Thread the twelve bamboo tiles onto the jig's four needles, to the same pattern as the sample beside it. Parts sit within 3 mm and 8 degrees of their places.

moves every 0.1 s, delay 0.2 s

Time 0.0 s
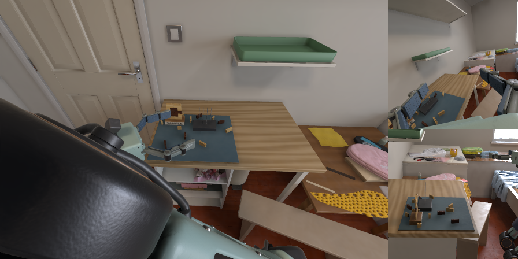C542 R490574335586507551551498414138e482518253

hold
B501501500
B502505501
B504510501
B506515502
B509519502
B511522503
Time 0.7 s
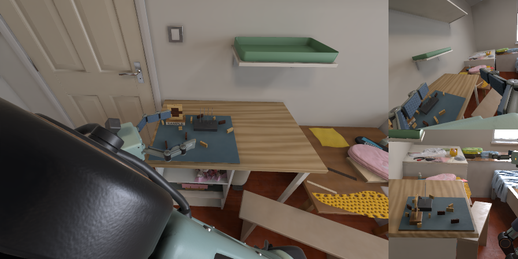C542 R490574335586507551551498414138e481518254

B512526504
B513530504
B514532504
B516535505
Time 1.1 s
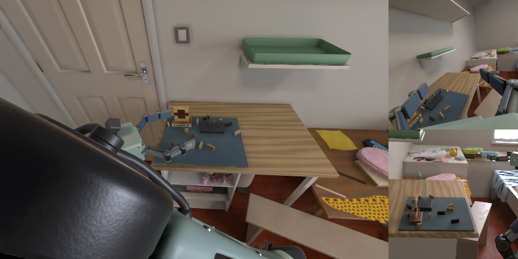C542 R490574335586507551551498414138e481518253

B517536505
B517537505
B517537505
B516537505
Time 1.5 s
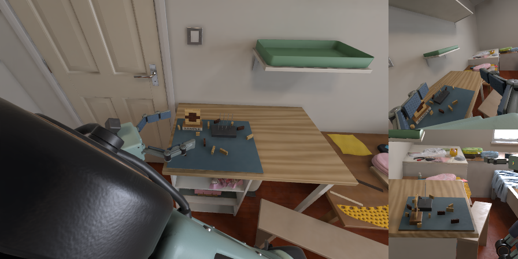C542 R490574335586507551551498414138e482518253

B516536504
B516535504
B515532504
B513529504
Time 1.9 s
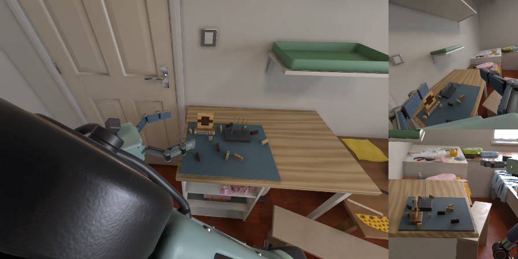C542 R490574335586507550551498414138e482518253

B512526504
B510523503
B509520503
B507515502
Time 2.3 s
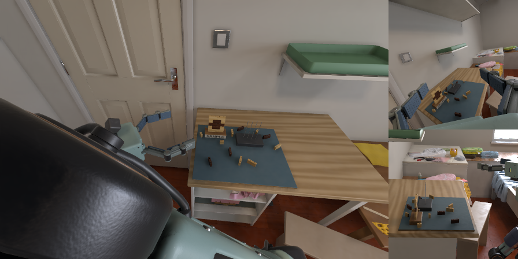C542 R490574335586507550551498414138e482518253

B505510501
B502505501
hold
hold
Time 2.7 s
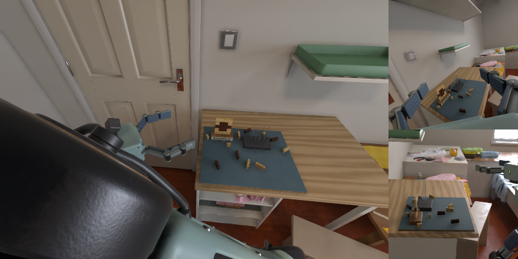C542 R490574335586507550551498414138e482518253

hold
hold
hold
R500498500
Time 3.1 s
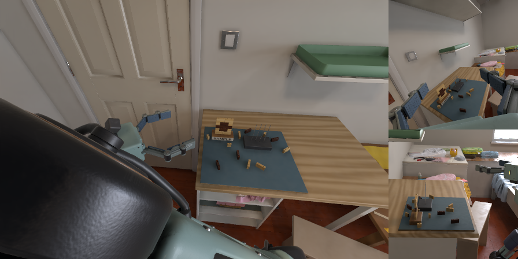C542 R490574335586507550551498414138e482518253

R500492500e500492500
R500485500e499484500
R500479500e500479500
R500474500e503477500
R500474500e503477500
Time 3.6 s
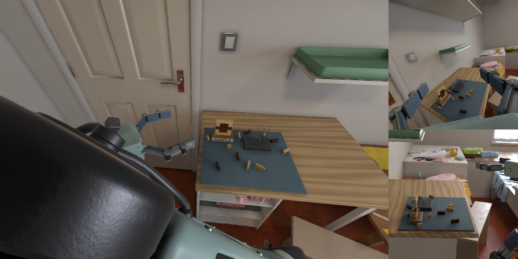C542 R490574335586507550551498414138e482518253

R500478500e501478500
R500480500e499480500
R500481500e499480500
R500480500e500480500
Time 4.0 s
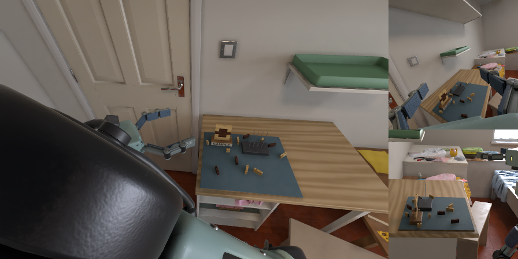C542 R490572335586507550551498414138e483517253

R500481500e500480500
R500485500e497482500
R500493500e496489500
hold
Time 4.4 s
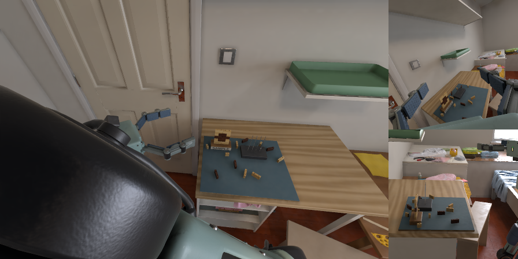C542 R490573335586507550551498414138e483517253

R500500500
hold
hold
hold
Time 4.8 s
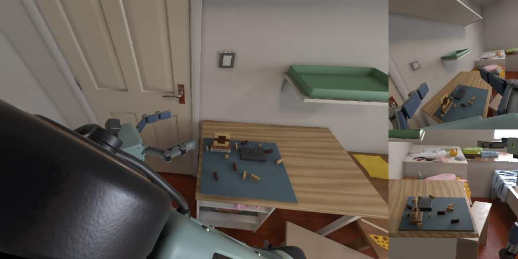C542 R490574335586507550551498414138e482518253

R501501501
R504506504498500500500
R508513509496500501500e497502503
R513521514494500502500e495504504
R518528518492500502500e494505507
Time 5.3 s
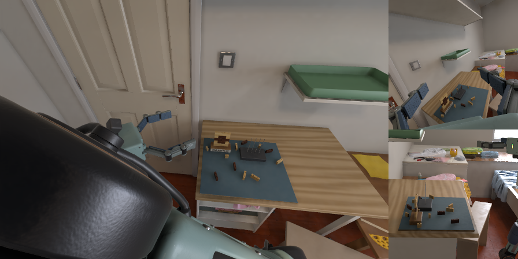C542 R490575336586507550551497414138e482518254

R523534522490501503500e493506509
R529540523489501505500e492507511
R534545523488500507500e492507512
R539549522487500508500e492508514
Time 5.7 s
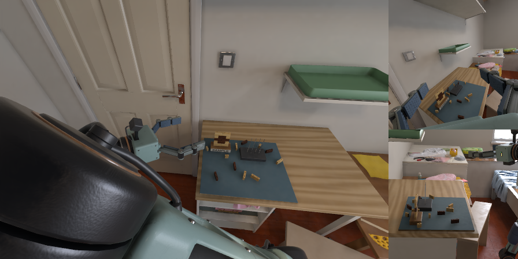C542 R498587343586515548550488414138e478520257

R543551520488501509500e493509517
R545551518489501510500e493509518
R546548514490500512500e494509518
R548547512491500513500e494510519
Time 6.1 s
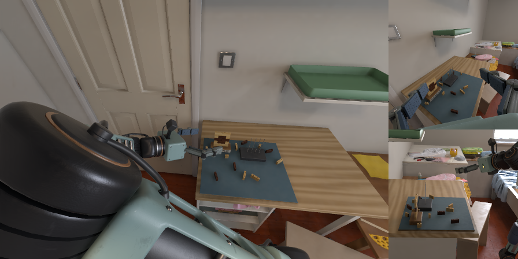C542 R515608353585532542550478416138e474525263

R547543509493500513500e496510520
R545537507496499513500e497510521
R542530506498499513500e497510520
R540524505500499512500e498511520
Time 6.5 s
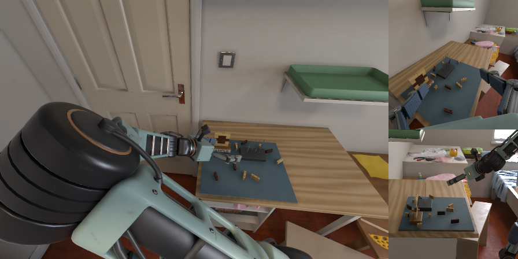C542 R533626358579549536552476418138e470531273

R538518505502498510500e499511520
R534512503504498508500e499510518
R530508502505498507500e499510517
R526504503505497505500
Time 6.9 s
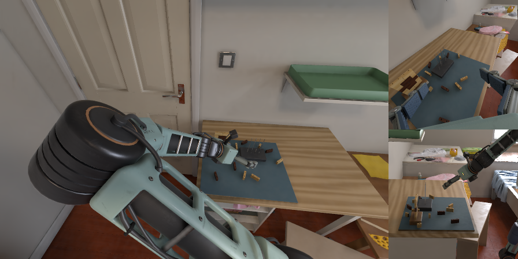C542 R553640360568563537557485419138e469536282

R522500503505498504500
R518498502504498503500e502505511
R514497501503499502500e503503508
R510497501503499501500e501504505
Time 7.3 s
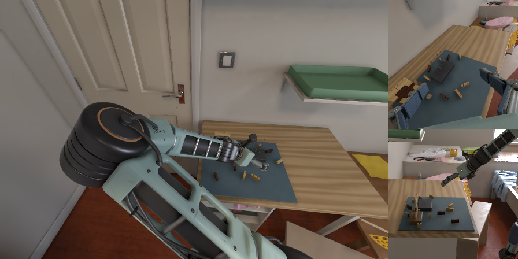C542 R565642361561566544561496421138e468542289

R505499500e499503503
Re499502501
R500500500
hold
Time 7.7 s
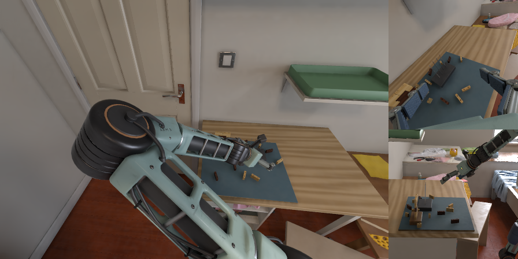C542 R569641361559565547562500422138e469542291

hold
R499504500499498501460
R497510500498495502460
R497517499497491503460
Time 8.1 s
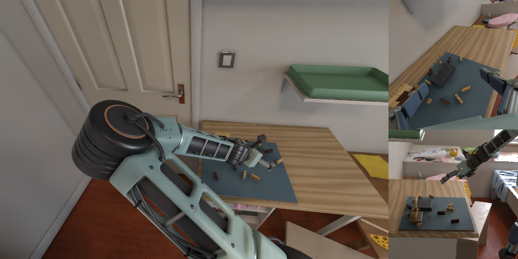C542 R569641361559565547562500422138e469542291

R496522498496489504460
R495526498495487505460
R494529498494485505460e513509527
R494530498493484505460e515511529
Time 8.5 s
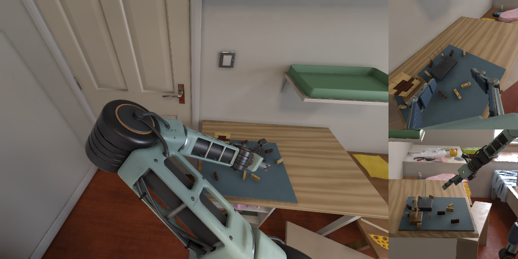C542 R567649361549571551573500431094e470545296

R493531498493485505460
R494529499493486504469
R495527499494488504500
R496523499495491503500
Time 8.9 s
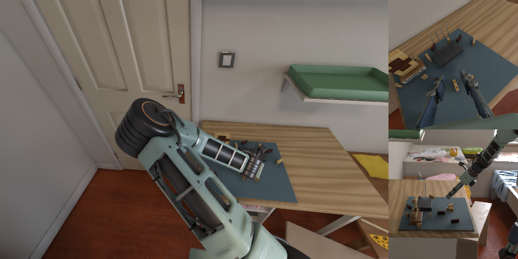C542 R564662360531579553586500450035e475552308

R497518499497494502500
R498513499498497501500
R500508499
R500504500
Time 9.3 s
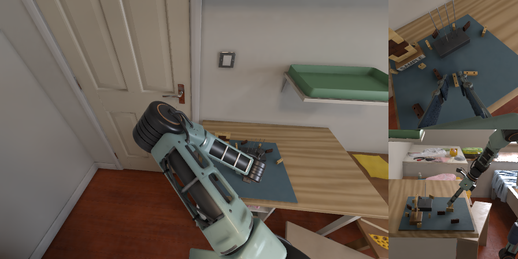C542 R563671360522583552592500460026e480559316

hold
hold
hold
R500505500
R500510500
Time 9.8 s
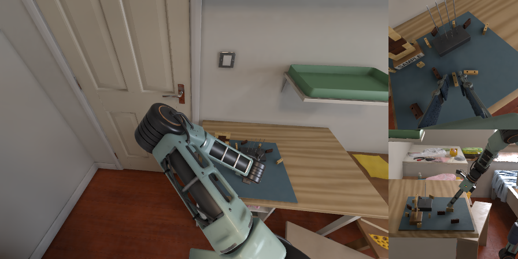C542 R563673360522583551592500461026e480561317

R500514501
R499514500
R500510500
R500506500
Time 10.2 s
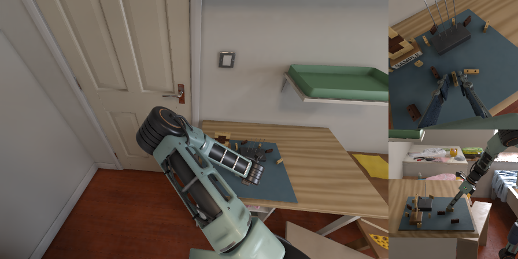C542 R563677360522583551592500461026e479565319

R500503500
hold
hold
R500500500
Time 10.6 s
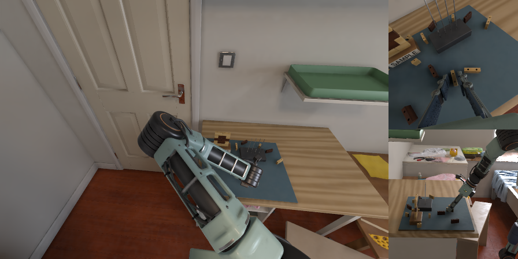C542 R563680360522583551592500461026e479568320

hold
hold
R500500500500500500474
hold
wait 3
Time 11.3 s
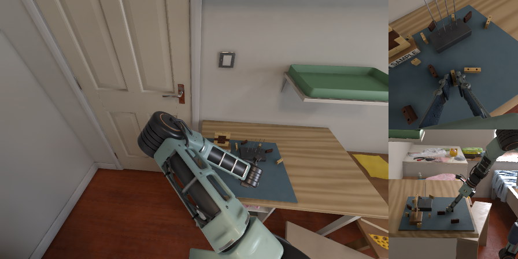C542 R563680360522583551592500461018e479568320

hold
hold
hold
R500496500
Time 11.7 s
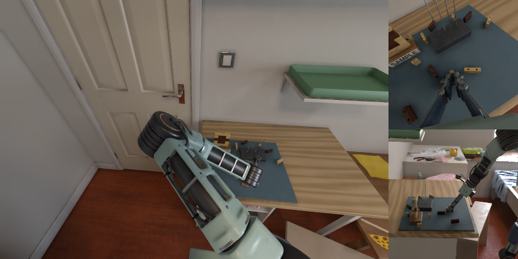C542 R563680360522583551592500461009e479568320

R500489500
R502480503500502500500
R504472507500506500500
R507467511500510500500
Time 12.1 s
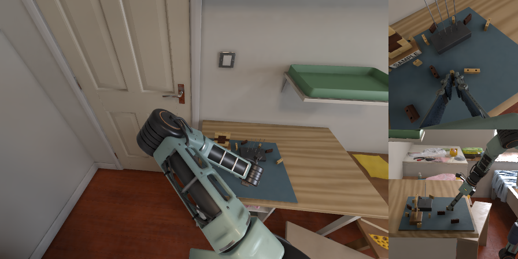C542 R563677360522583551592500460009e479566319

R509466514500514500500
R510467517500517500500
R511470517500518500500
R511472516499518500500
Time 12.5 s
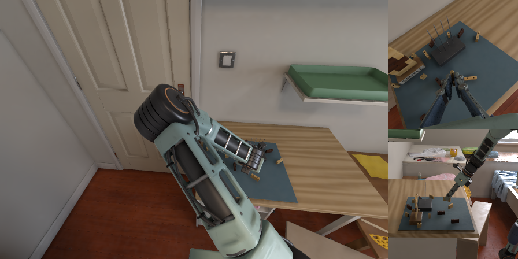C542 R566663365530583547584500445009e484547313

R512474516499517500500
R513475518501517499500e568462492
R513476518501517499500e555478496
R512479517500518500500e537491501
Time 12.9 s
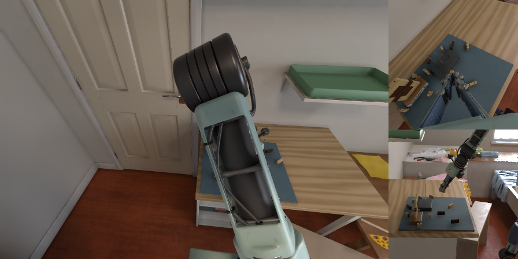C542 R571651373542583537566500425009e505525307

R510483516500517501500
R511486517500517501500
R511489517500517500500
R511491517500517500500
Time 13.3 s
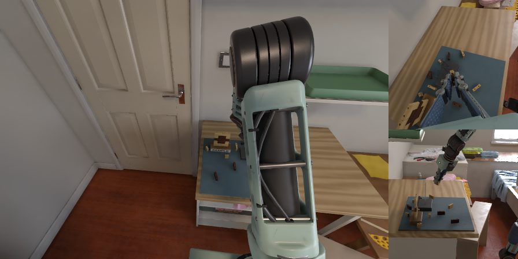C542 R576642380550583525545500411009e523519306

R511493517500517500500
R511494517500517500500
R512496517500517499500
R511499516500516499500
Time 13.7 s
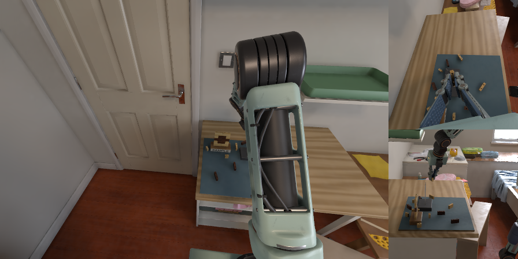C542 R581638388555583511519500402009e527524313

R510502514501514500500
R507505511501511500500
R505507507500508500500
R503508505500505500500
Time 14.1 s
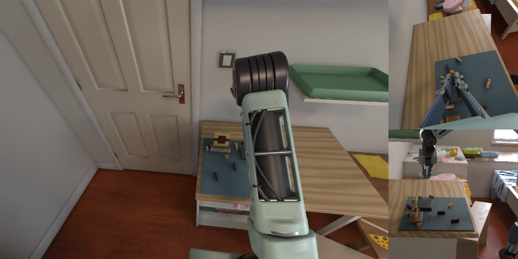C542 R586637394556583498496500400009e530534322

R502507502
R501505500
hold
hold
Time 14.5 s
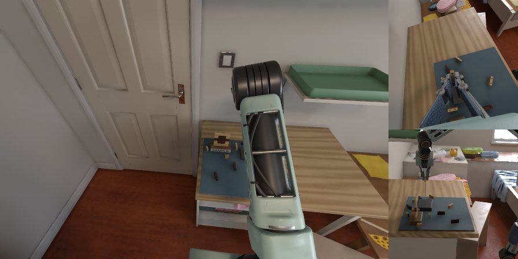C542 R587641396556583494490500401009e531540326

hold
R501500500
R503501499500501499500
R504502499
R502504500
R501505500
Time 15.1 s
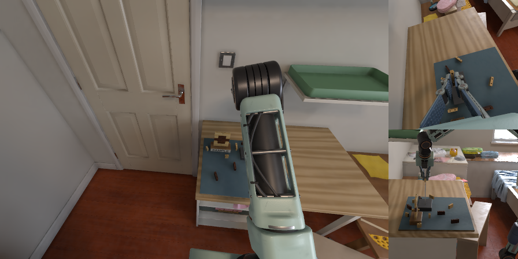C542 R588641396556582494489500401009e531540327

R500505500
R500505499
R500505499
R500505500
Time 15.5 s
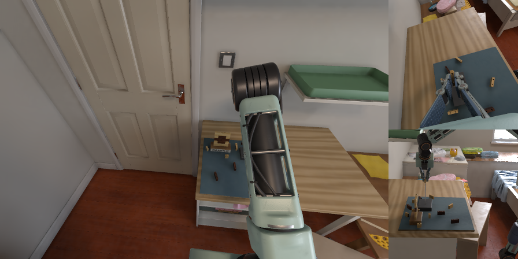C542 R588643396557582494489500401009e531541327

R500505500
R500504500
hold
hold
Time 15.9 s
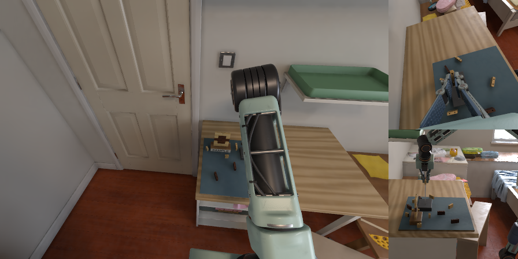C542 R588645396556582494489500401009e531542328

R501505500
R501511500
R501519500
R501525500
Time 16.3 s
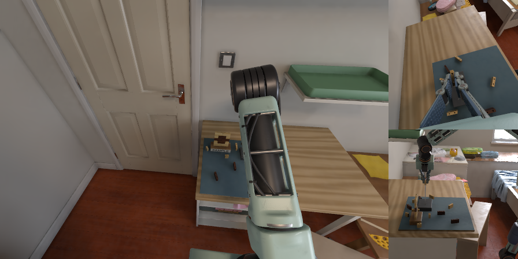C542 R588646396556582494489500401009e531543329

R502532500
R502537500
R502535500
R502532499
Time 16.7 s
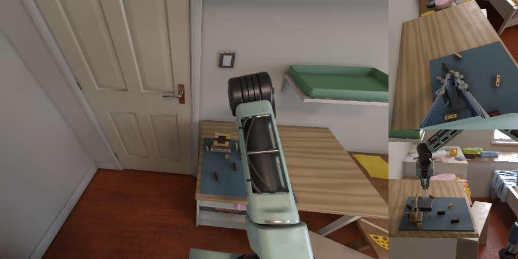C542 R588657396556582494489500401009e531549332

R502525499
R502518499
R502512500
R502508500
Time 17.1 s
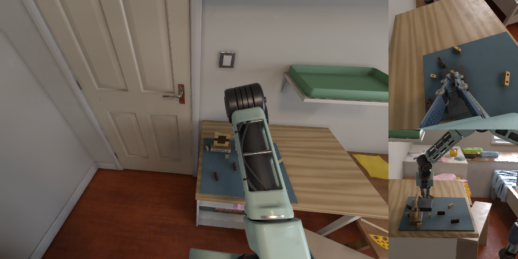C542 R589670396557582494489500401009e531557336

hold
hold
R500500500
hold
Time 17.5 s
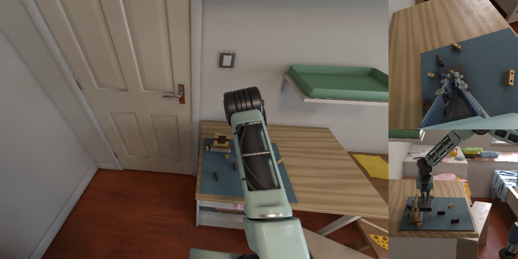C542 R589673396557582494489500401009e531559337

hold
hold
R501500500500500500517
hold
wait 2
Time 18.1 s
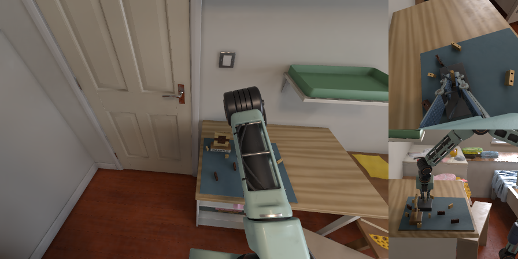C542 R589673396557582494489500401017e531559337

hold
R500495500
R501487500
R501475500
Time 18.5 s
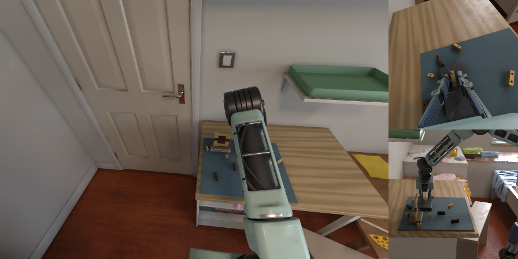C542 R589673396557582494489500401026e531559337

R500466500
R499456500
R499453500
R500453500500500500500
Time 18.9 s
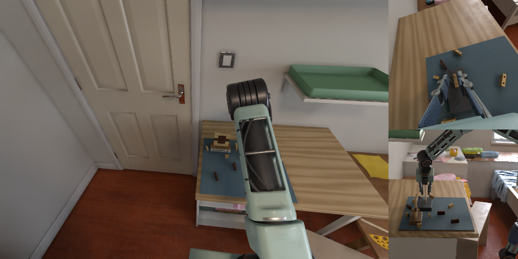C542 R589661396557582494489500401026e531552334

R502457499
R506468498500499500500
R510480496499497500500
R518492493499494500500
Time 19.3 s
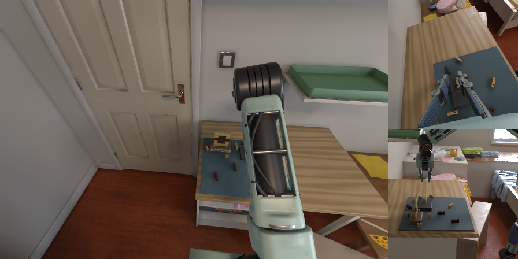C542 R589642396556582495490501401026e532541327

R525503489500492500500
R530514487500488500500
R530522488500485500500
R529528488500483500500
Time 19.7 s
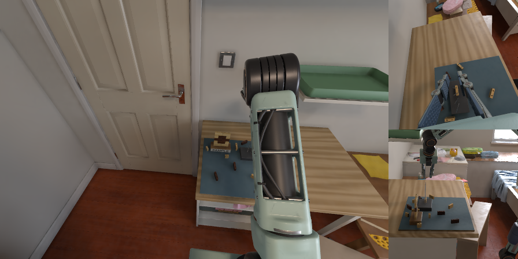C542 R596639392556583499498500400026e535535323

R526532489501482500500
R522534490501482500500
R519535491500483500500
R516534492500484500500
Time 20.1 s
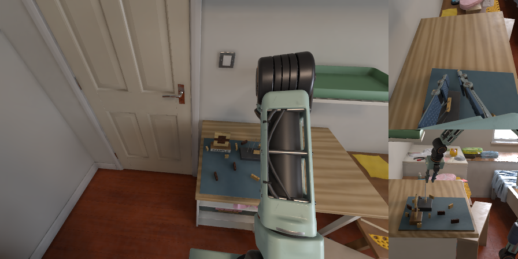C542 R610653387554583515526500403026e541534322

R514532493500486500500
R509526496500490500500
R506519498500494500500
R503513499
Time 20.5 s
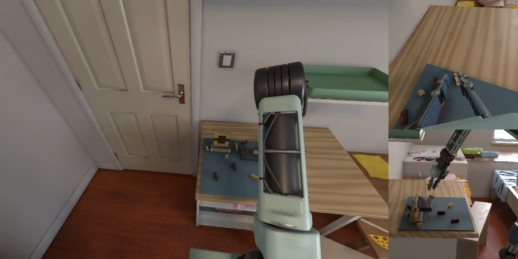C542 R617667383550583526547500411026e543540327

R501509499500499500500
hold
R500501500
hold
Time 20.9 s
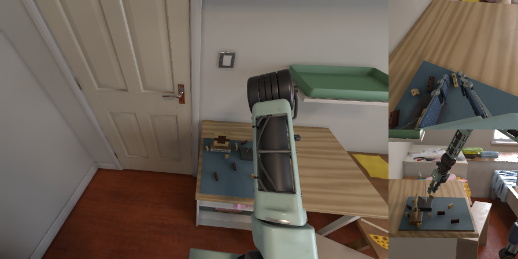C542 R618673383548583528550500414026e542546330

hold
R500505500
R500511500
R500514500
R500513500
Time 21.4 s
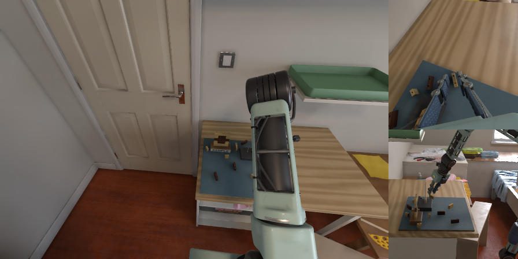C542 R618674383548583528550500414026e542547331

R500509500
R499507500
hold
R500501499
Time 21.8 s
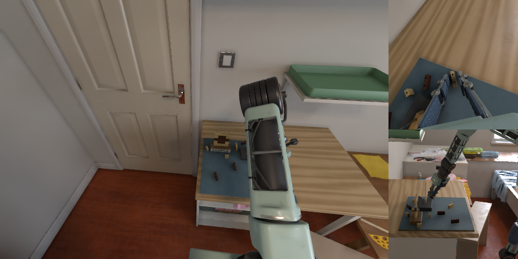C542 R618679383548583528550500414026e540552334

hold
hold
hold
R500500500501500500474
hold
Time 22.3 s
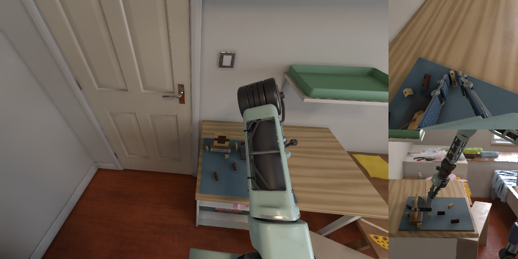C542 R618680383548583528550500414026e539553334

hold
hold
hold
hold
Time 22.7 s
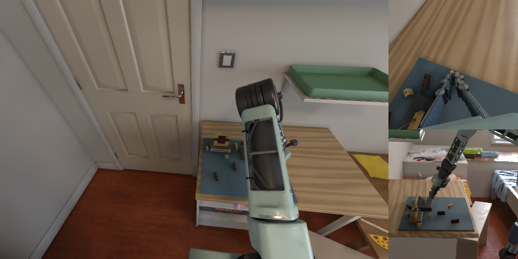C542 R618680383548583529550501414010e538553334

R500496500
R500489500
R498480501499502500500
R493471503499505500500
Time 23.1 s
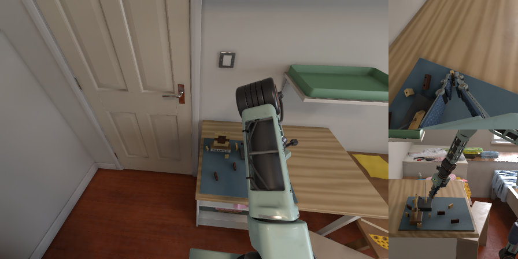C542 R618678383548583529550501414009e538553334

R488463505500509500500
R482459506500513500500e500470480
R477457508500515500500
R474459509500516500500
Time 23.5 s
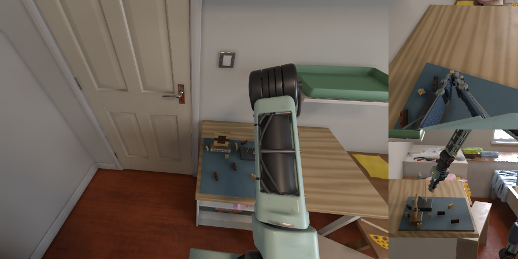C542 R614665384551582524542500409009e541542328

R473461510500517500500
R471464510499516501500
R467466512499516501500
R465470512500515500500
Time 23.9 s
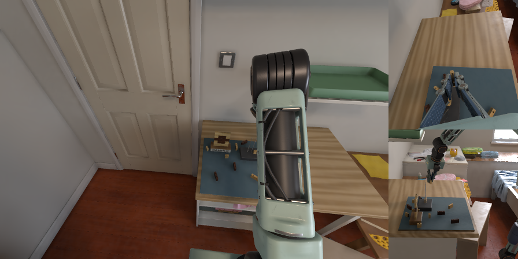C542 R603647388556582511519501402009e538533321

R463477513500514500500
R463486513500511500500
R469497511500508500500
R477505509500505500500
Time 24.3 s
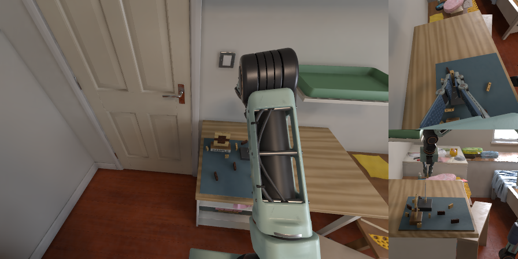C542 R587635394556583499497501400009e532532321

R485512506500503500500
R493515503
R497514501
R499510500500500500500
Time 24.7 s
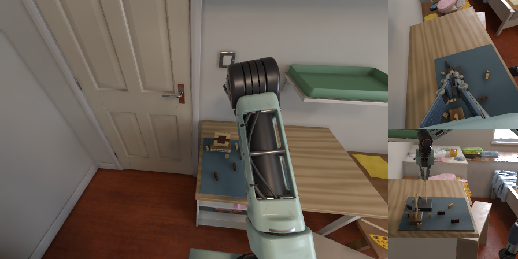C542 R578638397556583495490501401009e528537325

R500506500
hold
hold
R500500500
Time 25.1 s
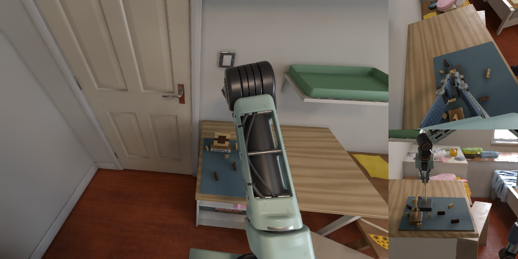C542 R578641397556583495490501401009e527540326

hold
R500501500
R499501500
R499502500
hold
R501502500
R501503500
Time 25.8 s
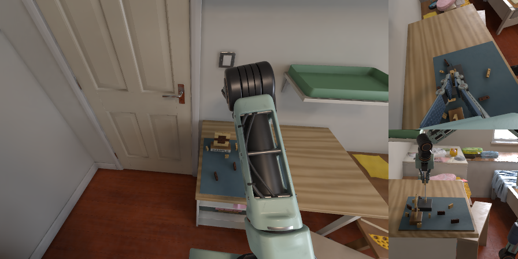C542 R578642397556583495490501401009e527540326

R500505500
R500505500
R500505500
R500505500
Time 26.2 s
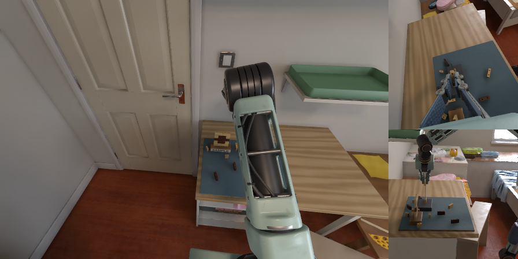C542 R578643397556583495490501401009e527541327

R500504500
hold
hold
hold
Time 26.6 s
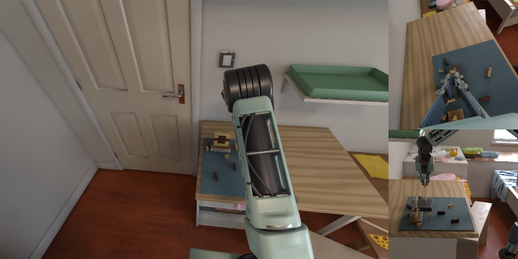C542 R578645397556583495490501401009e527542328

R500505500
R500511500
R500519500
R500525500
R499532500
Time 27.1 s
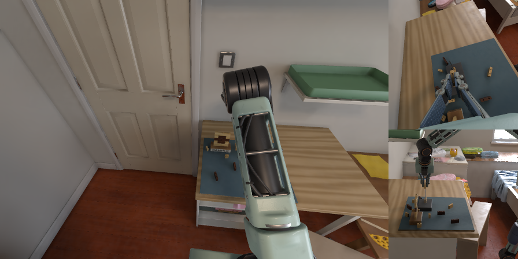C542 R578648397556583495490501401009e527543328

R499536500
R499535500
R499531500
R500525500
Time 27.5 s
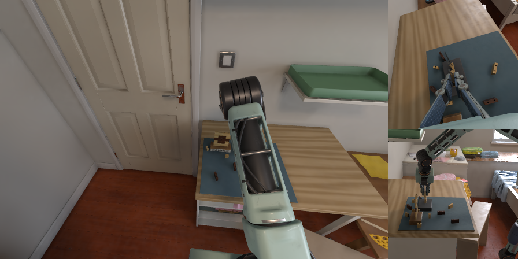C542 R577662397556582494490500401009e526550332

R500518500
R500512500
R499507500
R500503500
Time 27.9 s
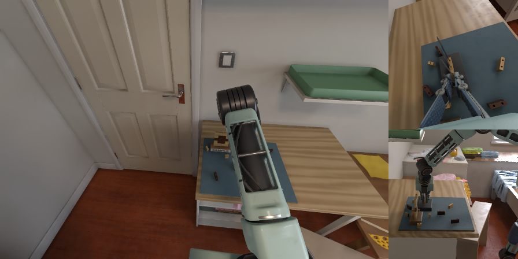C542 R577672397556583495490501401009e526558336

hold
hold
R500501500500500500517
hold
hold
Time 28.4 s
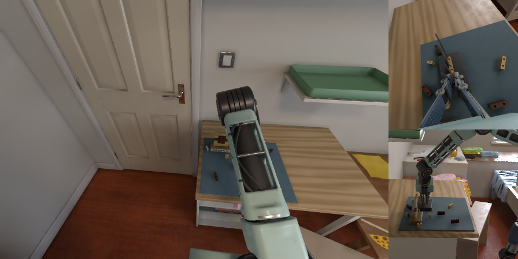C542 R577673397556582495490501401009e526559336

hold
hold
R500500500
R496498500
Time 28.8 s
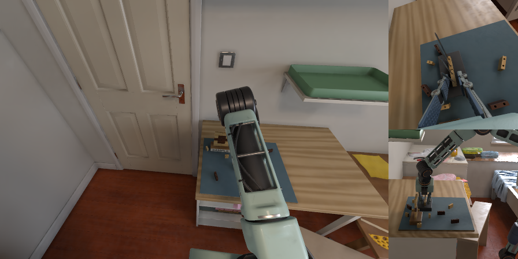C542 R577674397556582495490501401026e526559336

R490494501
R480489502
R472484501
R469484496499500498500e478491492
R474489488499499496500e474492491
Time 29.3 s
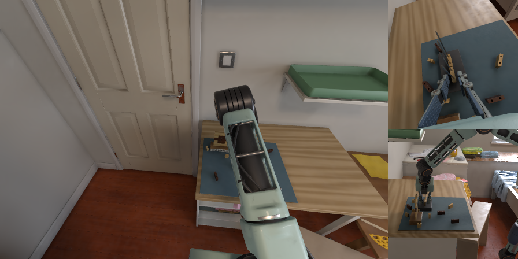C542 R574672398556582495490501400026e523557335

R475495480499498493500
R476498474499497490500
R474502476499496487500
R475503486499496486500
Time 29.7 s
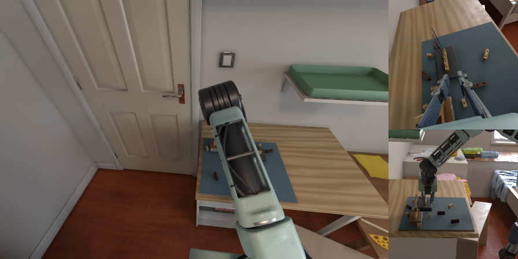C542 R561666393561579496492501400026e512553331

R478505500499496486500
R481506514499497487500
R485508519499497489500
R490511515500498492500
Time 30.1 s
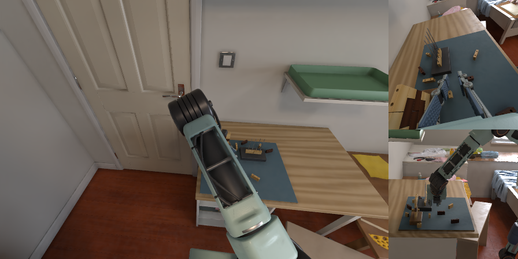C542 R550667387575566499498501400026e496559327

R496511509500499496500
R498509504
R500506501
R500503500
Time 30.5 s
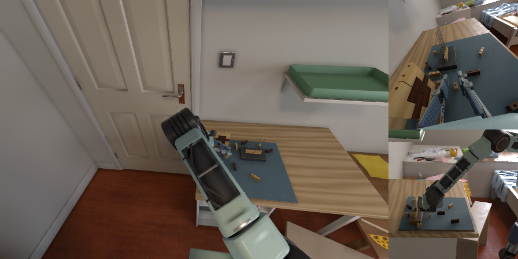C542 R545671394583556501501500400026e491573329

hold
hold
hold
R500505500
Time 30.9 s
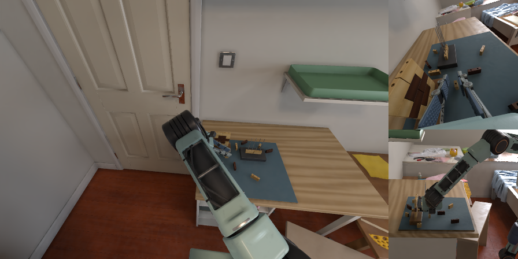C542 R545673394583556501501500400026e491574330

R499510499500499500500
R499513499
R499513499
R500510500
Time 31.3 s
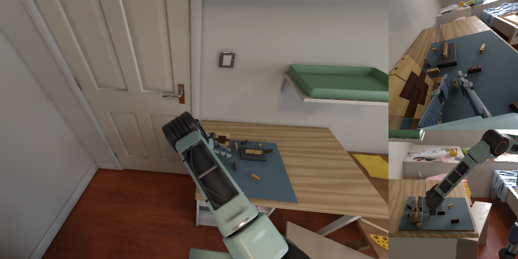C542 R545675394583556501502500400026e491576330

R501507500
R500503501
hold
hold
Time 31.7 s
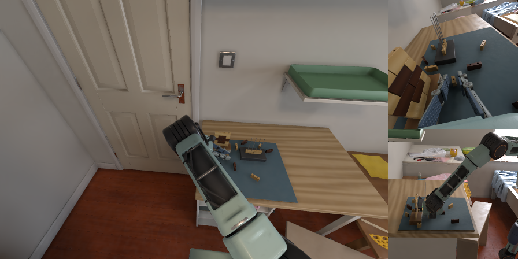C542 R545679394583556502502500400026e491579331

hold
R500500500500500500474
hold
hold
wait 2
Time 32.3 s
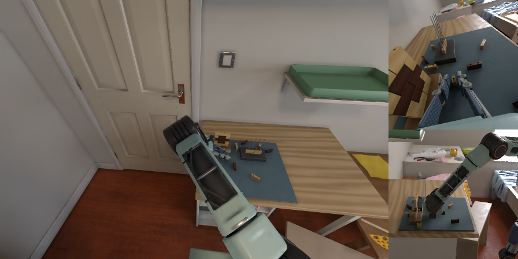C542 R545679394583556502502500400019e491580331

hold
hold
hold
R500496500
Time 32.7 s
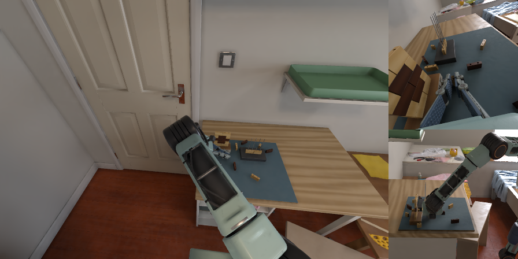C542 R545679394583556502502500400009e491580331

R500489500
R503479500
R509470500
R515463501500502499500
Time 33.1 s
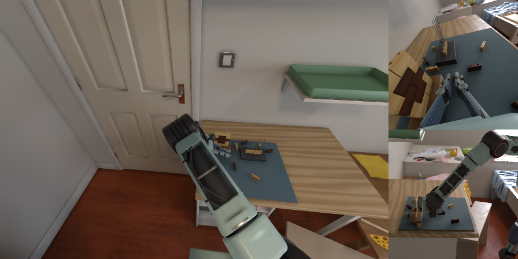C542 R545676394583556502502500400009e491578330

R521459501
R526458502500502500500
R529458502500503500500
R532460502
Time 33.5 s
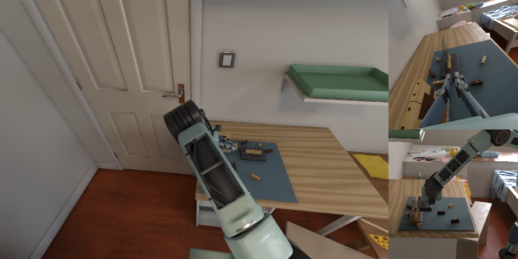C542 R552660394583555501500500400009e494566329

R533462502500502500500
R536466502500503500500
R540470503500504499500
R542477503500503499500
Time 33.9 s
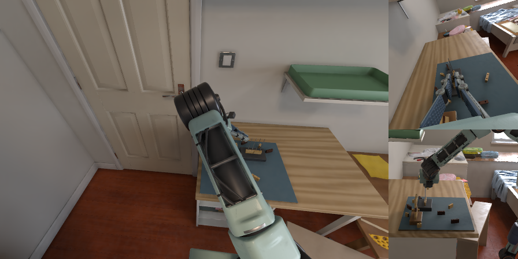C542 R566643395583556498497501400009e501553327

R542485503500503500500
R537494502500503500500e515502506
R530504502
R519511501
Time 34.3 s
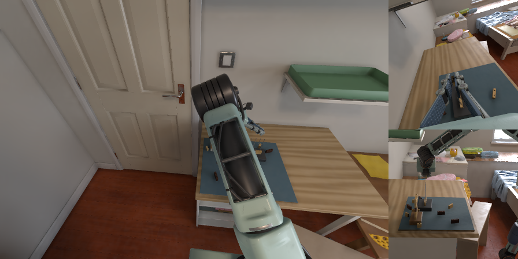C542 R584634396582556493491500400009e511548328

R509514501501500499500
R503514500
R501510500500500500500
R501506499
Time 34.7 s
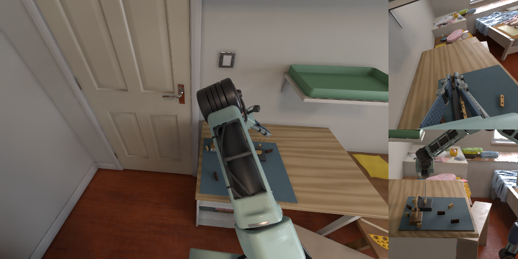C542 R591639396583555492490501401009e514552331

hold
R499501500
hold
R500500500
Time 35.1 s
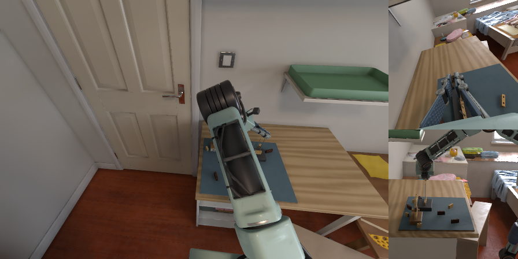C542 R592642396583556492490500400009e514554332

R500501500
R500502500
R499503500
R500504500
R500505500
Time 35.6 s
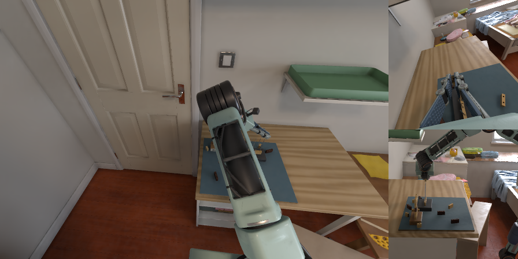C542 R591642396583556492490500401009e514554332

R500505499
R500505499
R500505500
R500504500
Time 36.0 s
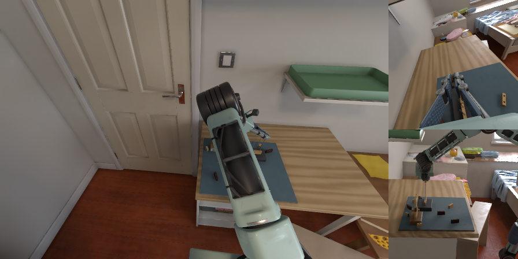C542 R591644396583556492490500401009e514555333

R500502500
hold
hold
R500505500
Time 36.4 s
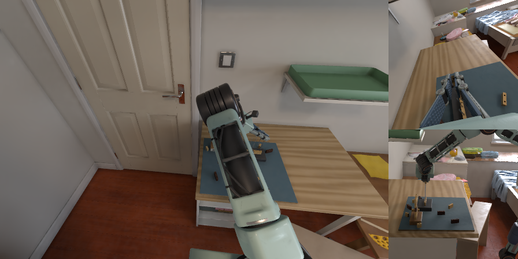C542 R591645396583556492490500401009e514556333

R500512500
R501522500
R501528501
R501532501
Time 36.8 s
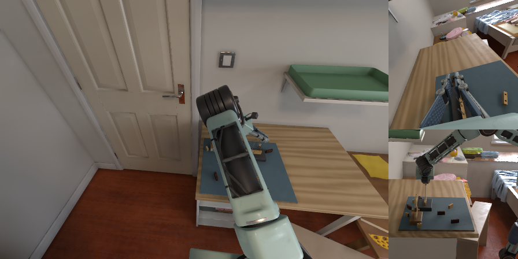C542 R591649396583556492490500401009e514558334

R501534500
R501529499
R501521499
R501514500500500501500
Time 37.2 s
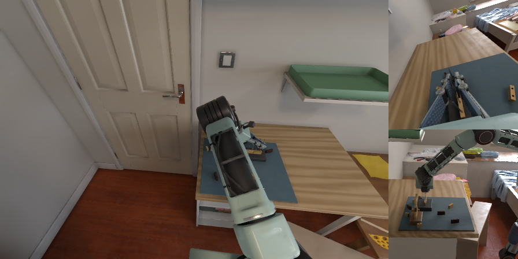C542 R591663396583555492490500401009e514568337

R501509501
R501504500
hold
hold
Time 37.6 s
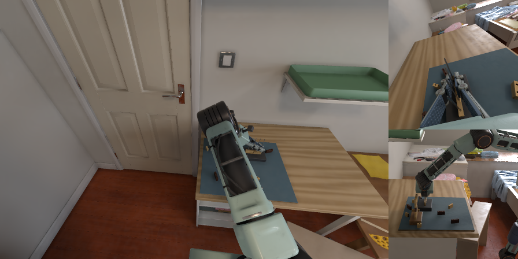C542 R591668396583556492490500401009e515573338

R501501500500500500517
hold
R500500500
hold
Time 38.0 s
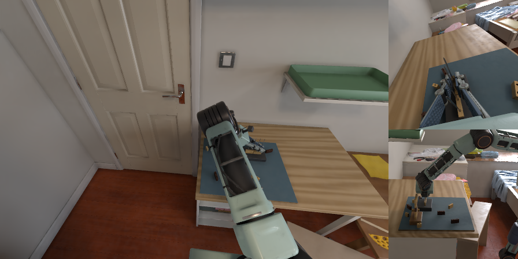C542 R592669396583556492490500401017e515573338

R500495500
R500488500
R500477500
R499466501
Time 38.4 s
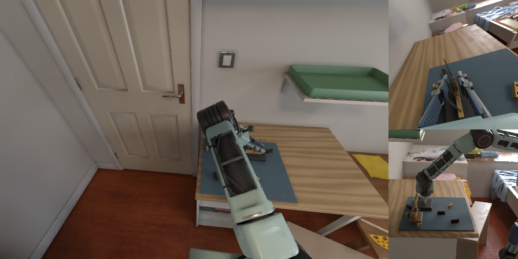C542 R592667396583556492490500400026e515572338

R499458501
R499455500
R500459500500500501500
R501466502500498502500
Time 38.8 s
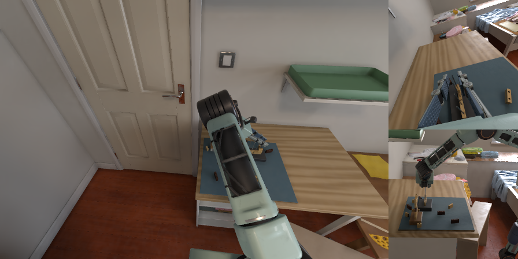C542 R591652396583556492490500400026e515562335

R502477503500495504500
R502485504500491506500
R504493505500489509500
R505498506500488511500
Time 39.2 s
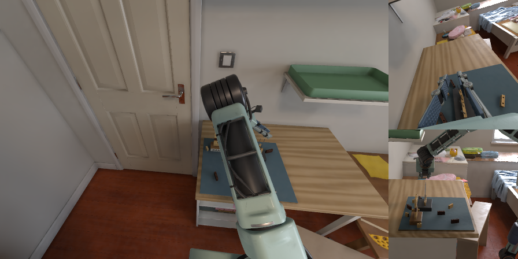C542 R592639397581559495494500400026e516549330

R505501507499487511500
R504503507498486512500
R504506508498486512500
R505507507498486512500
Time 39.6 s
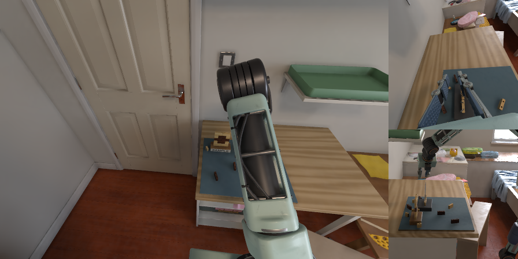C542 R594638399569572510515500401026e523539325

R504509508497486511500
R505510508496486511500
R505513508496486511500
R505514508496486511500
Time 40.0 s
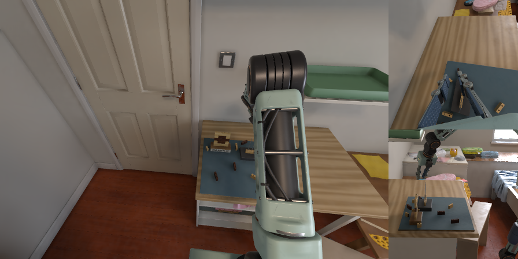C542 R596642403553583519536499407026e537533322

R504516509495486511500
R504517509494486510500
R504520509493486510500
R504522509493486509500
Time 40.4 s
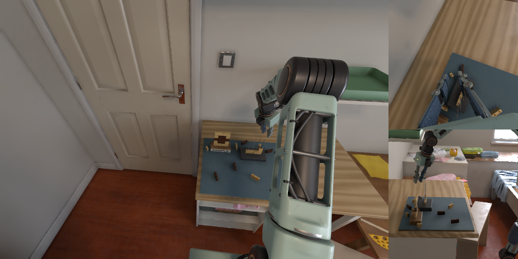C542 R598648406534591522554500416026e554535321

R505524509493486509500
R504526509493486509500
R503527508493487508500
R503527508493488507500
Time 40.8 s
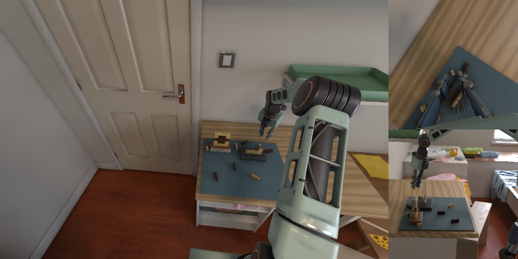C542 R599658410517597516570499429026e569547323

R502525507494490505500
R501521504496493503500
R500516502498496502500
R500511501499498501500
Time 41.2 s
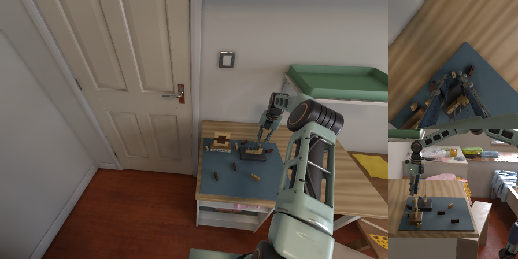C542 R600669413506600507581499442026e576566328

R500507501
R500502501
hold
hold
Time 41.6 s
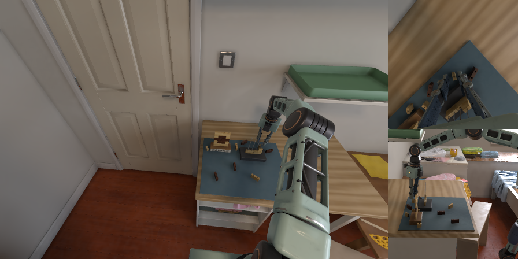C542 R600674414504600506583500444026e576573330

hold
R500505500
R500511500
R500514500
R500513500500500499500
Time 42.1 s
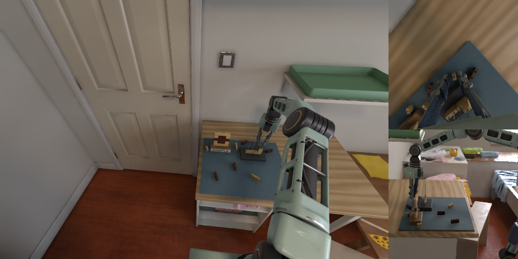C542 R601674414504600506583500444026e576573331

R500510499
R500507500
hold
hold
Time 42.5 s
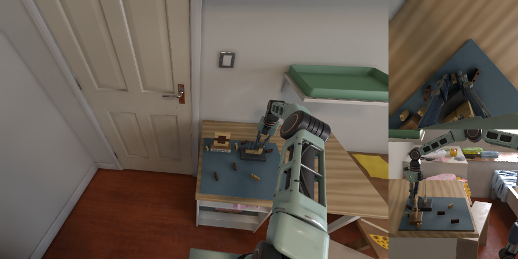C542 R600680414505600506583499444026e576576331

R500500500
hold
hold
R500500500500500500474
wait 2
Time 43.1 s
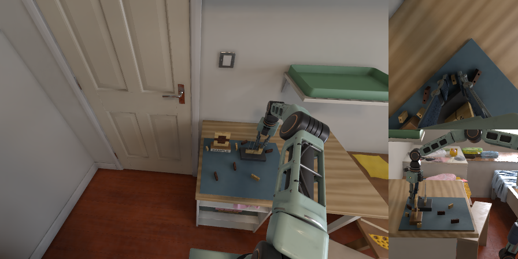C542 R601680414505600506583499444026e576577331

hold
hold
hold
R500496500
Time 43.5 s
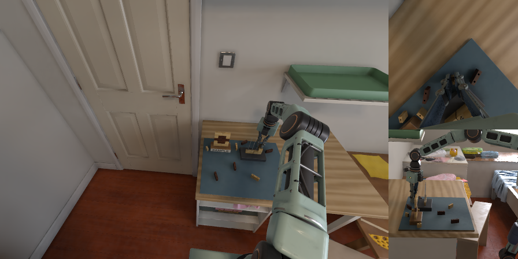C542 R601680414505600506583499444010e576577331

R500488500
R498476498501502500500
R495464496502506499500
R492456494503511498500
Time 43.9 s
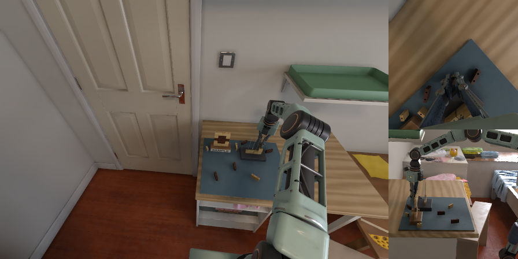C542 R600678414505600506583499444009e576575331

R488453492503515497500
R486455490503517497500
R485458490502518496500
R485461491501518497500e474466490
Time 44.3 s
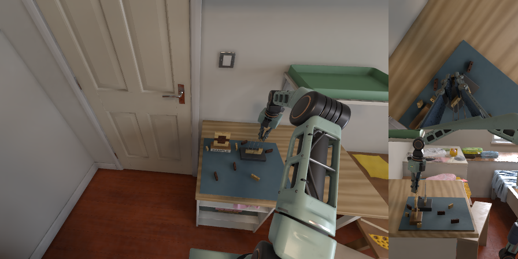C542 R597661411510599510573500432009e573556326

R485467491501518498500
R485473491500519499500
R486478490499519500500
R486483490499519501500
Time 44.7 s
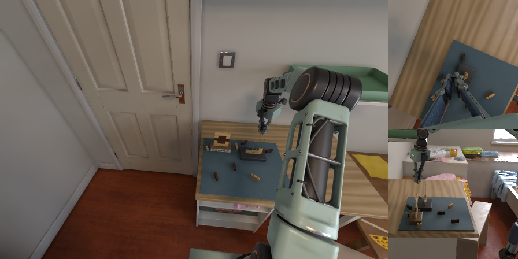C542 R591644407517598510552500415009e563540321

R486488491499518502500
R486494491499518503500
R486499491499518504500
R488504491499517505500
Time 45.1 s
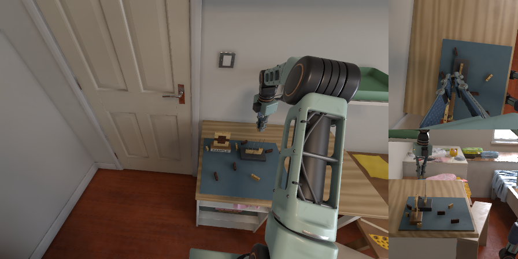C542 R585636403518598505526500403009e557535320

R489507491499516506500
R490510493500513505500
R493512495500509503500
R496512497500506502500
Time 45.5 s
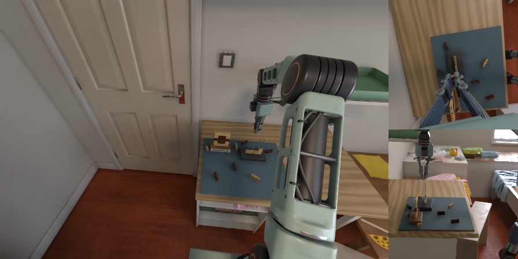C542 R579637399512599500500500400009e556534319

R498510498
R500506499
hold
hold
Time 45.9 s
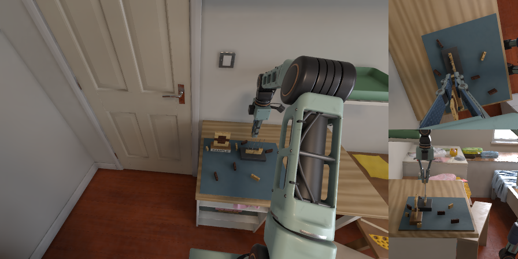C542 R577642397508600499490500401009e556535320

hold
R500501500
R500503500
R501505500
R501505500
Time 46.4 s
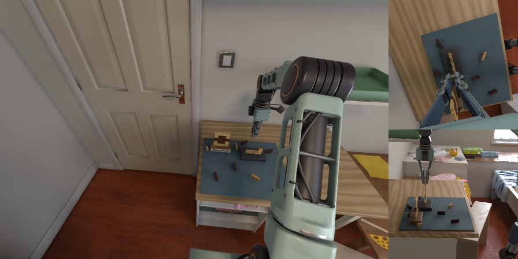C542 R577642397508600499490500400009e556535320

R500504500
R500504500
R500505500
R500506499
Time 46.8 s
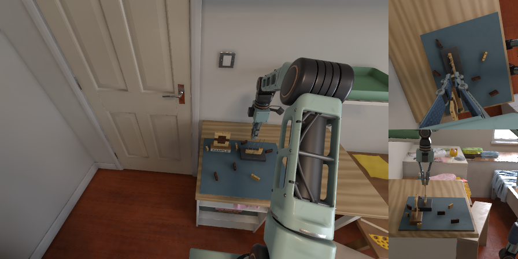C542 R577645397508600499490500400009e556536321

R500504499
hold
hold
R500506500
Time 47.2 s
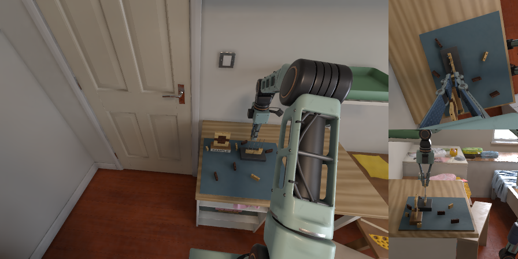C542 R577646397508600499490500400009e556537321

R499513500
R499522501
R499527501
R499532500
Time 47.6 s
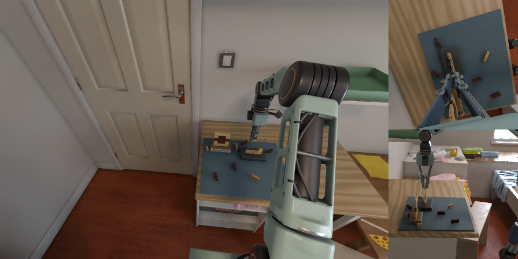C542 R577650397508600499490500400009e557538322

R499533500
R499528500
R499522500
R499514500
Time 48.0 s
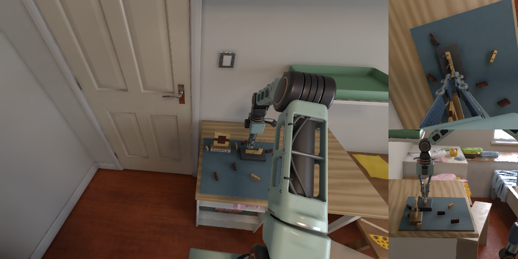C542 R577662397508600499490500400009e557544326

R500509500
hold
hold
R499502500500501501517
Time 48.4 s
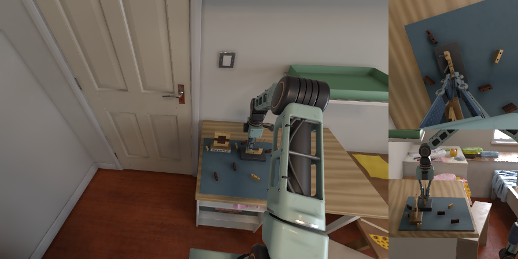C542 R577669397508600499490500400009e558548329

hold
R500501500500500500500
hold
R499499500
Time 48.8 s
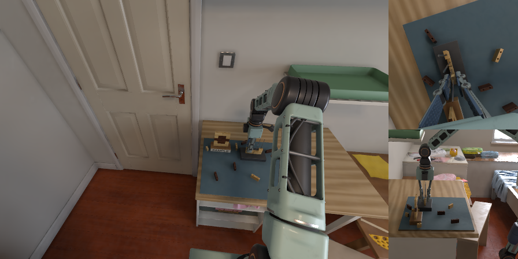C542 R577670397508600499489500401025e558548328

R494496501
R487491502
R481485504500499500500
R480483507500498499500
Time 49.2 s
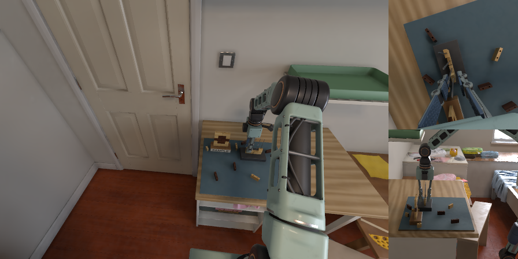C542 R575668397508600499490500401026e557548328

R486487515500496498500
R496493523500494497500
R506498533500490495500
R512501538500486494500
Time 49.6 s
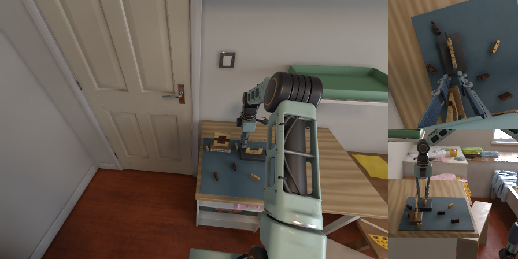C542 R568662403510599500494501400026e553546329

R514503537500484492500
R513505531501484492500
R511507522503483492500
R510509513504483492500
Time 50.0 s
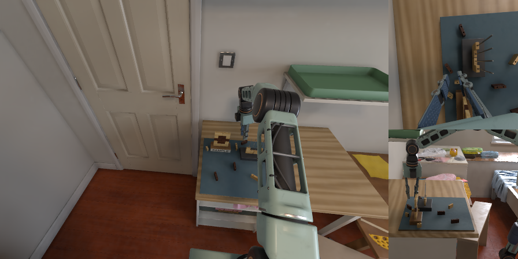C542 R573663418520598502515499401026e551559335

R507511503503485493500
R504512497503487494500
R502513495502490495500
R501514496502493497500
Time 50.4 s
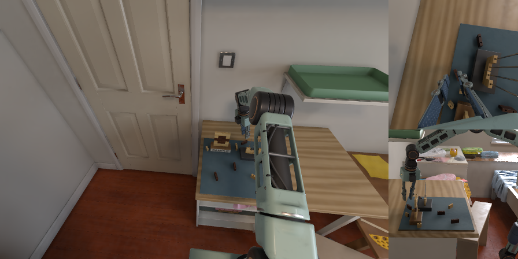C542 R577667422528595511538500407026e549562337

R501512498
R501508499500499499500
R500504499
R499502500500500500500
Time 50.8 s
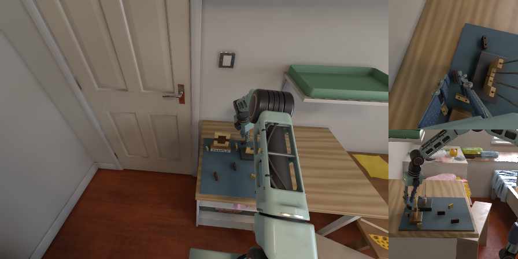C542 R577672421531594516546500411026e548560336

R500500500
hold
R500501500
R500505499
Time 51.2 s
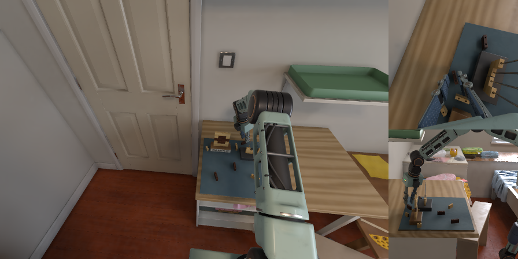C542 R577673421531594516546500411026e548560336

R500510498
R500513498
R500514499
R500510500
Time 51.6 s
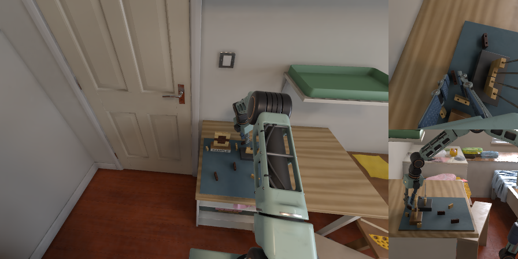C542 R577676420531594516546500411026e548561337

R500506500
hold
hold
hold
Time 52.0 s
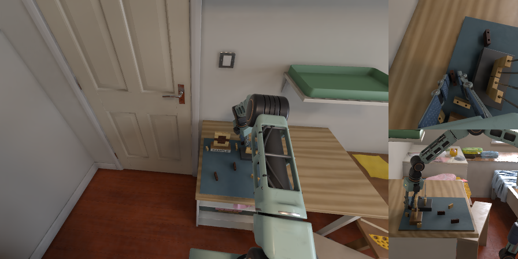C542 R577680420531594516546500411026e548564338

R500500500500500500474
hold
hold
hold
hold
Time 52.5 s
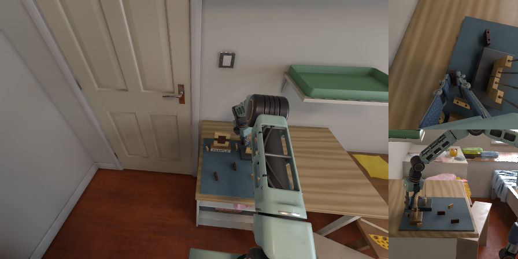C542 R577680420531594516546500411019e548564338

hold
hold
hold
R500496500
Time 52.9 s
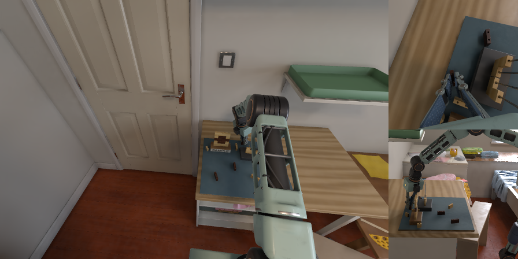C542 R577680420531594516546500411009e548564338

R500489499
R500478498500502500500
R501467495500506500500
R503460490499510500500
R504456486499515500500
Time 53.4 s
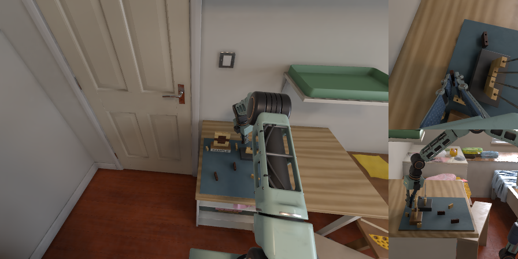C542 R577675420531594516545500411009e548561336

R505455484499517500500
R505456481499518500500
R505459479500518500500e493476487
R507462476500518500500e493477486
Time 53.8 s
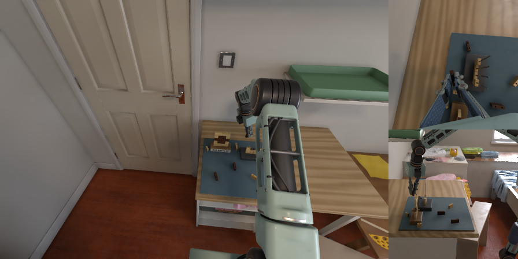C542 R579656414534594509526500403009e546549331

R507470475499517500500
R507481474499514500500
R506493478499510500500
R504503485499506500500
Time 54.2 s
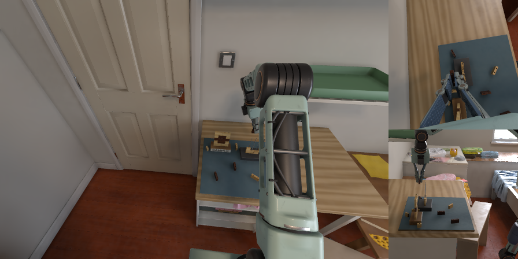C542 R581640404535594501500501400009e544538325

R503509491
R501510496
R501506499
R500502500
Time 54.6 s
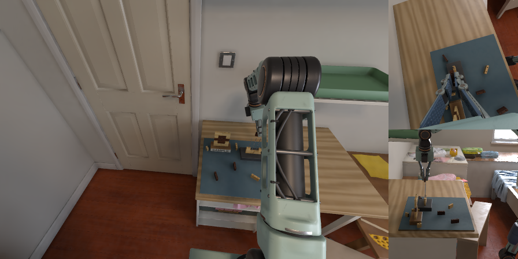C542 R583640397535594496490500401009e543535323

hold
hold
hold
R500501501
R500502501
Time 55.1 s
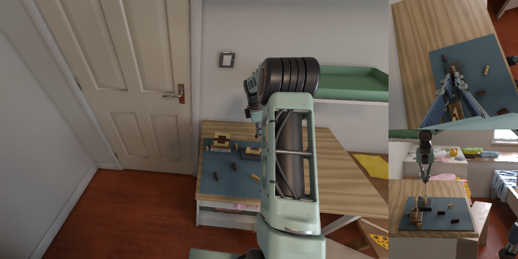C542 R583641396535594496490500401009e543536323

R500504500
R500505500
R500505500
R500505500
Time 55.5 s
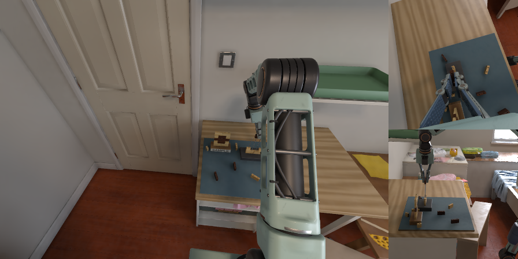C542 R583643396535594496490500401009e544536323

R500505499
R500504499
R500503500
hold
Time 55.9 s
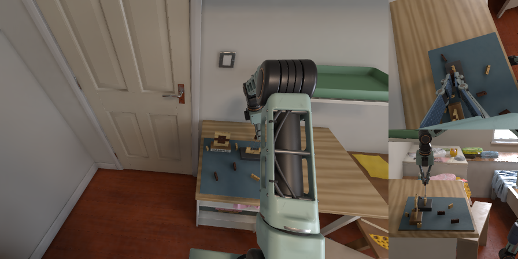C542 R583645396535594496490500401009e544537324

hold
hold
R500506500
R500513500
R501521500
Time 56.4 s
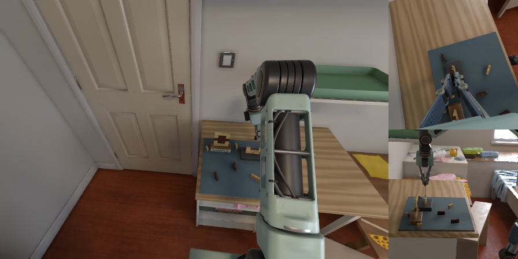C542 R583645396535594496490500401009e544537324

R500527500
R500533500
R500533500
R500528500501500500500
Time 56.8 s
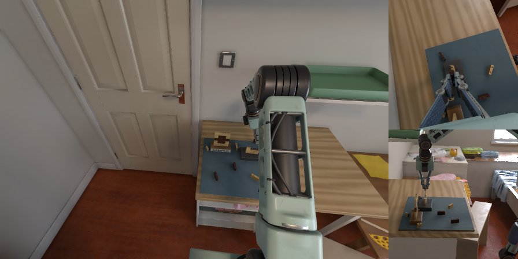C542 R583652396535594496490500401009e544541327

R500521500
R499514500
R500509500
R500504500
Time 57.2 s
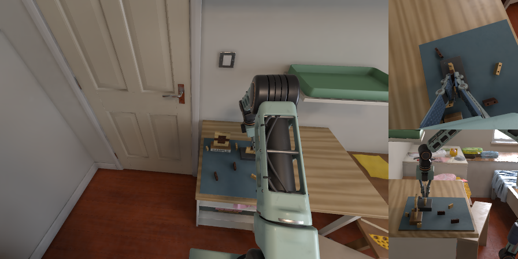C542 R583666396535594496490500401009e544548331

hold
hold
R500501500500500500517
hold
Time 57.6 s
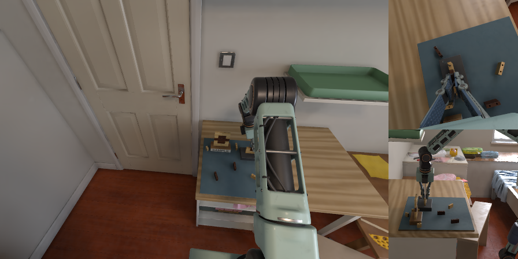C542 R583668397535594497490500401009e544549332

hold
hold
hold
hold
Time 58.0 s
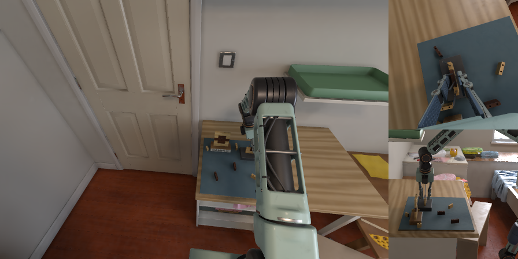C542 R583668397535594497490500401026e544549332

R500496500
R500488500
R500476500
R499464500
R499455500
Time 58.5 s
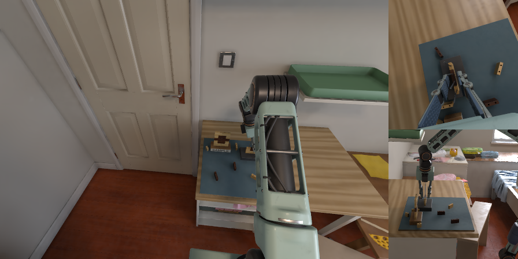C542 R583665396535594497490500401026e544548331

R500450501
R503453502499500499500
R506463502499499498500
R512475503499498496500
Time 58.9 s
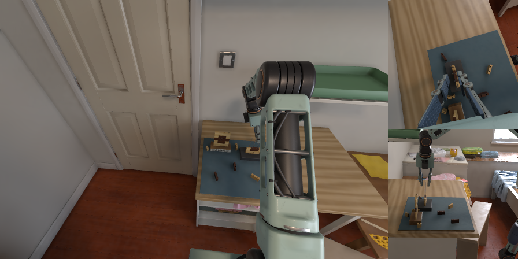C542 R583645397535594497490501401026e544538325

R520484505499497493500
R525497506499495494500
R528509507500493497500
R530521507500491500500
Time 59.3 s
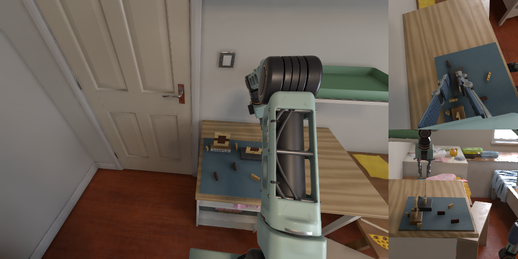C542 R590635398542591497494500400026e544535323

R530534507500490504500
R529543507500489508500
R527546506500489510500
R523546505499490510500
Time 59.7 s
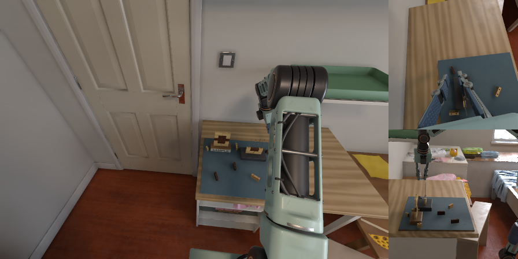C542 R602646401539592502507499400026e551540325

R518543504499492510500
R512537503500494508500
R508527502500496505500
R503518501500497502500
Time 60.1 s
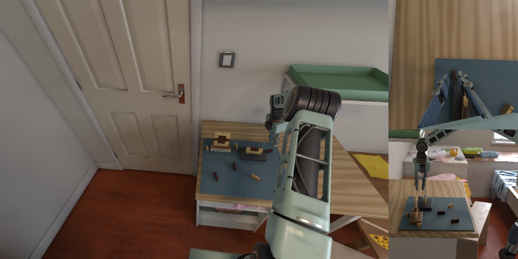C542 R612665403524597504521499402026e567554328

R502512500
R501506501
hold
hold
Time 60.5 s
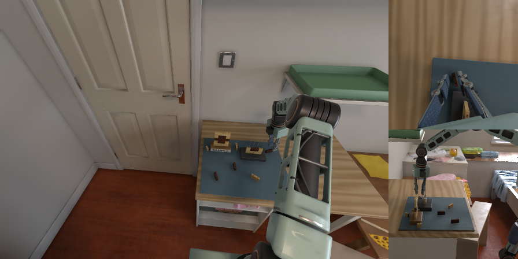C542 R613673404521598505524499403026e572561329

hold
R500505499
R500511499500499501500
R501514499
R501513500
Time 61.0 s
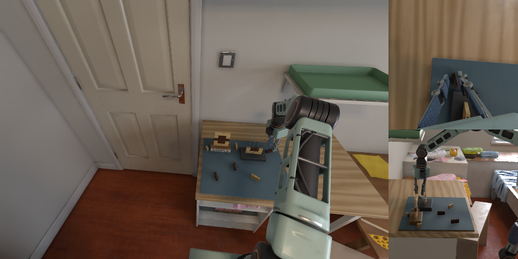C542 R613675404521598505525499403026e572562329

R500510500
R500506500
R500503500
hold
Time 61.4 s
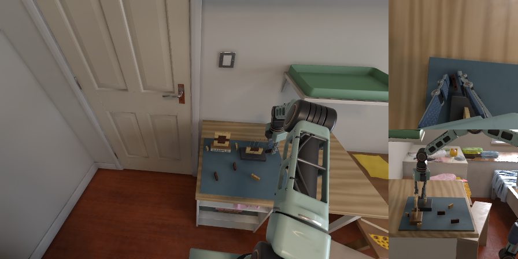C542 R614680403521598505525499403026e573566330

hold
hold
R500500500500500500474
hold
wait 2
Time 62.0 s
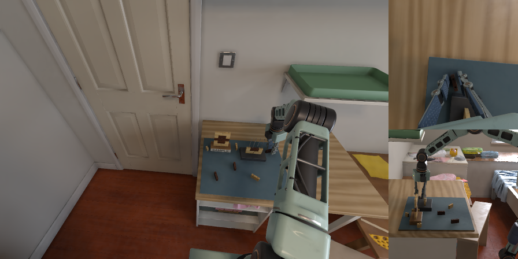C542 R614680403521598505525500403026e573566330

hold
hold
hold
hold
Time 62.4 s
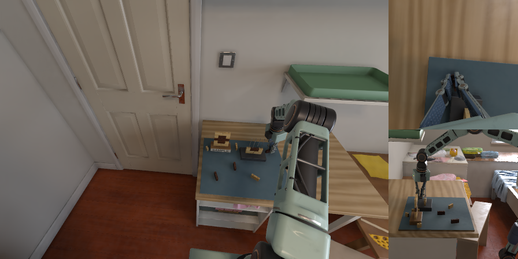C542 R614680403521598505525500403009e573566330

R500495500
R500488500
R498479503500501500500
R494472507500503500500
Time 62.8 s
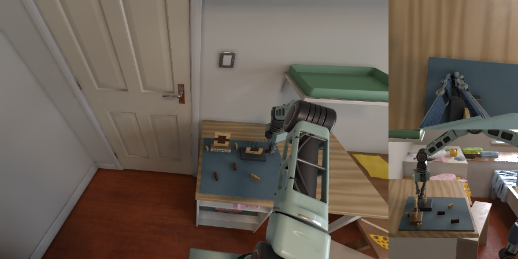C542 R613680403521598505525500403009e573566330

R488467512500506500500
R482463516500508500500
R477462513500510500500
R472461506500510500500
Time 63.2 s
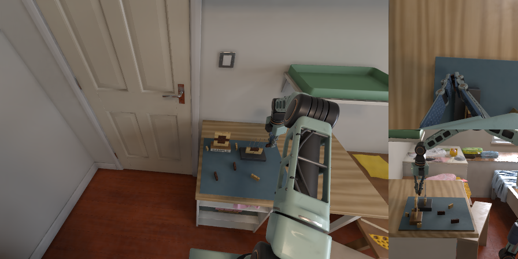C542 R611668406521598504520500402009e571560329

R468461497500510500500
R468464488499510500500
R468467482499509501500e477465488
R469472479499508501500e479466485
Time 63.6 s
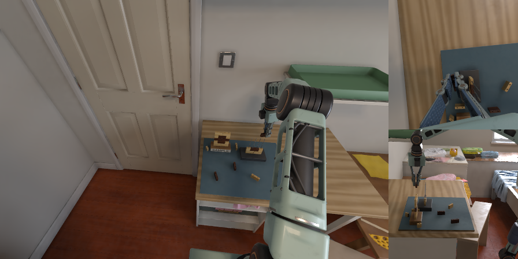C542 R599651409522598502506501400009e562552329

R473479479499507500500
R479488482499505500500
R486498487499503501500
R491508492499502501500
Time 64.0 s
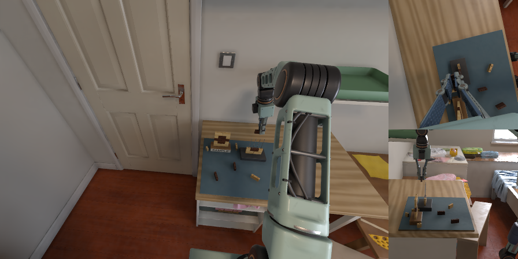C542 R587640402521598500494501400009e553537323

R496512496
R499511499
R500506500
hold
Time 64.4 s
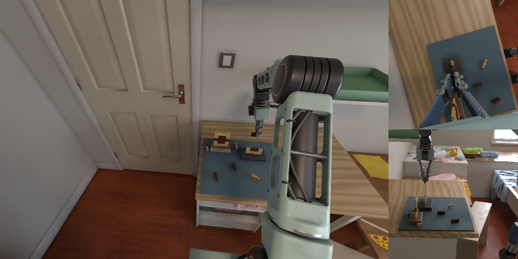C542 R581641396521598498490500401009e551535321

hold
R500500500
R500502500
R501504500
R501505500
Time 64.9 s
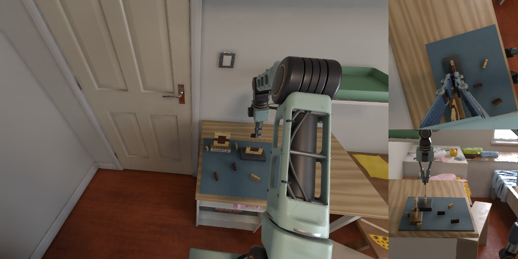C542 R581642396521598498490500401009e551535321

R500504500
R500504500
R500505500
R500505500
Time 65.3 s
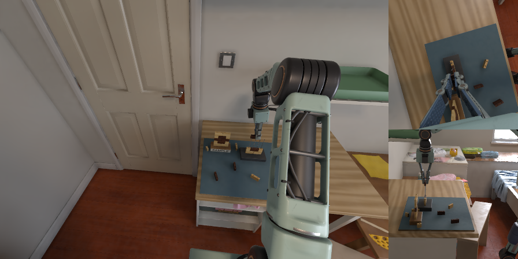C542 R582644396521598498490500401009e551536322

R500505500
hold
hold
hold
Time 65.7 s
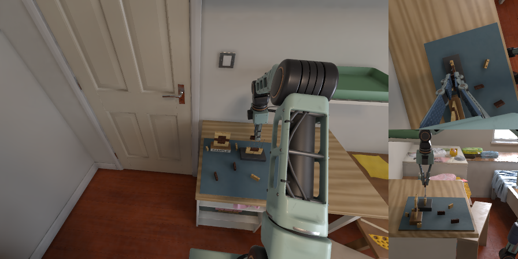C542 R582646396521598498490500401009e552537323

R500504500
R499510500500501500500
R499517500
R499521500
R499525500
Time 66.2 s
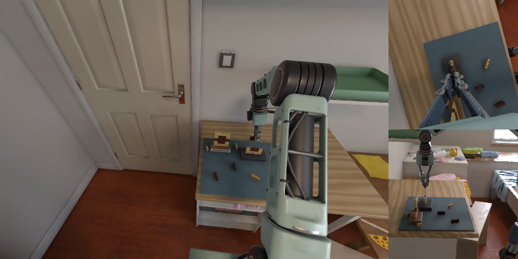C542 R581649396521598497489500401009e552538323

R500525500
R500521500
R500516500
R499510500
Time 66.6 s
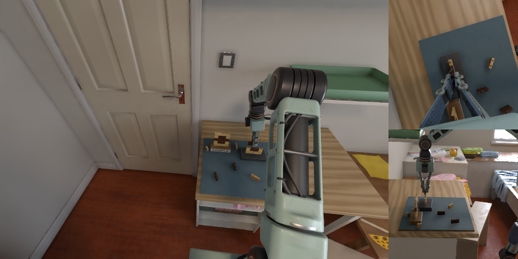C542 R581659396521598497489500401009e552543327

R500506500
hold
R500501500
hold
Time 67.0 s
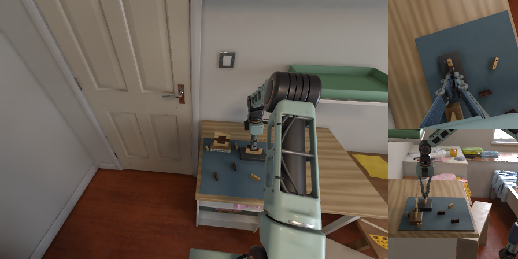C542 R581664396521598498489500401009e552545328

hold
R500501500500500500517
hold
hold
hold
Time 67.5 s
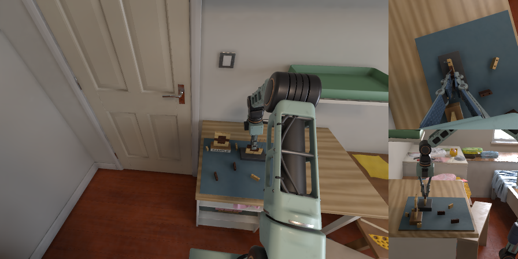C542 R581664397521598498489500401009e552545328

R496498501
R489495502
R480490502
R473487503
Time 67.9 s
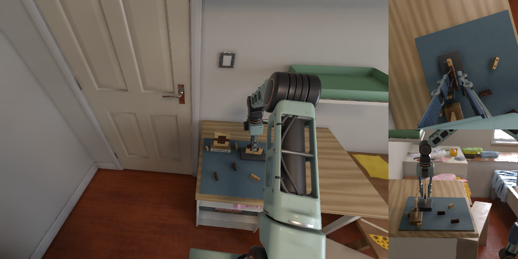C542 R581664397521598498489500401026e552545328

R473488502500498499500
R477491500500495498500
R482494498500492496500
R486498496499488495500
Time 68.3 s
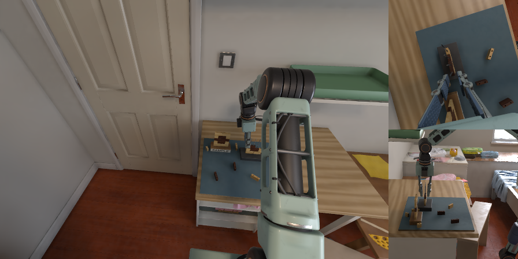C542 R571659398522598498490500400026e546542327

R489501495500485493500
R493503494501484492500
R494504493501483492500
R495504492501483493500
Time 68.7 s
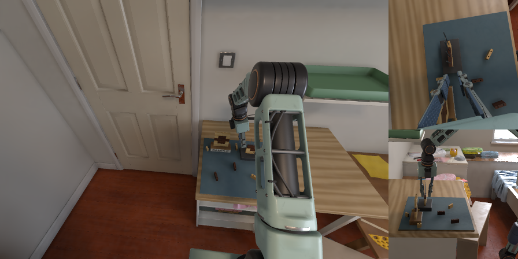C542 R564658396529596502508500400026e539538325

R495505492502483493500
R494504492503483492500
R494504492503483492500
R495504492503483493500
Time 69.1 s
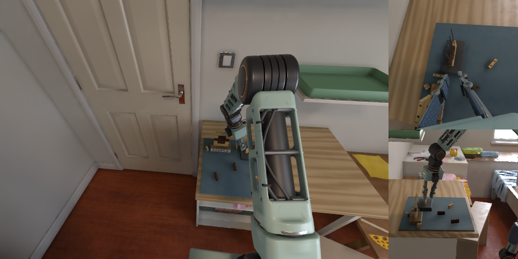C542 R562660393538592513533500406026e532534322

R496505492504484493500
R496505492504484493500
R495505492504484494500
R496506491504485495500
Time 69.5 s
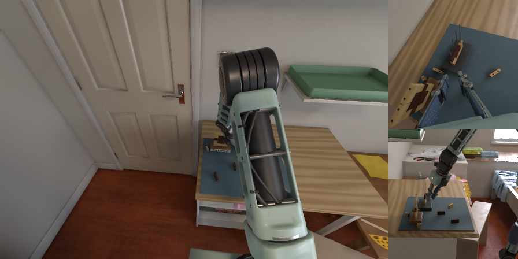C542 R560661390542587526553500415026e520532319

R496506490504485495500e410545484
R495504491506484495500e408563480
R495501494508483494500e424570479
R497501495508483494500e445569482
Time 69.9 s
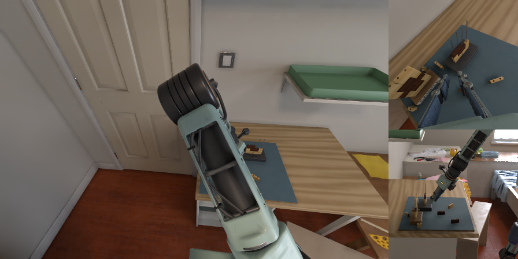C542 R557665385540582542573499432026e491542314

R497503494507483495500e462564486
R496504492508483496500
R496505491508483497500
R497506491508483498500
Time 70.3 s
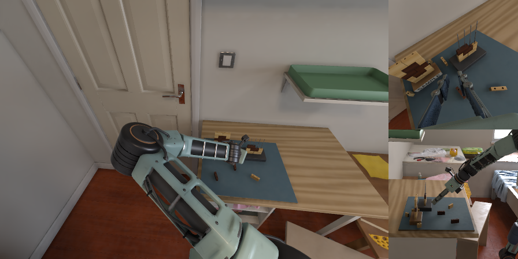C542 R556666382533573560588500452026e466570307

R498506491507483498500
R498508491507484498500
R497509492507486499500
R498509494505489500500
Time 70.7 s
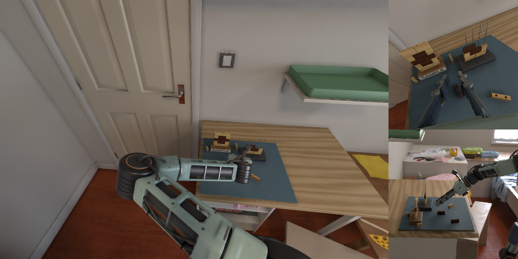C542 R554668378518565574597500476026e462593306

R499509496503493500500
R499509497502496500500
R500507498501498501500
R500504499
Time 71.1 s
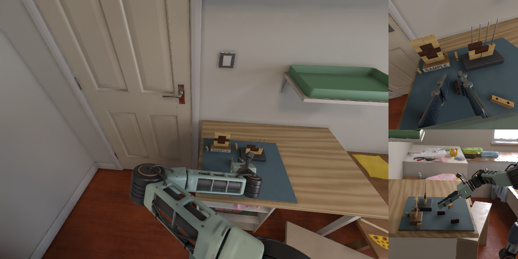C542 R553671376506558581600499492026e466606308

R500502500
hold
hold
R501505500
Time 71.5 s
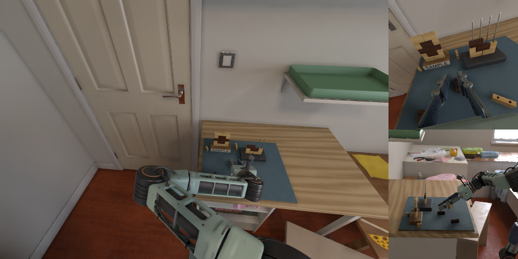C542 R553673375504558582600500494026e467609309

R502510500
R503513500500499500500
R502514500
R501511500
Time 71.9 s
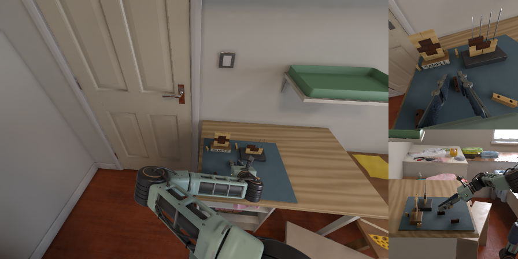C542 R553675375505558582600500494026e467610309

R500506500
R500503499
R500502500
hold
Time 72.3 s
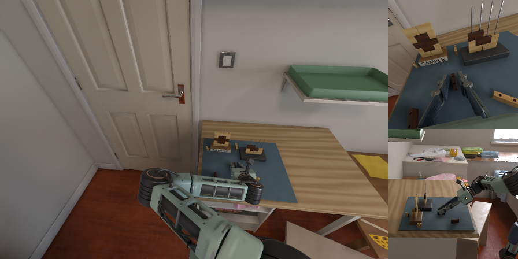C542 R554680375504558582600500495026e469613310

R500500500
hold
hold
R500500500500500500474
hold
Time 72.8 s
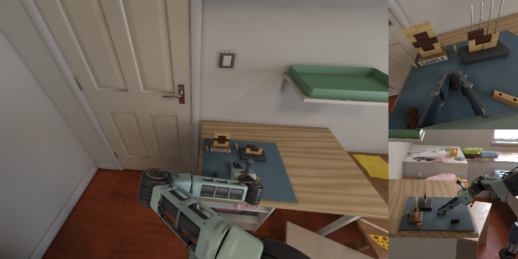C542 R554680375504558582600500495026e469614310

hold
hold
hold
hold
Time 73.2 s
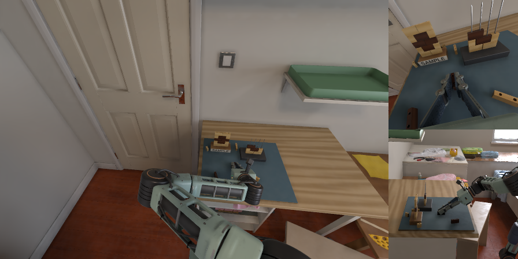C542 R554680375504558582600500495010e469614310

R500499500
R500492500
R500484501500501500500
R503477502500505500500
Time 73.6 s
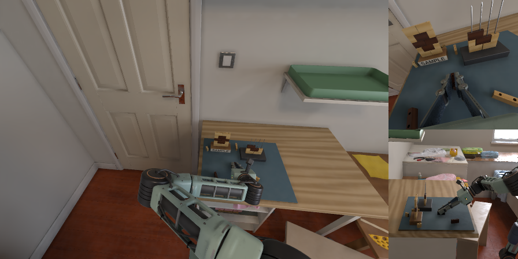C542 R554680375504558582600500495009e469614310

R506472504500509500500
R509470506500514499500
R512471507500517499500
R512473508500518500500
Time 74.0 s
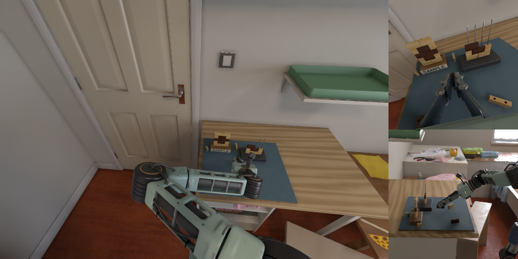C542 R556669376512558581599500485009e466605309

R513475509500518500500
R513476509500519499500
R513478508500519499500
R512479508500518500500
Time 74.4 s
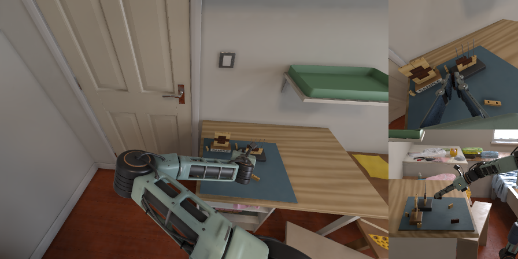C542 R562658380533558575592500460009e462587305

R512481508500518500500
R513482508500519500500
R514484508501519499500
R514485508500518499500
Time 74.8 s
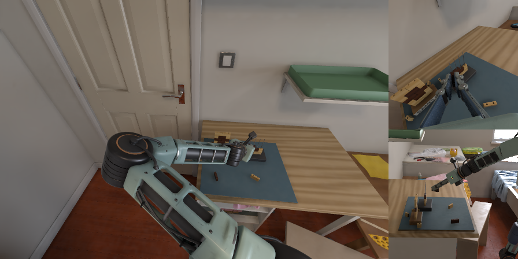C542 R567649383552558563577500436009e463569303

R514487508500518500500
R514488508500518500500
R513490508500518500500
R513492508500518500500
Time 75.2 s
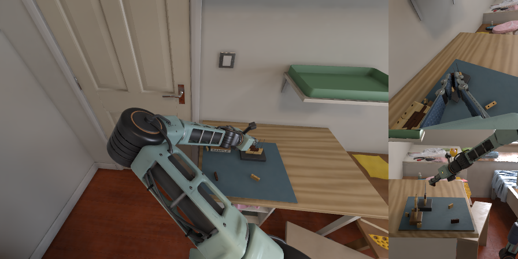C542 R573643387568557546557500418009e471556305

R514493508500518500500
R515495508500518500500
R514496508500518500500
R515498508500518500500
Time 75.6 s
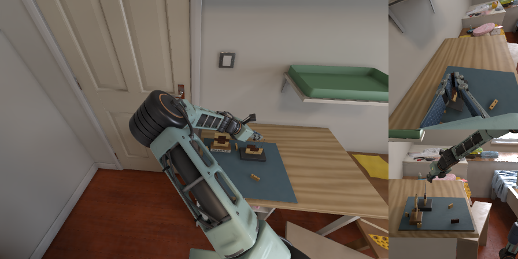C542 R579639390578557526532500405009e481550313

R514499508500518500500
R513501507501516500500
R512503506501514500500
R509506505500511500500
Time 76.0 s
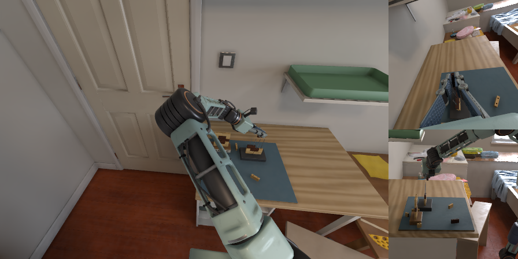C542 R585638394582557504505500400009e491555323

R507508504500507500500
R503508501500504500500
R501507500
R500504500
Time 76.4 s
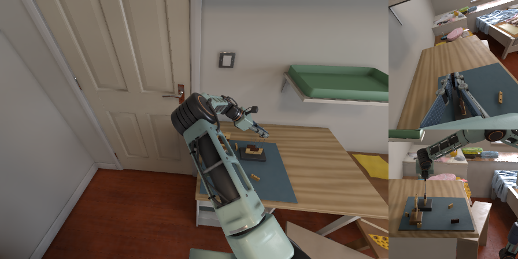C542 R589640396582557492490500400009e499562330

hold
hold
hold
hold
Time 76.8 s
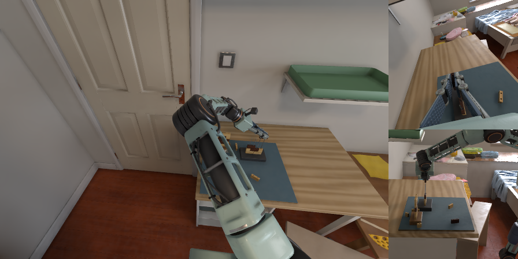C542 R589642396582557491489500401009e500564331

R500502500
R500503500
R500504500
R500504500
R500505500
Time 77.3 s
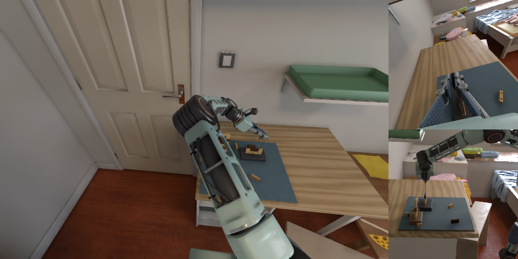C542 R589643396582557492489500401009e500564331

R500505500
R501505500
R501504500
hold
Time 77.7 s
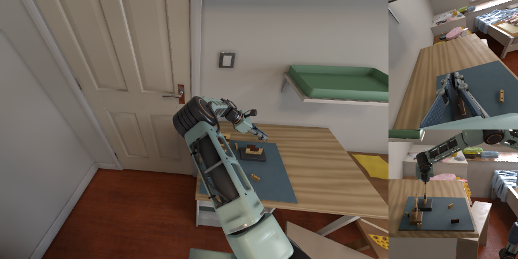C542 R589645396582557491489500401009e500565331

R500501500
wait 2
R500504500
R500510500
R501517500
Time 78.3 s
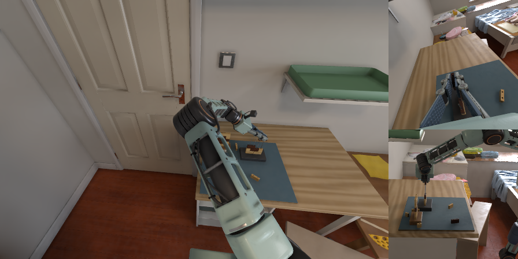C542 R589646396582557492489500401009e500566332

R501522499
R501525499e499518504
R501526500e500519504
R501521500e502516505
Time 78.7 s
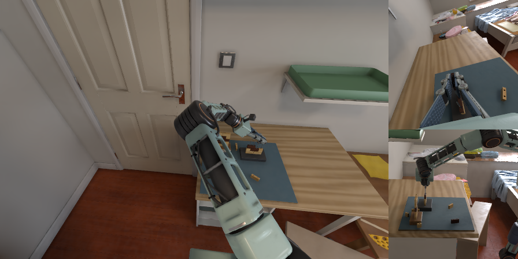C542 R589652396582557491489500401009e500570333

R501516500500500501500e502510503
R501511500
R501507500
hold
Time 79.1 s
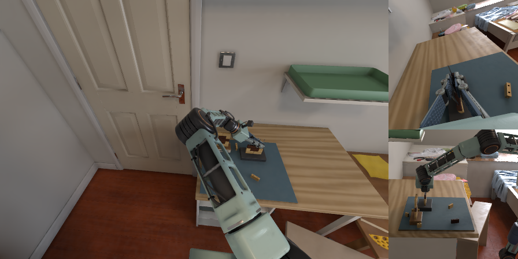C542 R589660396582557491489500401009e500576334

hold
R501501499500500500517
hold
R501501500
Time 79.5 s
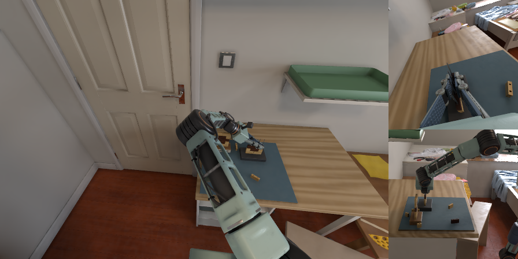C542 R589663396582557491489500401009e501578335

hold
hold
hold
R500496500
R500488500
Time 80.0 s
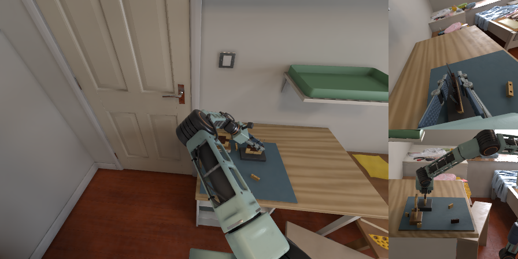C542 R589663396582557491489500401026e501578335

R500478500
R499467501
R498462501
R498462501
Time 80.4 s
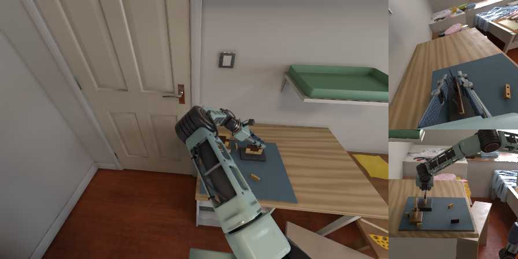C542 R589656396582557491489500401026e500574334

R497467503500498502500
R494475505500496504500e499476490
R490484507500493506500
R487492509500491509500
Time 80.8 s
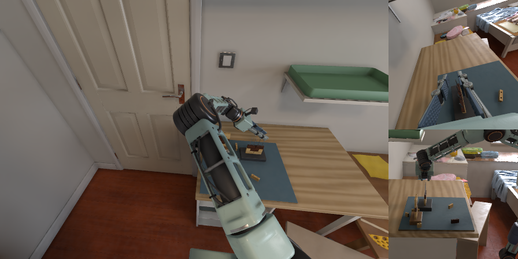C542 R588641397580559494492500400026e500562331

R485497511500489511500
R484501512500488512500
R483504514499488512500
R483506514498488512500
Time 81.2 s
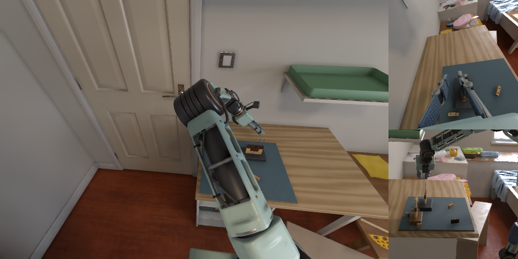C542 R582638401571570505506500400026e502551327

R483509514498487512500
R483510514497487512500
R483512514496487512500
R483515515496487512500
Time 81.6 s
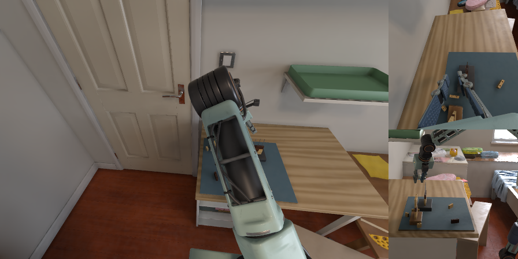C542 R576641406558580513523500403026e510543325

R483517514496487512500
R482518514495488512500
R482520515495488512500
R482523515494487512500
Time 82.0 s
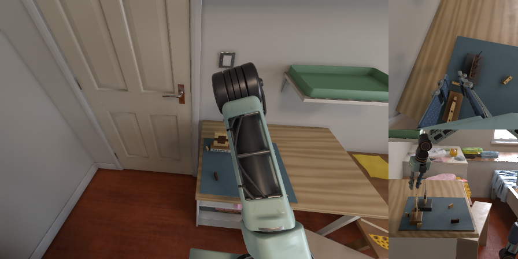C542 R567648413538591517543499410026e521541327

R483526515493487511500
R483528515493488510500
R483529514494488510500
R485528512494489509500
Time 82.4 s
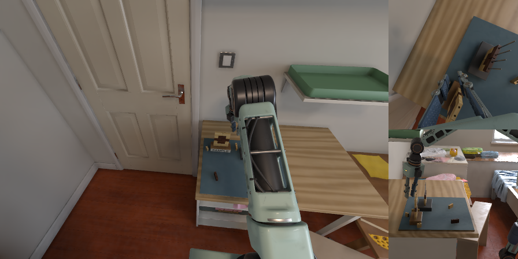C542 R559658420520597513560499420026e533549333

R489525510495492506500
R492521507497495504500
R495515504498497503500
R498510501
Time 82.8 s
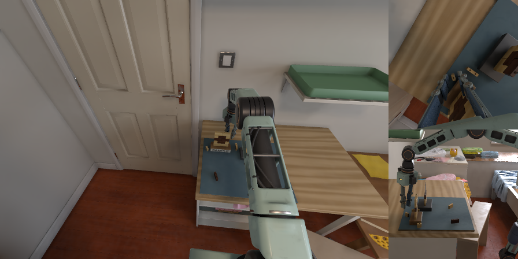C542 R554670425508600506571499429026e540566339

R499506501
hold
hold
hold
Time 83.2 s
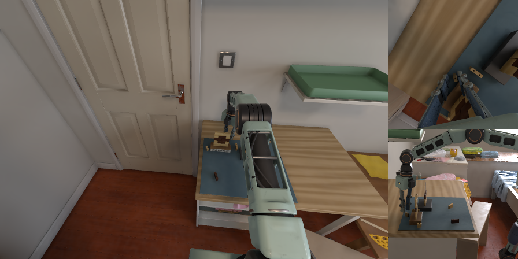C542 R553674426506600505572499430026e541573341

R501505499
R502511499
R502514499500499500500
R501514499
R500511499
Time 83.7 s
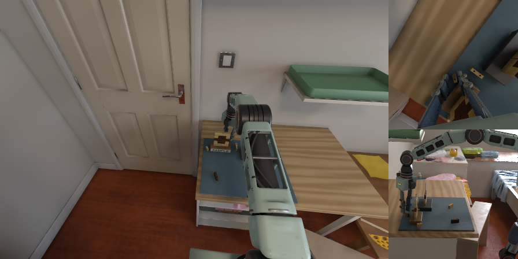C542 R553676425506600505572499430026e542574341

R500507500
hold
R500501500
hold
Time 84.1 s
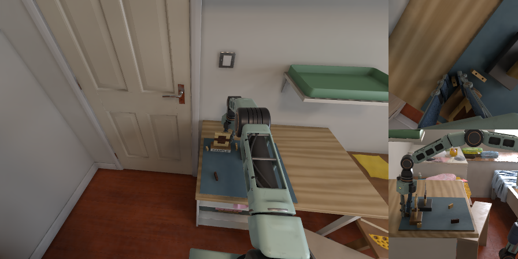C542 R553681425506600505572499431026e542577341

hold
hold
R500500500500500500474
hold
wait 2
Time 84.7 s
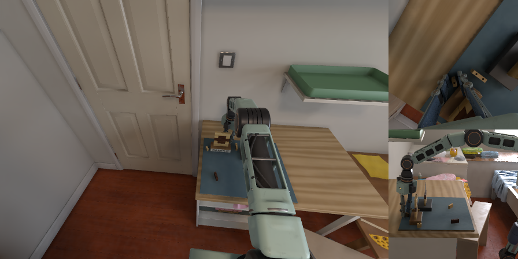C542 R553681425506600505572499431025e542577341

hold
hold
R500495500
R501488500e495491498
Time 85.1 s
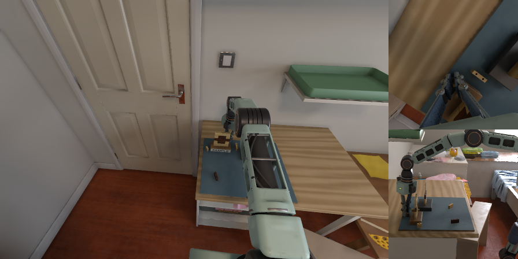C542 R553681425506600505572499431009e542577341

R504478497500503500500e496482497
R509468493500506500500
R516461489500510500500
R522459485499513500500
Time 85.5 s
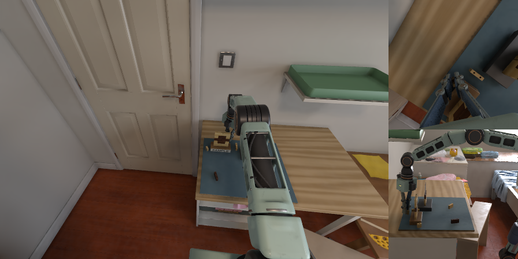C542 R554676424506600505571499430009e541573340

R526460482499516500500
R528462480499518500500
R529466479499518500500
R529469480500518500500
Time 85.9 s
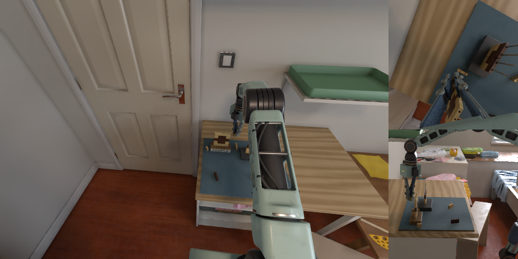C542 R563658418507600505556500417009e543556335

R529474480500518500500
R529478479499518500500
R530484479499518500500
R530488479499518500500
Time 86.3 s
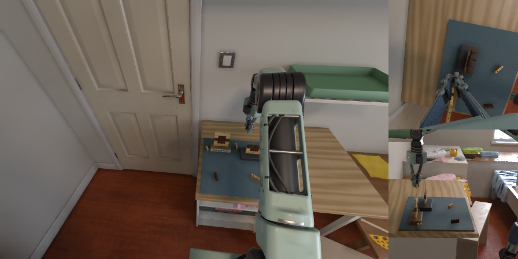C542 R575645409507600503532501405009e547544329

R527492480500518500500
R525497482500516500500
R520502485499513500500
R515507489499509500500e501502501
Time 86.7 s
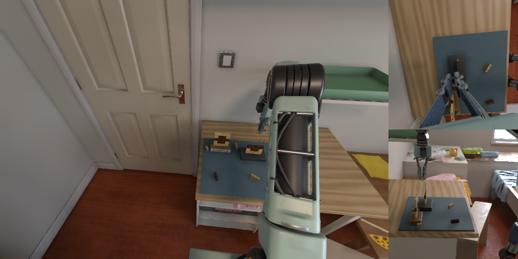C542 R588639400508600501505500400009e550539324

R509509494500505499500
R504509497500502499500
R501506499
R500503500
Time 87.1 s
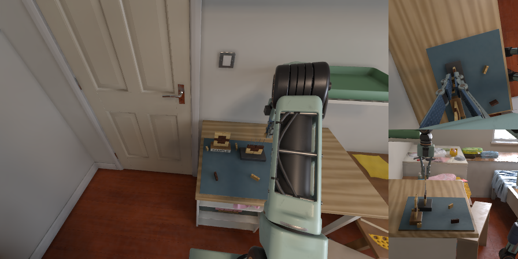C542 R595641395508600499490500400009e552539324

hold
hold
hold
hold
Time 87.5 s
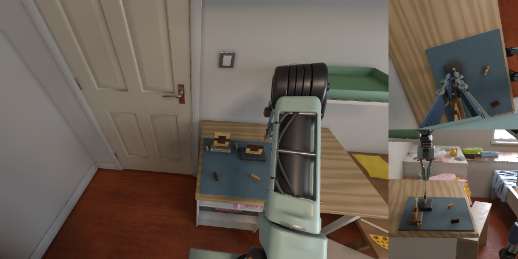C542 R595643395508600499490500401009e552539324

R500501501
R500502501
R500502500
R500502500
R500504500
R500505500
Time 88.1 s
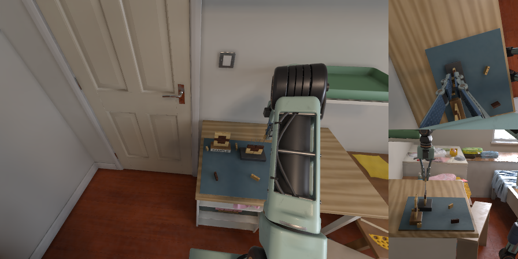C542 R595644395508600499490500401009e552540325

R500505499500501501500
R500504500
R500504500500500500500
R500503500
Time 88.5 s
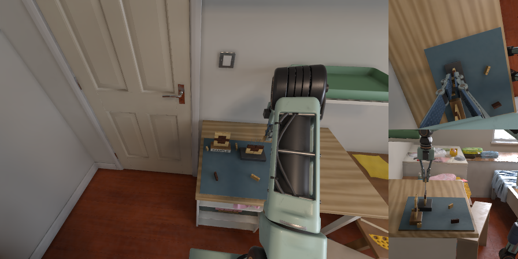C542 R595645395508600499489500401009e552540325

hold
R500501500
hold
hold
R501505500
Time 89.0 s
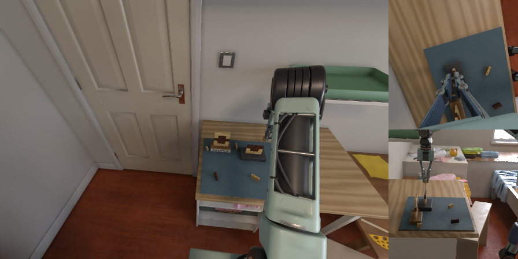C542 R595647395508600499489500401009e552541325

R501510500
R501516500
R501520500
R501519500
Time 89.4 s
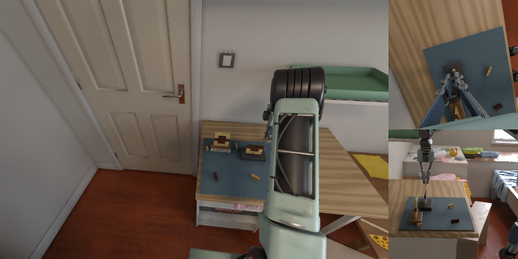C542 R595648395508600499489500401009e553542326

R500516500
R500511500
R500507500
hold
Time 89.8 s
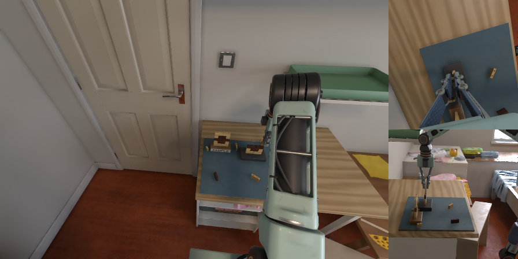C542 R595656395507600499489500401009e554546328

R500501500
hold
hold
R500501500500500500528
hold
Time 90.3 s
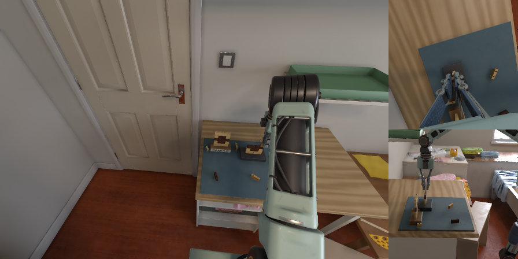C542 R595658395508600499489500401009e554546329

hold
R500500500
hold
hold
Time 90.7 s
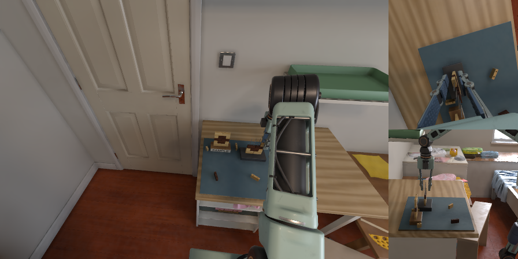C542 R595659395507600499489500401037e554546329

R500495500
R500488500
R500479500
R499469500
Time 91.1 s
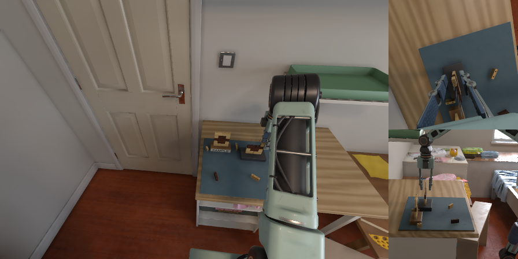C542 R595657395508600499489500401037e554546328

R497465501500499499500
R493469501500499498500
R485477503499498495500
R476485504499496491500
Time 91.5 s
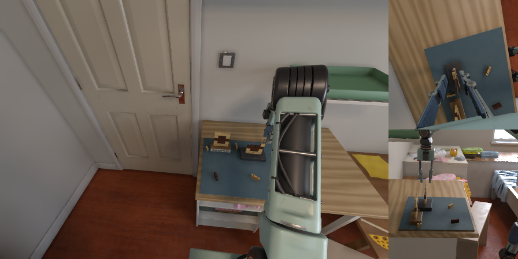C542 R594644395509600500490500400037e552540325

R464491506499494488500e458492499
R457496507499493486500e450496499
R454498508499493484500
R453499508500493484500
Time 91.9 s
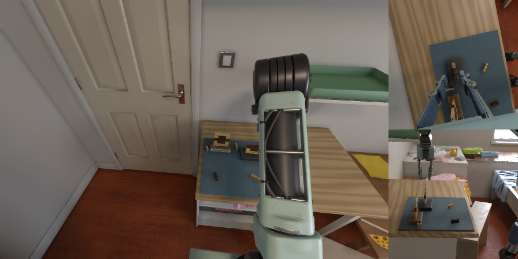C542 R582638397522597500497500400037e540535323

R452500508501493484500
R453500507501493484500
R451500507501493484500
R452500507502492484500
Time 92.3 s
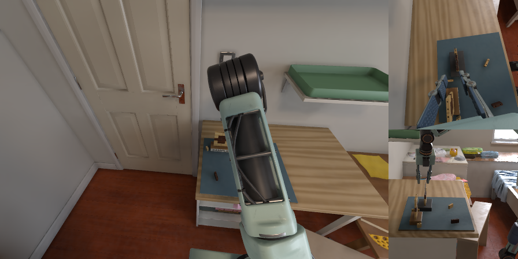C542 R562638401545589504508501400037e518536322

R453501507502492484500
R453501506503493483500e450526489
R453501507504493484500e453529488
R453501506504492485500e458530489
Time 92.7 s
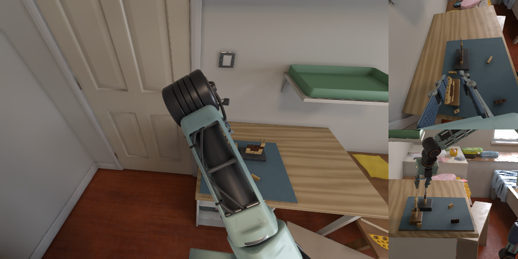C542 R541638404564576513519500402037e497542319

R460503505503493487500
R468508504503495489500
R476517503503496491500
R483527502502497494500
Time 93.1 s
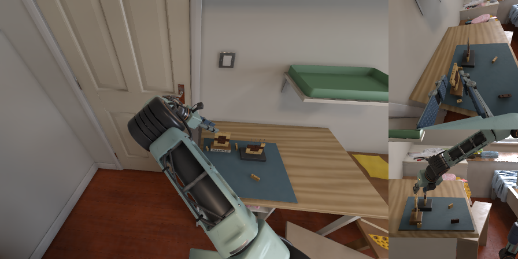C542 R522638407577560524529500404037e479555314

R490537502501498497500
R496545501
R499547501
R500543500500500500500
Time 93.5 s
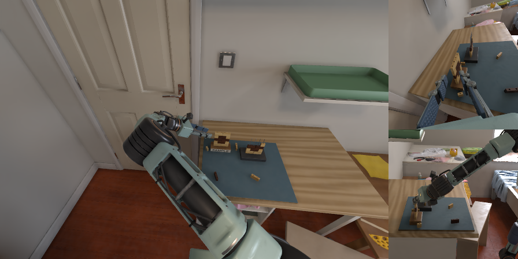C542 R515651408580552528533500406037e473568314

R500535500
R500526500
R500516500
R500510500
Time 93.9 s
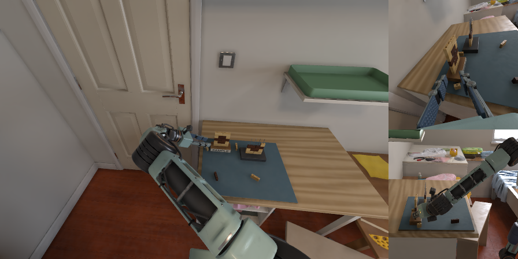C542 R515668408581552528533500405037e473582318

R500506500
hold
hold
R500500500
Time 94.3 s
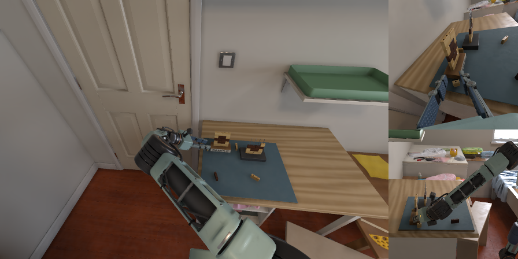C542 R515673408581552528533500406037e473586318

hold
R500503499
R500507499501499500500
R500512499501498500500
R501514498
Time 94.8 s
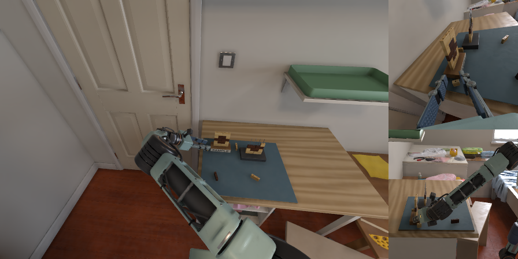C542 R515673408580552528533500406037e473587318

R501512499
R500509500
R500505500
hold
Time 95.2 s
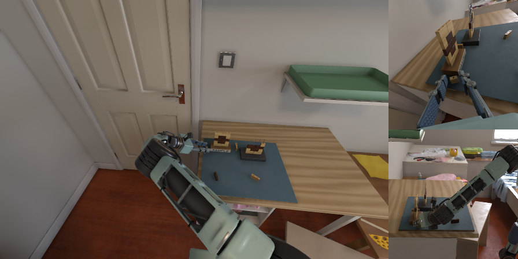C542 R515679407580552530535501406037e473590318

hold
hold
R500500500500500500463
hold
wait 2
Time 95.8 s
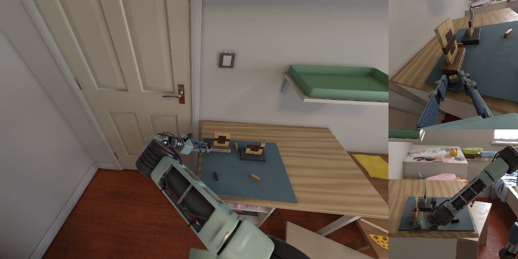C542 R515680407580552530534501406037e473591318

hold
hold
hold
hold
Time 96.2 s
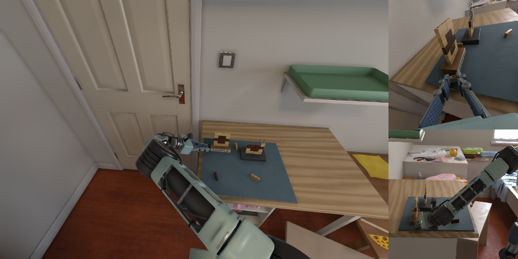C542 R515680407580552530534501406020e473591318

R500496500
R499489500e496492495
R499479500
R500472499500499500500
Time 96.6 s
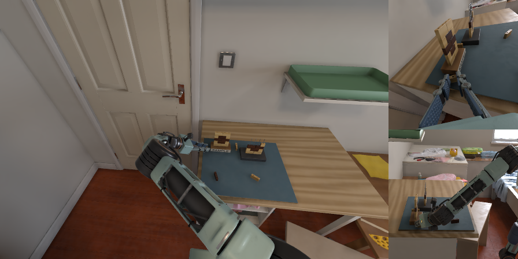C542 R515678407580552530535501406020e473590318

R503472497500497500500
R507477494500495500500
R511486490500491499500
R517495485500487499500
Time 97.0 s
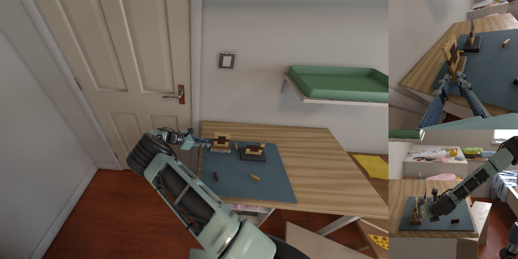C542 R516668406579552533538501407020e470582315

R520502481500484499500
R522506479500483499500
R523510478500483499500
R523511478500482500500
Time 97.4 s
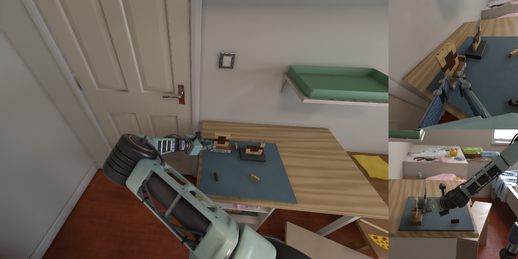C542 R524667400571552548556501417020e464572305

R524512477499482500500
R524511478499483500500
R523511480500484500500
R519511482500484500500e504585462
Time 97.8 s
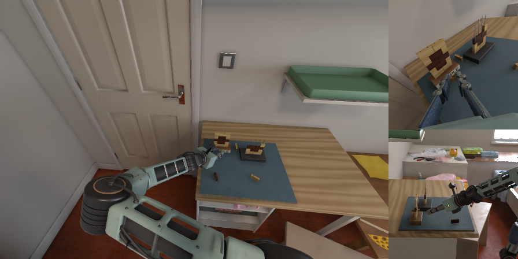C542 R534672390556552564576500435020e451587287

R515512486500487500500e510562477
R511512491500491500500e510537490
R508511494500495500500e507518498
R504510496500497500500e504508501
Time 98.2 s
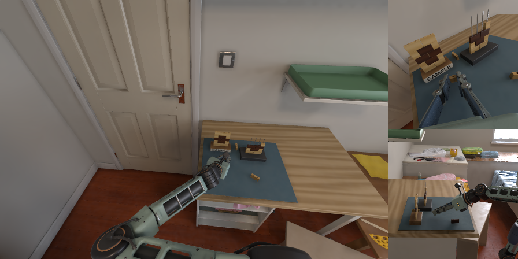C542 R541675383541552575588500452020e451620271

R501507498e501501502
Re500499502
hold
hold
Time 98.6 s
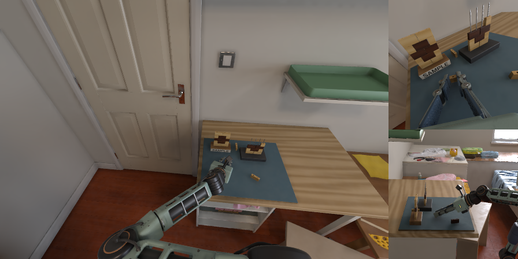C542 R543679381538552577590500456020e453626270

hold
R500501500
R500503500e500498502
R500504500e500496504
R500505500e500496504
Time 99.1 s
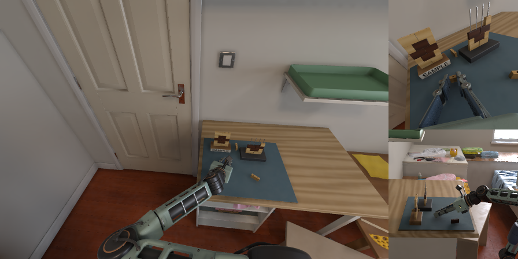C542 R543679381538552576590500456020e453625271

R500505499e500497504
R500500500e500501500
Re501502499
hold
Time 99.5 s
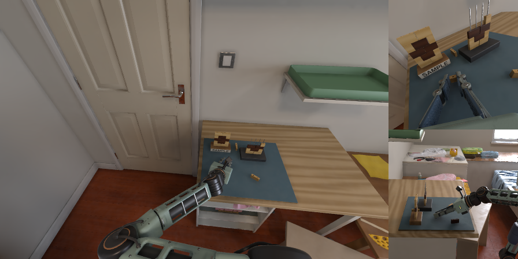C542 R543680381538551577590500455020e453624272

hold
hold
hold
R500500499500500500517
hold
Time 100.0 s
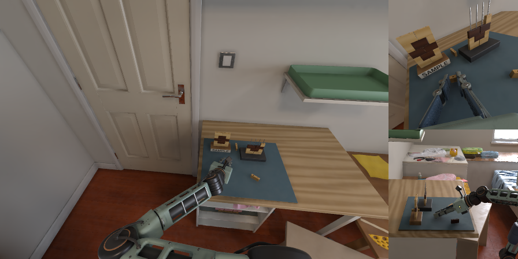C542 R543680381538552576590500456020e453625271

hold
hold
hold
hold
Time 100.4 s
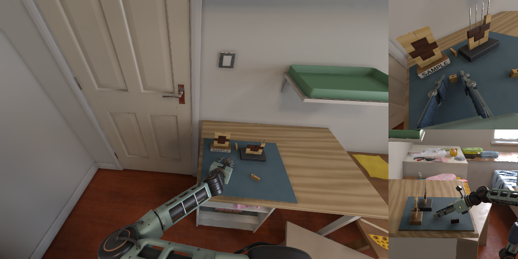C542 R543680381538552576590500456037e453625271

R500499500
R500495500e498493504
R500491500e496486507
R500486501e495480509
R500483501e496481508
R500485500e497486505
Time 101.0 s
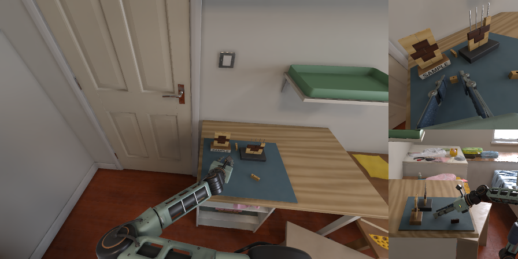C542 R543678381538552576590500456037e452622272

R500488500e498490503
Re499495501
hold
R500500500
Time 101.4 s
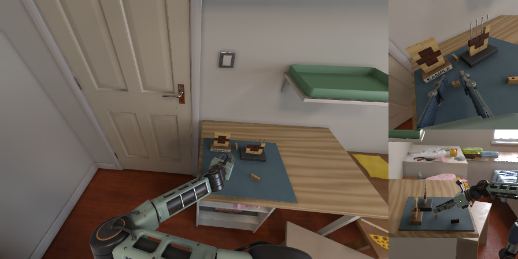C542 R543672381538552576590500456037e451615275

hold
R500500500500499500489
R500500500499496501500
R500499501497494501500
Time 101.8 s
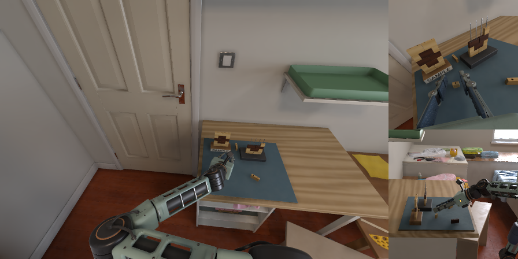C542 R543671381538552576590500455037e451615275

R501499501495490502500
R501499501493487503500e508494530
R502499501492485502500e511489538
R502499502491484502500e514489541
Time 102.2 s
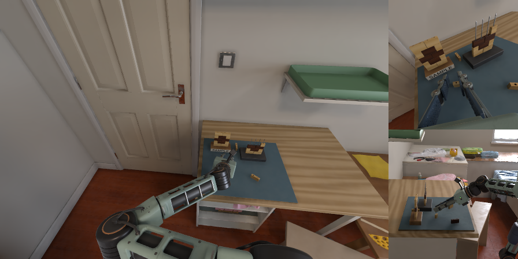C542 R543671381528558577594500466026e452617278

R501500501491484502500e518486543
R501499501491483502500
R501498502491483501500e521496536
R501499502491483500500
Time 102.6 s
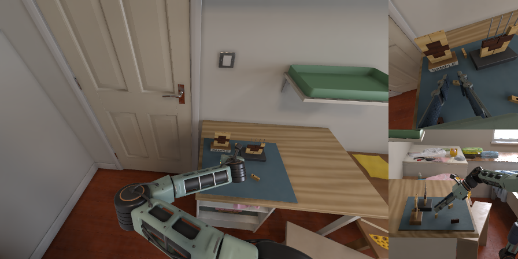C542 R544671382508568573599500489026e458611295

R500500502492483500500
R501500501492483499500e522500526
R500500501492483498500e521488526
R499499502493482499500
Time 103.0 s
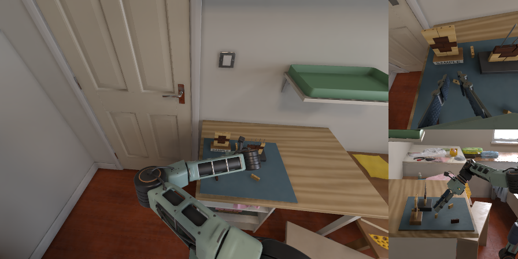C542 R544670383491577563599500515026e467611309

R499499501495482499500
R500500501496482498500e519491519
R499499501496482498500e519484519
R500498501498482499500e520481519
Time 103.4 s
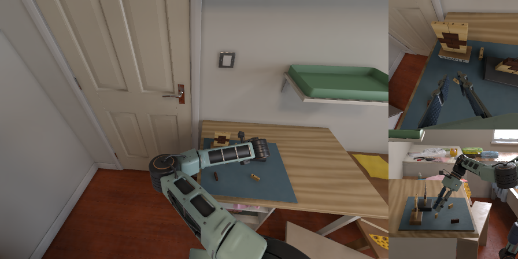C542 R544670383478583551591500541026e476609319

R500499500500482500500e522484518
R500499500501482501500e522483517
R500499500503482503500e525478518
R501498500505483505500e530475519
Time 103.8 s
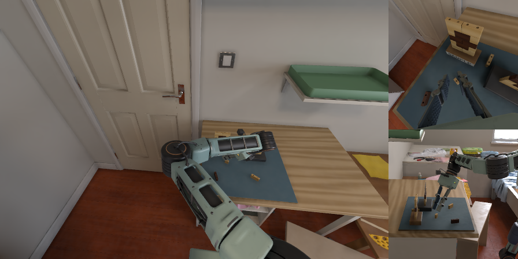C542 R544670383467584543579500561026e485601327

R502498499506485508500e536475520
R502499499507487510500e540476518
R502500500507489511500e542482516
R502501500507491510500e537488512
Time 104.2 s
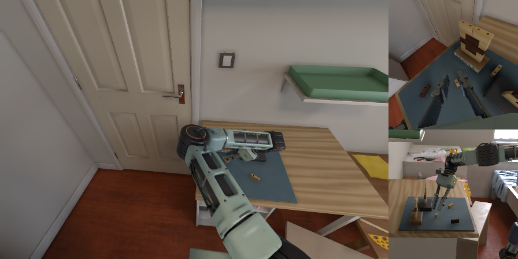C542 R544670383451579537561500579026e498592335

R502504500505494508500
R501508499503497506500e521499505
R500508499502499503500e514496503
R501506500e510496502
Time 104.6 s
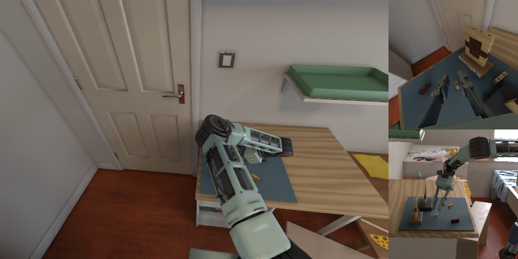C542 R545670383435566537549500587026e514586340

R500504500e505498501
Re500500500
hold
hold
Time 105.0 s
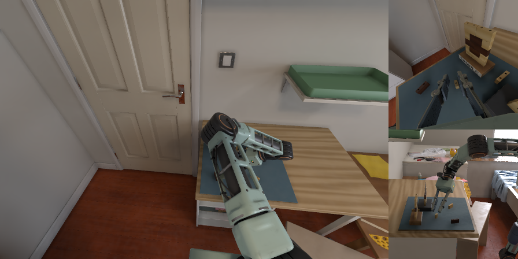C542 R545673383433564537548500587026e518585341

R501502500500498500500
R501504501500496500500e510500502
R501507501499496500500e512498502
R501509502500497500500e512500502
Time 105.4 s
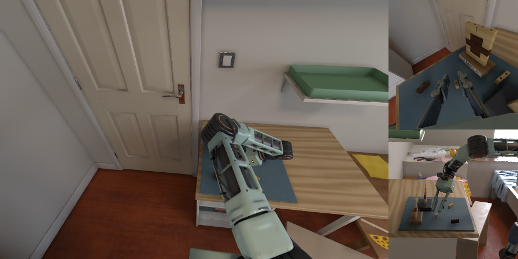C542 R545674383433564536547500588026e519586341

R501511500
R501512500500499500500
R500510500
R500506501
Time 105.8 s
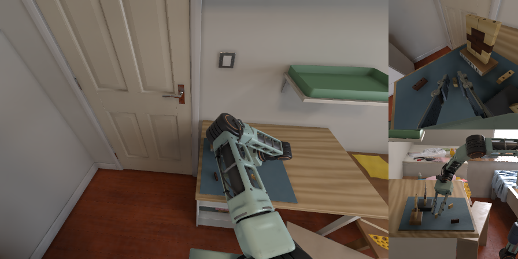C542 R546678383431564533543500590026e523586342

hold
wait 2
R500500500500500500474
hold
hold
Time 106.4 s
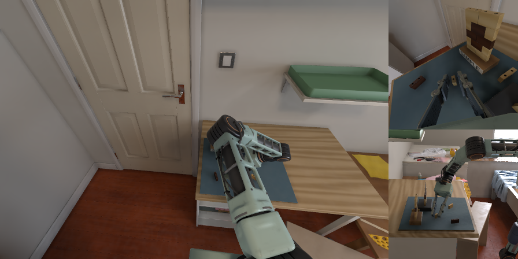C542 R546680384431564533543500590026e524588342

hold
hold
hold
hold
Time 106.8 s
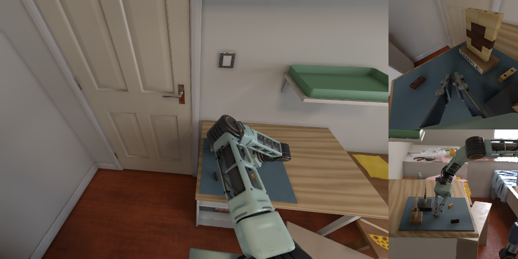C542 R546680384431564533543500590010e524588342

hold
R500496500
R500488500500501500500
R501480500500504500500
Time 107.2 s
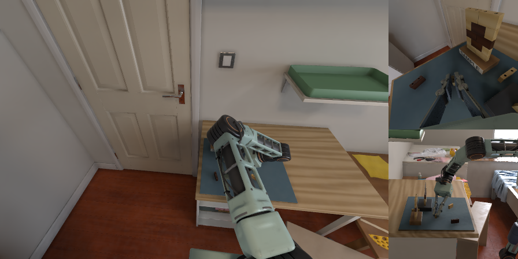C542 R546680384431564533543500590009e524588342

R503476501500509500500
R505477502500513500500
R507478503500517500500
R508481502500519500500
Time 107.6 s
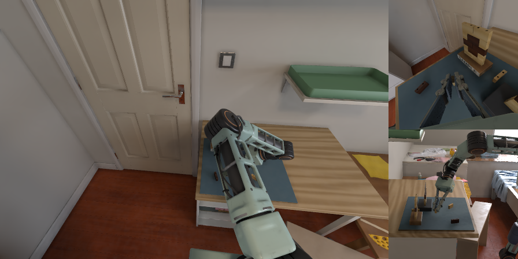C542 R547672384435564540552500586009e521582341

R507481503500520500500e481477491
R507482503500520500500
R507482503500520500500
R507483503500520500500
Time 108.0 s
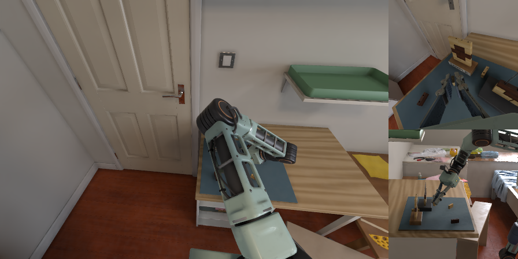C542 R550663385449564557574500567009e515571338

R507483503500520499500
R507483503500521499500
R507484503500520500500e473479481
R506485503500520500500
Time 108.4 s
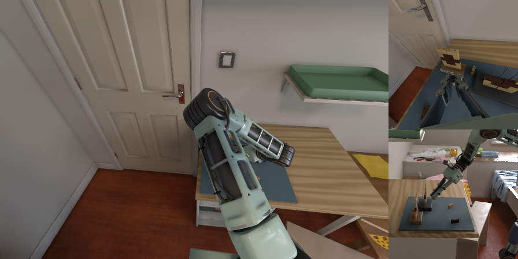C542 R553655386469564570591499541009e507560332

R506486504500520500500
R507487504500521500500
R507488504500521500500
R506489503500520499500
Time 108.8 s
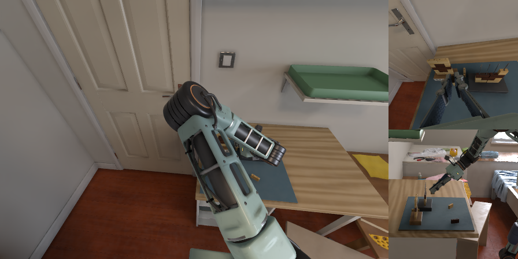C542 R556649387491564576599500512009e496551324

R506489503500520499500
R507489504500520500500
R507490504500521500500
R506492504500521499500
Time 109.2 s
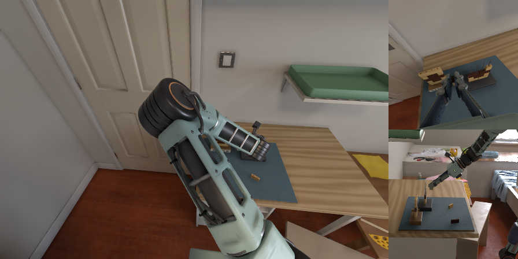C542 R559644388514564575598500481009e487545313

R506493504501521499500
R507494504501520500500
R507494504500520500500
R507494504500520500500
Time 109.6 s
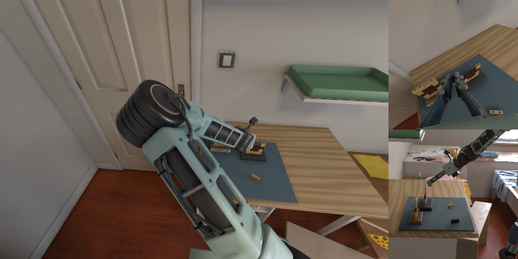C542 R562640390537564568588500452009e481541305

R507496504500520500500
R507497504500520500500
R508498504500521500500
R507498504500521500500
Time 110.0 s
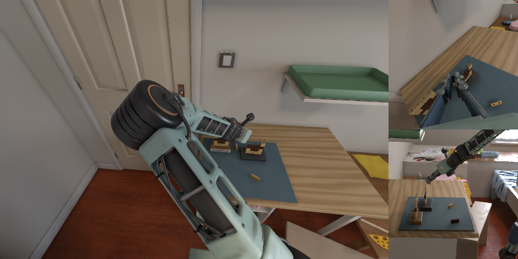C542 R565638392556564553569500428009e480541303

R508499504500520500500
R508500504500520500500
R508501504500520500500
R508500504500520500500
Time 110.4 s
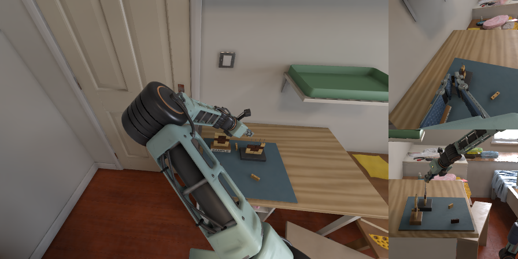C542 R568637394569564534544500410009e481544308

R508501504500520500500
R508501504500520500500
R508503504500519500500
R507504503500516500500e514523521
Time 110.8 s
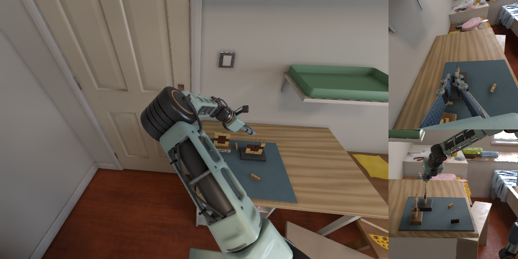C542 R572637396576563511514500401009e486551317

R506506502500512500500e511520516
R504507501500508500500
R502508500
R500506500500501500500
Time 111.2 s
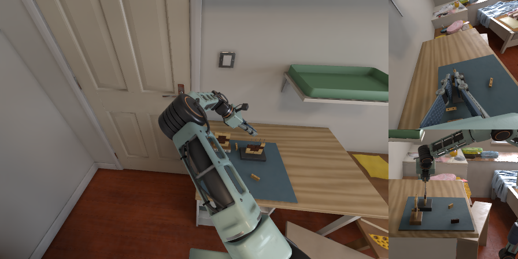C542 R574639397577563494492500400009e492560326

R500503500
hold
hold
hold
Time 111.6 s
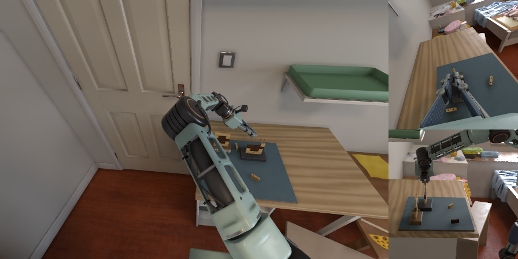C542 R574641397577563492490500401009e493563327

R500501500
R500502501
R500504501
R500505500
R500505499
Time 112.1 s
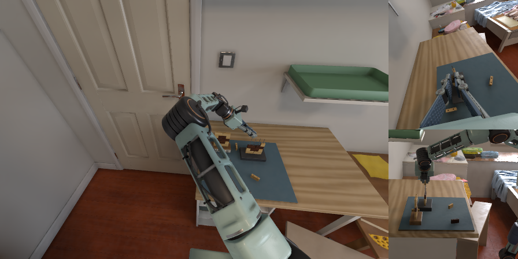C542 R575642397577563492490500401009e493563328

R500504500
R500504500
R500505500
R500504500
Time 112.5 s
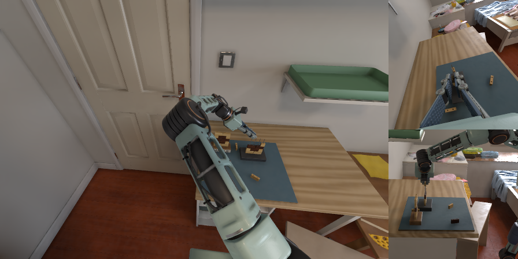C542 R575644397577563492490500401009e493564328

hold
hold
hold
R499505500500501500500
R499511500
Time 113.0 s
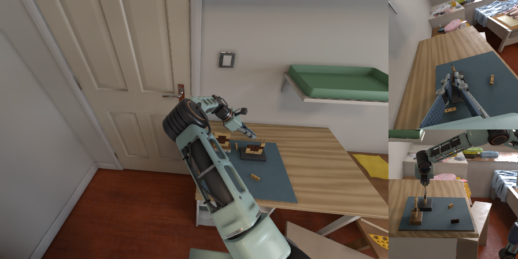C542 R575645397577563492490500401009e494565328

R499517500
R499520500
R499520500
R499516500
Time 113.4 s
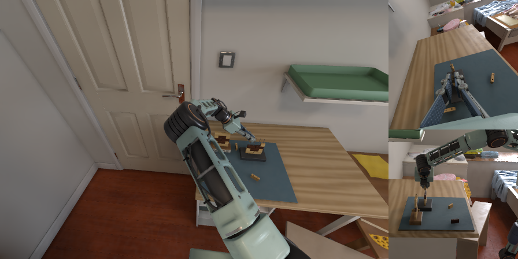C542 R574650397577563492489500401009e494568329

R499511500
R499507500
R499504500
hold
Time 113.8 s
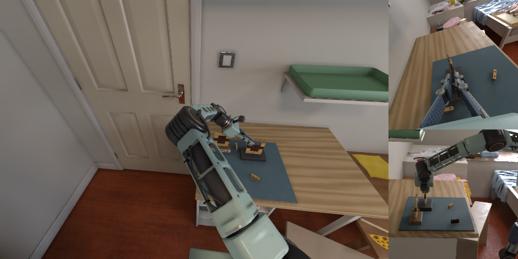C542 R574656397577563492489500401009e494572331

hold
R499500500500500501517
hold
hold
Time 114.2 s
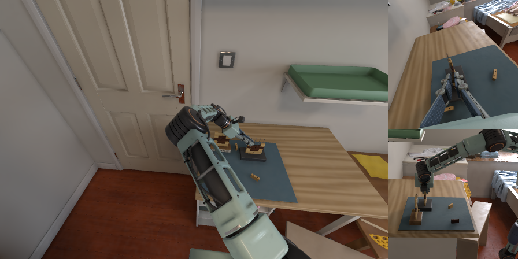C542 R574657397577563492489500401009e494572331

hold
R500499500
R494495501
R487491502
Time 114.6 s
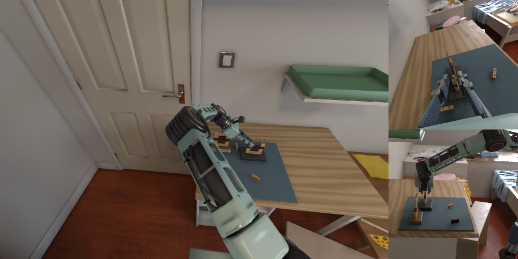C542 R574657397577564492489500401026e494572331

R482488501500499500500e489496493
R480488500500498500500
R479490497500494501500
R481494494500490502500
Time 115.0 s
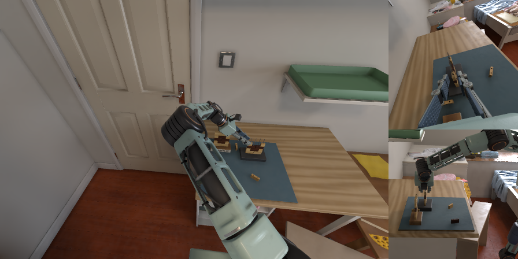C542 R568653398577564493490500400026e492571329

R483499490500486503500
R484502488500484503500
R486504486500483503500
R488505486499483503500
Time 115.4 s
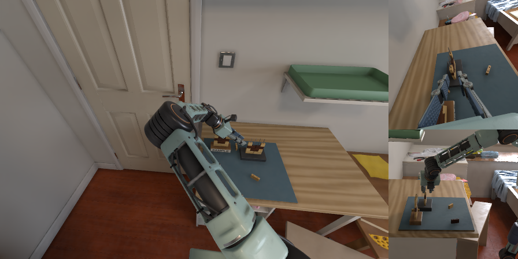C542 R560651395574567506507500400026e484562321

R488506486499483504500
R488506487499483504500
R488506487498483503500
R489506487498483503500
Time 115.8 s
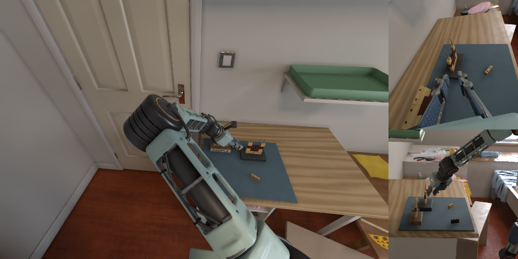C542 R555654388567571524533501406026e479552311

R489506487498483503500
R489505487498483503500
R488506488498483503500
R489506488497483503500
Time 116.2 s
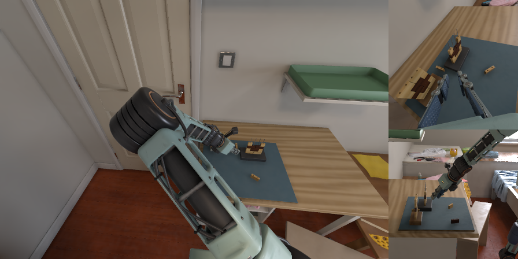C542 R550657383555574538557500418026e477545305

R489506487497483503500
R489506487497483502500
R488506488497483502500
R487507488496482502500e510490501
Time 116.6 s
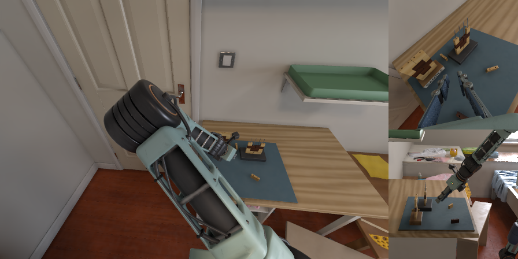C542 R544659377541578548576500435026e479540301

R488507488496483502500
R489506488497483502500
R489506487496483502500
R488506487496483501500
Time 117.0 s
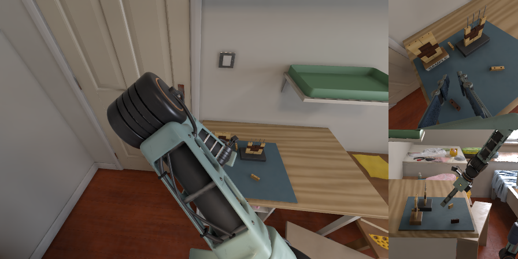C542 R539663372525581553590500457026e481536301

R488507488496482501500
R487507487496482501500
R488507487496483501500
R488507488496483501500
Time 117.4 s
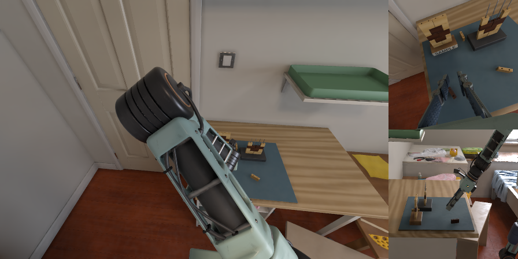C542 R534665366510585553599500483026e484535302

R489508489496484501500
R490509490497486500500
R492509493498490500500
R494509495498493500500
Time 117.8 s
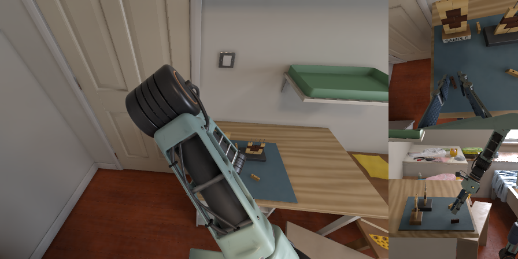C542 R529668362497587549600500505026e487535305

R497509497499496500500
R499507499
R500504500500499500500
hold
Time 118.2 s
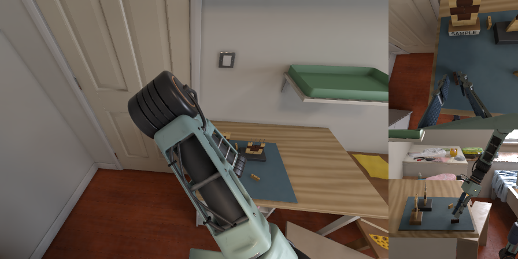C542 R526672359492588546599500517026e486539308

hold
hold
R501505500
R503510500500501500500
R503514500
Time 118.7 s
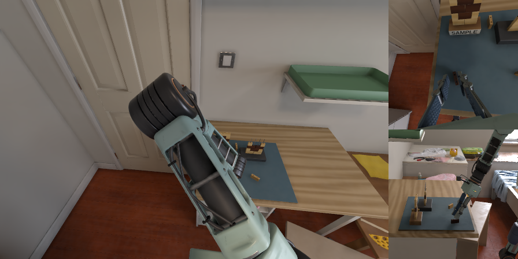C542 R526673359492588546598500518026e486540309

R501514500
R500510500
R500506500
R500503500
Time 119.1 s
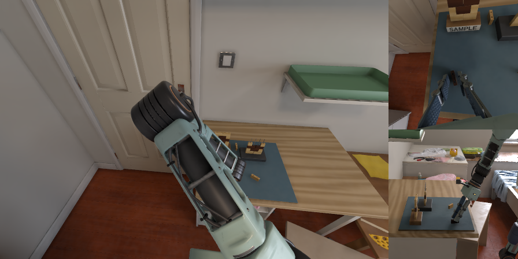C542 R527678359492588546599500517026e484546312

hold
R500500500
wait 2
R500500500500500500474
hold
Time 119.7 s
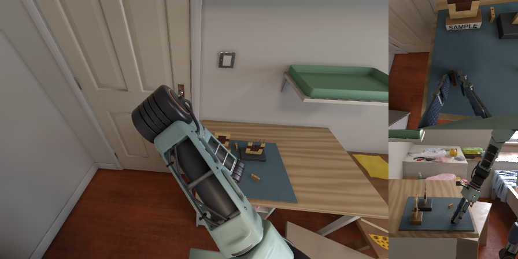C542 R527680359492588546599500517026e483548313

hold
hold
hold
hold
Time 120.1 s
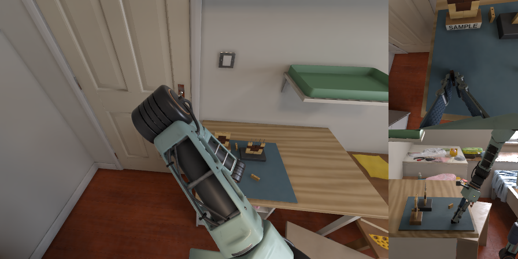C542 R527680359492588546599500517010e483548313

R500497500
R501490501
R503482502500502500500
R507476504500506500500
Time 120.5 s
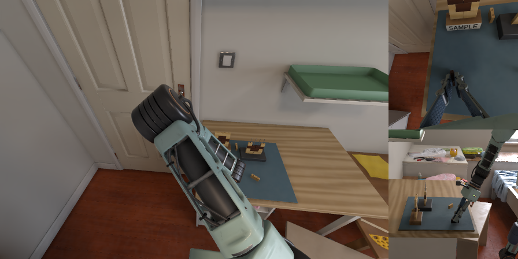C542 R527679359492588546599500517009e484547313

R511473508500511500500
R515473511500515500500
R517475512500517500500
R518476513500518500500
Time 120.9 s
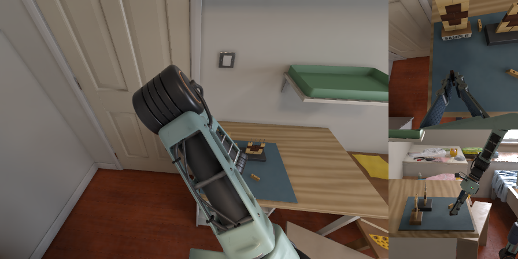C542 R531668362497588547600500505009e488536307

R519477513500518499500
R518480512499518499500
R517482513500518500500
R518482513500518500500
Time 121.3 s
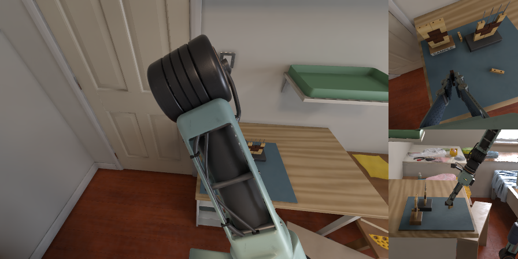C542 R539658367510588546598500479009e498525301

R519483512500517500500
R519484513500517500500
R519484513500518500500
R518485513500518500500
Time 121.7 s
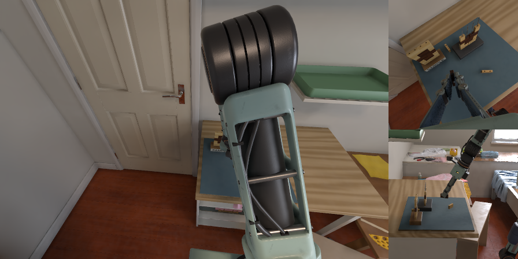C542 R547651373523588542588499453009e513516299

R518487512500517500500
R518489512500517500500
R518490512501518500500
R518491513501518500500
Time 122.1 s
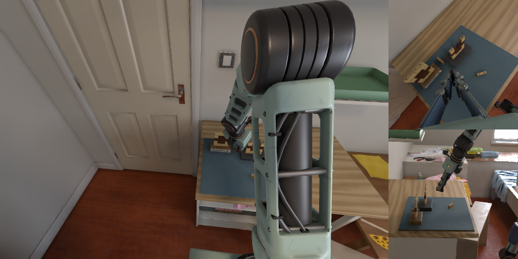C542 R555644378533588534573499432009e526515300

R518492513500517500500
R518493512500517500500
R518494512500518500500
R519494513500518499500
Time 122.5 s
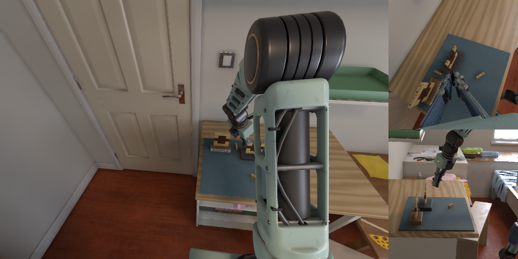C542 R563640383540588524552500415009e528517304

R519496513500517499500
R519497513501517500500
R518498512501517500500
R519499512500518500500
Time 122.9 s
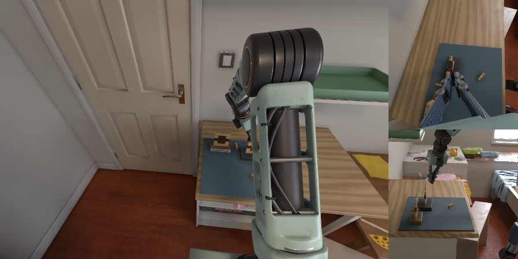C542 R571638389546588513527499404009e530522311

R517501512500517499500
R516503511500515499500
R512505508501511500500
R509506505501508500500
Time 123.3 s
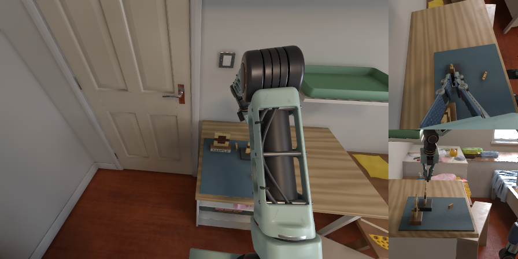C542 R579638394548588500501500400009e532530319

R506507503501505500500
R503507502500503500500
R501505501
hold
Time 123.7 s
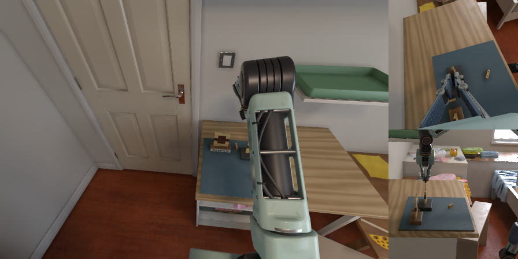C542 R582641396548588496490501400009e534536324

R500500500
hold
hold
R500501500
R500502500
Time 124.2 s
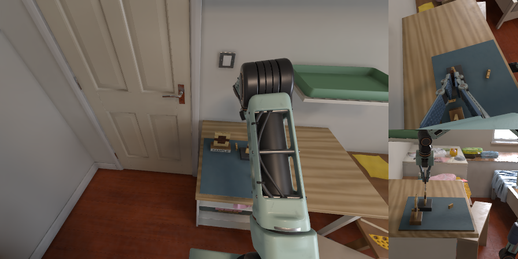C542 R583641396548588495490500401009e534538325

R500504500
R500505500
R500505500
R500505499
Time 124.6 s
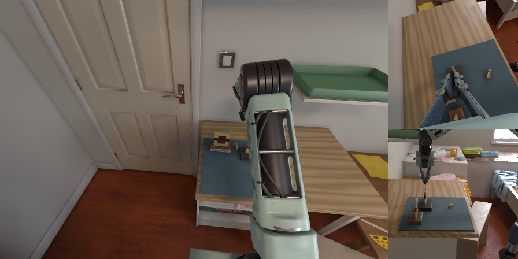C542 R583643396548588495490500401009e534538326

R500505499
R500505500
hold
R500501500
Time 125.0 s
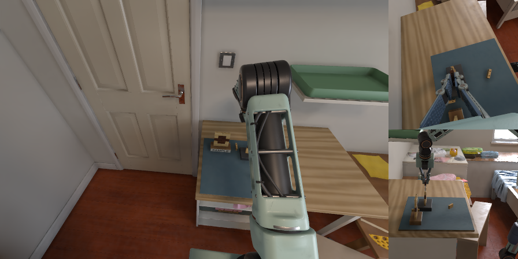C542 R583645396548588495490500401009e534539326

R500500500
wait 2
R500505500
R500511500
R500517500
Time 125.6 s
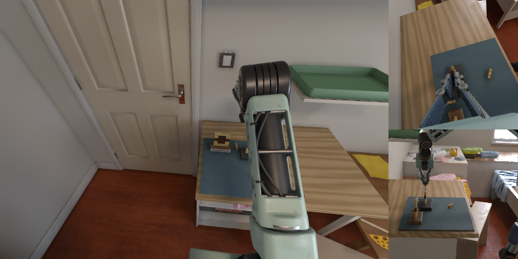C542 R583645396548588495490500401009e534539326

R500520500
R500519500
R500516500
R500511500
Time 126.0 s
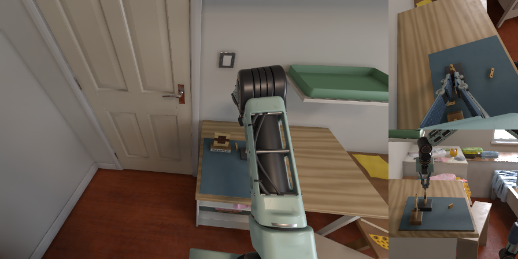C542 R583652396548588495490500401009e534543329

R500506500
R500503500
hold
hold
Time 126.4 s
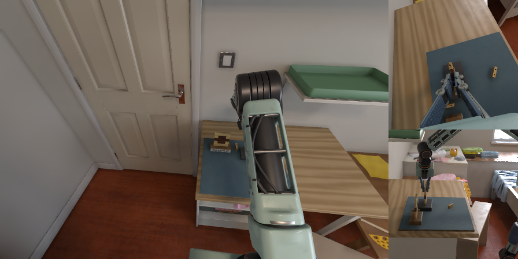C542 R583657397548588495490500401009e534545330

R500502500500500500517
hold
hold
hold
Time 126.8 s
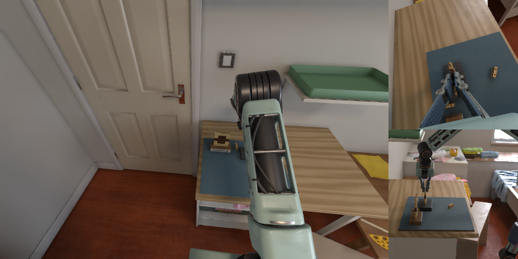C542 R583657397548588495490500401012e534545330

hold
hold
R496497500
R491491501
R483484502
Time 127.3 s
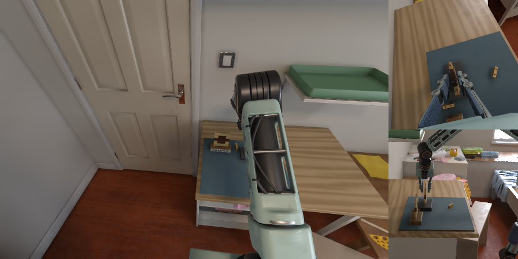C542 R583657397548588495490500401026e534546330

R476477503
R473474503
R474476502
R480483499499501499500
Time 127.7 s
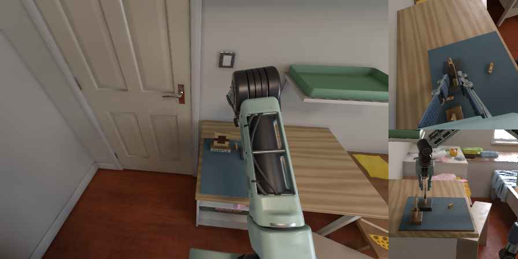C542 R576651397548588496490501401026e531542328

R486490494499503498500
R493500487499506495500
R499509479498510493500
R504517473498512491500
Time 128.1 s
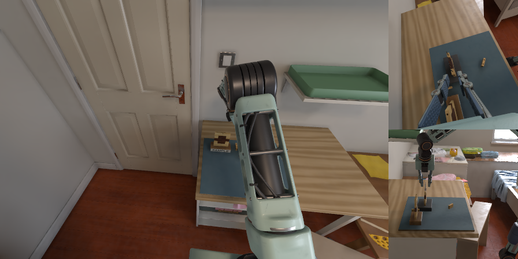C542 R568643397549587495489500401026e526539326

R509522469497514490500
R511524467496514489500
R511525467496514489500
R511525467496514490500
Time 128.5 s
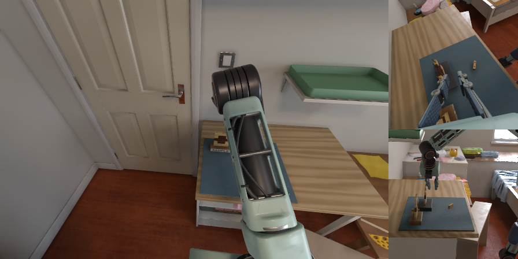C542 R568649386558580483471500404026e520543328

R511525466495515490500
R511526469494514491500
R510525472495512492500
R508523477496510494500
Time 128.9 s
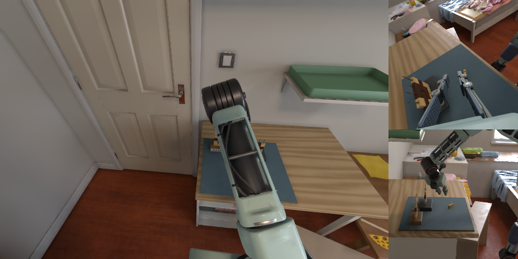C542 R573660371564569465451501413026e516554333

R505519484497507496500
R503514491498504498500e499517505
R502509496499502499500
R501506499
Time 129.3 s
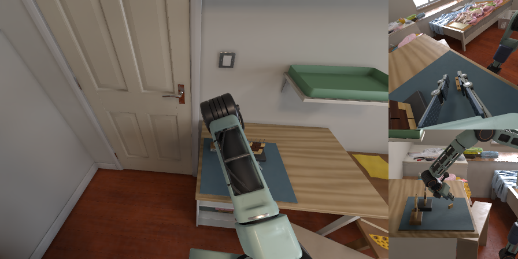C542 R577670361564560451439501421026e516566337

R500503500
R500501500500500500500
hold
hold
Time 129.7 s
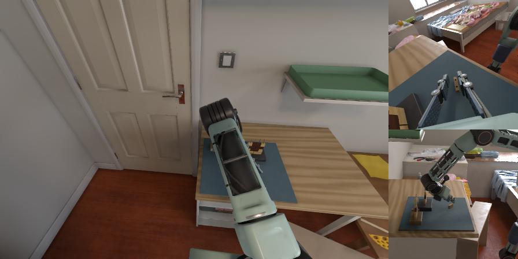C542 R577673360563558449437501422026e516569338

R499505499
R498510499
R498513499500501500500
R499513499
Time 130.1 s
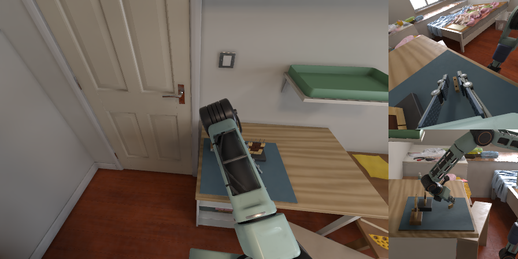C542 R577674360563558449437501422026e516570338

R500511499
R500507500
R500503500
R500501500
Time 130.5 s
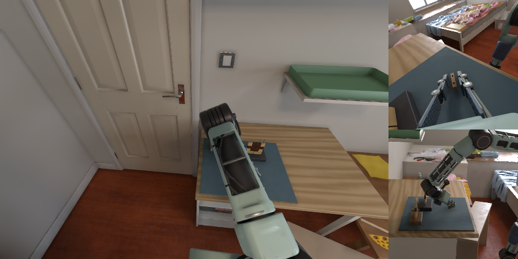C542 R576679360563558449436501423026e516574339

hold
hold
R500500500500500500474
hold
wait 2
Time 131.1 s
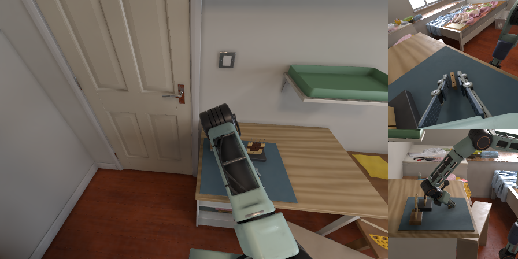C542 R576680360563558449436501423026e516575339

hold
hold
R500499500
R500492500
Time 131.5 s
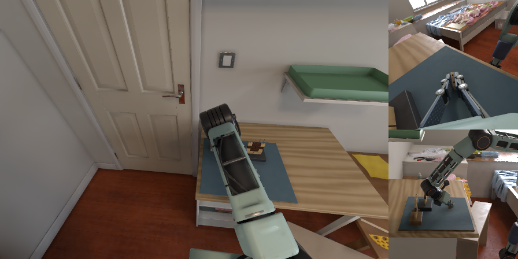C542 R576680360563558449436501423010e516575339

R501483502500499500500
R503473511500495500500
R506465520500491500500
R508462527500488500500
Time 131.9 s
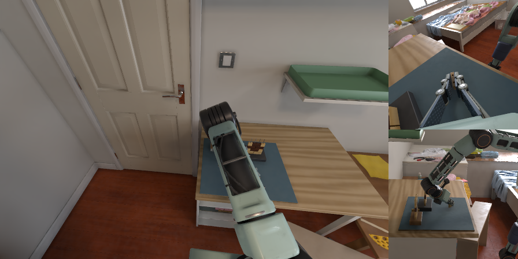C542 R576678360563558449436501423009e516572339

R510461533500485499500
R511462536500483499500
R512462538500482500500
R513462538500483500500
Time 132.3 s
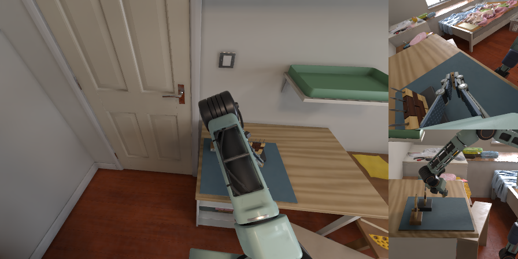C542 R579663369569559459448501414009e515562336

R512464536500484499500
R510470532500485499500
R509479527500487500500
R507492520500490500500
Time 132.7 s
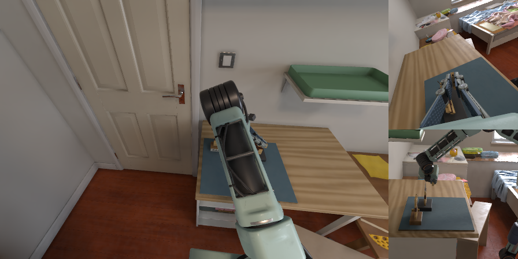C542 R585644387578558479474500403009e516553332

R504503512500494500500
R501509505
R501508501
R500504500501499500500
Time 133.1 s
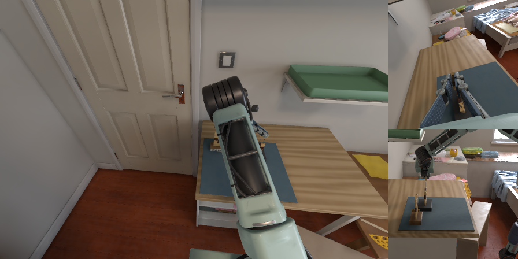C542 R588640396581559491489500401009e517551331

R500501500
R499500499500500500500
hold
hold
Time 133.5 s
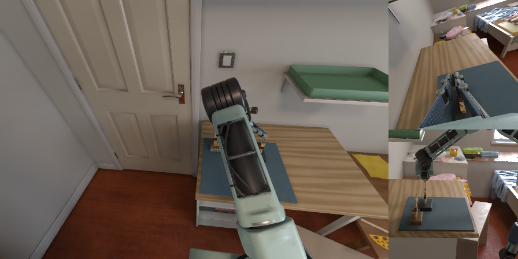C542 R588642396581558492490501400009e516552332

hold
R500502500
R500503500
R500504500
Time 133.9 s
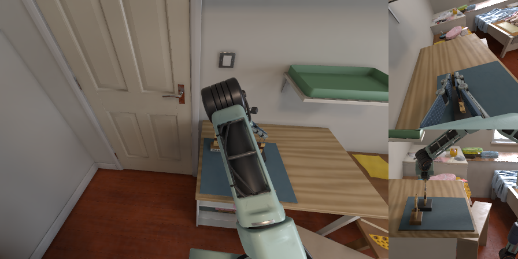C542 R588642396581558492490500401009e516552332

R500504500
R500505500
R501505499
R501505499
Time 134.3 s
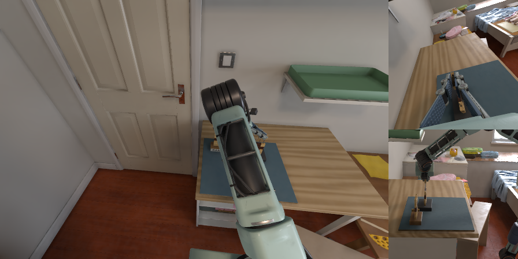C542 R588643396581558492490500401009e516553332

R500504500
hold
R500501500
hold
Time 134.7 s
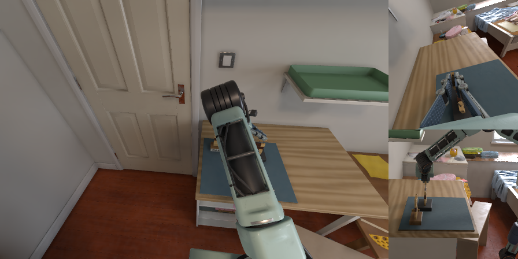C542 R588645396581558492490500401009e516554333

R500500500
R500501500
R501504500
R501509500
R501512500
R501513500
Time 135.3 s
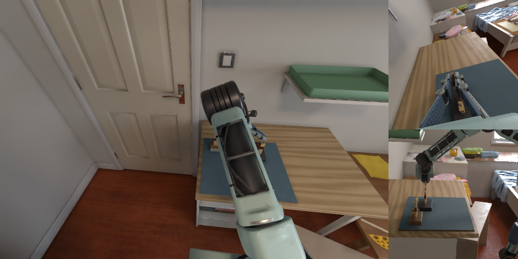C542 R588646396581558492490500401009e516555333

R501510500
R501506500
R501503500
hold
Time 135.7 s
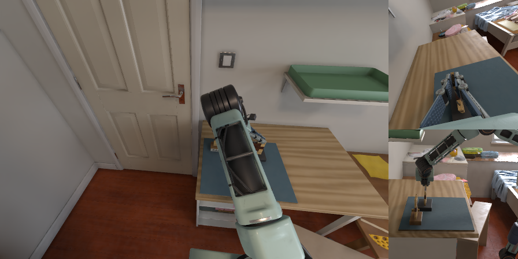C542 R589651396581558492490500401009e516558334

hold
R501501500500500500517
hold
hold
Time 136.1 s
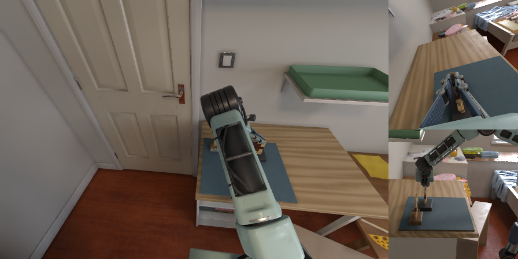C542 R589652396581558492490500401009e517558335

R500500500
R499498500
R499491500
R500484500
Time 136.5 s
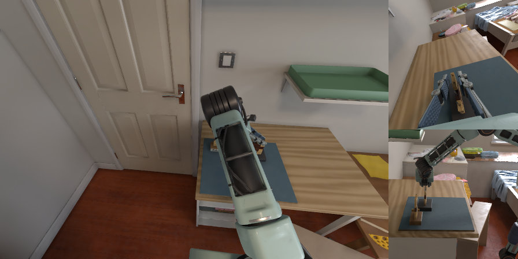C542 R589652396581558492490500401026e517558335

R499476502500499500500
R498472504500497500500
R497476507500493501500
R496483511500490501500
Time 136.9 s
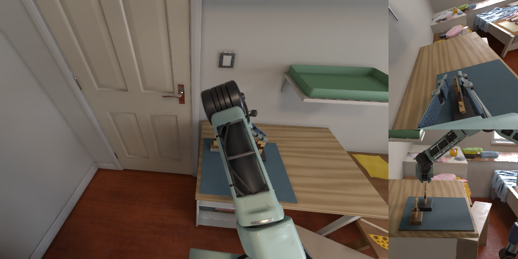C542 R588644397581558493491500400026e516554333

R495491516500486501500e493487491
R494497519500483501500
R492500518500482502500
R492501516500482502500
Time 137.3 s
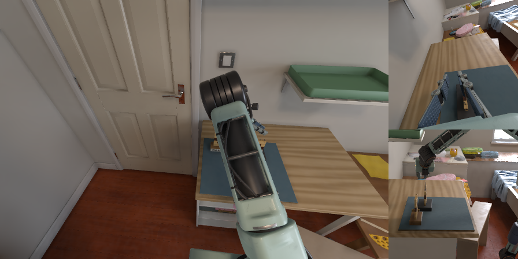C542 R587638402580560507509500400026e515546328

R491503516500481502500
R491504515499481502500
R492504513499481502500
R492505511499481502500
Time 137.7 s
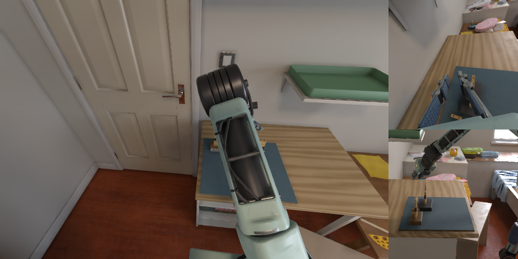C542 R583639409573562528536500407026e514541325

R490507509500482501500
R489507508500482501500
R490508506499483501500
R492510504498484501500
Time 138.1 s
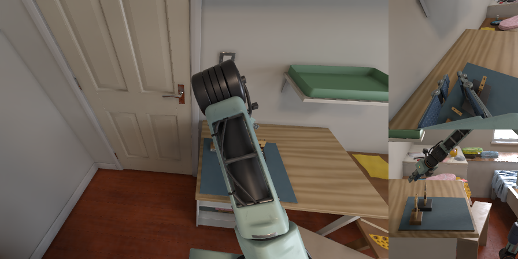C542 R579642414561564546560500420026e511539322

R491513502498484502500e443546500
R488511502498483502500e443557500
R485508504500481501500e461550501
R487510502500481501500
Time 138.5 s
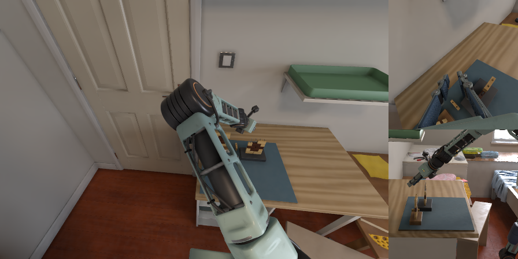C542 R575646415547567558578500437026e496549322

R488514499499481500500
R486516497498481500500
R486517496499482501500
R488520494499482501500
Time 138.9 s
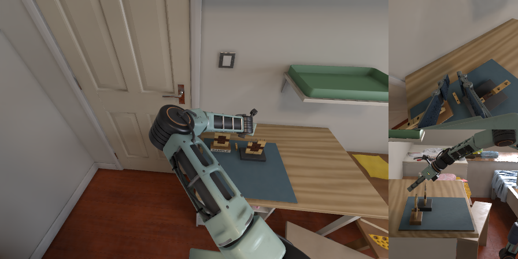C542 R569652415528569567592499462026e485566323

R490525495499485501500
R492529496499489501500
R495528497499493500500
R498524498
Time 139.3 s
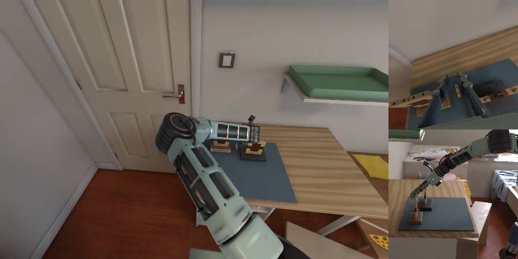C542 R564661413511570571599500485026e486574327

R499518500
R500511500
R500507499
hold
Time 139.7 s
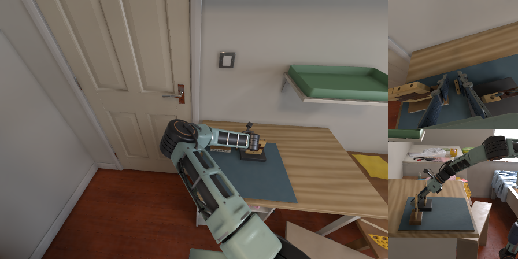C542 R563670413508570571599500489026e488582329

hold
hold
hold
R501505500e501506501
R502510500e502512502
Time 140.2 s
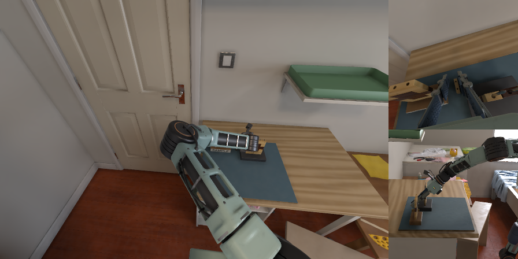C542 R563672413508570571599500489026e488583329

R501513499
R500513499
R500510500
R501507500
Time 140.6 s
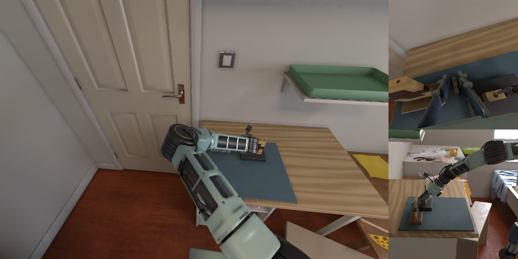C542 R563676412508570570599500489026e488586330

hold
R500501500
hold
hold
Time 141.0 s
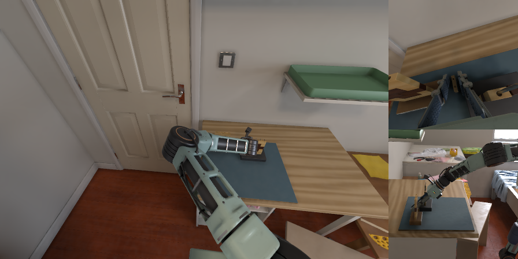C542 R564678413508570571599500489026e489589330

hold
R500500500500499501474
hold
R500500500500500500500
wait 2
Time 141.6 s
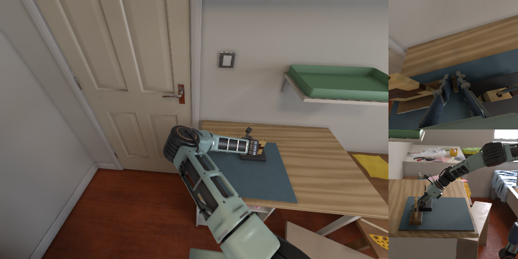C542 R564678413507570571599500490013e489589330

hold
R500497500
R500490500
R501483499500503500500
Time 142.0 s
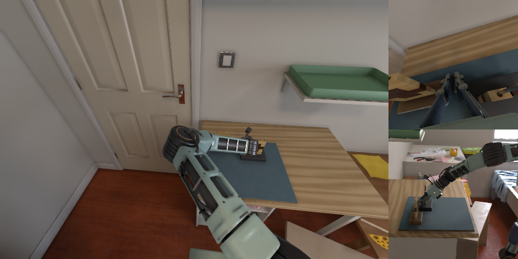C542 R564678413507570571599500489009e489589330

R502479498500507500500
R502477498500510500500
R502478497499514500500
R503480497499517499500
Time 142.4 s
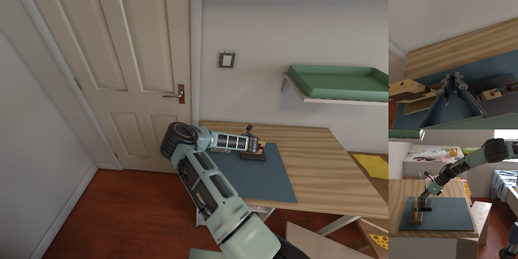C542 R564672412511570570599500485009e487583329

R503482497500518499500
R503483497500518500500
R504483496500518500500
R504484496500518500500
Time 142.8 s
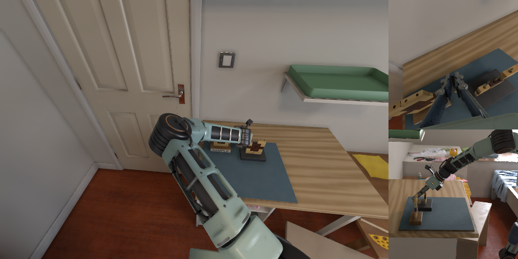C542 R565663411527570566592500462009e483572323

R504485496499518500500
R505485495499518500500
R505482497500517500500
R505481497501517500500
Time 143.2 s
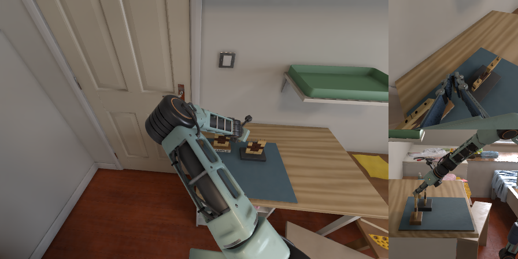C542 R567656409544571556579500438009e488555320

R505482496500518500500
R506485494499518500500
R506486494499518500500
R506487494500518500500
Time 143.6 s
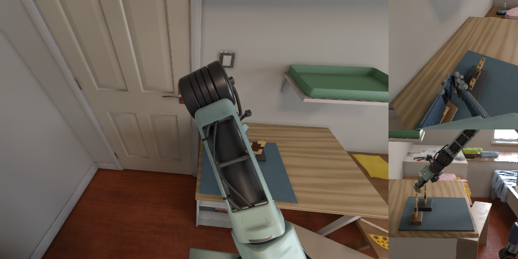C542 R569648407557570543560500420009e507538320

R506487494500518500500
R507488493500518500500
R508488493500518500500
R509490492500518500500
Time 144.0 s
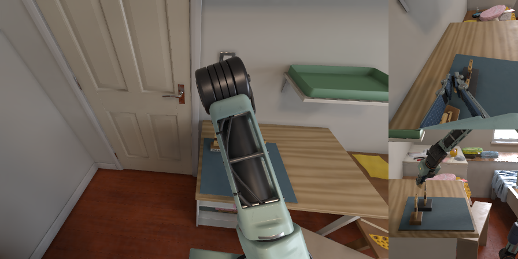C542 R571642405566570526537500407009e513537321

R510491491500518500500
R510493490500517500500
R511496490499515500500
R510502491499512500500
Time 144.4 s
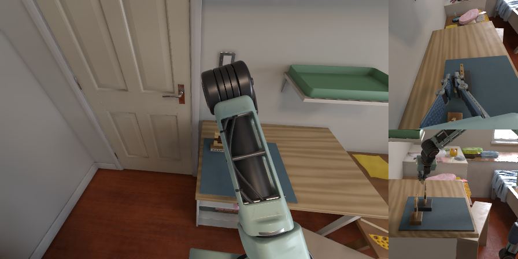C542 R575637401571570507510500401009e516540324

R508507493500509499500
R505509496500505499500
R502508498
R501506499
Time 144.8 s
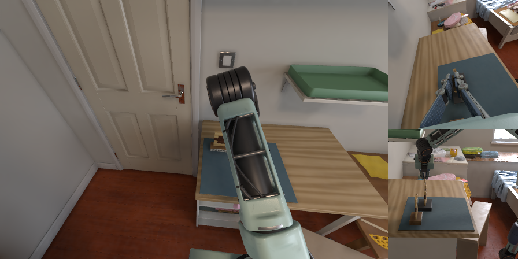C542 R579638397571570494491500400009e518544328

hold
hold
hold
R500501500
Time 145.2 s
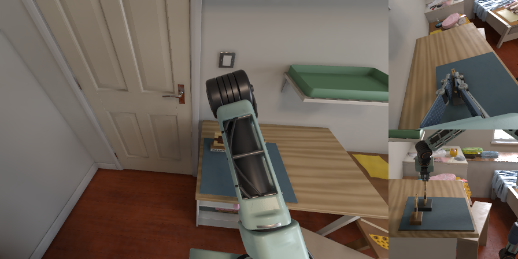C542 R580640397571570492490500401009e518546329

R500502500
R500504500501500500500
R500505500
R500505500
R500504501
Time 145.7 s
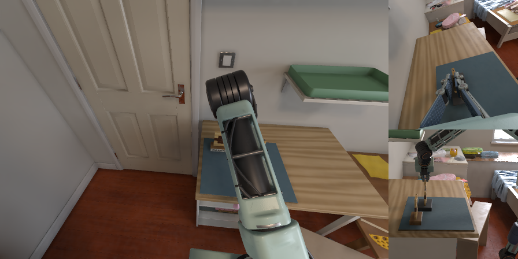C542 R580641397571570493490500401009e518546329

R500504501
R500504500
R500503500
R500502500
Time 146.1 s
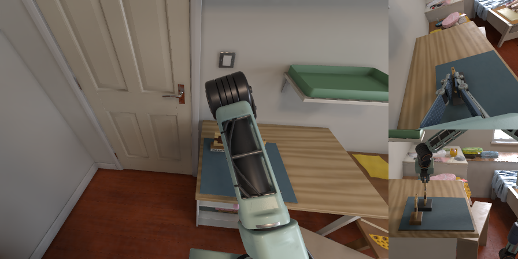C542 R580643397571570493490501401009e518547330

hold
hold
hold
R499504500
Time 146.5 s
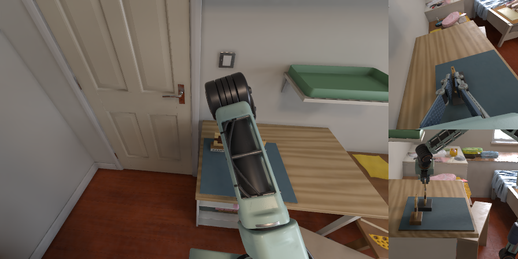C542 R580644397571570493490501401009e518548330

R498509500
R499513500
R499513500
R499510500
R499507500
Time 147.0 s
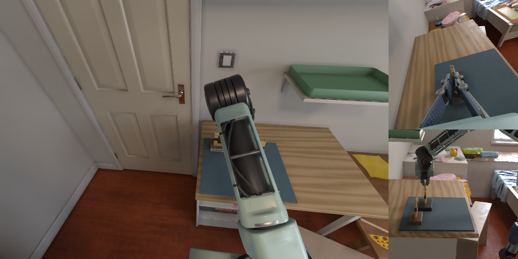C542 R580647397571570493490501401009e518550331

hold
hold
R500500500500500500500
hold
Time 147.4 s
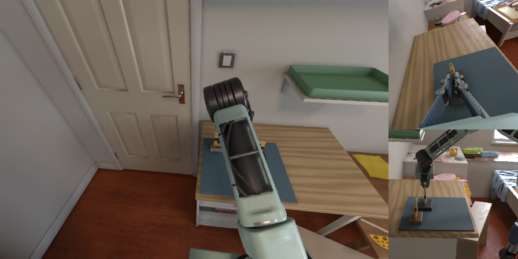C542 R580650397572570493490501401009e517551332

hold
hold
R500500500500500500531
hold
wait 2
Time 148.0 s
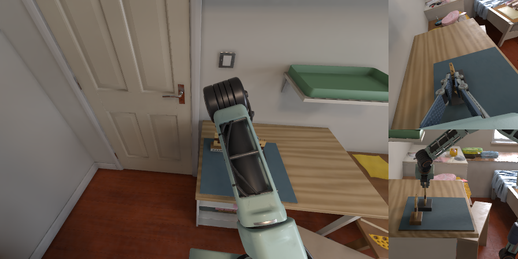C542 R580650397572570493490501401012e517551332

hold
hold
R500498500
R499492500500500501500
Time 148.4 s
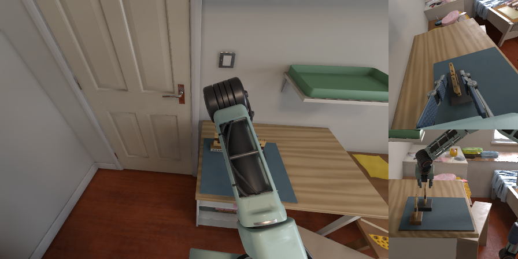C542 R580650397572570493490501401040e517551332

R499486499
R498481496500499500500
R496482491499497498500
R493488482499494497500
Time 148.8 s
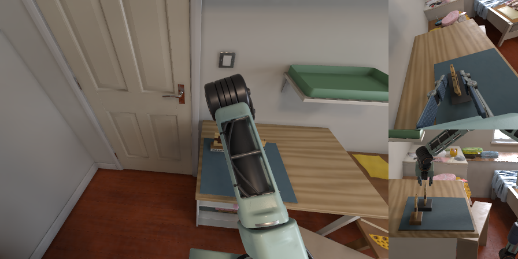C542 R579646396571570493490501401040e518549330

R490496473500490496500
R487504465500488495500
R485511461500487495500
R484515458500485495500
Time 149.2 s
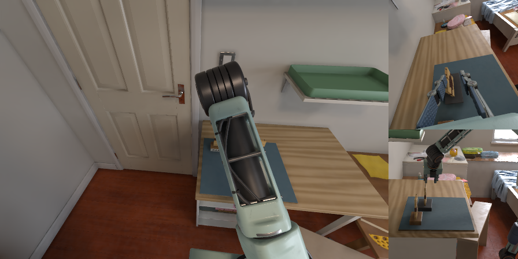C542 R576642388574567502502501400040e512540323

R485514459500486495500
R487513462501488495500
R490511470501491496500
R493508478500493497500
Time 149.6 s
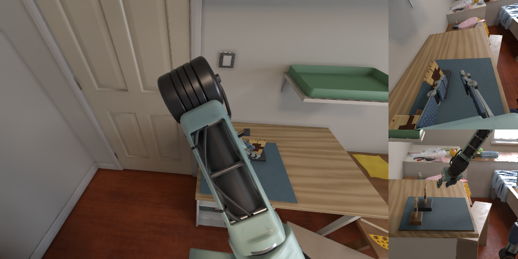C542 R569648370577561519523501403040e497534312

R495505485500495498500
R497503491500498499500
R498503494500499499500
hold
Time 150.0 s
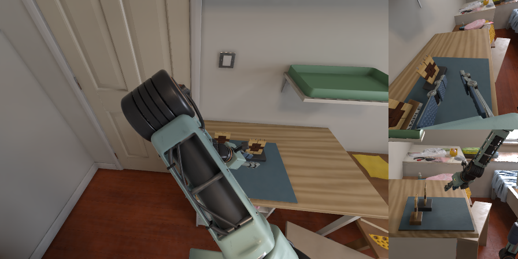C542 R566651361577558528533501406040e485537305

hold
hold
hold
hold
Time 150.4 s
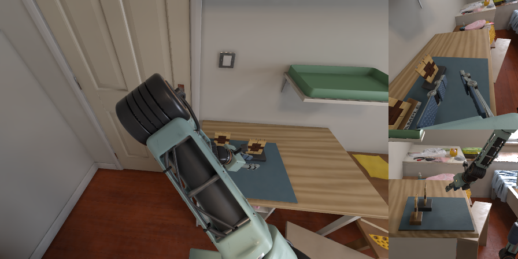C542 R565652360577557528534500406040e482538304

hold
hold
hold
hold
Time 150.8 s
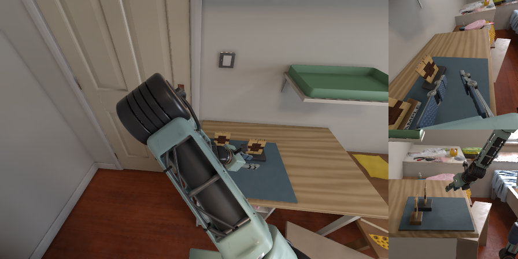C542 R566652360577557528534500406040e483538304

hold
hold
hold
hold
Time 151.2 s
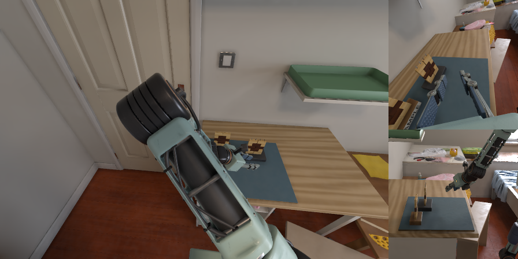C542 R566652360577557528534500406040e483538304

done
